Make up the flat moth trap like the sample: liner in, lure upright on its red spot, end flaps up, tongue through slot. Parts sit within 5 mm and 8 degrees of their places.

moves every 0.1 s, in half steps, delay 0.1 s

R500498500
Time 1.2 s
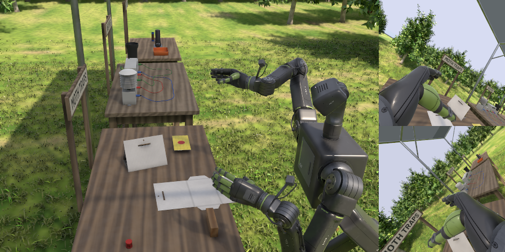C526 R534623631401504484483488598096t515488623i521606624m504606625r487607622l472604602e633626670 L540671507466509593586543527096t515512623i521394624m504394625r487393622l472396602e603749482

R500494500 L500496500
R502486499e500486500 L500486500e500486500
R501472497e500472500 L501472497e501472502
R501460497e500460500 L501460497e500460500
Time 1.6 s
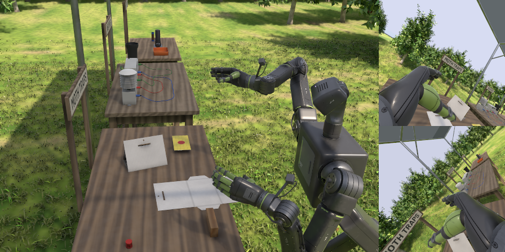C526 R534621631401503484483488598096t515488623i521606624m504606625r487607622l472604602e633625670 L540669507466510593586543527096t515512623i521394624m504394625r487393622l472396602e602748482

R499452498e502458499 L500452500e495456496
R500446500e503456498 L500448500e491452494
R500454500e502458499 L502454499e496456498
R502458499e500460500 L502458499e500460500
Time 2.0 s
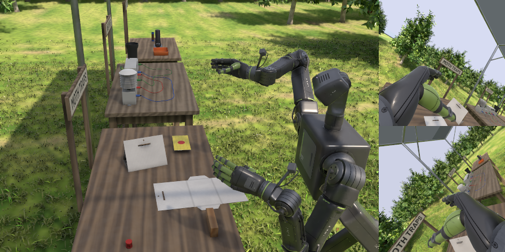C526 R534610631401503484483488598096t515488623i521606624m504606625r487607622l472604602e633616670 L540659507466509593586543527096t515512623i521394624m504394625r487393622l472396602e601738481

R502460499e498460501 L500458500e500460500
R502458499e500460500 L500458500e500458500
R500458500e500460500 L501458497e500460500
R502458499e500460500 L502458499e501460502
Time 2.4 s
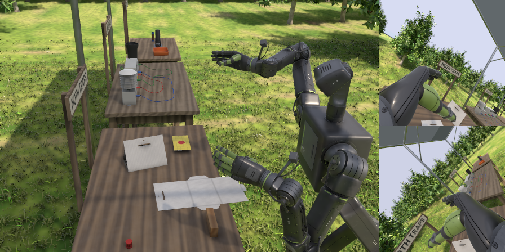C526 R534601631401504484483488598096t515488623i521606624m504606625r487607622l472604602e633607670 L540650507466510593586543527096t515512623i521394624m504394625r487393622l472396602e601729481

R502458499e498458501 L502460499e504460502
R502456499e500458500 L502458499e503458501
R502458499e500458500 L502458499e503458501
R502458499e500458500 L502458499e500458500
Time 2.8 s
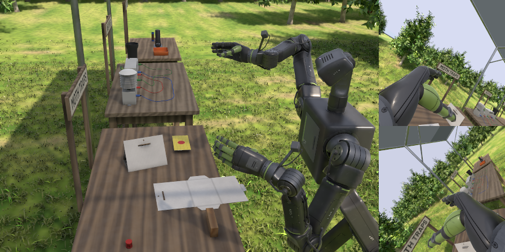C526 R534592631401504484483488598096t515488623i521606624m504606625r487607622l472604602e633598670 L540640507466510593586543527096t515512623i521394624m504394625r487393622l472396602e601720481

R502460499e498460501 L502460499e504460502
R502468499e497460502 L502468499e511466507
R502484499e497476502 L502484499e511480507
hold
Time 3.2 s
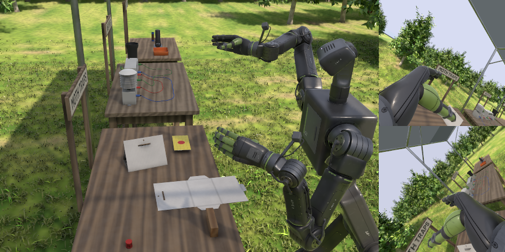C526 R534585631401504484483488598096t515488623i521606624m504606625r487607622l472604602e633589670 L540633507466510593586543527096t515512623i521394624m504394625r487393622l472396602e602711481

hold
hold
hold
hold
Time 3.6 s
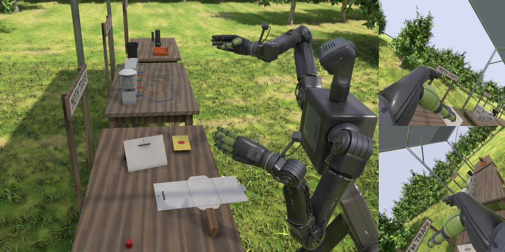C526 R534585631401504484483488598096t515488623i521606624m504606625r487607622l472604602e632588670 L540633507466510593586543527096t515512623i521394624m504394625r487393622l472396602e603711482

B501498500
B505491499
B510480499
R498500508 B515470499
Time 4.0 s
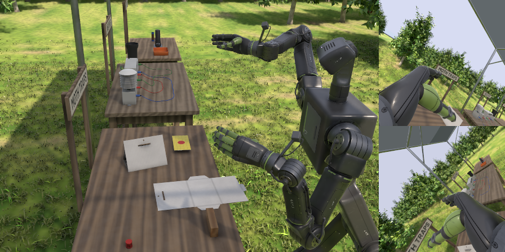C526 R533584632401503484484488598096t515488623i521606624m504606625r487607622l472604602e632588672 L539633508466509594586543527096t515512623i521394624m504394625r487393622l472396602e602711483

B519462498
B522454497
B525447497
B528444497
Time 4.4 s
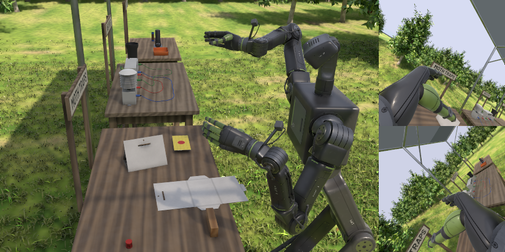C526 R525585652401504485484488598096t515488623i521606624m504606625r487607622l472604602e625588688 L530633528467510594586543527096t515512623i521394624m504394625r487393622l472396602e594711500

B529441497
B529441497
B528443497
B527446497
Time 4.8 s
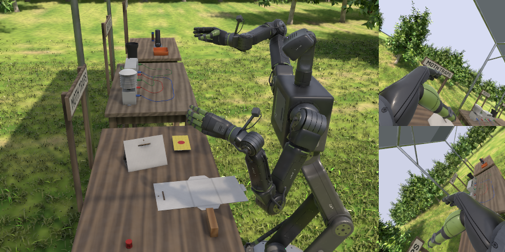C526 R513585679401504485485488598096t515488623i521606624m504606625r487607622l472604602e614588713 L517633555467510594587543526096t515512623i521394624m504394625r487393622l472396602e581711525

B524451497
B521457497
L505498492 B517465498
B512475499
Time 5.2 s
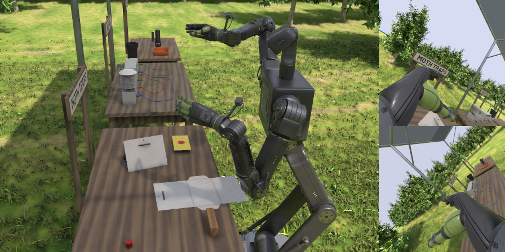C526 R504585702401504486486488598096t515488623i521606624m504606625r487607622l472604602e605588735 L507633577468510594587543525096t515512623i521394624m504394625r487393622l472396602e570711548

B507485499
hold
hold
hold
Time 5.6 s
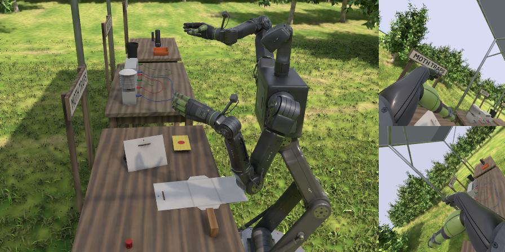C526 R502585707401504486486488598096t515488623i521606624m504606625r487607622l472604602e602587743 L504633583468510594587543525096t515512623i521394624m504394625r487393622l472396602e567711555

hold
hold
hold
hold
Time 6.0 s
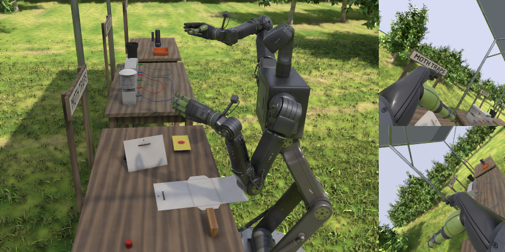C526 R502585706401504486486488598096t515488623i521606624m504606625r487607622l472604602e602588743 L505633582468510594587543525096t515512623i521394624m504394625r487393622l472396602e567711555

hold
hold
hold
Ri499500500m500491500r500498500
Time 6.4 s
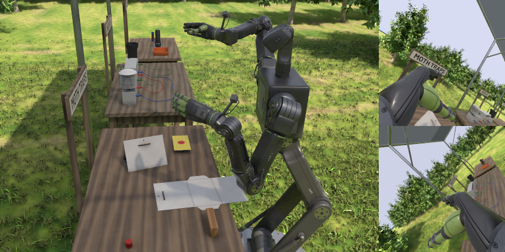C526 R502585706401504486486488598096t515488623i521606624m504606625r487607622l472604602e602588743 L504633582468510594587543525096t515512623i521394624m504394625r487393622l472396602e567711555

Ri497500500m500470494r500475500l501490505
Ri495500500m501448474r501445484l504460505
Ri495500500m502450454r502442458l507438483
Rm502471458r502464447l506449456
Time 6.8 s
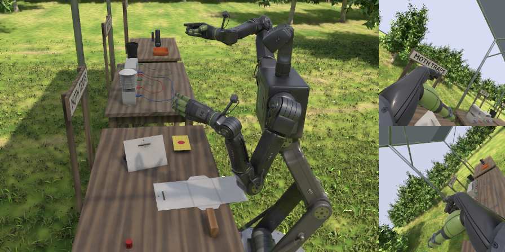C526 R502585706401504486486488598080t515488623i517605624m505561609r488563614l475575610e602588743 L504633582468510594587543525096t515512623i521394624m504394625r487393622l472396602e567711555

Rr501489464l503477457
Rl500498477
Rm500500498r501500496l500501494
Rl501500498
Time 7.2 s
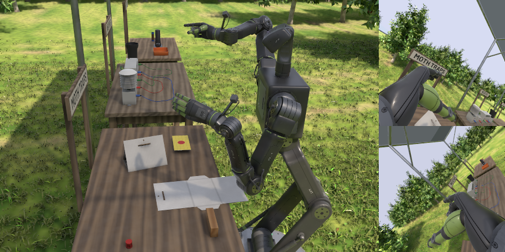C526 R502585706401504486486488598072t515488623i515605624m506544575r490541567l478538563e602588743 L504633582468510594587543525096t515512623i521394624m504394625r487393622l472396602e567711555

Rl501500498
Li499500500m500504500
Rl500500498 Li498500500m500524497r500516501l500505502
Li496500500m501550480r500543492l502529507
Li495500500m502554456r502562465l506558491
Rl500501499 Lm502533457r503547448l507557463
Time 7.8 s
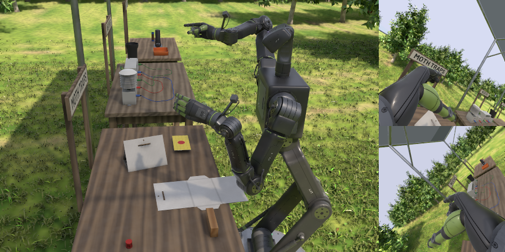C526 R502585706401504486486488598072t515488623i515605624m506544575r491541566l479538560e602588743 L504633582468510594587543525089t515512623i519395624m504422620r487414622l472406606e567711555

Lm501511475l505531455
Lm500502493r501503481l501506468
Lm500501495l500500490
Lr500499496l500500495
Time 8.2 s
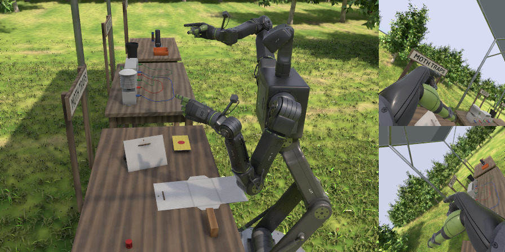C526 R502585706401504486486488598072t515488623i515605624m506544575r491541566l479539560e602588743 L504633582468510594587543525071t515512623i515396624m506456579r490461570l479461564e567711555

hold
R495512508493498497500 L495502496496498498500t500489501i500512501
R483534522479494492500 L483512487490496492500t500488501
R471560536465488484500 L471520480486494485500t500486501i500512500
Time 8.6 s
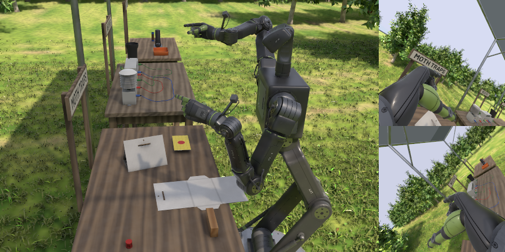C526 R502586707401504486486490598072t515488623i515605624m506544575r491541566l479539559e602588744 L504634582468511594587542525067t515510624i515399625m506456574r490460567l478461560e566711555

R464578541454482481500 L461526474484492482500t500488500i500510500
R462588537445480482500 L458530469483490480500t500487500i500511500
R466590530443480483500 L460532465484490477500t500495500i500504500r500500499
R474584518442478486500 L464530463486490476500t501485499i501515499m500500498r500500497l501499498
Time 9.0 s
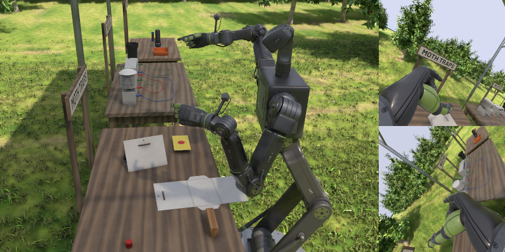C526 R494602714405510472475525594072t515488623i515605624m506544575r491541566l479539559e599603753 L496640577465525590591534526041t515492624i515416626m506456574r490460566l478461559e564707547

R478574506441478491500 L466528462487490478500t500497500i500504500m500500499r500500499l501500500
R481566500440480494500 L470526462489490478500t500485498i501515498m500500498r500500499l500500499
R484558496440482494500 L473526463491488477500t499504500i499494500m500500501r500500502l500500501
R486550492438484498500 L473526463494488478500r500500501l500500501
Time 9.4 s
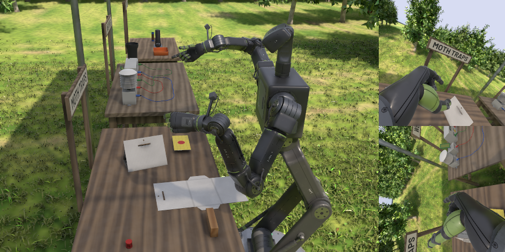C526 R488619716411500454465564569072t515488623i515605624m506544575r491541566l479539559e599622761 L488647569465540585593520530026t515482624i516427625m506456573r490460565l479461559e562702539

R489540490439484500500 L476524463495488480500
R490532492438486502500 L478524464497488479500
R490524492438488505500 L479526466495486477500e490484487
R492514495439490507500 L481524465497486479500
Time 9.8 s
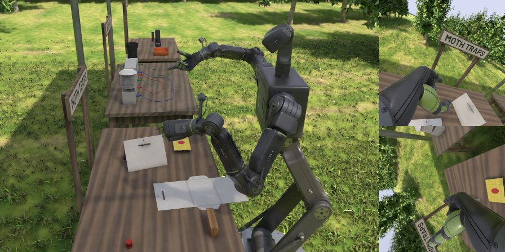C526 R485629714417477449459587527072t515488623i515605624m506544575r491541566l479539559e600636763 L482653561465549580593506537034t515486624i515420625m506456574r490460566l479461559e561698533

R493510500439492507500 L482524466499486479500
R493504504438494509500 L482526466499486479500
R494500509436494510500 L482524466500484481500
R495498515441498510500 L486524469501484483500
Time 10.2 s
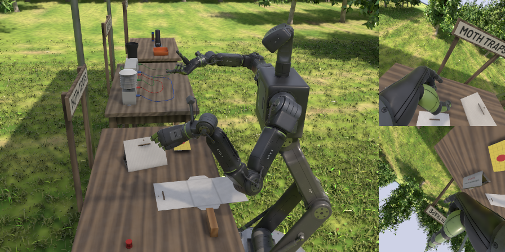C526 R483630715422451461454587482072t515488623i515605624m506544575r491541566l479539559e601643763 L477659553465555576588491547034t515487624i515420625m506456574r490460566l479461559e559694531

R496498524445502510500e498542497 L488522472500486484500
R498496527448502510500e494582490 L489520474501486486500
R495498531445504510500e490604483 L488522472501484486500
R495502538441506510500 L487526471501482486500
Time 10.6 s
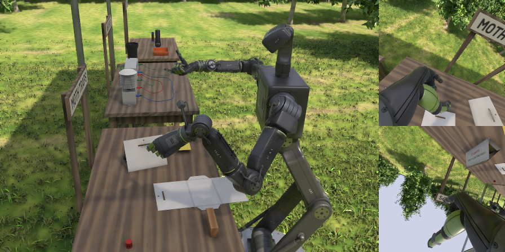C526 R481630720426434486448568449072t515488623i515605624m506544575r491541566l479539559e601653762 L474665547464559572580480556034t515487624i515420625m506456574r490460566l479461559e559692529

R495506545438508509500 L486528469502480485500
R496510551436510510500 L488528468502480485500
R496518556438512509500 L489530470501480486500
R498524559439512507500 L489530470499478487500
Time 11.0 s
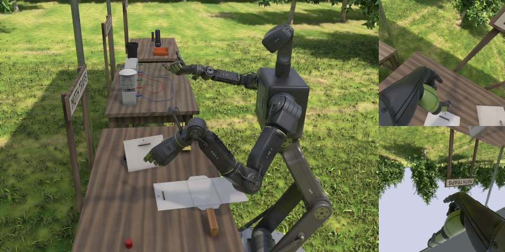C526 R479631732431431522441535427072t515488623i515605624m506544575r491541566l479539559e598674756 L470671540461562568569470566034t515487624i515420625m506456574r490460566l479461559e558691528

R498532559438514505500e492554467 L489530470499478487500
R498542562437516503500 L490532468500478488500
R498550559438516502500 L490532468498478489500
R500558554439518500500 L491534470498478489500
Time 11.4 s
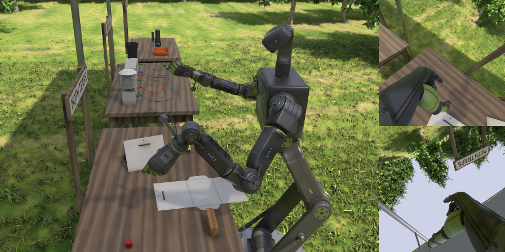C526 R478640746438448559433497426072t515488623i515605624m506544575r491541566l479539559e597686748 L467679533457566562554464576034t515487624i515420625m506456574r490460566l479461559e558691528

R501566548441518498500 L491534470498478492500
R502574546440518497500 L493534469496476493500
R502582538438516493500 L493536469496476493500
R503588528439516492500 L495536468494476494500
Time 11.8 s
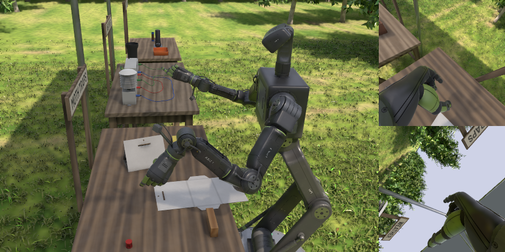C526 R478656758447482583424468444072t515488623i515605624m506544575r491541566l479539559e595693742 L465687526452570553538462585034t515487624i515420625m506456574r490460566l479461559e558692529

R505594516440516490500e489520478 L495536468492478495500
R504598507439514488500 L495538468493478497500
R507598496438512486500 L496538467492476498500
R507600484439510483500 L497538469490476499500
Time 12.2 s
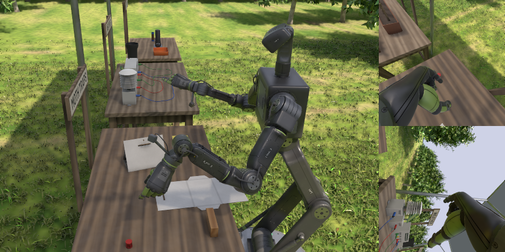C526 R479678763457525587416454471072t515488623i515605624m506544575r491541566l479539559e593698737 L463695519447574541521465591034t515487624i515420625m506456574r490460566l479461559e558693530

R507596470440508482500 L497536469488480500500
R507594458438506482500 L497536469489480502500
R509586445439502481500 L499534471488480503500
R509580434441500480500 L501536474486482504500
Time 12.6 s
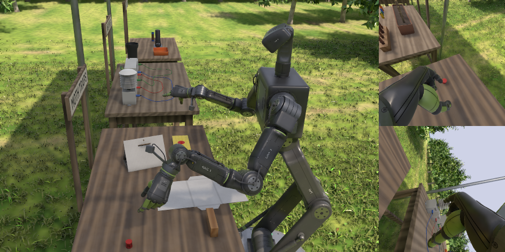C526 R480702756468567567409459498072t515488623i515605624m506544575r491541566l479539559e590702732 L461704511441577526506472596034t515487624i515420625m506456574r490460566l479461559e560695532

R511570421440496478500 L502536476487484506500
R513560413440492478500 L502534476485486507500
R515548405439488481500 L501534478484488508500
R515536397439486481500 L503534482485488509500
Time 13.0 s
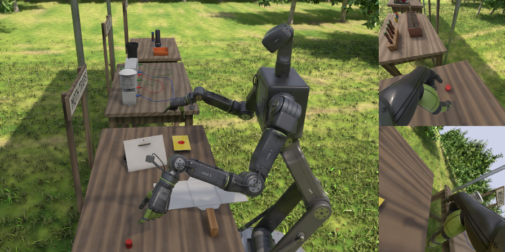C526 R483719738480593530403477510072t515488623i515605624m506544575r491541566l479539559e587705727 L461712505436576511494482598034t515487624i515420625m506456574r490460566l479461559e562698533

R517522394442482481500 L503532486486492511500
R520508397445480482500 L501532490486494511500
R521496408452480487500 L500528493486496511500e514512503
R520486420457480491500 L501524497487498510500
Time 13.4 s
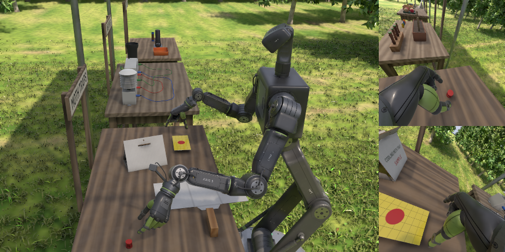C526 R487725713494599486400494503072t515488623i515605624m506544575r491541566l479539559e585707723 L461719501431572498489492599034t515487624i515420625m506456574r490460566l479461559e566702536

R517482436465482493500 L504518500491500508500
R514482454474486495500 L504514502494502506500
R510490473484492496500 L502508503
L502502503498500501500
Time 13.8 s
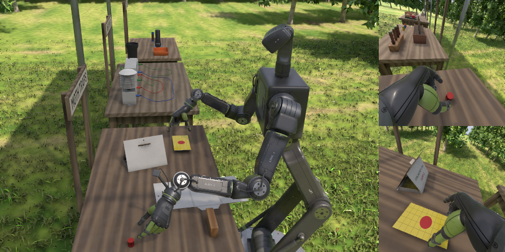C526 R491722698503592460400500491072t515488623i515605624m506544575r491541566l479539559e583708720 L460724500426567493489499599034t515487624i515420625m506456574r490460566l479461559e569704536

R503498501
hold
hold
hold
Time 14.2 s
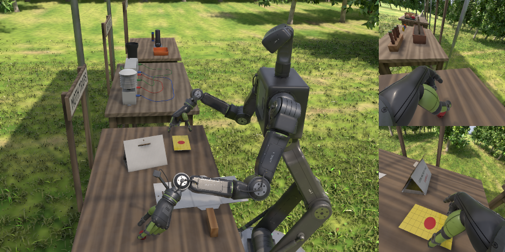C526 R491721696505591458401500490072t515488623i515605624m506544575r491541566l479539559e583708720 L460725501426567492489500599034t515487624i515420625m506456574r490460566l479461559e569704537

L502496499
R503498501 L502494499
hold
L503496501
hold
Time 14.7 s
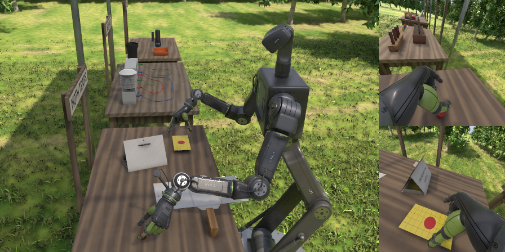C526 R492721697505591458401500490072t515488623i515605624m506544575r491541566l479539559e583708720 L460724501426567492489500599034t515487624i515420625m506456574r490460566l479461559e569704537

hold
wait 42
L517498516
L532500530500502500500
L540502539500504500500
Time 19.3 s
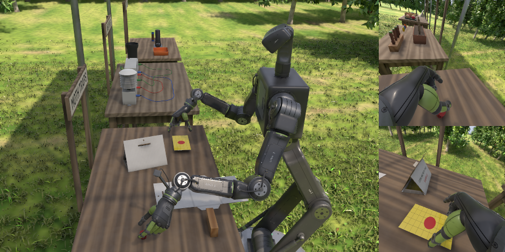C526 R491721697505591458401500490072t515488623i515605624m506544575r491541566l479539559e583708720 L462724502426567492489500599034t515487624i515420625m506456574r490460566l479461559e570705537

L540502539500504500500
L532500534
R501498502 L524500525498502501500
L514500515
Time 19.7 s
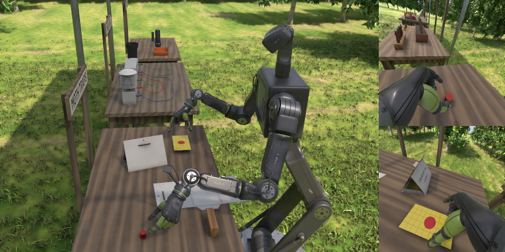C526 R492721697505591458401500490072t515488623i515605624m506544575r491541566l479539559e583708720 L469725510426567494491500600034t515487624i515420625m506456574r490460566l479461559e578709538

L506500506
hold
hold
hold
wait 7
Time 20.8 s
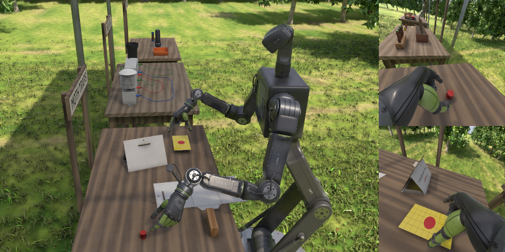C526 R492721697505591458401500490072t515488623i515605624m506544575r491541566l479539559e583708720 L471725512426567494492500600034t515487624i515420625m506456574r490460566l479461559e580710539

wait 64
R506518491 L490514495t500499500i500502500e491494496
R509540483 L478532490502502499500t501490499i501509499m500500499r500500499l500500499
R510552478498498501500 L470540490t500495500i500505500m500500501r499500500l500500501
R509552476 L469540491t501490499i501509499m500500499r500500499l500500499
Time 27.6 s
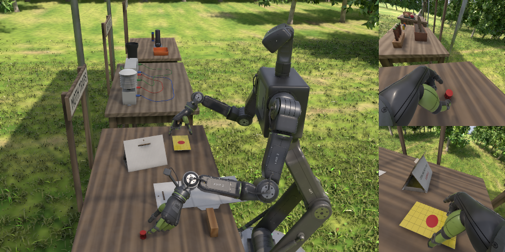C526 R492727695504591458401500490072t515488623i515605624m506544575r491541566l479539559e585710718 L468730510426567495493500600026t515482624i515425625m506456574r490460565l479461559e578709539

R506544480 L473530493t501480496i502519496m500500497r500500497l500500498
R505532485 L480520498t500502501i500498501m500500501r500500501l501500500
R504516491 L489510502m500500502l500500501
Lt499513502i498488502m500500502r500500502
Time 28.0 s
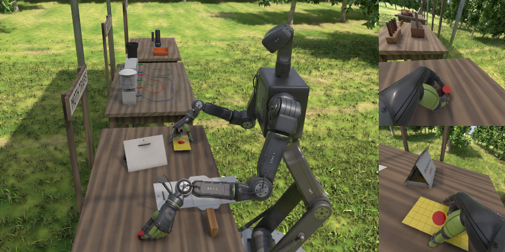C526 R493736690505590457401500489072t515488623i515605624m506544575r491541566l479539559e588712715 L462736509426567495493500600015t516474624i516431625m506457573r490460565l479461559e573708541

Lt499505500i499496500
Lt500501500
L502498499
hold
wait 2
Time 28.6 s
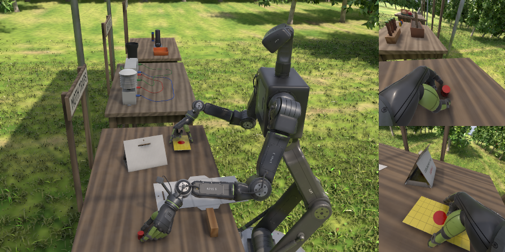C526 R493736690504590457401500489072t515488623i515605624m506544575r491541566l479539559e589712714 L461737509426567495493500600027t515482625i515424626m506456574r490460566l478461559e572708542

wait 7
R501500502501502502500t500505502i500490502 L496498498t500493500i500507500
Rt500512502 L491498494t500487500i500513500
R501500502i500491501 L493498497498498501500t500487500i500513500
R501498502t500503500i500498500 Lt500497499i500504499
Ri500494501m500500499r500500499 L501498502t500494498i501507498m500500498r500499498l501500498
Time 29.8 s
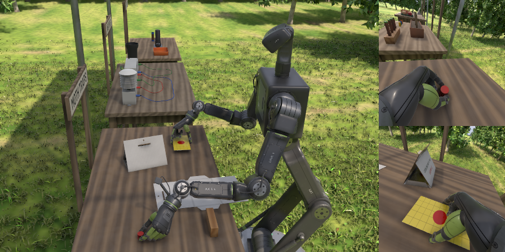C526 R493737690503591458401499490060t515496625i515598625m506544575r491541566l479539559e589712714 L460737508426567494492500600011t515471625i515435626m506457574r490460566l478461559e570707542

Rt500505502i500491502m500500497r500500497l500500497 Lt500493498m500500497r500500497
R503498501l501500497 Lm500500497r500500497l501499497
R503498501502500499500t500510502i500492501m500500497r499500497 Lm500500497r500500497
Rm500500497r499500497l501501498 Lt501493498m500500497r500500497l500500498
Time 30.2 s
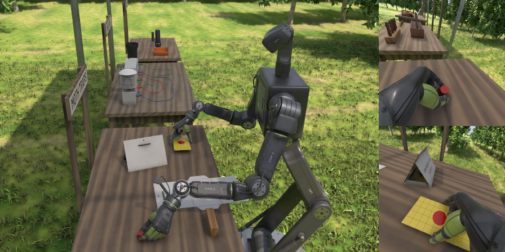C526 R493736691503591458401499490061t515493625i515595626m506544572r491541564l479539557e589712714 L460737508426567494492500600010t515471624i515436625m506456572r490460563l479461557e570707542

R503500501500500500500m500500497l500500498 Lm500500497r500500497l500500498
R503494501t500509501m500500497r500500497l500500498 L502492499m500500497r500500497l500500498
R503468501m500500497l500500498 L502468499
R500440500 L502438499t501494499i501507498m500500497r500499498l500499498
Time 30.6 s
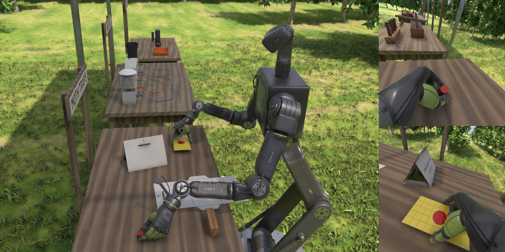C526 R494736691504591458401500490060t515495625i515596626m506544568r490540561l479539555e589712714 L460736508426567494492500600010t515470624i515436625m506456568r490460560l479460554e570707542

R500420500m500500497r500501498l500501498 L501420502e495488480
R503418501 L501418502e491484477
R503426501 L502426499m500499499r499499499
R503444501m500501499r500501499 L500442500
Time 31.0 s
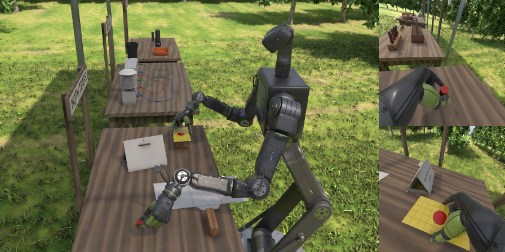C526 R493721691504591458400499490060t515495625i515596626m506544565r490541558l478540553e585710718 L460722508426567494492500600010t515471624i515436625m506456565r490459558l478459553e569705538

R500470500 L501470502
R501488502 L503488501
hold
R503498501
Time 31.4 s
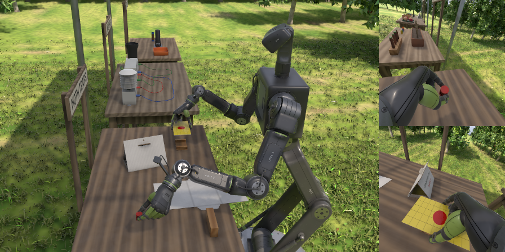C526 R493714691504591458400500490060t515495625i515596626m506545564r490542558l478541552e581708719 L460714508426567494492500600011t515471624i515436625m506455564r490458558l478459552e568704537

B499499501
B492495511
B481486528
B469476545
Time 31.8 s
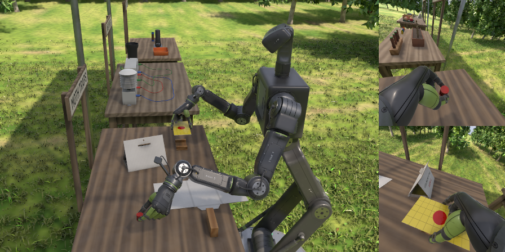C526 R493714690505591458401500489060t515495625i515596626m506545564r490542558l478541552e582708720 L462715507426567493491500600011t515471624i515436625m506455564r490458558l478459552e570704538

B462470554
B461469555
B466474548
B477483533
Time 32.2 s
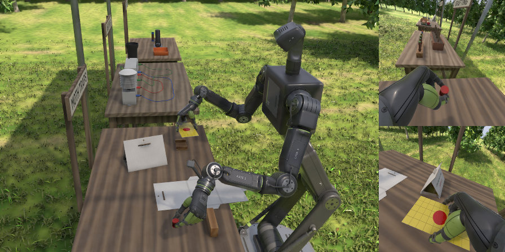C526 R502713684510591459403499474060t515495625i515596626m506545564r490542558l478541552e584708726 L499713498428566482476500597011t515471624i515436625m506455564r490458558l478459552e600704544

L487508494502500499500 B491493514
hold
hold
hold
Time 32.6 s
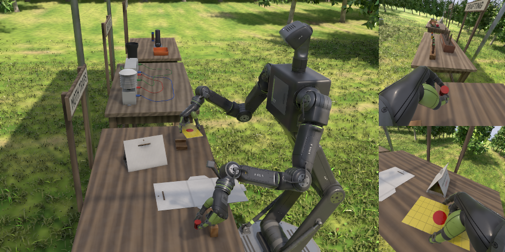C526 R504714682513591460405499468060t515495625i515596626m506545564r490542558l478541552e583708728 L512714496429567478470500596011t515471624i515436625m506455564r490458558l478459552e610704548

hold
hold
hold
Rt499508501i501492501l500501500 L500500500
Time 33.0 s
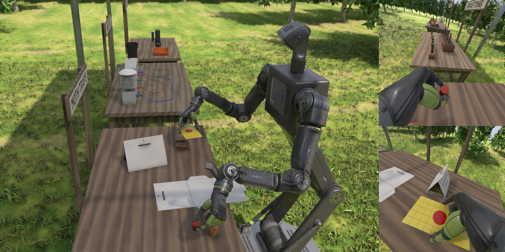C526 R504714681513591460405500469060t515495625i515596626m506545564r490542558l478541552e584708728 L511714496429567478470500596011t515471624i515436625m506455564r490458558l478459552e610704548

hold
hold
R506500471500502496500 L508498509507508500500
R512504439501502490500 L513496522516516500500
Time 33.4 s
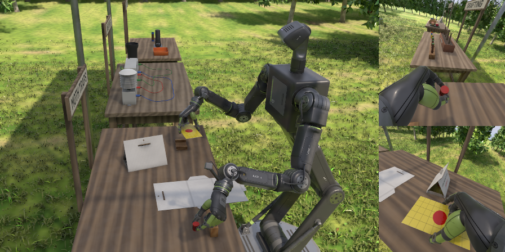C526 R504714681513591460405500469060t514495624i515595626m506545564r490542558l478541552e584708728 L511714496429567478470500596011t515471624i515436625m506455564r490458558l478459552e610704548

R514506407502504487500 L520498533527524498500
R515508386502506485500 L521500543536534497500
R516512376503506482500 L524500551540542497500
R518512375502506485500 L527500561540548497500
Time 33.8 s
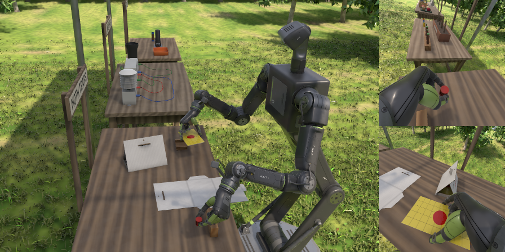C526 R507716663520590461405509471060t514495624i515595626m506545564r490542558l478541552e579710718 L514715503428569503487482598011t515471624i515436625m506455564r490458558l478459552e616704545

R518514379501504490500t502509502i500492501e473496439 L532502572531554500500
R518516384500504493500e467486469 L535504582518558506500
R519518388501506497500e458478485 L536506586498558513500
R518522391499506503500e457474486 L532508584482554520500
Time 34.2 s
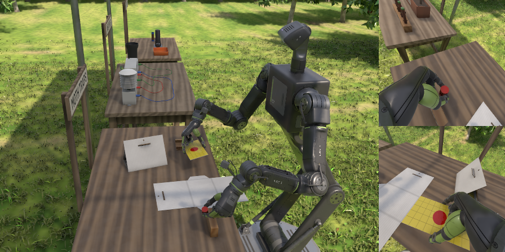C526 R511719636527588462405518475060t515495625i515595626m506545564r490542558l478541552e572709705 L521716520438564544524462589011t515471624i515436625m506455564r490458558l478459552e627703541

R517526394498504508500e461476482 L527510572474544523500
R517526396497504511500t500508501e474484462 L525508560471536522500t500492498i501505499r500499500
R519528395497504514500e496498439 L521506550474530518500
R518528398497504514500e512506427 L515504540479524515500
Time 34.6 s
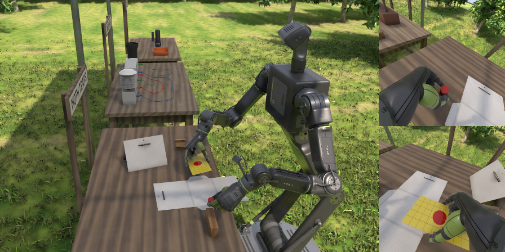C526 R514725612522589461403514478060t516495625i515596625m506545564r490542558l478541552e564704700 L527718536445565553558484580011t515471624i515436625m506455564r490458558l478459552e641704544

R518528405497504514500e517506427 L511502530484518512500
R517526415498504513500e508496439 L509500523489512509500
R515520435498502513500e495488456 L506498513496506505500
R508512455498502508500e488484472 L501498506
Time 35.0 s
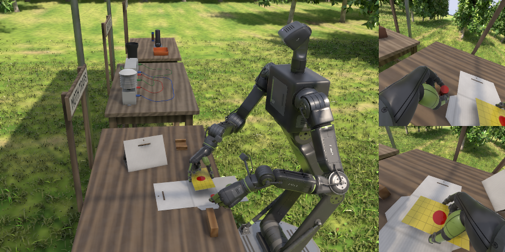C526 R518731590512591459402504481060t516495624i515595626m506545564r490542558l478541552e566704685 L529719542447567552569499572010t515470624i516436625m506455564r490458558l478459552e647704545

R504506479e491490485
Re497496495
hold
hold
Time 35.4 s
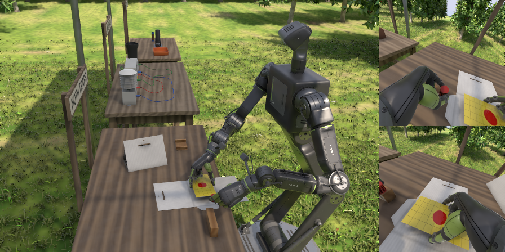C526 R518733584508591459402500481060t516495624i515595626m506545564r490542558l478541552e565702681 L529719543447567552570500571010t515470624i516436625m506455564r490458558l478459552e647704545

hold
hold
L502498503
Lt501494498
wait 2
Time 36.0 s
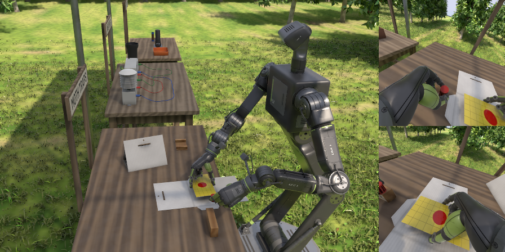C526 R518733584508591458402501481060t516495624i515595626m506545564r490542558l478541552e565702682 L529719543447567552570500572010t515470624i516436625m506455564r490458558l478459552e647704545

R507508496e495496499
R511520491t499509501e489492497
R508522493e490492499
R503518498e491494501
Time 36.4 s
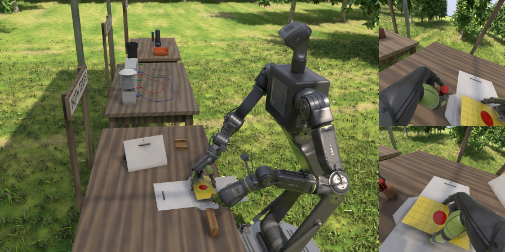C526 R520736583508591458402501481060t515495624i515596625m506545564r490542558l478541552e564702682 L529719543447567552570500572010t515470624i516436625m506455564r490458558l478459552e647704545

R503510501e496496500
Re499498498
hold
hold
Rt500504501i500496501
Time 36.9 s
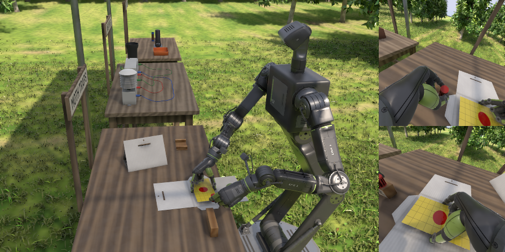C526 R520739583508591458402500482060t515495624i515596625m506545564r490542558l478541552e563701682 L529719543447567552570500572010t515470624i516436625m506455564r490458558l478459552e647704545

Rt501500500i500499500
Rt500498500i500502500
Rt500496500i500504500
Rt500493498i500509498m500499503r500500502l500500502
Rt500495499m500499505r500500503l500499504
Rm500500506r500499504
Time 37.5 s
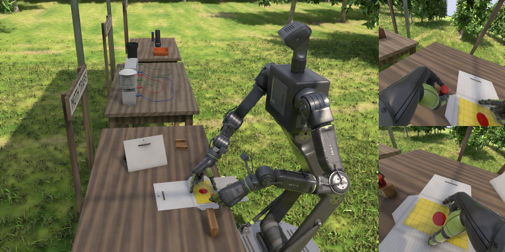C526 R520739583508591458402501481068t515489624i515601625m506544565r490542558l478541553e563701682 L529719543447567552570500572010t515470624i516436625m506455564r490458558l478459552e647704545

Rm500500506r500500504l501498503
Rm500500505r500500502l501499503
Rr500500502l501499503
Rr500500502
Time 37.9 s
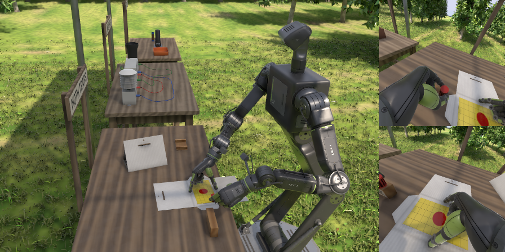C526 R520739582508591458402501481072t515487623i515606623m506544572r490542563l479539557e563701682 L529719543447567552570500572010t515470624i516436625m506455564r490458558l478459552e647704545

Rm500500501
Rr500499501
Rr500499501
hold
Lt502494499i500507498
Rr500500501
hold
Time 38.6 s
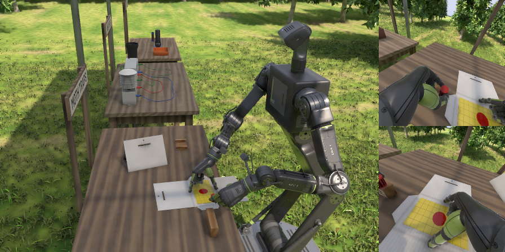C526 R520739582508591458402501481073t515487623i515606623m506544574r490540565l479539559e563701682 L529719543447567552570500572010t516470624i515436625m506455564r490458558l478459552e647704545

hold
hold
hold
hold
R502486503
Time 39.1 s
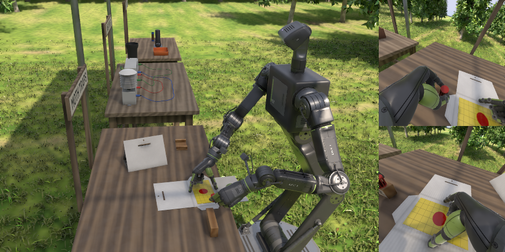C526 R520739583508591458402501481073t515487623i515606623m506544574r490540566l479539559e563701682 L529719543447567552570500572010t517471624i515436625m506455564r490458558l478459552e647704545

R502466503 Lt499493499
R498456508499492498500
R496462516494478494500
R492472528490464487500
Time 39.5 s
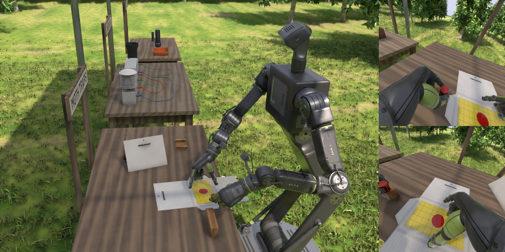C526 R520732583511590458403501477073t515487623i515606623m506544574r490540566l479539559e561700683 L529719543447567552570500572010t516471625i515436625m506455564r490458558l478459552e647704545

R489480537487454482500 L500498504
R487482541486448480500
R485482542483446480500
R484482540483444480500
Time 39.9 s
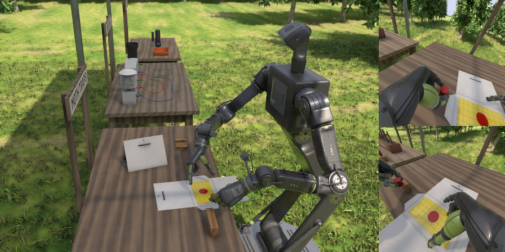C526 R518728591537583459417510445073t515487623i515606623m506544574r490540566l479539559e554694693 L529719543447567552570500572010t516471625i515436625m506455564r490458558l478459552e647704545

R483482538483444480500
R488482538482446485500
R493484539481450495500
R498488539482464516500
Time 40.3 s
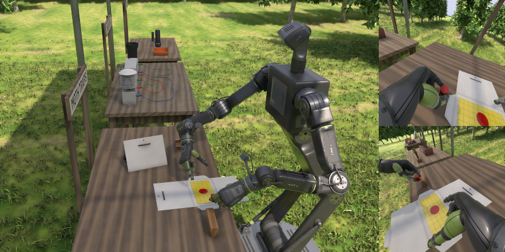C526 R516725599561573470447510416073t515487623i515606623m506544574r490540566l479539559e548688693 L529720543447567552570500572010t516471625i515436625m506455564r490458558l478459552e647704545

R504494533479486538500
R509500530480504552500 L499500517
R512502528480510556500 L494506544
R511502526479508555500 L487516571
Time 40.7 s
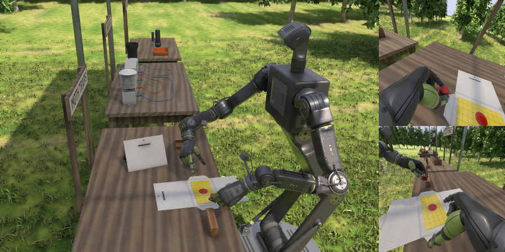C526 R515725606541584463455483412073t515487623i515606623m506544574r490540566l479539559e551692702 L529720545447567552570500572010t516471625i515436625m506455564r490458558l478459552e647704545

R510504524479508555500 L480524594
R509504523480508552500e549530554 L478526602497500499500
R510504520483508545500 L480528599
R509504518484506540500 L484528586
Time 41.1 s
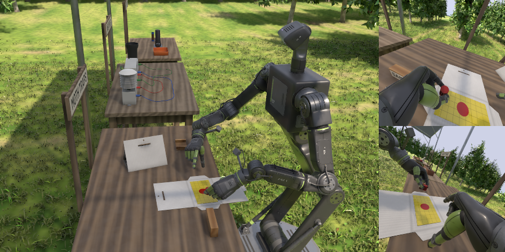C526 R515726610504586449463454420073t515487623i515606623m506544574r490540566l479539559e562700716 L524726565447567551570500572010t516471625i515436625m506455564r490458558l478459552e642712558

R507502515487506533500 L487526571
R504502511490506527500 L492524556
R504502507492504521500 L495522545
R503502505496502512500 L497516530
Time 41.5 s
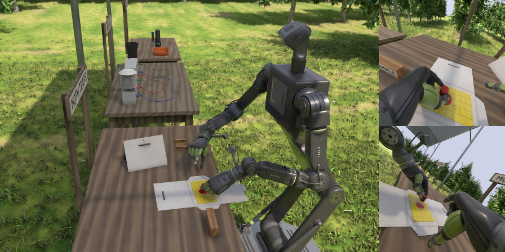C526 R515726613481579442472439426073t515487623i515606623m506544574r490540566l479539559e570704722 L521732579447567551570500572010t516471625i515436625m506455564r490458558l478459552e639717572

hold
hold
hold
hold
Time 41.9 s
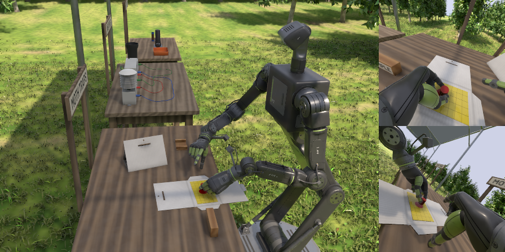C526 R515727613479578441474437427073t515487623i515606623m506544574r490540566l479539559e571704723 L521733582447567551570500572010t516471625i515436625m506455564r490458558l478459552e639718576

Lt499493498
R503496498
hold
hold
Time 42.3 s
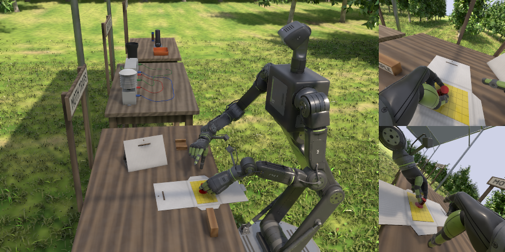C526 R516726613479578441474437427073t515487623i515606623m506544574r490540566l479539559e571704723 L521733582447567551570500572010t515471624i515436625m506455564r490458558l478459552e639718575

hold
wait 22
Lt502493498i501506499
hold
hold
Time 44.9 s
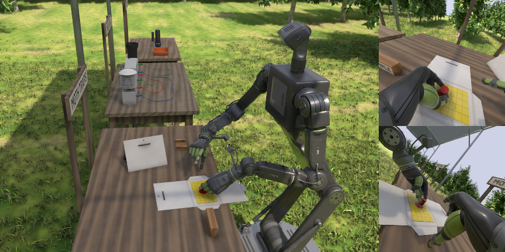C526 R516727613479578441474437427073t515487623i515606623m506544574r490540566l479539559e571704723 L521733581447567551570500572010t515470624i515435625m506455564r490458558l478459552e639718575

hold
hold
hold
Lt499494499i501507498
hold
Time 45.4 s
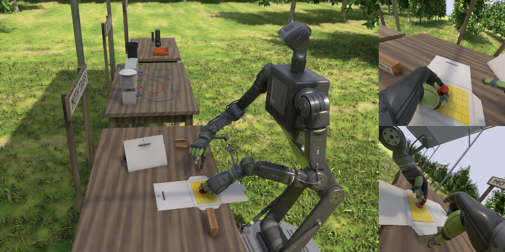C526 R516727613479578441474437427073t515487623i515606623m506544574r490540566l479539559e571704723 L521733581447567551570500572010t516470624i515435626m506455564r490458558l478459552e639718575

hold
hold
hold
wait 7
Lt502493498
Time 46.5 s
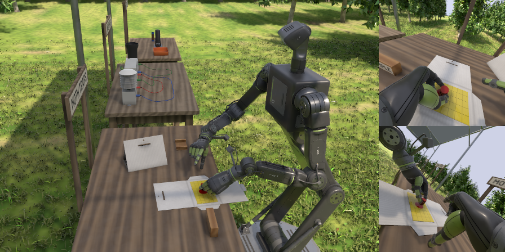C526 R516727613479578441474437427073t515487623i515606623m506544574r490540566l479539559e571704723 L521733581447567551570500572010t515471624i515436625m506455564r490458558l478459552e639718575

hold
hold
hold
hold
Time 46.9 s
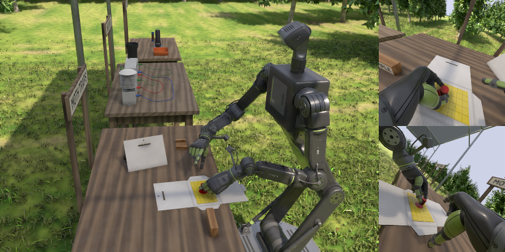C526 R516727613479578441474437427073t515487623i515606623m506544574r490540566l479539559e571704723 L521733581447567551570500572010t516470624i515436625m506455564r490458558l478459552e639718575

hold
hold
hold
Lt500494498
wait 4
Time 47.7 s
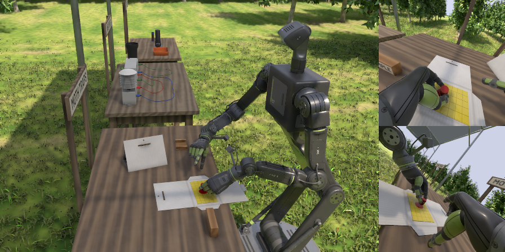C526 R516727613479578441474437427073t515487623i515606623m506544574r490540566l479539559e571704723 L521733581447567551570500572010t516471624i515436625m506455564r490458558l478459552e639718575

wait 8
Lt499493499
hold
hold
hold
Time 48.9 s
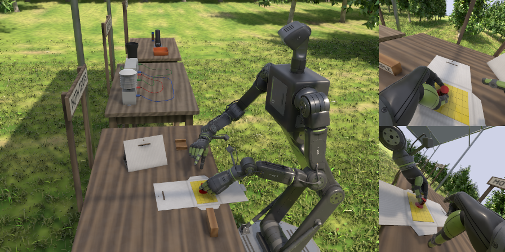C526 R516727613479578441474437427073t515487623i515606623m506544574r490540566l479539559e571704723 L521733581447567551570500572010t515471624i515436625m506455564r490458558l478459552e639718575

hold
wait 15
Lt502493498
hold
hold
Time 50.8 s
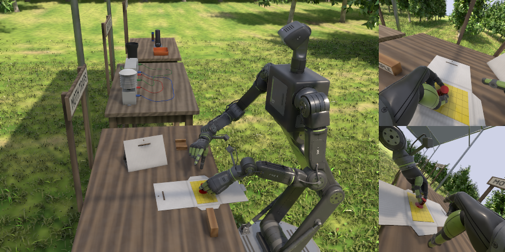C526 R516727613479578441474437427073t515487623i515606623m506544574r490540566l479539559e571704723 L521733581447567551570500572010t515470624i515436625m506455564r490458558l478459552e639718575

hold
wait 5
Lt500494498
hold
hold
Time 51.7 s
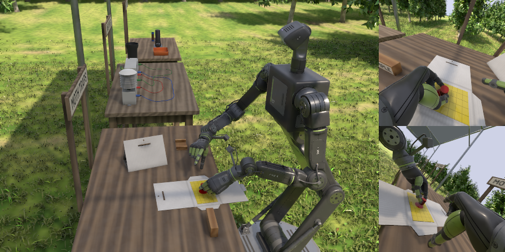C526 R516727613479578441474437427073t515487623i515606623m506544574r490540566l479539559e571704723 L521733581447567551570500572010t516470624i515436625m506455564r490458558l478459552e639718575

hold
hold
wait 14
Lt499494499
hold
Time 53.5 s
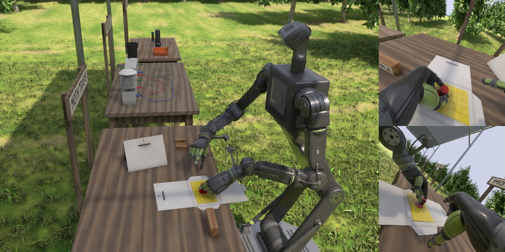C526 R516727613479578441474437427073t515487623i515606623m506544574r490540566l479539559e571704723 L521733581447567551570500572010t516471624i515436625m506455564r490458558l478459552e639718575

hold
hold
hold
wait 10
Lt502493499
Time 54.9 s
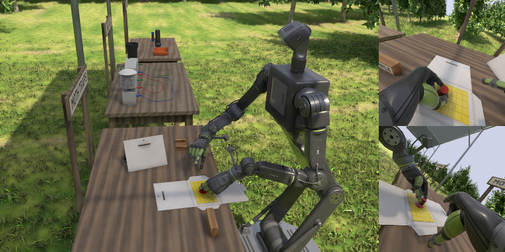C526 R516727613479578441474437427073t515487623i515606623m506544574r490540566l479539559e571704723 L521733581447567551570500572010t515471624i515436625m506455564r490458558l478459552e639718575

hold
hold
hold
hold
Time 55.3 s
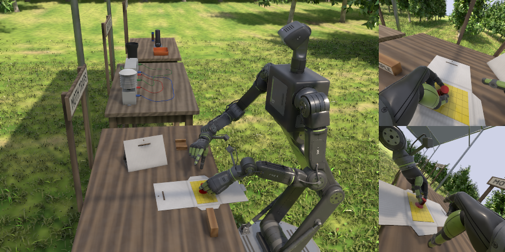C526 R516727613479578441474437427073t515487623i515606623m506544574r490540566l479539559e571704723 L521733581447567551570500572010t516471624i515436625m506455564r490458558l478459552e639718575

hold
hold
hold
Lt500494498
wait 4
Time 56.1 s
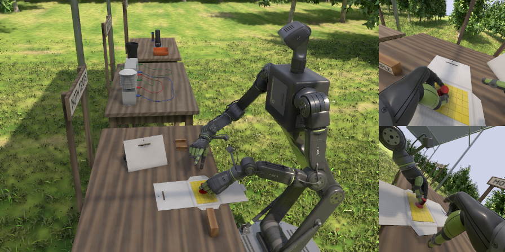C526 R516727613479578441474437427073t515487623i515606623m506544574r490540566l479539559e571704723 L521733581447567551570500572010t516471624i515436625m506455564r490458558l478459552e639718575

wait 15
Lt499494498
hold
hold
hold
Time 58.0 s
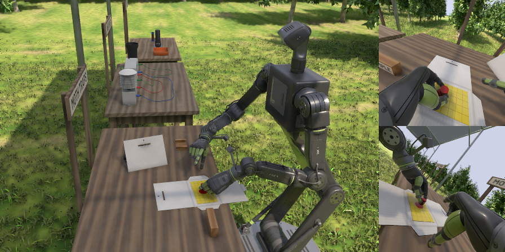C526 R516727613479578441474437427073t515487623i515606623m506544574r490540566l479539559e571704723 L521733581447567551570500572010t515471624i515436625m506455564r490458558l478459552e639718575

hold
Rt500509502i500492502 L503510498
Rt500517502i500481502 L505520497
L505516497
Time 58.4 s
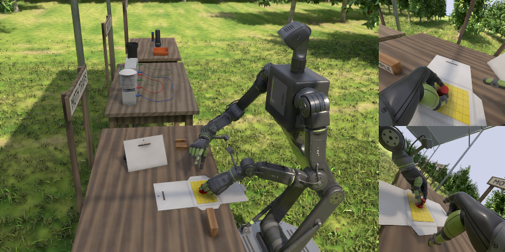C526 R516727613479578441474437427065t515492624i515601625m506544574r490540566l479539559e571704723 L521735581447567551570500572010t515471624i515436625m506455564r490458558l478459552e639718575

Rt500511500i500488500
Rt500509500
Rt500509500i500495500
Rt500503500i500495500
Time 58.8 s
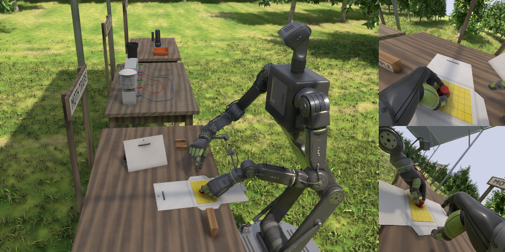C526 R516726613479578441474437427041t515508625i515585625m506544574r490540566l479539559e571704723 L521736581447567551570500572010t515471624i515436625m506455564r490458558l478459552e640718575

Rt500502500
Rt500499500i500499500
Rt500506499i500494499m500500499r500500499 Lt500496499i500504499
Rt500499500i500498500m500499500r500499500 L500498500t500499500i500501500
Rt500508499i500491499m500500499r500500499l500500499 Lt500502500i500498500
Rt500499500i500503501m500500501r500500501l500500501 Lt500504500i500496500
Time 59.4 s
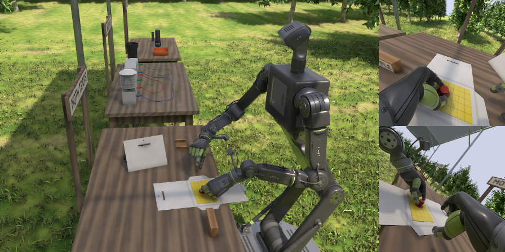C526 R516727613479578441474437427032t515514624i515577625m506544574r490540566l479539559e571704723 L521736581447567551570500572011t515471624i515436625m506455564r490458558l478459552e640718575

Rl500500501 Lt500508500i500491500m500500502r500501501l500500501
Rt500497500 Lt500513500i500486500m500501505r500500502l500500503
Ri500502500 Lm500501507r501503504l500501503
Lr501503504l500500503
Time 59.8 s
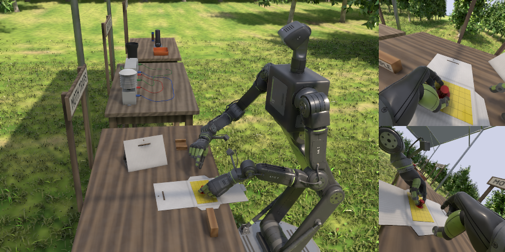C526 R516727613479578441474437427033t515513624i515580626m506544575r490540567l479539560e571704723 L521736581447567551570500572024t515479624i515426625m506456567r490458559l478459554e640718575

Lm500500504r500502504l500500502
Lm500500503r500499504l501501504
hold
Ll500500501
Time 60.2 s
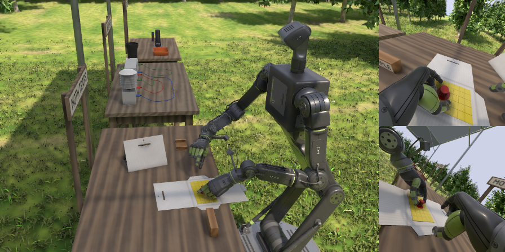C526 R516727613479578441474437427034t515513624i515580626m506544575r490540567l479539560e571704723 L521736581447567551570500572033t515486624i515420625m506456573r490461564l478460557e640718575

Ll500500501
hold
L504490500
L509474495e503496482
L512460488500502500500e503492470
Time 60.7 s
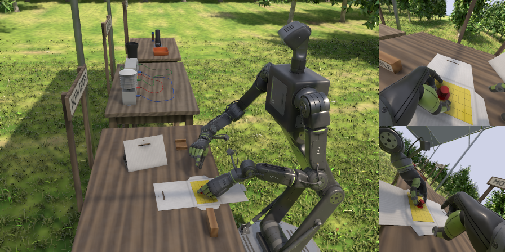C526 R516727613479578441474437427034t515513624i515580626m506544575r490540567l479539560e571704723 L521736581447567551570500572033t515486624i515420625m506456574r491460566l479461560e640718575

L511458484499508498500e498490462
L506464482495516496500e487484440
L496480481488530491500e470472408
L486494480483544487500e453456391
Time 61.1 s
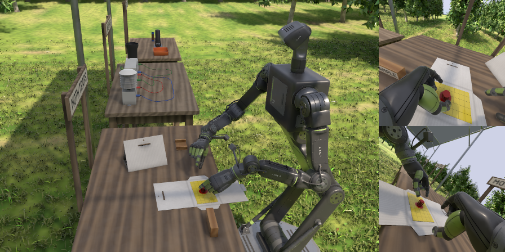C526 R516727613479578441474437427034t515513624i515580626m506544575r490540567l479539560e571704723 L523728578451569553574500567033t515486624i515420625m506456574r491460566l479461560e639716566

L484500477482554483500e440442389
L484498477480558482500
L488498479480558482500
L490500483480558482500
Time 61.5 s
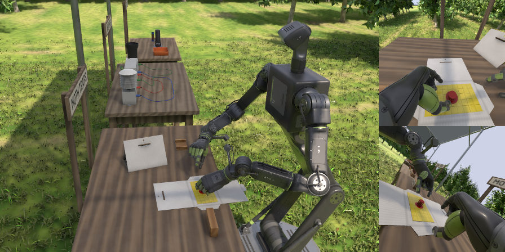C526 R516727612479578441474437427034t515513624i515580626m506544575r490540567l479539560e571704723 L521728574481581556594497535033t515486624i515420625m506456574r491460566l479461560e627704544

L490500483480560482500
L493502488479554492500
L501506497476544514500
L507508503474536534500
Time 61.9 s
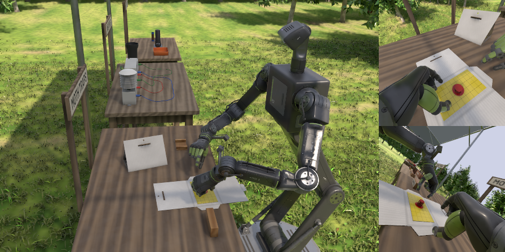C526 R516727612479578441474437427034t515513624i515580626m506544575r490540567l479539560e572704723 L520729569512589543599489495033t515486624i515420625m506456574r491460566l479461560e612695536

L510508508477528547500
L511510510481522549500
L511510510484518543500
L508508509487514536500
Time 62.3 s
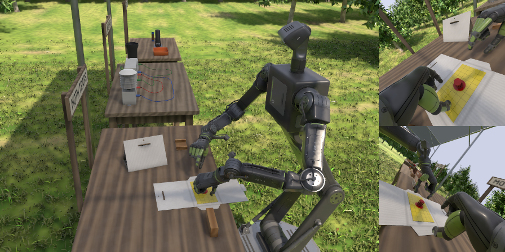C526 R516726612479578441474437427034t515513624i515580626m506544575r490540567l479539560e572704723 L520732570492596526595515473033t515486624i515420625m506456574r491460566l479461560e620696535

L507506508492510528500
R501506502498498501500 L508508505494508520500
R500526500 L507512503496506512500
R497538499 L505516501
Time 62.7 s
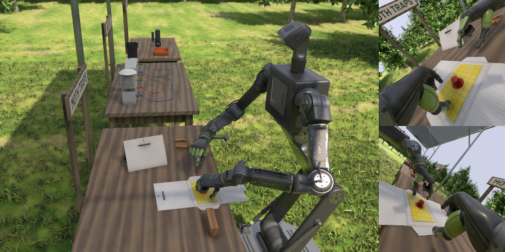C526 R516727612479578440474437427034t515513624i515581626m506544575r490540567l479539560e571704723 L521734571473594519587533463033t515486624i515420625m506456574r491460566l479461560e628697535

R501536497500498500500 L505520501t500501501
R502524499 L505526501
R500512500 L504526502
Lt499505501
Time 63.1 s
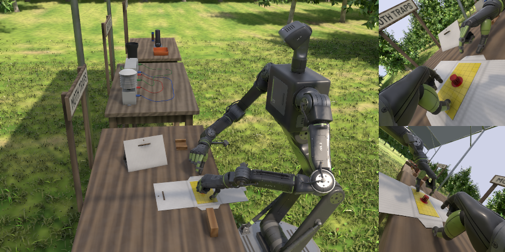C526 R516734612479577440475437427033t515514624i515581626m506544575r490540567l479539560e572705721 L521735570471594519586535461030t516483624i515420625m506456574r491460566l479461560e629697535

L500524504500500500500t499507501
Lt499508501
Lt499509501
R498502497t500497501
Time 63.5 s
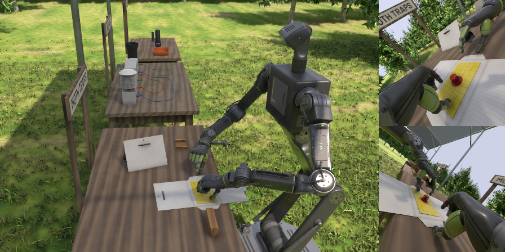C526 R516734612479577440475437427032t515515624i515581626m506544575r490540567l479539560e572705721 L522735570471594518586534461030t516482624i515420625m506456574r491460566l479461560e629697535

R499500494 L501524509t498510502
R501498490 Lt498511502
R500500488t500496500 L501526509t498511501
R500500488t500497500
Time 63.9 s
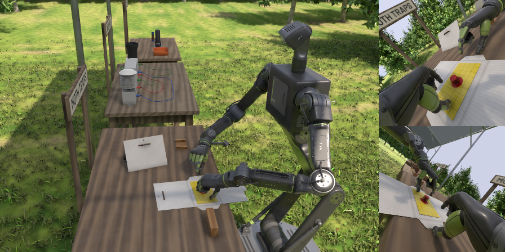C526 R516734611479578440475437427033t515514625i515581626m506544575r490540567l479539560e571705720 L521734571471594518586534461031t515484625i515420625m506456574r491460566l479461560e628697535

R501500490t500497500 Lt499510500
R502500492 Lt500510500
R500500493
Rt501499500 Lt500511500
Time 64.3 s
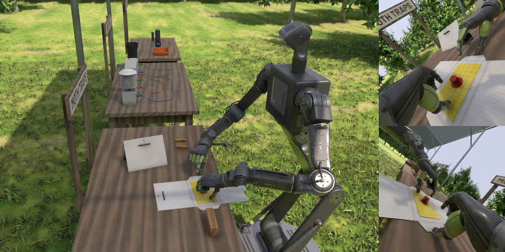C526 R516734609479578440475437426036t514511625i515581626m506544575r490540567l479539560e571705719 L521734571471594518586534461033t514486624i515420625m506456574r491460566l479461560e628697535

hold
R501502497t502501500
Rt502502500 L505528504
R501500495 L505526504
R502496492t502503500 Lt501511500
R502492492 L505524504
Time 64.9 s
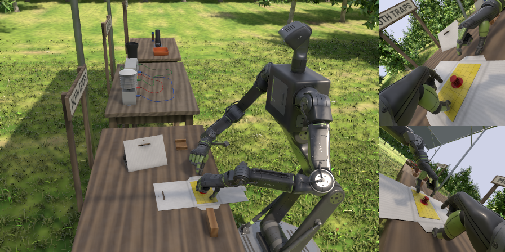C526 R516734609479578441475437426037t514510624i515581626m506544575r490540567l479539560e571705719 L521734571471594518586534461033t514486624i515420625m506456574r491460566l479461560e628697535

R503490493t503505500
R503486493t503506500
R503484493t504508500
R502484492 Lt502511501
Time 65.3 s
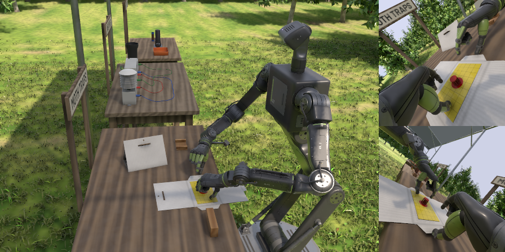C526 R516732609479578441475437426038t513509624i515581626m506544575r490540567l479539560e570705719 L521734571471594518586534461034t514487624i515420625m506456574r491460566l479461560e628697535

R503486489t505509499
R503486486t505510499
R503490489t505511499
R502498499t505512500
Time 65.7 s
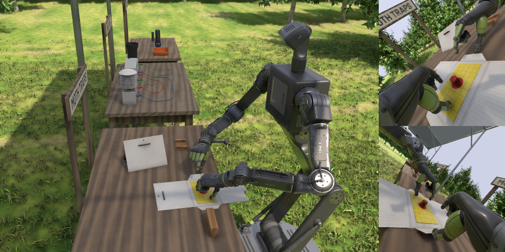C526 R516729608479578441475437426037t514510624i515581626m506544575r490540567l479539560e570705718 L521734571471594518586534461034t514487625i515420625m506456574r491460566l479461560e628697535

R500506507t505511500
R498510513e497494514 L505526504t503511500
R497510511e497494514
R497504507t501502500
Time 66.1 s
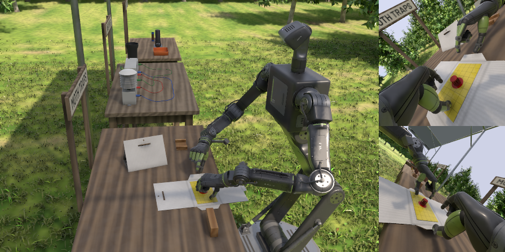C526 R516731610480578440475437426028t518519624i515581626m506544575r490540567l479539560e570704720 L521734571470594518586534461034t515487625i515420625m506456574r491460566l479461560e628697535

R499500503t498495501
Rt497493501
Rt497494500
hold
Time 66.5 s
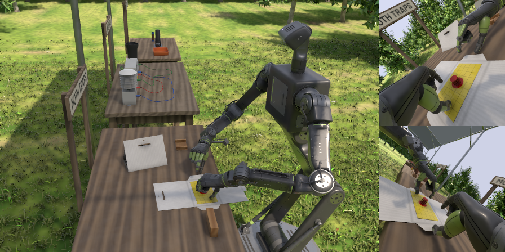C526 R516731610479577440475437427032t516515625i515581626m506544575r490540567l479539560e569704721 L521734571471594518586534461034t515487625i515420625m506456574r491460566l479461560e628697535

hold
R498500501
R497500502
hold
R498500501
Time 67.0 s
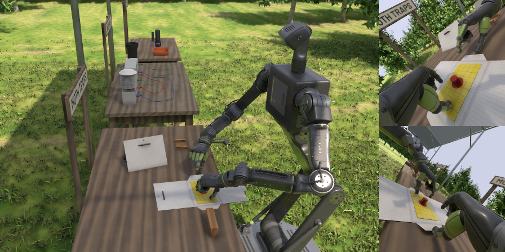C526 R516731610479577440475437427034t515513624i515581626m506544575r490540567l479539560e569704721 L521734571471594518586534461034t515487625i515420625m506456574r491460566l479461560e628697535

hold
hold
R501506497
R501514495502502499500 Lt502510499
R502510492
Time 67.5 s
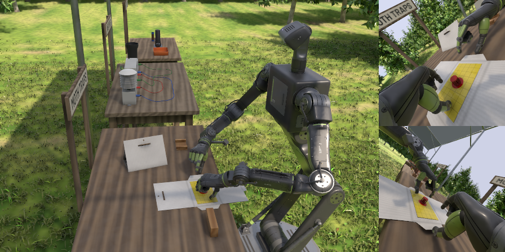C526 R516733610479578440475437427034t515513624i515581626m506544575r490540567l479539560e569704721 L521734571471594518586534461034t515487625i515420625m506456574r491460566l479461560e628697535

R502498487
R502490487
R504486491 Lt502509501
R502486492t503504501 Lt502508501
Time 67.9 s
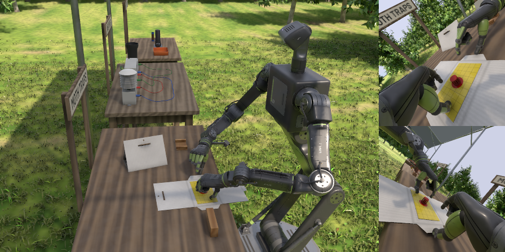C526 R516732608479578441474438426037t513510624i515581626m506544575r490540567l479539560e569704719 L521734571471594518586534461034t515487623i515420625m506456574r491460566l479461560e628697535

R502488492t503505501 Lt502507501
R503488489t504506500
R503490486t504507500 Lt502507501
R504492484t505508500
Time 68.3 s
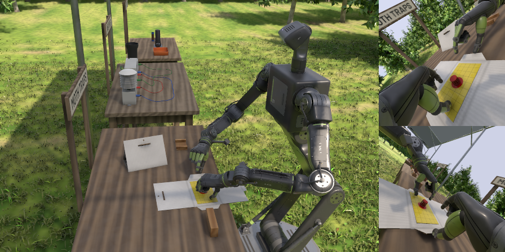C526 R516730607479578442475438426038t513509625i515581626m506544575r490540567l479539560e569704718 L521734571471594518586534461034t515487623i515420625m506456574r491460566l479461560e628697535

R505494481t505509500 Lt503506501
R505496478t506510500
R506502475t506510500
R504508476
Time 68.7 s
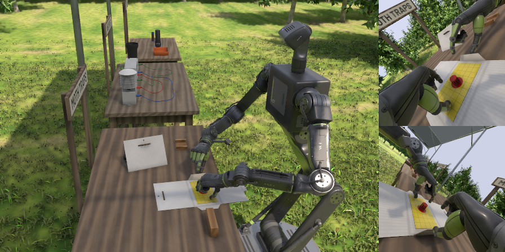C526 R517728604479578442475438426031t515516624i515581626m506544575r490540567l479539560e570705716 L521734571471594518586534461033t515486624i515420625m506456574r491460566l479461560e628697535

R504510479
R504512484t502500500
R502512485t501499500 Lt502507502
R503514489t501498500
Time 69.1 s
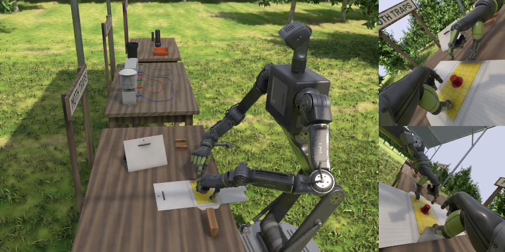C526 R518731600479578441475438426028t517519624i515581626m506544575r490540567l479539560e570707712 L521734571471594518586534461033t515486624i515420625m506456574r491460566l479461560e628697535

R502514492t500497500
R500510496t500497500
Rt500496500
Rt499496500 Lt502508500
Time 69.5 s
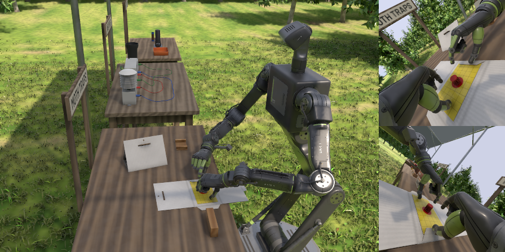C526 R518733598479578441474437426030t517517624i515581626m506544575r490540567l479539560e570707710 L521734571471594518586534461032t515485625i515420625m506456574r491460566l479461560e628697535

Rt499495500
Rt498495500
Rt498494500 Lt502508500
Lt502509500
Rt498494500
Rt498493500
hold
Rt498493500
Rt498493500
R499496505
R498486508t498493501
R497476511
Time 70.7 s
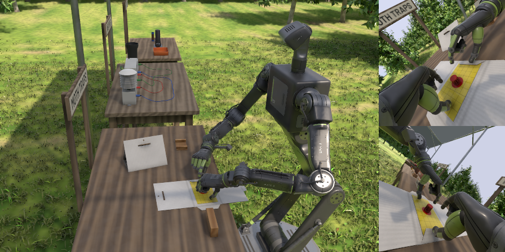C526 R518732598479578441474437426035t515512624i515581626m506544575r490540567l479539560e570707710 L521734571471594518586534461033t515486624i515420625m506456574r491460566l479461560e628697535

R497472511t499498500
R497470511t500501500
R496472509t501504500
R497482507t502505500
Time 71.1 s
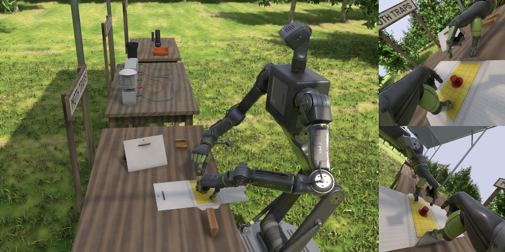C526 R518727600479578441474437426039t513508624i515581626m506544575r490540567l479539560e570707712 L521734571471594518586534461033t515486624i515420625m506456574r491460566l479461560e628697535

R498492504 Lt501509501
Rt501503500
hold
hold
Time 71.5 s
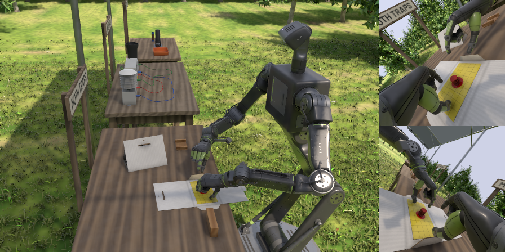C526 R517724601479578441474437426035t515512624i515581626m506544575r490540567l479539560e570707713 L521734571471594518586534461033t515486624i515420625m506456574r491460566l479461560e628697535

hold
hold
R492500486506494494500
R481502472513488490500
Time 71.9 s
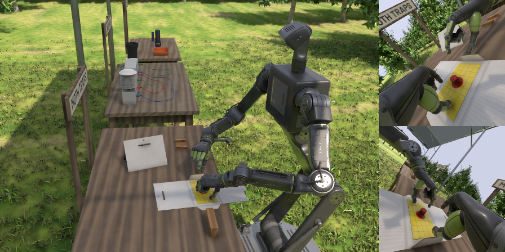C526 R517725601480578441474438426034t515513625i515581626m506544575r490540567l479539560e570707713 L521734571471594518586534461033t515486624i515420625m506456574r491460566l479461560e628697535

R470502458520482486500
R467508450525480483500
R471516452524482486500
R480528463522486489500
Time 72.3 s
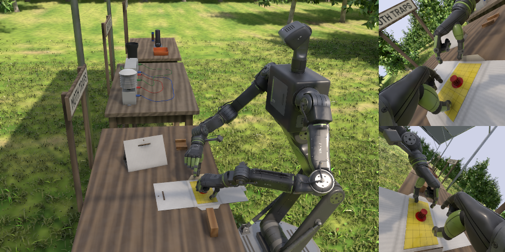C526 R512726592496588453479453414034t515513625i515581626m506544575r490540567l479539560e558699702 L521734571471594518586534461033t515486624i515420625m506456574r491460566l479461560e628697535

R487536475519490493500
R492536484517492497500
R496532493
R498524501 L506520506
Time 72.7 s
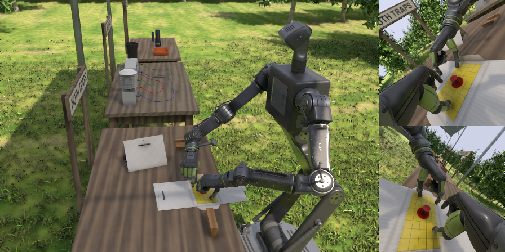C526 R510734587503594465484466407034t515513625i515581626m506544575r490540567l479539560e553693688 L521734571471594518586534461033t516486624i515420625m506456574r491460566l479461560e628697535

R499520505 L502496503
R501526506502500499500 L500472500
R503526505t498498500 L504468491506502510500t501505500
L514480485511506522500t499495500
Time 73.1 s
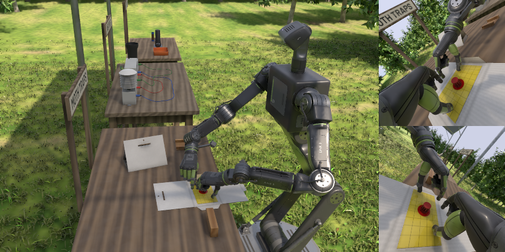C526 R509736587504594466484467407030t517517624i515581626m506544575r490540567l479539560e553692687 L521731571470594519585535461041t516494625i515420625m506456574r491460566l479461560e628697534

Rt497495501 L525490480513508529500t499493500e553494496
Rt496494501 L529488475515508536500e560518522
Rt496493501 L526492458512508532500e553536541
Rt496493501 L519498439509506527500e531538544
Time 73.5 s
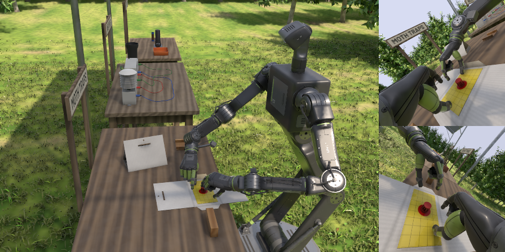C526 R509736587504594467484468407031t517516624i515581626m506544575r490540567l479539560e552692687 L526728566452583529573556461035t515488625i515420625m506456574r491460566l479461560e638696534

R502524503t496493501 L511508433506504517500
Rt496492501 L503520440
Rt496492501 L496526463
Rt496491501 L494528487
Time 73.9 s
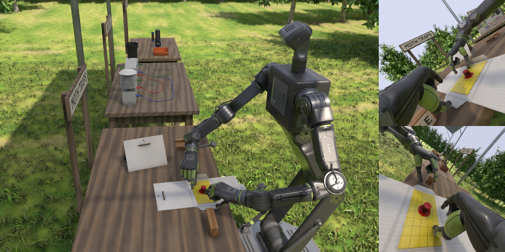C526 R509736587504594467484468407031t516516624i515581626m506544575r490540567l479539560e552692686 L528730552444576533566565461035t515487625i515420625m506456574r491460566l479461560e642702541

Rt495491501 L496520500
L499508503
Rt495491500
Rt495490500 Lt500502499
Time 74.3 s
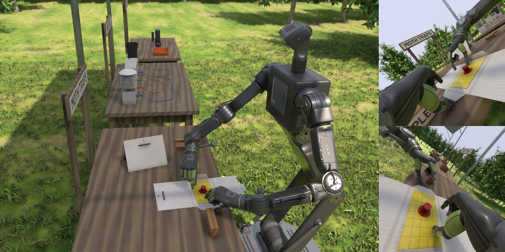C526 R509735587503594467484468407032t516515625i515581626m506544575r490540567l479539560e552692686 L528733552445576533566565461032t515484625i515420625m506456574r491460566l479461560e640703542

Lt500503499
R502526503t495490500 L497502507t500504500
R501526502 L496498509
Rt495490500 L496498512t500504500
L496500512t501504500
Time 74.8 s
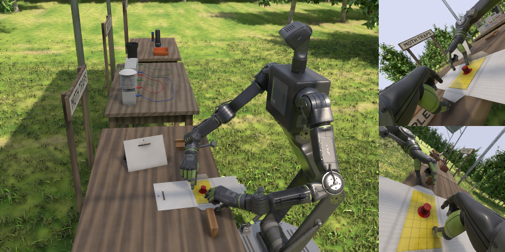C526 R509735586504594467484468407034t515513625i515581626m506544575r490540567l479539560e552692686 L528733553445577533566564461033t514486624i515420625m506456574r491460566l479461560e640703542

L496502512
R503528505 L496502512
L497500514
L497500514t502502501
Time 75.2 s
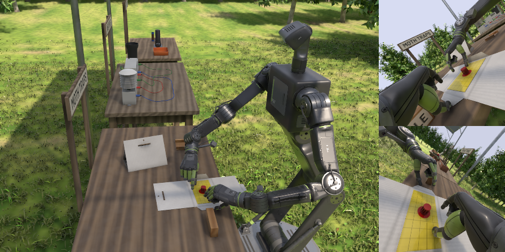C526 R509735586504594467484468407034t515513625i515581626m506544575r490540567l479539560e552692686 L527733555445577533566564461035t513488624i515420625m506456574r491460566l479461560e640704543

R501528506
Lt505499501
Lt506499501
Rt495493500 Lt507498500
hold
R501526506 L497502507t508497500
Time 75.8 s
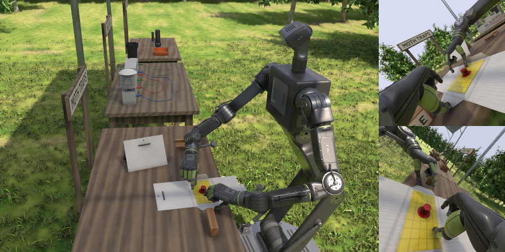C526 R509735586504594467484468407035t515512625i515581626m506544575r490540567l479539560e552692686 L527733555445577532566564460036t512489624i515420625m506456574r491460566l479461560e640703542

R501524506 L496498505
Rt496494499 L497494507t509496500
L497492507
L498488508t509495500
L499486510t509494500
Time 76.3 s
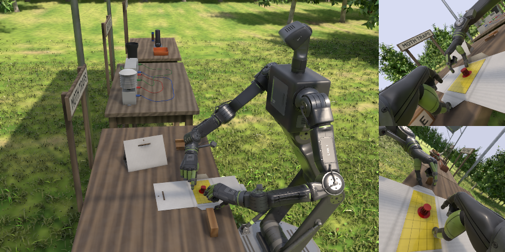C526 R509735586504594467484468407035t515512624i515581626m506544575r490540567l479539560e552692686 L527732555445577532566564460037t513490624i515420625m506456574r491460566l479461560e640703542

L498486513t509493500
Rt496495501 L498486513t509492500
Rt496496501 L497488514t510491500
L498490515
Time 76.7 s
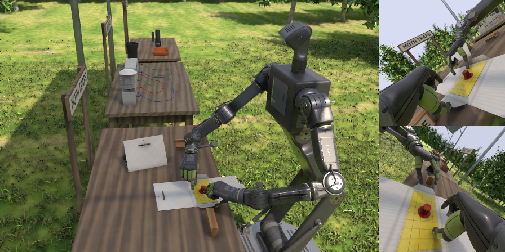C526 R509735586504594467484468407035t515512623i515581626m506544575r490540567l479539560e552692686 L527729556445577532566564460037t514490624i515420625m506456574r491460566l479461560e641702541

Rt496496501 L498498508503500501500t510491500
L499508498t509492500
Rt496496501 L499514491t507494500
Rt496496500 L500514488e498502504
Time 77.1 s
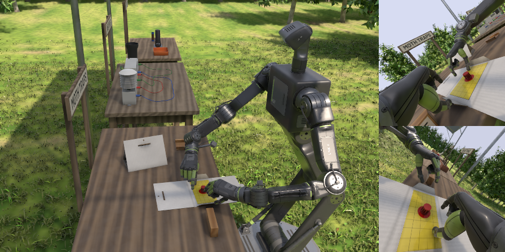C526 R509735586504594467484468407034t515513624i515581626m506544575r490540567l479539560e552692686 L527728556445577532566564460031t518484624i515420625m506456574r491460566l479461560e641702541

L499508491t502498500
L498504497t500501500
Lt499502500
Lt498502500
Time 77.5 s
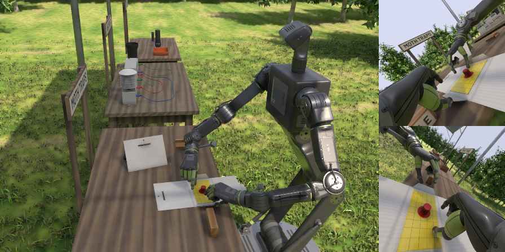C526 R509735586504594467484468407034t515513624i515581626m506544575r490540567l479539560e552692686 L528730554445577533566564461029t521482625i515420625m506456574r491460566l479461560e641702541

Lt497502500
Rt496496500 Lt497502500
Lt497502500
L496500500
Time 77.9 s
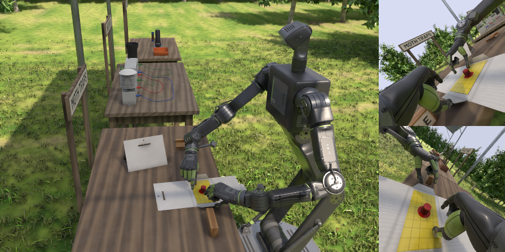C526 R509735586504594467484468407034t515513624i515581626m506544575r490540567l479539560e552692686 L527730554445576533566565461032t518485625i515420625m506456574r491460566l479461560e641702541

Lt498501500
L496500500
Lt499501500
L498500501
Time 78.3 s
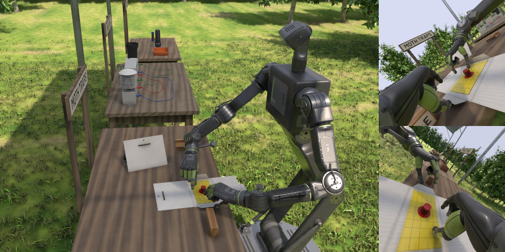C526 R509735586504594467484468407034t515513624i515581626m506544575r490540567l479539560e552692686 L527730554444576533566565461033t515486625i515420625m506456574r491460566l479461560e640702541

L499502503
Rt496497501 L502508503
L501510506
L499504510
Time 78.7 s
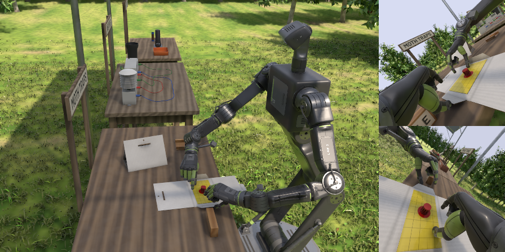C526 R509735586504594467484468407034t515513624i515581626m506544575r490540567l479539560e552692686 L527731554444576533566565461034t515487625i515420625m506456574r491460566l479461560e640703542

Rt496497500 L495494515
L496488516
L495484515t503499500
L495488515t504497500
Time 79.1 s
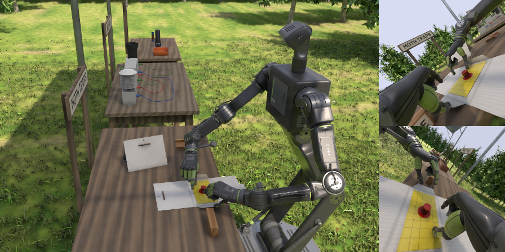C526 R509735586504594467484468407034t515513624i515581626m506544575r490540567l479539560e552691686 L527730556444576533566564461036t512489624i515420625m506456574r491460566l479461560e641703542

L495490515t505497500
L496492516t506496500
L495496519t507495500
L495498522502500499500t507495500
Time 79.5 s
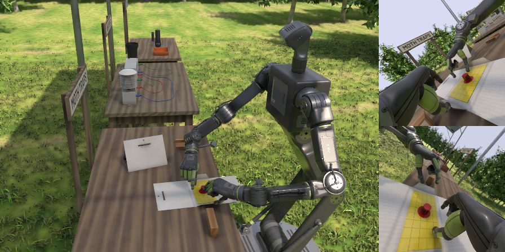C526 R509735586504594467484468407034t515513624i515581626m506544575r490540567l479539560e552691686 L526727558444577532566564461036t512489624i515420625m506456574r491460566l479461560e641702541

L494504525t508495500
Rt497498500 L494510525
L493512523
L495514519t503501501
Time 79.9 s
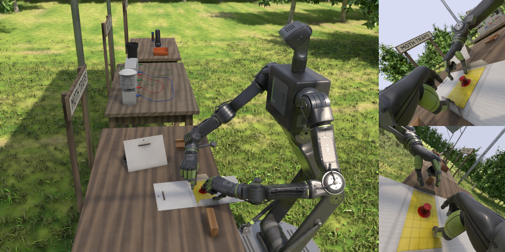C526 R509736586504594467484468407033t515514624i515581626m506544575r490540567l479539560e552692686 L526728563445577533566564461031t517484624i515420625m506456574r491460566l479461560e641702541

L496514516t502501501
L496514512t501502501
Rt496497501 L496512509t500502500
Lt499502500
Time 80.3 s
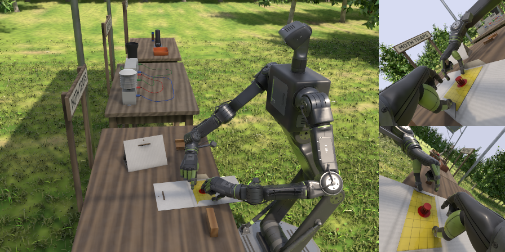C526 R509736586504594467484468407033t515514624i515581626m506544575r490540567l479539560e552692686 L525731566445577533566564461032t518485625i515420625m506456574r491460566l479461560e640704544

hold
Rt496497500 L498506501t499503500
Lt499504500
hold
Lt499505500
Lt499506500
Lt498506500
Lt498507501
hold
Lt498507501
L497504499t498508500
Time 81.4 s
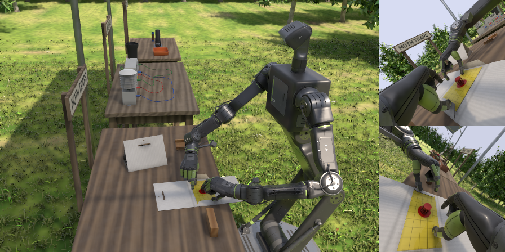C526 R509736586504594467484468407033t515514624i515581626m506544575r490540567l479539560e552692686 L525731566445577533566564461032t516485625i515420625m506456574r491460566l479461560e640704544

L498494497
L498484492t497508500e502488485
Rt496496501 L500476488
L500472488
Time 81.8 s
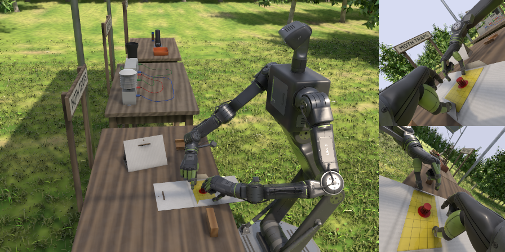C526 R509736586504594467484468407033t515514624i515581626m506544575r490540567l479539560e552692686 L525729565445577533566564461038t514491625i515420625m506456574r491460566l479461560e640703542

L501472490t501499500
L499474494t502496500
L498486497t502495500
Rt496496500 Lt501496500
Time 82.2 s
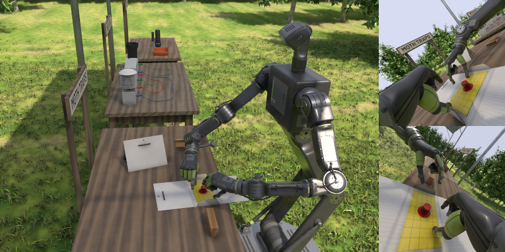C526 R509735586504594467484468407033t515514625i515581626m506544575r490540567l479539560e552691686 L526724563445577533566564461037t514490625i515420625m506456574r491460566l479461560e641700539

hold
hold
hold
Rt496496500
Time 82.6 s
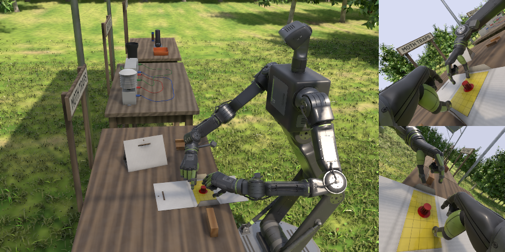C526 R509735586504594467484468407033t515514625i515581626m506544575r490540567l479539560e552691686 L526723563445577533566564461035t515487625i515420625m506456574r491460566l479461560e641700539

L501498502499500498500
R504522507 L514492512496498493500
R505522509 L532486525493496485500
R505522509 L545488536497490479500e531438446
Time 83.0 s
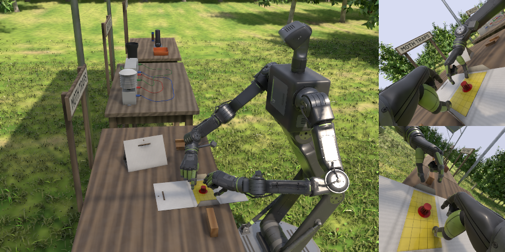C526 R510735586504594467484468407033t515514624i515581626m506544575r490540567l479539560e552692686 L528722565447579531569561461034t515487625i515420625m506456574r491460566l479461560e642698537

Rt497495500 L551494542502484476500e537470480
L554500547506478475500e548524537
L557510547513468471500e561564585
Rt498493500 L562520544516458469500e564574613
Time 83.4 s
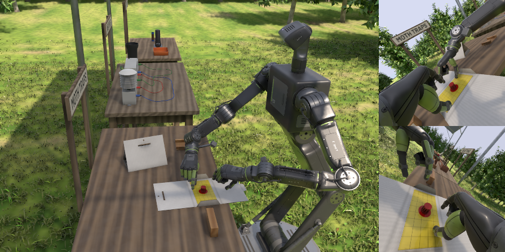C526 R510736587504594467484468407031t514516624i515581626m506544575r490540567l479539560e552692687 L540722574458587527583548472034t515487625i515420625m506456574r491460566l479461560e651693534

L565524542518456468500e561564624
L563524539516458469500
R503520505 L557522536514462473500
Rt498492501 L550520533513468476500
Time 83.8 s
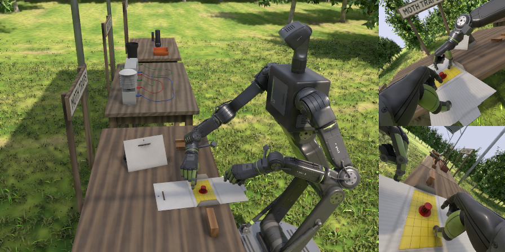C526 R510736587504594467484467407031t514516623i515581626m506544575r490540567l479539560e553692687 L554727582470591527595530506034t515487625i515420625m506456574r491460566l479461560e664706559

Rt498491501 L543520528511474479500
L532524523509480483500
L518532515
Rt499490501 L506532506502496496500
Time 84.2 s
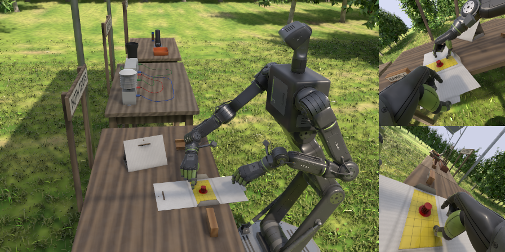C526 R510736587504594466484467407031t514516624i515581626m506544575r490540567l479539560e553692687 L563732588477593530595515526034t515487625i515420625m506456574r491460566l479461560e671709577

L502520499
Rt499489501
Rt499489500
L498500501
Rt499488500 L498502501498500504500
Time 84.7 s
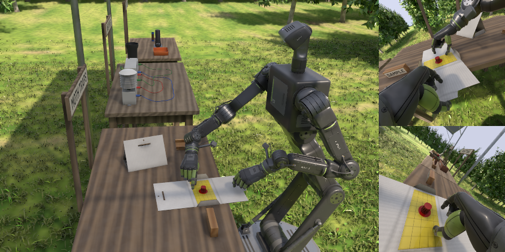C526 R510736587503594466484467407031t515516624i515581626m506544575r490540567l479539560e553692687 L563736588477593530595514527034t515487625i515420625m506456574r491460566l479461560e672708580

L499508498496500516500
L501514497495502526500
L502516499494502525500
Rt499488501 L497512499497500518500
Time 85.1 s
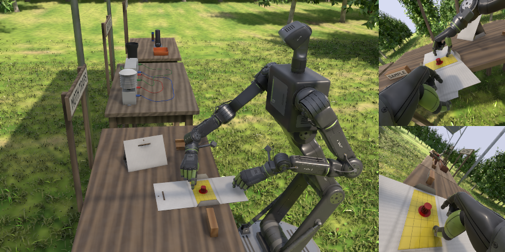C526 R510736587503594466484467407032t515515624i515581626m506544575r490540567l479539560e553692687 L563738587468590528593525526034t515487625i515420625m506456574r491460566l479461560e677705580

L485508498500500504500
Rt500487501 L476504496502500492500
Rt500487500 L479500496503500482500
Rt500486500 L486498499503500475500
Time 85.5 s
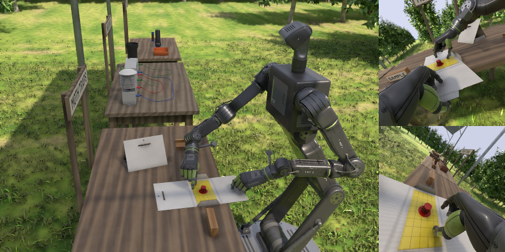C526 R510735587503594466484467407032t515515625i515581626m506544575r490540567l479539560e553692687 L561740587464589528592530525035t515488625i515420625m506456574r491460566l479461560e676706579

L490496499503500475500i500502500
L492494498504500476500t501490499i500508499m500500499r499500499l500500498
L490494499504500476500t502483498i501514498m500500497r499500497
Rt500486499 L490496499503500477500t501483498i501515498r500500497l501500497
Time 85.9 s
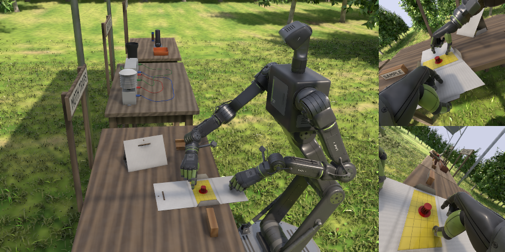C526 R510735587503594466484467407032t515515625i515581626m506544575r490540567l479539560e553692687 L559739587479593530596514526035t514489625i516422625m506456574r490460565l478461559e668710578

Rt500485499 L487496498503500482500m500500497r500500497
L487496498503500486500t501492499i500503500m500500497r500500497l501499498
L492498498502500492500t501495500i499498501m500500497l501500498
L497498499500500500500t501497500i499495501m500500497r500500497l500500498
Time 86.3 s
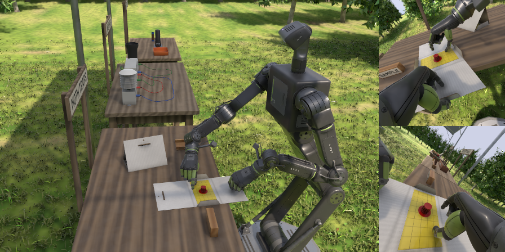C526 R510736587503594466484467407033t515514624i515581626m506544575r490540567l479539560e553692687 L558738586491594533597500526023t515483624i516434624m506456570r490460562l479460556e659714575

Rt501487500 L511498503497500511500t500498500i499494501m500500497r500499498l500500498
L522496505497498518500t500499500i499494501m500500499r500499500l500499499
L530490507496498521500t500498500i500495501m500500505r500500504l500500503
Rt501488501 L527486507497500518500t500504500i500492501m500500506l500501503
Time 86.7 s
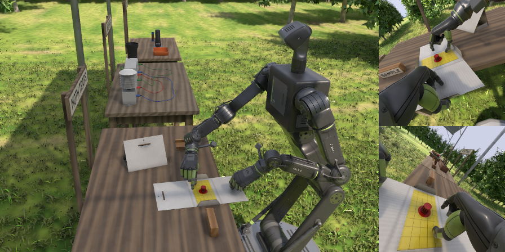C526 R509736587503594466484467407033t515514623i515581626m506544575r490540567l479539560e553692687 L560738587485594532596506526026t515483624i515428625m507456566r490459559l479460554e664712577

L515492502i500493500m500500506
Rt501489501 L503498501499500503500r500500502l500500502
Rt501489500 L498500501r500500502
Lr500500502
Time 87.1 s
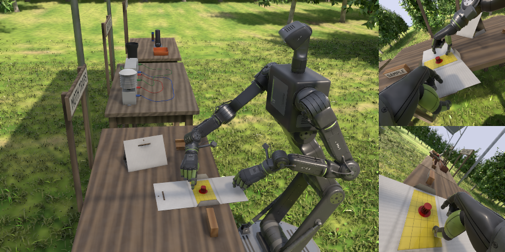C526 R510736587503594466484467407032t515515624i515581626m506544575r490540567l479539560e553692687 L563736587477593530595515526033t515486624i515420625m507456573r490460563l478461557e672708579

Lr500500502l501500501
hold
L501500502
hold
hold
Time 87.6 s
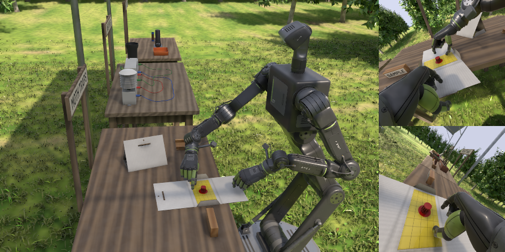C526 R509736587503594466484467407032t515515623i515581626m506544575r490540567l479539560e553692687 L563736587477593530595515526034t515487624i515420625m506456574r490460566l479460559e672708579

R504522507 L496488500
R504524507 L490480499499500503500
L480484498
Rt500489501 L473492498
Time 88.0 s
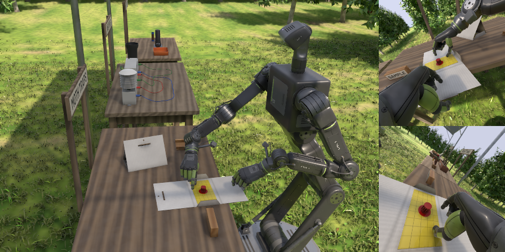C526 R509736587503594466484467407032t516515623i515581626m506544575r490540567l479539560e553692687 L562734587476592530595516526034t515487624i515420625m506456574r490460566l479460559e671708579

L479502496
L492508498
L500510500
L500510500t500498500
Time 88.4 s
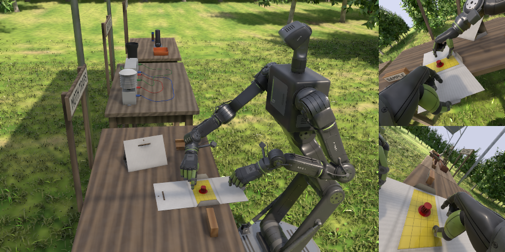C526 R509736587503594466484467407031t516516623i515581626m506544575r490540567l479539560e553692687 L559734587476592530595516526036t515489624i515420625m506456574r490460566l479460559e668710578

Rt500488501 L498508501
L498506501499500503500t499496500
hold
Lt500494500
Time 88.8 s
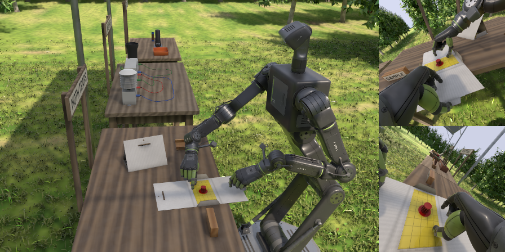C526 R509736587503594466484467407031t515516624i515581626m506544575r490540567l479539560e553692687 L559736587476592530595517526037t515490624i515420625m506456574r490460566l479460559e668710578

Rt500487501 L498492501
L500484500500500500500t500493500
L503486501t500493500
Rt500486501 L505494501
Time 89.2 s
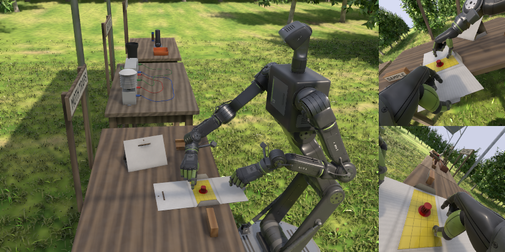C526 R509736587503594466484467407031t515516624i515581626m506544575r490540567l479539560e553692687 L560734587476592530595517526033t515485625i515420625m506456574r490460566l479460559e669710578

L514502503t499500500
L519506505t500503500
L516512504501500497500
L508514502t500503500
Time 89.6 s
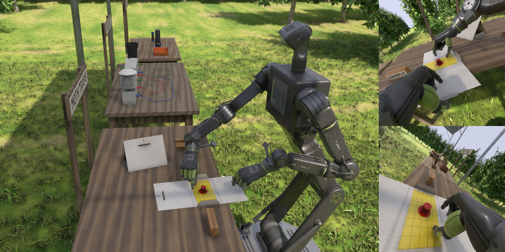C526 R509735587503594466484467407032t516515625i515581626m506544575r490540567l479539560e553692687 L563734588476592530595517526032t515485625i515420625m506456574r490460566l479460559e672708578

Rt500485500 L501510502501500497500
Rt499485500 Lt500501500
hold
Rt499484499
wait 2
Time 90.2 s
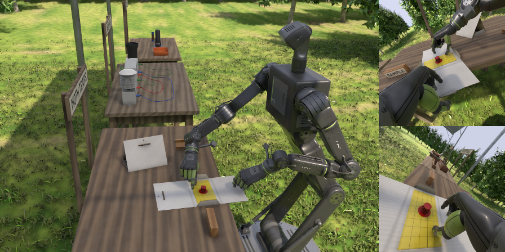C526 R509735587503594466484467407032t515515624i515581626m506544575r490540567l479539560e553692687 L564736588477593530595515526034t515487625i515420625m506456574r490460566l479460559e673708579

Rt499484500
hold
Rt499485500
L497500499
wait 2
L493488500
L487478498501500502500
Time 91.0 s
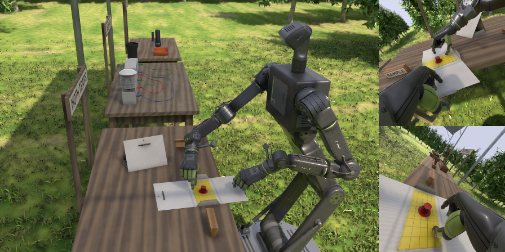C526 R510736587503594466484467407032t515514624i515581626m506544575r490540567l479539560e553692686 L563736588477593530595515526034t515487625i515420625m506456574r490460566l479460559e673708579

Rt500486500 L476482496
L471494494e469518500
L479502496499500498500
L493506500500500496500
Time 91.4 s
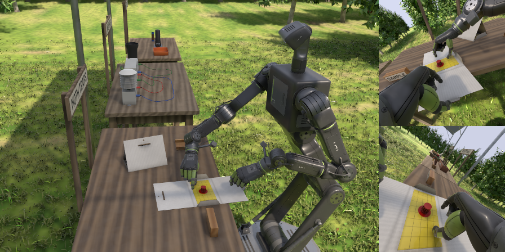C526 R510736587503594466484467407033t515514624i515581626m506544575r490540567l479539560e553692687 L559733587476592530595516526034t515487625i515420625m506456574r490460566l479460559e668710578

L498508501
L498508501
L498508501499500503500t500496500
Rt500487500 L498508501
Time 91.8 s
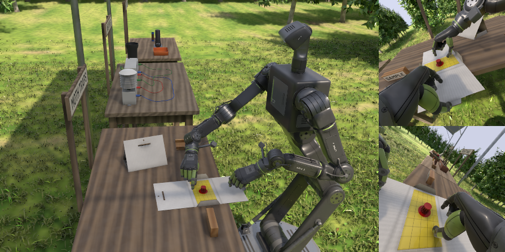C526 R510736587503594466484467407032t515515624i515581626m506544575r490540567l479539560e553692687 L559735587478593531596514526037t515490625i515420625m506456574r490460566l479460559e666711578

L497504502499500503500t500494499
L496500500t500493499
L498492501t501491499
L500486500
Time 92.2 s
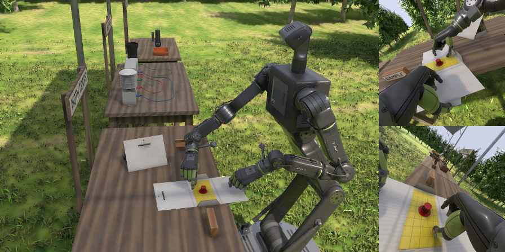C526 R510736587503594466484467407032t515515623i515581626m506544575r490540567l479539560e553692687 L559735587477593530595515526039t515491624i515420625m506456574r490460566l479460559e667711578

Rt501488501 L503488501t501491500
L507496503t500493500
L516502504t500497500
Rt500488500 L522506505t500503500
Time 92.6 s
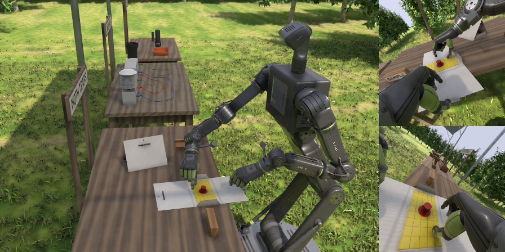C526 R509736587503594466484467407032t516515624i515581626m506544575r490540567l479539560e553692687 L560734587477593530595515526029t516482624i515420625m506456574r490460566l479460559e668710578

L516510504t500505500
L508514502501500497500
L503512501
hold
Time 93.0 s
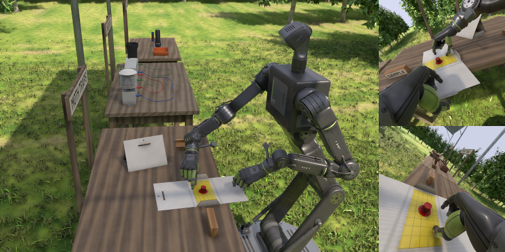C526 R509736587503594466484467407032t515515623i515581626m506544575r490540567l479539560e553692687 L563736588477593530595515526033t515485624i515420625m506456574r490460566l479460559e672708579

hold
hold
L495488499499500503500
L487478498500498504500
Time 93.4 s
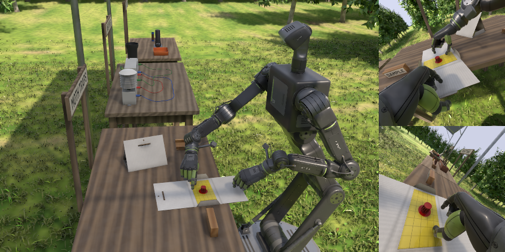C526 R509736587503594466484467407032t516515623i515581626m506544575r490540567l479539560e553692687 L563736588478593530595514526033t515486624i515420625m506456574r490460566l479460559e672708579

Rt500488501 L477482497
L472494496
Rt500489501 L477502497499502498500
L490506499500502496500
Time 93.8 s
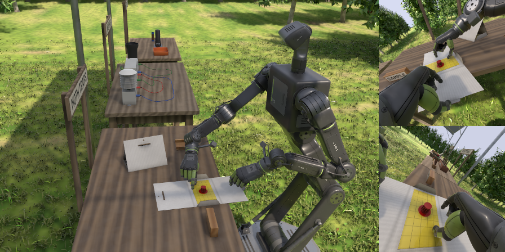C526 R509736587503594466484467407032t516515623i515581626m506544575r490540567l479539560e553692687 L559733587476592530595516527033t515486624i515420625m506456574r490460566l479460559e668710579

L497508499
Rt499488501 L500508500
L500506500t500501501
L500504500499500503500
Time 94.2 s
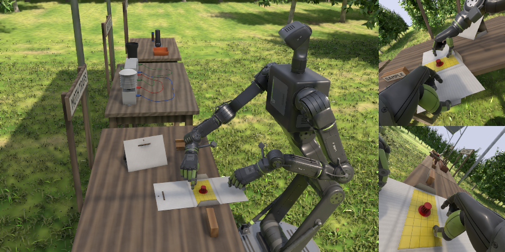C526 R509736587503594466484467407031t516516623i515581626m506544575r490540567l479539560e553692687 L558735587478593530595514526033t515486624i515420625m506456574r490460566l479460559e666711578

L500504500
L501502502t499501500
Rt499487501 L501492502
L503486501501500502500
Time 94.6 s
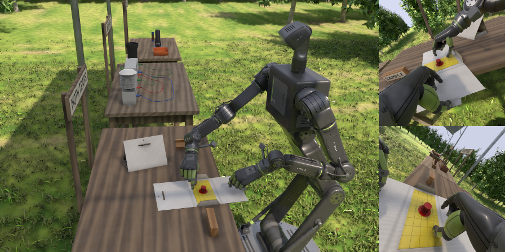C526 R509736587503594466484467407031t515516624i515581626m506544575r490540567l479539560e553692687 L559735587477592530595516526034t515487625i515420625m506456574r490460566l479460559e667711578

L505488501
L508494502
Rt499486501 L514500503t500499500
L521506504
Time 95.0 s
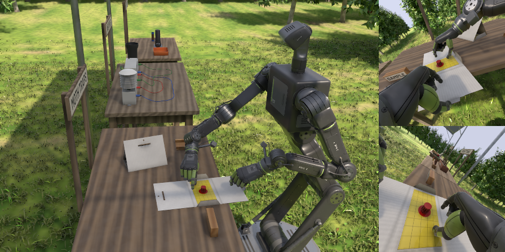C526 R509736587503594466484467407031t515515624i515581626m506544575r490540567l479539560e553692687 L560733587476592531595516526035t515487624i515420625m506456574r490460566l479460559e669710578

L516512504499498498500
Rt499486500 L509516504
Rt499485500 L501510502501500497500
L500504500
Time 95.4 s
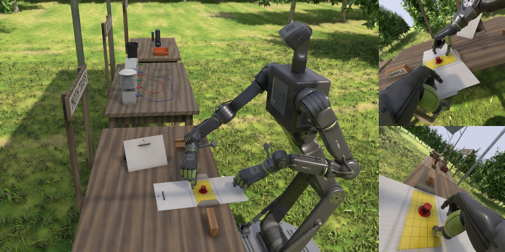C526 R510735587503594466484467407032t515515625i515581626m506544575r490540567l479539560e553692687 L564736588476592530595516527034t515487625i515420625m506456574r490460566l479460559e673708580

hold
Rt499484499
L497498499
L491488501498500501500
L485480498499500503500
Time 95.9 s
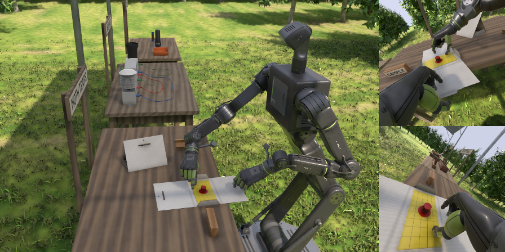C526 R510735587503594466484467407032t515515624i515581626m506544575r490540567l479539560e553692687 L564736588477592530595515527034t515487625i515420625m506456574r490460566l479460559e673708579

L475484497
L472492496
L480502498
L492508498499500498500
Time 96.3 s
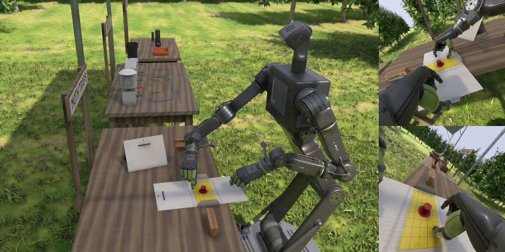C526 R510736587503594466484467407033t515514624i515581626m506544575r490540567l479539560e553692687 L559733587476592530595516527034t515487625i515420625m506456574r490460566l479460559e668710578

L497508499
Rt499486500 L498506501
L499506503
L501506502t500501500
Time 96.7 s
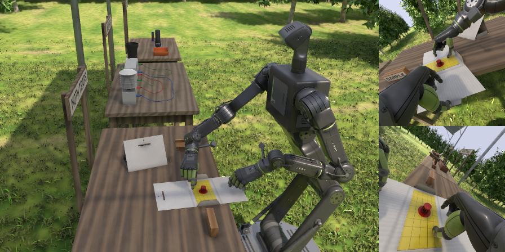C526 R510736587503594466484467407033t515514624i515581626m506544575r490540567l479539560e553692686 L558735586476592530595516527033t515486624i515420625m506456574r490460566l479460559e667711578

L501504502499500503500
hold
L500492500500500500500
L501484502
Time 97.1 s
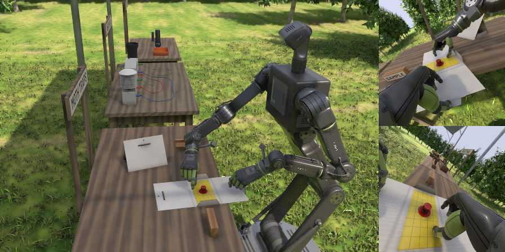C526 R510736587503594466484467407032t515515624i515581626m506544575r490540567l479539560e553692687 L559736587475592530595517526033t515486624i515420625m506456574r490460566l479460559e668710579

L504486502
Rt500486500 L508496502
L515502502
L519504505
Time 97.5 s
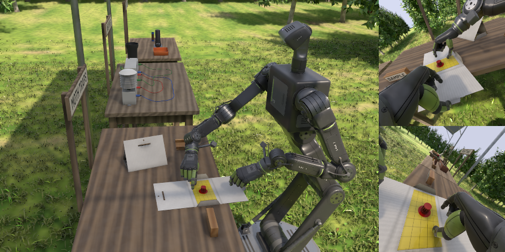C526 R510736587503594466484467407032t515515624i515581626m506544575r490540567l479539560e553692687 L560734587476592530595516526034t515487624i515420625m506456574r490460566l479460559e669710579

L516510504501500497500
L509516504
L503512501
hold
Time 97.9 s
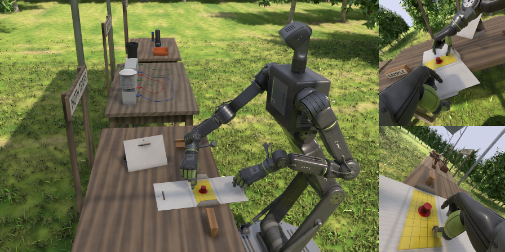C526 R509736587503594466484467407032t515515624i515581626m506544575r490540567l479539560e553692687 L564736588477593530595515526034t515487624i515420625m506456574r490460566l479460559e673708579

hold
Rt499485500
L498500504500502500500
R501526506 L497498514497508507500
L495498526493514516500
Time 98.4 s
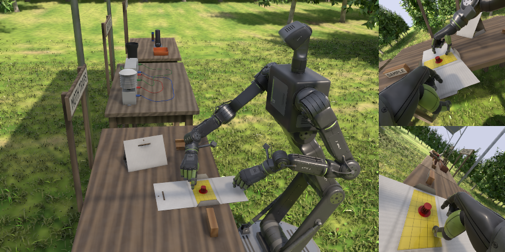C526 R510736587503594466484467407032t515515624i515581626m506544575r490540567l479539560e553692687 L564737588477593530595515526034t515487624i515420625m506456574r490460566l479460559e673708579

R501526506 L495498543489524525500
L496498551486530532500
L496498551487528533500
L495502545488524531500
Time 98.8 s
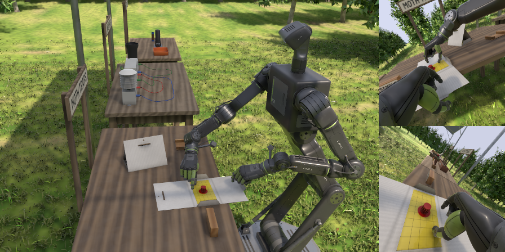C526 R509736587503594466484467407033t516514624i515581626m506544575r490540567l479539560e552692686 L562736596466590527594533508034t515487624i515420625m506456574r490460566l479460559e676705576

L479506534492518521500
L464510522496512512500
Rt498486500 L457506510
L462498502
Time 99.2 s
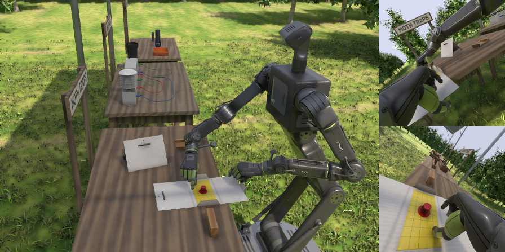C526 R509736587503594466484467407033t516514624i515581626m506544575r490540567l479539560e552692686 L558737604455585527587548493034t515487624i515420625m506456574r490460566l479460559e674705571

L471476499
R502526508 L477456497t500498500
L475444497
Rt498487500 L468440494
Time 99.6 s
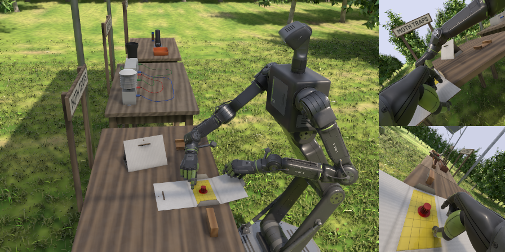C526 R509736586503594466484467407033t516514624i515581626m506544575r490540567l479539560e552692686 L552733604455585527587549492036t515489624i515420625m506456574r490460566l479460559e668709570

L460440492t500496500
Rt498487500 L455444487t499496500
L446446477t499495500
Rt497487500 L439452465e421512470
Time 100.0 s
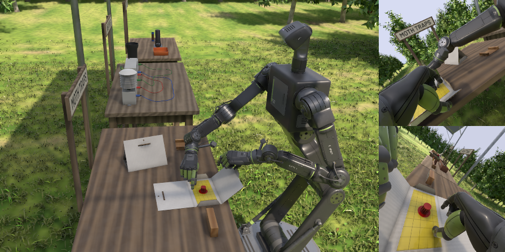C526 R509736587503594466484467407033t516514624i515581626m506544575r490540567l479539560e552692686 L545720602455585527587549492035t516488625i515420625m506456574r490460566l479460559e658713569

L430462446e419502455
Rt497488500 L425474431e424490441
L429488426t498498499e436482441
L435498432e448482452
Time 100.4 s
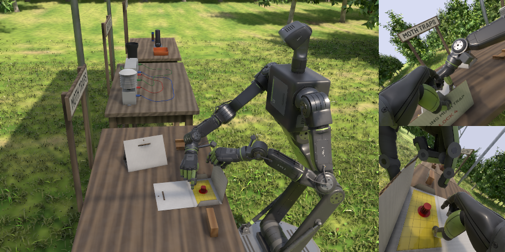C526 R509736587503594466484467407033t516514624i515581626m506544575r490540567l479539560e552692686 L531712591455585527587548492033t516486625i515420625m506456574r490460566l479460559e641713560

L448504449
L464506468
L481504484t499500500
Rt496488500 L498502492
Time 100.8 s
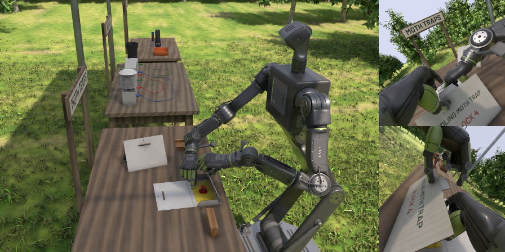C526 R509736586503594466484467407033t516514624i515581626m506544575r490540567l479539560e552692686 L520712579455585528587548492032t515485624i515420625m506456574r490460566l479460559e632710552

L526496493
Rt496489501 L556492492t499501500
L579496487
L594504485
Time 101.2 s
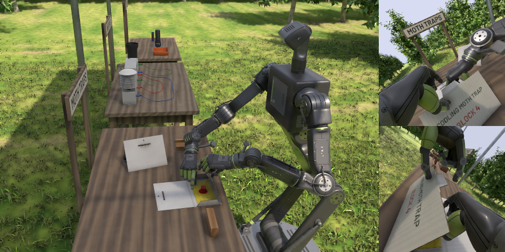C526 R509736586504594466484467407033t516514624i515581626m506544575r490540567l479539560e552692686 L525711577455585527587549492033t515485624i515420625m506456574r490460566l479460559e637709549

L598518488t499501501
L595526494t500501500e613458502
L578500497497500499500t501500500e589460505
L554464500495500499500e555468497
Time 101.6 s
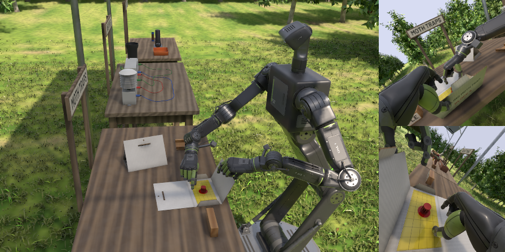C526 R509735586503594467484467407033t516514625i515581626m506544575r490540567l479539560e552692686 L546715575455585527587549492034t514487624i515420625m506456574r490460566l479460559e661701548

L499432498491502496500e476498479
Rt496488499 L444420496486500492500e397518457
L409440497486494488500e351520450
L398470498486488485500
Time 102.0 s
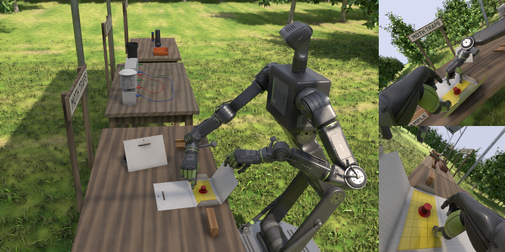C526 R510735587503594466484467407032t515515624i515581626m506544575r490540567l479539560e552692686 L548703574457588521588546489034t515487624i515420625m506456574r490460566l479460559e658699543

L390484499487484482500e331524506
L380486502488480479500e324516529
L380486507489482478500e331496534
L394488506489484481500
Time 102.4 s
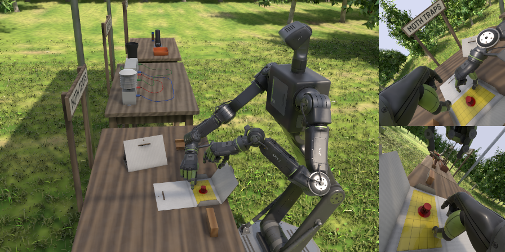C526 R509736586503594467484468407033t515514624i515581626m506544575r490540567l479539560e552692686 L525698573468594509594533496034t515487624i515420625m506456574r490460566l479460559e622703542

L415492502492486486500
Rt496490501 L436492502494490490500
L459494502496494493500
hold
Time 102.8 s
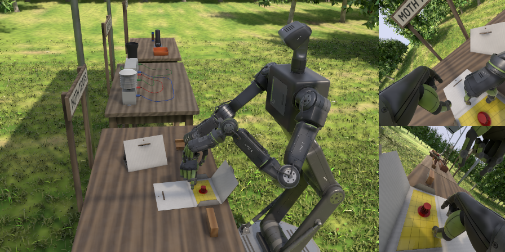C526 R509736586504594466484467407033t516514624i515581626m506544575r490540567l479539560e552692686 L506697573479598500598521504034t515487624i515420625m506456574r490460566l479460559e597698548

L497500499
hold
Rt495489500
hold
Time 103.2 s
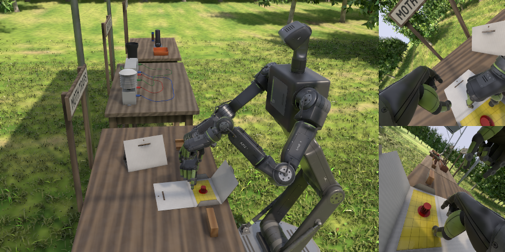C526 R509736587504594467484467407032t516514624i515581626m506544575r490540567l479539560e552692686 L504696573480598499598520505034t515487624i515420625m506456574r490460566l479460559e595698549

Lt508493500i503507500m499504499r500503500l501502501
Lt509490501i503504501m499501503r499499505l500500504
Lt509484499i503509499r499499505l499500504
Lt508479495i503509499m500499504r500499505l499500504
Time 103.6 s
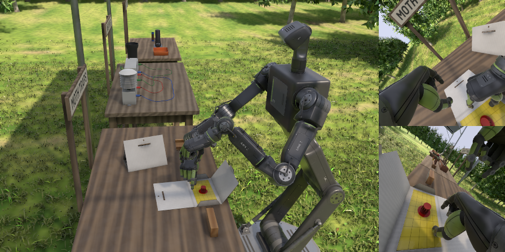C526 R509736587504594467484467407033t516514624i515581626m506544575r490540567l479539560e552692686 L504696573480598499598520505023t523479625i518424626m506458575r490460569l479461562e595698549

Lt507479493i503509498m500501503r500500503l499499504
Lt505480491i502509498r500501503l499499504
Lt504481490i502509498m500501502r500501503l499499504
Rt495489500 Lt503482488i501509497m500501503l499499504
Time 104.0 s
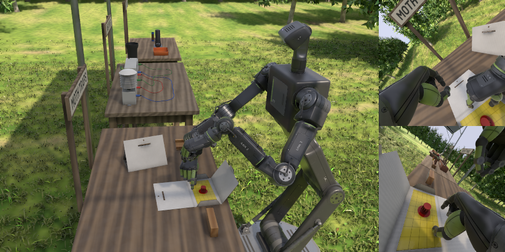C526 R509736587504594467484467407033t516514624i515581626m506544575r490540567l479539560e552692686 L504696573480598499598520505000t531454616i521436623m506459579r490460574l477460567e595698549

Rt494489500 Lt502483488i500509497r500501502l499499504
Lt501487490i499508496m500501503r500501502l500498504
Lt501490493i499508496m500501503r500501502l500498504
Rt494488500 Lt500490493i499508496r500501502l500498504
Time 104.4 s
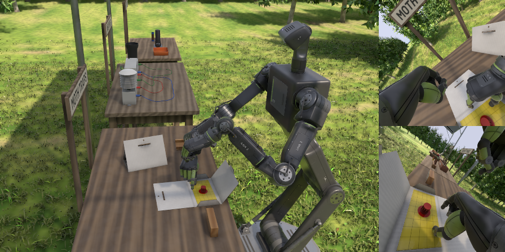C526 R509736587504594467484467407033t516514624i515581626m506544575r490540567l479539560e552692686 L504696573480598499598520505000t534437605i521445620m506460583r490462577l477459572e595698549

Lt500489490i499508496m500501503r500501503l500498504
R501520506 L497502502t500487488i500508496l500497504
R504496500 L476516507498500501500t500487487i500508496m500501503r500501503l500497504
R509472495 L452532513t500488487i500508495m500501503l500497504
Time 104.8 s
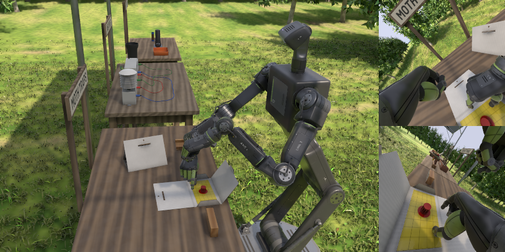C526 R509735586504594467484468407034t515513624i515581626m506544575r490540567l479539560e552692686 L503697573480598499598520505000t535429599i521450617m506461586r490463580l477456577e595698549

R518470499496490505500t497492499 L430550519499500503500t499490489r500501503l500497504
R532482506498480508500t503505500 L417560525500502504500m500500503l499497504
R548496513499470510500t504509500 L412564528t498492492i498507495m500500503r500500503l499497504
R555498514500464512500t504509501 L406566526498502504500m500500503r500500503l501497503
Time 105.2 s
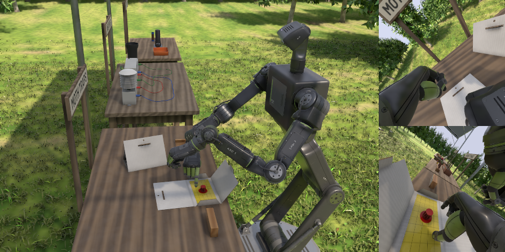C526 R514732586504594467494467406041t512506624i515581626m506544575r490540567l479539560e552692688 L486709577479598500598521504000t537425596i521452615m506462590r490464583l475452583e589698556

R553500515500464512500t502505500 L405568525499502505500t498494494i500507495m500500503l502495504
R545500513502468511500 L407570524t498498497i501507495m500500503r501501502
R531508509501478506500 L419570521500500504500i501506495m500500503r501501502l502497503
R523514507500486504500 L434572519t501499498i500506495m500500503r500501502l503498502
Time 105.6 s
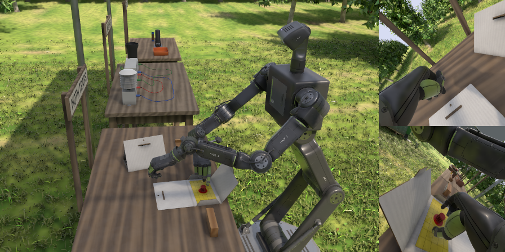C526 R524732589504595469521468407034t515513624i515581626m506544575r490540567l479539560e553693691 L466724581478597500597522503000t535417589i521462608m506462594r490464587l473447587e577693567

R515520505501492502500 L465568512498500504500t507499497i500504496m500500503r500500503l504499502
R507520503 L490564506t508500497m500500503r500500503l505499502
R502518503 L505550501t508500497i499501498m500500503r500500503
R503524505e503502498 L508534502t507500496m500500503r500500503l505499502
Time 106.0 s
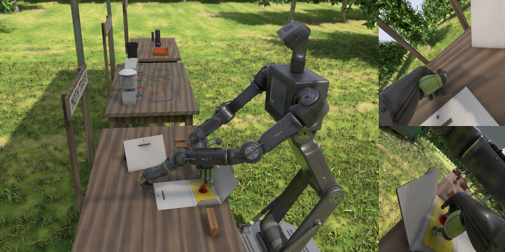C526 R526736590504595469526469408033t515514624i515581626m506544575r490540567l479539560e554694690 L459739584476597499597524503000t541417585i521467603m506462598r490464591l472445591e569687576

R502526503 L504520500t507499495m500500503r500500503
Rt501497501 Lt506498495m500500503r500500503l505499502
Lt505498494m500500503r500500503l505499502
Rt500494502 L502498499t505498494m500499503r500500503
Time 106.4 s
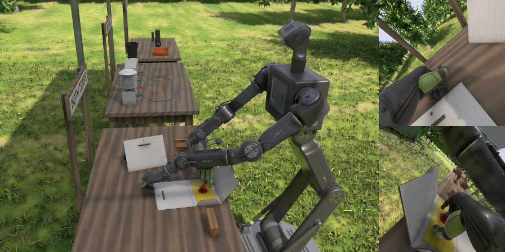C526 R525736590504595470526470408030t515517623i515581626m506544575r490540567l479539560e553693690 L459742584476597499597524503000t550416580i520467602m506462602r490464595l473443595e569687578

Rt500493502 Lt504498494m500499503r500500503l505499502
Rt499492502 Lt502498494m500499503r500499503l505498502
Rt499491501 Lt500498495m500499503r500499503
Lt499498497m500499503r500499503l504498502
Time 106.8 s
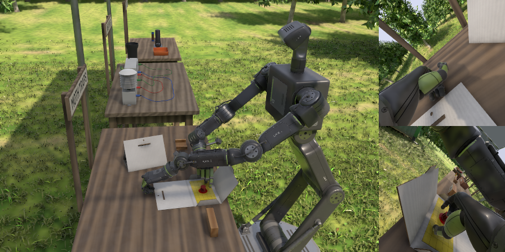C526 R525736590504595470526470408030t516517625i515581626m506544575r490540567l479539560e553693690 L459742584476597499597524503000t554413572i520467602m506461606r490464599l473441598e569687578

Rt499490500 L503498498t500498499r500499503l504498502
Lm499499503r500499503l504498502
Rt498490500 L502500496t501499500m499499503l504497501
Rt498489500 Lr500499502l504497501
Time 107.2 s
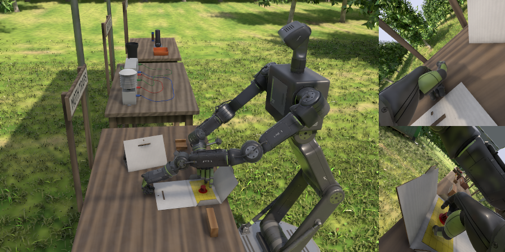C526 R525736590504595470526470408031t516516624i515581626m506544575r490540567l479539560e553693690 L460742584476597499597524503000t554411570i520467602m505461608r490462603l473438601e569688578

Lm500498503r500499502l504497501
Lm500497504r500499502l504498501
Rt498489501 L504502500m501497504r500500502l504498501
L512500500m501496504l504498501
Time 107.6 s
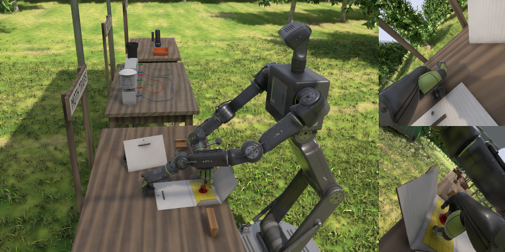C526 R526736590504595470526470408032t515515624i515581626m506544575r490540567l479539560e553693690 L460742584476597499597524503000t554410570i520467602m504461609r490462605l473435603e569687578

R502526503t498488501 L514500501m501496504l504497501
R502526503 L514502501m501497502l504497501
L513502502m500501499l504497501
Rt498488500 L513502502m500504497l504497501
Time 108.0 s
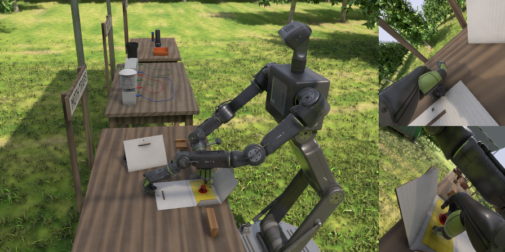C526 R526736590504595470526470408032t516515625i515581626m506544575r490540567l479539560e553693690 L462741584476597499597524503000t554410570i520467602m505457612r490462606l473431605e572690576

Rt498487500 L510500501m499506495l503497501
Rt497487500 Lm500506494l503497501
Ll503497501
Lm500506495l503497501
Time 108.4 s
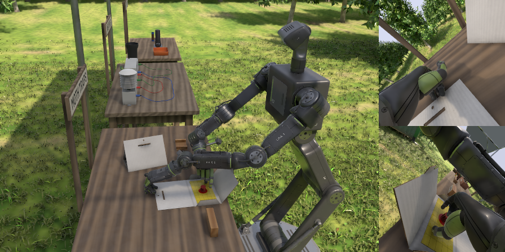C526 R525736590504595470526470408033t516514625i515581626m506544575r490540567l479539560e553693690 L463741584476597499597525503000t554410570i520467602m505456612r490462606l473427607e574692575

Rt496487499 L505500501l503497501
R503526505 L505498501l503497500
R503524505t496487499 L505496501l502496500
R503522505 L504492502m500506495l502496500
Rt496487500 L505488501
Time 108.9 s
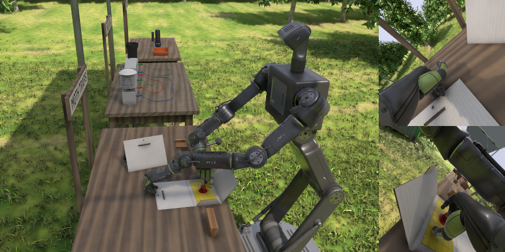C526 R526736589504595470526470408034t516513624i515581626m506544575r490540567l479539560e553693690 L463741584476597499597524503000t554410570i520467602m505456613r490462606l473421609e574692575

Rt496488500 L507482503l502497500
L507476503
Rt496489500 L507472503
L509468504
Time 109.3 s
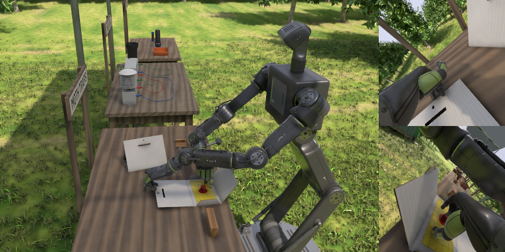C526 R526736589504595470526470408034t515513624i515581626m506544575r490540567l479539560e553693690 L464736584475597499597525503000t554410570i520467602m505456613r490462606l473417609e575693574

Rt496490501 L512466504
L514466503
L515466505
Rt496490500 L518468506m500506495
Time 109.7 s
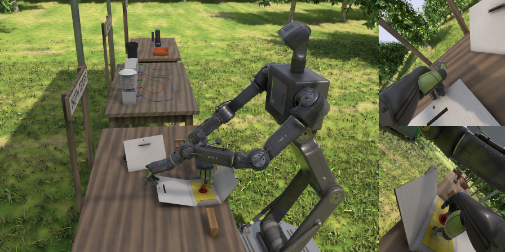C526 R526736590504595470525470408033t515514624i515581626m506544575r490540567l479539560e553693690 L465729584475597499597525503000t554410570i520467602m505455613r490462606l473417609e576694572

L518470506
L518474506
L513484506
L505502504
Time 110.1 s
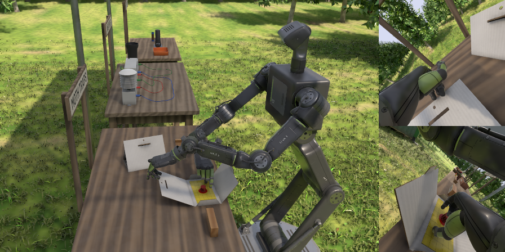C526 R526736590504595470526470408033t515514624i515581626m506544575r490540567l479539560e553693690 L468722585475597498597525503000t554410570i520467602m505455613r490462606l473417609e577694570

L494522501
L487538501m500505496
L483544499
L477544497
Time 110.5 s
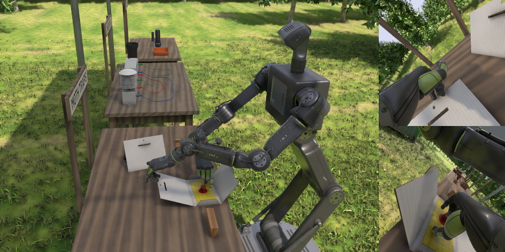C526 R526736590504595470525470408033t515514624i515581626m506544575r490540567l479539560e553693690 L466727584476597499597524503000t555410570i520467602m505456612r490462606l473417609e576694571

L475546497
Rt496490500 L471554494
L474548495
L486524497
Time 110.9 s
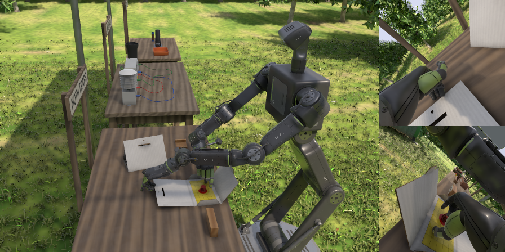C526 R526736590504595470526470408033t515514624i515581626m506544575r490540567l479539560e553693690 L460739584476597499597524503000t554410570i520467602m505460609r490462606l473417609e571689576

hold
hold
hold
Rt496489500
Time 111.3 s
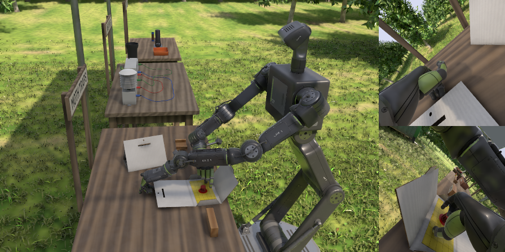C526 R526736590504595470526470408033t515514624i515581626m506544575r490540567l479539560e553693690 L459740583476597499597524503000t554410570i520467602m505460609r490462606l473417609e569687578

L505494501
L509484504
L514480503503500501500
L515488502i500501500
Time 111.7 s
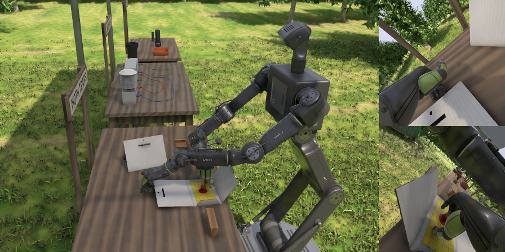C526 R526736590504595470525470408033t515514624i515581626m506544575r490540567l479539560e553693690 L460738584476597499597524503000t554410570i520466603m505460609r490462606l473417609e570688577

L516498504i500503498
L515502505i500506496
L515504505i500505496
L515506505
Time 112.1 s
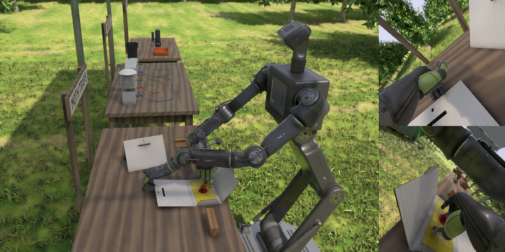C526 R526736590504595470525470408033t516514624i515581626m506544575r490540567l479539560e553693690 L462737584475597500597525503000t555410570i520461609m505460609r490462606l473417609e573691575

L513504506m500501500
L512500504m500503498
Rt495489499 L512496504m500504497
L512496504i500505496m500504496
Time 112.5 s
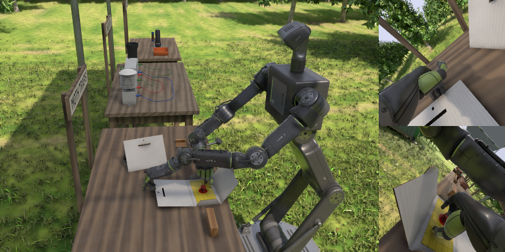C526 R526736590504595470525470408033t516514624i515581626m506544575r490540567l479539560e553693690 L463736584475597500597525503000t554410570i520459610m505458610r490462606l473417609e574693574

L512492504
Rt494490500 L512482504m500505496e503500489
L515474505
Rt493491501 L516470504
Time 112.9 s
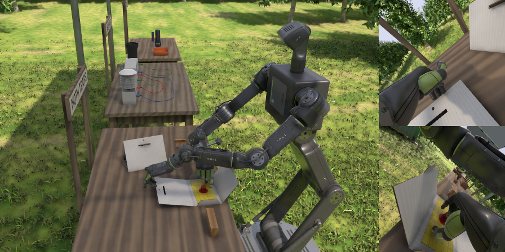C526 R526736590504595470525470408033t517514623i515581626m506544575r490540567l479539560e553693690 L464732585475597500597525503000t554410570i520459610m505458610r490462606l473417609e575693573

L518472506i500503498
L520472506
Rt493492500 L520474506
L520478506
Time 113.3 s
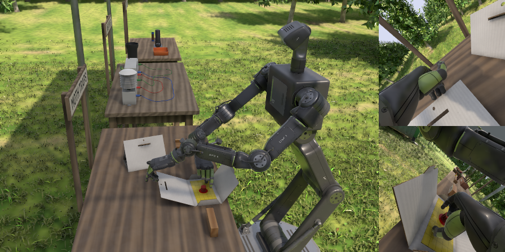C526 R526736590504595470525470408033t516514624i515581626m506544575r490540567l479539560e553693690 L467725585475597500597525503000t554410570i520459610m505458610r490462606l473417609e577694571

Rt493492500 L515488505
Rt492492500 L505508504i500502499
L494526501
L488540500
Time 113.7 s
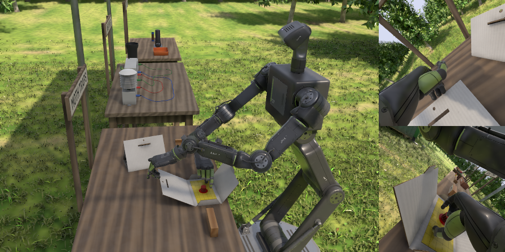C526 R526736590504595470525470408032t516515624i515581626m506544575r490540567l479539560e553693690 L468723585475597500597525503000t555410570i520459610m505459610r490462606l473417609e577694570

L486548499499500498500
Rt492491500 L480548498m500505495
L476550496i500501499
L471556494m500504497
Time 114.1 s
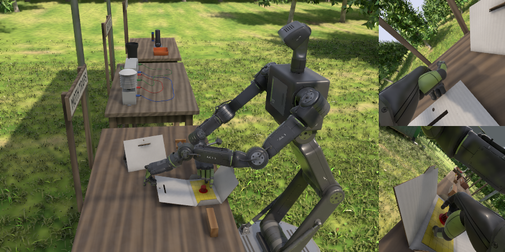C526 R526736590504595470525470408032t516515624i515581626m506544575r490540567l479539560e553693690 L463732585476597500597524503000t554410570i520461609m505462607r490462606l473417609e574692573

L475548494m500501500
L487524498m500500501
L497504499
hold
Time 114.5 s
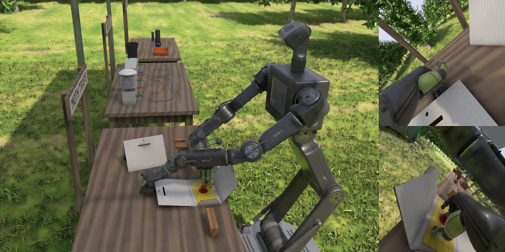C526 R526736590504595470525470408032t515515624i515581626m506544575r490540567l479539560e553693690 L459740584476597499597524503000t554410570i520460609m505464606r490462606l473417609e569687577

hold
L518502506
L536498513
R502520503t493491501 L542474512499500498500
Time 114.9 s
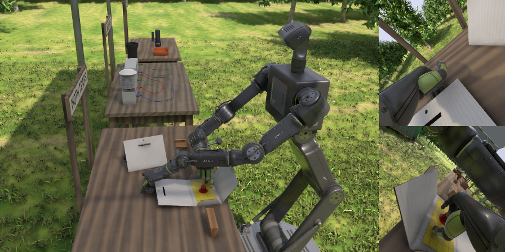C526 R526736590504595470525470408032t515515624i515581626m506544575r490540567l479539560e553693690 L462741585476597499597524503000t554410570i520460609m505464607r490462606l473417609e571689577

L538444509501498497500
L535434507501496495500
Rt495491500 L535438507500494493500
Rt495490500 L536442506499492491500e506496471
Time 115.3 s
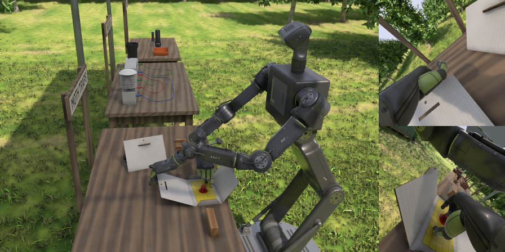C526 R526736590504595470525470408032t515515625i515581626m506544575r490540567l479539560e553693690 L470730587478598499597522505000t555410570i520460609m505463607r490462606l473417609e578696572

R499522503 L542450507501492490500e503488458
L546454507501492490500e505492469
L553458510502490487500e508500486
L561462512502490487500
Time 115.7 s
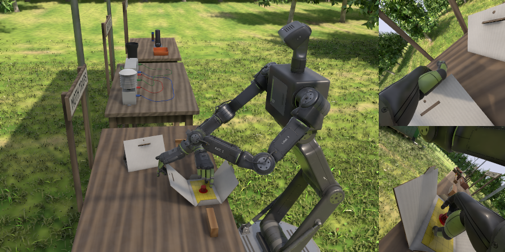C526 R526736590504595470525470408033t515514625i515581626m506544575r490540567l479539560e553693690 L480719588485599498598515512000t554410570i520460609m505463607r490462606l473417609e580695566

Rt495489500 L564468513502490487500
Rt495489499 L558476511502490487500
L540484508501494490500
L497500499501500497500
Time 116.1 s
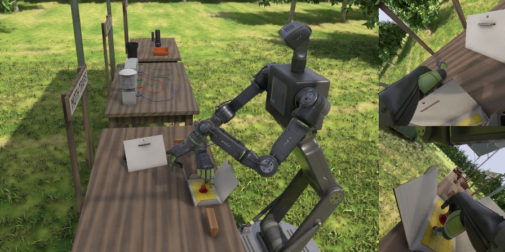C526 R526736590504595470525470408033t515514624i515581626m506544575r490540567l479539560e553693690 L493713591493600499598507519000t554410570i520460609m505463607r490462606l473417609e583697565

L455514492499504503500
L439524488499506505500e478482502
L439530488498506508500e480480498
L441540487499506510500e481484504
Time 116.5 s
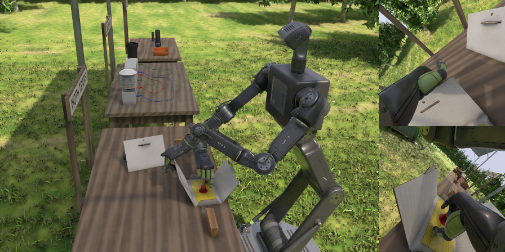C526 R526736590504595470525470408033t515514624i515581626m506544575r490540567l479539560e553693690 L484717589492600498598509516000t554410570i520460609m505463607r490462606l473417609e580695565

L443544490501506509500
L453544491
R500516504t496491501 L464534494499504505500
R504494502 L482520497
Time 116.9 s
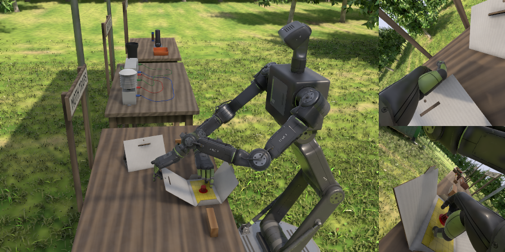C526 R526736590504595470525470408034t515513624i515581626m506544575r490540567l479539560e553693690 L473726587488599499598513513000t554410570i520460609m505463607r490462606l473417609e576692568

R505470501497500499500 L495506499
R500462507488504500500
R493466519482506497500t502505500
R489476528479506496500t503508500
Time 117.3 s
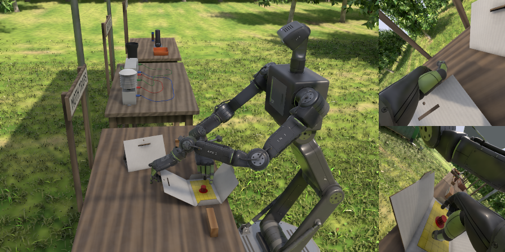C526 R526731590504594466524466409042t512505625i515581626m506544575r490540567l479539560e553693693 L471728586486599498598514512000t555410570i520460609m505463607r490462606l473417609e575692569

R485476530477508497500
R488480523480506498500
R491484517485504498500
R496492509
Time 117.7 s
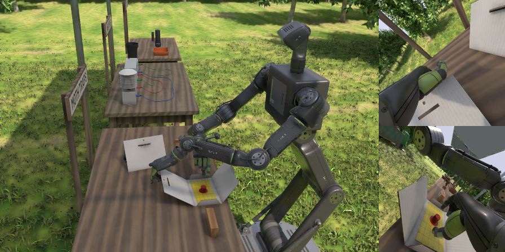C526 R523726595504587452519452414034t514513625i515581626m506544575r490540567l479539560e556697700 L471728587486599498598514512000t554410570i520460609m505463607r490462606l473417609e575692569

hold
hold
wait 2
R503496501 L501496502
R504496500 L502496503
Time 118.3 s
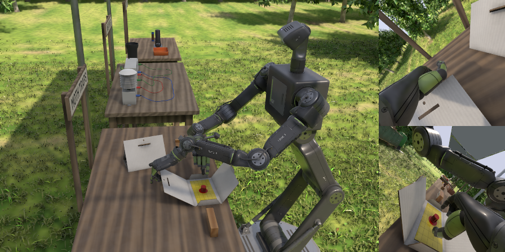C526 R522726596504587450518450415034t514513625i515581626m506544575r490540567l479539560e557698701 L471728587486599498598514512000t554410570i520460609m505463607r490462606l473417609e575692569

hold
hold
hold
hold
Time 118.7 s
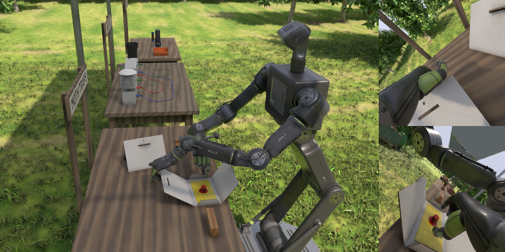C526 R523725596504587450518450415034t514513625i515581626m506544575r490540567l479539560e557698701 L471728587486599498598514512000t555410570i520460609m505463607r490462606l473417609e575692569

R510492529491500505500
R517484560480498514500
R528480593471496522500
R536478609466496530500e573530601
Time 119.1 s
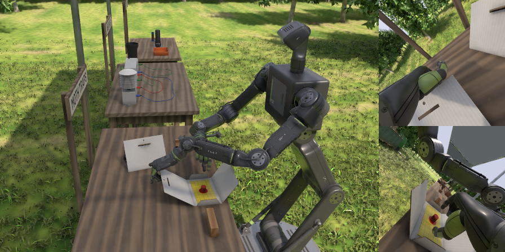C526 R525723603499582442522444420034t514513625i515581626m506544575r490540567l479539560e561700708 L471728587486599498598514512000t554410570i520460609m505463607r490462606l473417609e575692569

R552480606467494539500
R570484584473490544500
R590494541485490553500
R606502497496490559500
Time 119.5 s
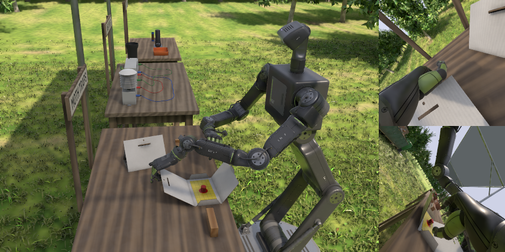C526 R536719623481564426544438435034t514513625i515581626m506544575r490540567l479539560e579706728 L471728587486599498598514512000t554410570i520460609m505463607r490462606l473417609e575692569

R606504478502490557500
R592506475503492552500
R566506455504496542500
R537504433506498534500
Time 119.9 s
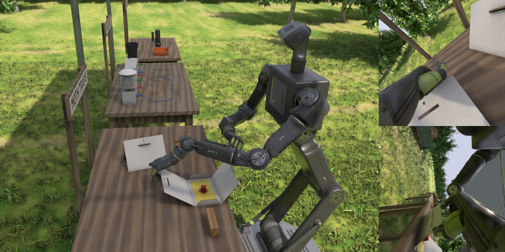C526 R556720619461553424569462438034t514513625i515581626m506544575r490540567l479539560e592708735 L471728587486599498598514512000t554410570i520460609m505463607r490462606l473417609e575692569

R514502419507500526500
R500500416504502519500
R495500430506502513500
R498500450503500510500
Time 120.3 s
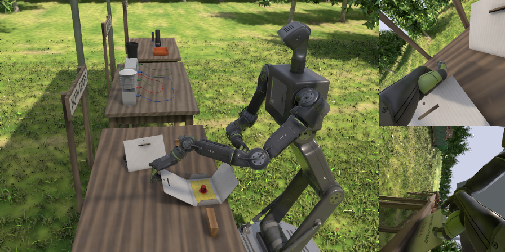C526 R558720602452547427574478437034t514513625i515581626m506544575r490540567l479539560e591713722 L471728587486599498598514512000t554410570i520460609m505463607r490462606l473417609e575692569

R501500474501500506500
hold
hold
hold
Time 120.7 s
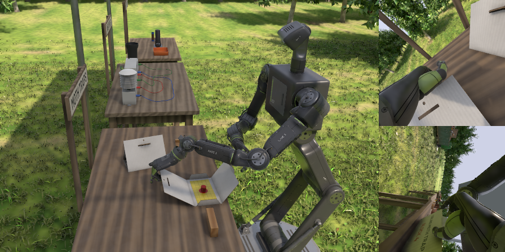C526 R558721597450547427575481436034t514513625i515581626m506544575r490540567l479539560e589715714 L471728587486599498598514512000t555410570i520460609m505463607r490462606l473417609e575692569

hold
hold
R495496499 L508490502
R485494498502500499500 L515482505500498500500
R476488496 L519476505501498497500
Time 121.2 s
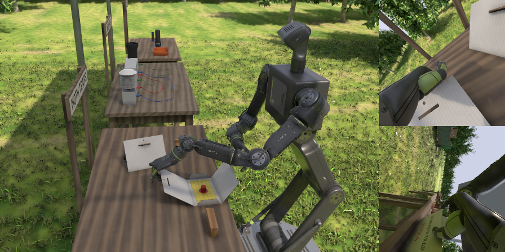C526 R557720597450547427575481436034t514513625i515581626m506544575r490540567l479539560e589715714 L471727587486599498598514512000t554410570i520460609m505463607r490462606l473417609e575692569

R469486495 L524472504500498496500
R462486495 L530470507500496496500
R456488494 L536470509501496495500
R455494492 L540470508501496495500
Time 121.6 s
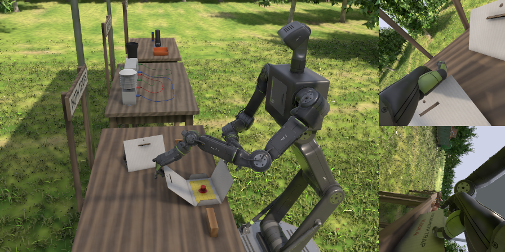C526 R550718595450548428575481436034t515513625i515581626m506544575r490540567l479539560e583713712 L476722588488599498598512514000t554410570i520460609m505463607r490462606l473417609e577693567

R455498492e473490482 L545472508501496495500
R455502492e477492481 L547478509501496495500
R458506493t501500499 L548484510501496495500
R461508493 L543488509500496496500
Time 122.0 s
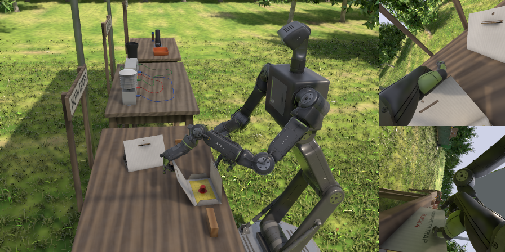C526 R540718593450548428575481436033t515514625i515581626m506544575r490540567l479539560e577711709 L486716590492600499598508517000t554410570i520460609m505463607r490462606l473417609e580695565

R466506495 L537492508500496496500
R480502498t500498500 L522496505
L509498504
hold
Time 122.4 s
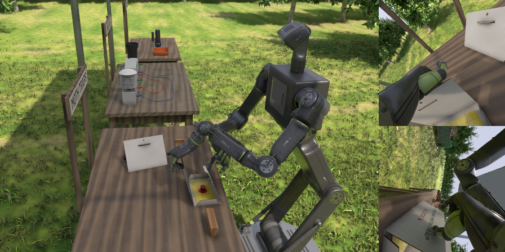C526 R533720592450548428575481436032t516515624i515581626m506544575r490540567l479539560e574710706 L493715591494600499598506520000t555410570i520460609m505463607r490462606l473417609e583697564

Rt499498501
L504498502
R498502501498498501500t499498501 L515498502501498497500
R493506500498496501500t498498500 L528500504500498496500
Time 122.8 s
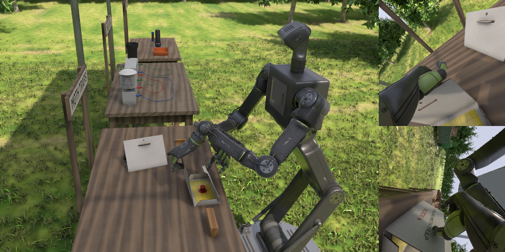C526 R533719592450548428575481436033t516514624i515581626m506544575r490540567l479539560e574710706 L493715592495600499598505520000t554410570i520460609m505463607r490462606l473417609e583697564

R490506499 L535504507500498496500
R493504500 L536508509501500495500
R496504500 L537510508501500495500
R497502499t500498500 L535510507501500495500
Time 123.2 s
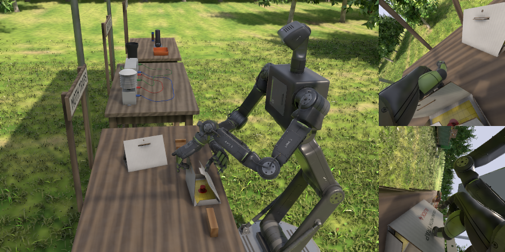C526 R531721592451547427576481437034t514513625i515581626m506544575r490540567l479539560e573709705 L500716593498600500598502521000t554410570i520460609m505463607r490462606l473417609e586700564

L522506505
L508502502501500497500
hold
Rt501499500
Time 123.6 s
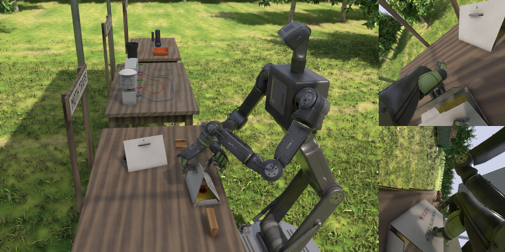C526 R531721592451547427576481437034t514513624i515581626m506544575r490540567l479539560e573709705 L505718594501600500598499521000t554410570i520460609m505463607r490462606l473417609e589701563

hold
R504496502501502502500 L506504499
R508496505t502499500 L510510497500502500500
R508496505 L512510497
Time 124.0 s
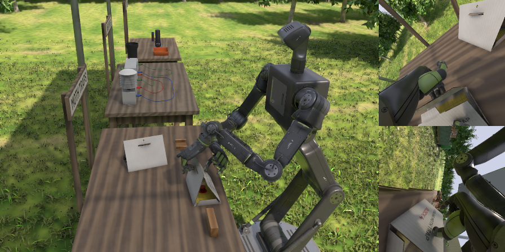C526 R531721592450547427575482437034t514513624i515581626m506544575r490540567l479539560e573709705 L505719594501600500598498521000t555410570i520460609m505463607r490462606l473417609e589701563

L513506502499502498500
R504498502 L514506503
L512506504501500497500
L509504504
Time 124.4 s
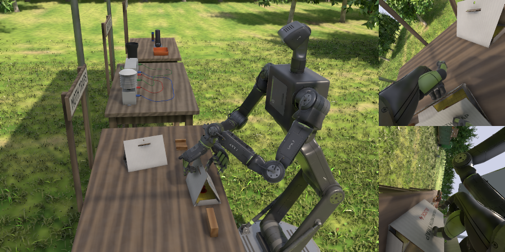C526 R531721592450547427575482437034t515513624i515581626m506544575r490540567l479539560e573709706 L507721593502600500598498519000t554410570i520460609m505463607r490462606l473417609e591702562

hold
hold
Rt500499500
hold
R502498499 L504502500e499496494
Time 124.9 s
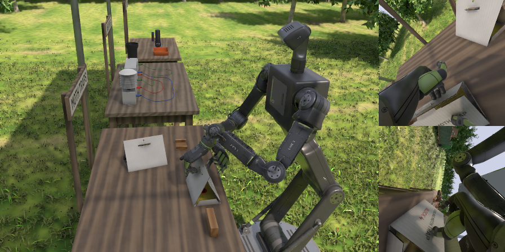C526 R532721593450547427575482437034t515513624i515581626m506544575r490540567l479539560e573709706 L508722594504600500598496520000t554410570i520460609m505463607r490462606l473417609e591703562

L506504499502498499500
L506504499
L507504500499500498500
R500500500 L508504502499500498500
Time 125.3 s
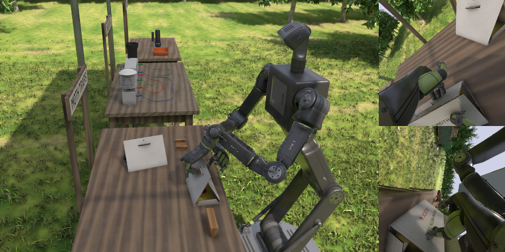C526 R532721592450547427575482437034t515513624i515581626m506544575r490540567l479539560e573709706 L509723594504600501598496520000t554410570i520460609m505463607r490462606l473417609e592703562

L508504502
R499500498t500499500
hold
hold
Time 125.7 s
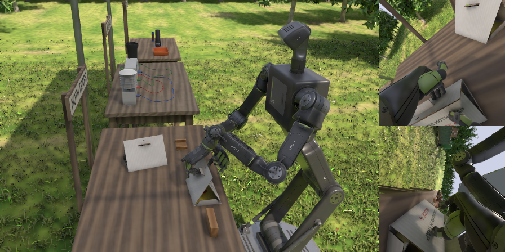C526 R531721592450547427575482437034t515513624i515581626m506544575r490540567l479539560e573709706 L510723594505600501598495520000t555410570i520460609m505463606r490462606l473417609e592703562

R517492513 L484488496
R533486527499502498500 L468472489
R534478549495504491500t499500500 L471442480
R526468571492510484500t500501500 L488418468
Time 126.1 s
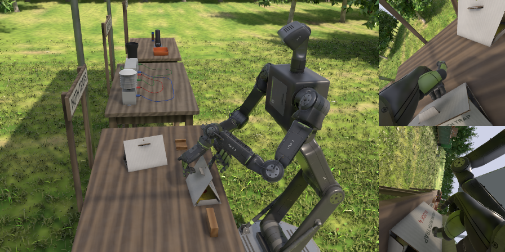C526 R535720596450547428574481436035t515512624i515581626m506544575r490540567l479539560e575710709 L505720592505600501598494520000t554410570i520460609m505463607r490462606l473417609e589701562

R516460588491514477500 L506410456500502507500
R508458594491516473500 L522418447499506514500
R503460590488516472500 L538442442498508524500
R500464584489514474500 L549464438497510530500
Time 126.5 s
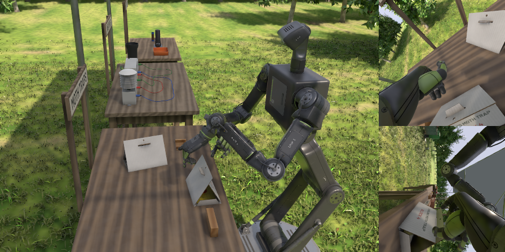C526 R538712615451551430562464430034t515513624i515581626m506544575r490540567l479539560e582709725 L507702582497600500598503518000t554410570i520460609m505463607r490462606l473417609e587696555

R501470567492512479500 L555480441496512533500
R501478548493510485500 L555482441497512534500
R501488525 L551484446498512532500
L549484449496512528500
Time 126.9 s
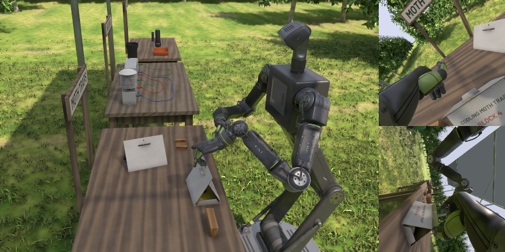C526 R538707629453554430550451428034t515513624i515581626m506544575r490540567l479539560e589705738 L518697569473596499596527509000t554410570i520460609m505463607r490462606l473417609e608699542

L537488461497508523500
L526492473499506517500
L515494486
hold
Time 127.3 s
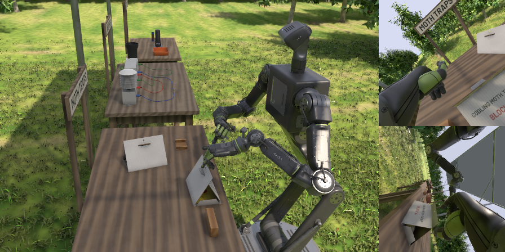C526 R538706629453554430550452428034t515513624i515581626m506544575r490540567l479539560e589705739 L525695561458591499591542502000t555410570i520460609m505463607r490462606l473417609e628697535

hold
hold
hold
hold
hold
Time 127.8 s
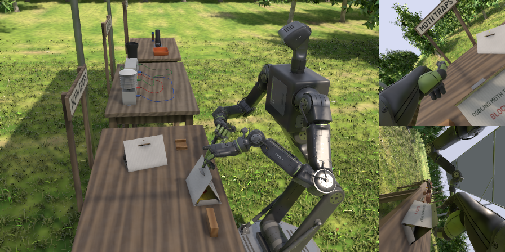C526 R538706629452554430550452428034t515513624i515581626m506544575r490540567l479539560e589705739 L525695561458591499591542502000t554410570i520460609m505463607r490462606l473417609e629697534

hold
hold
hold
hold
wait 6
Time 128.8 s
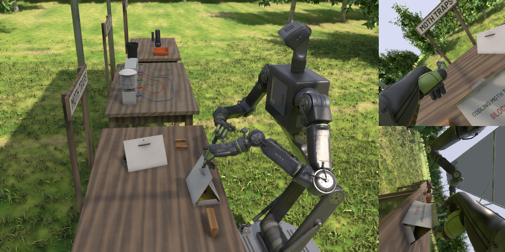C526 R538706629452554430550452428034t515513624i515581626m506544575r490540567l479539560e589705739 L525695561458591499591542502000t554410570i520460609m505463607r490462606l473417609e629697534

done
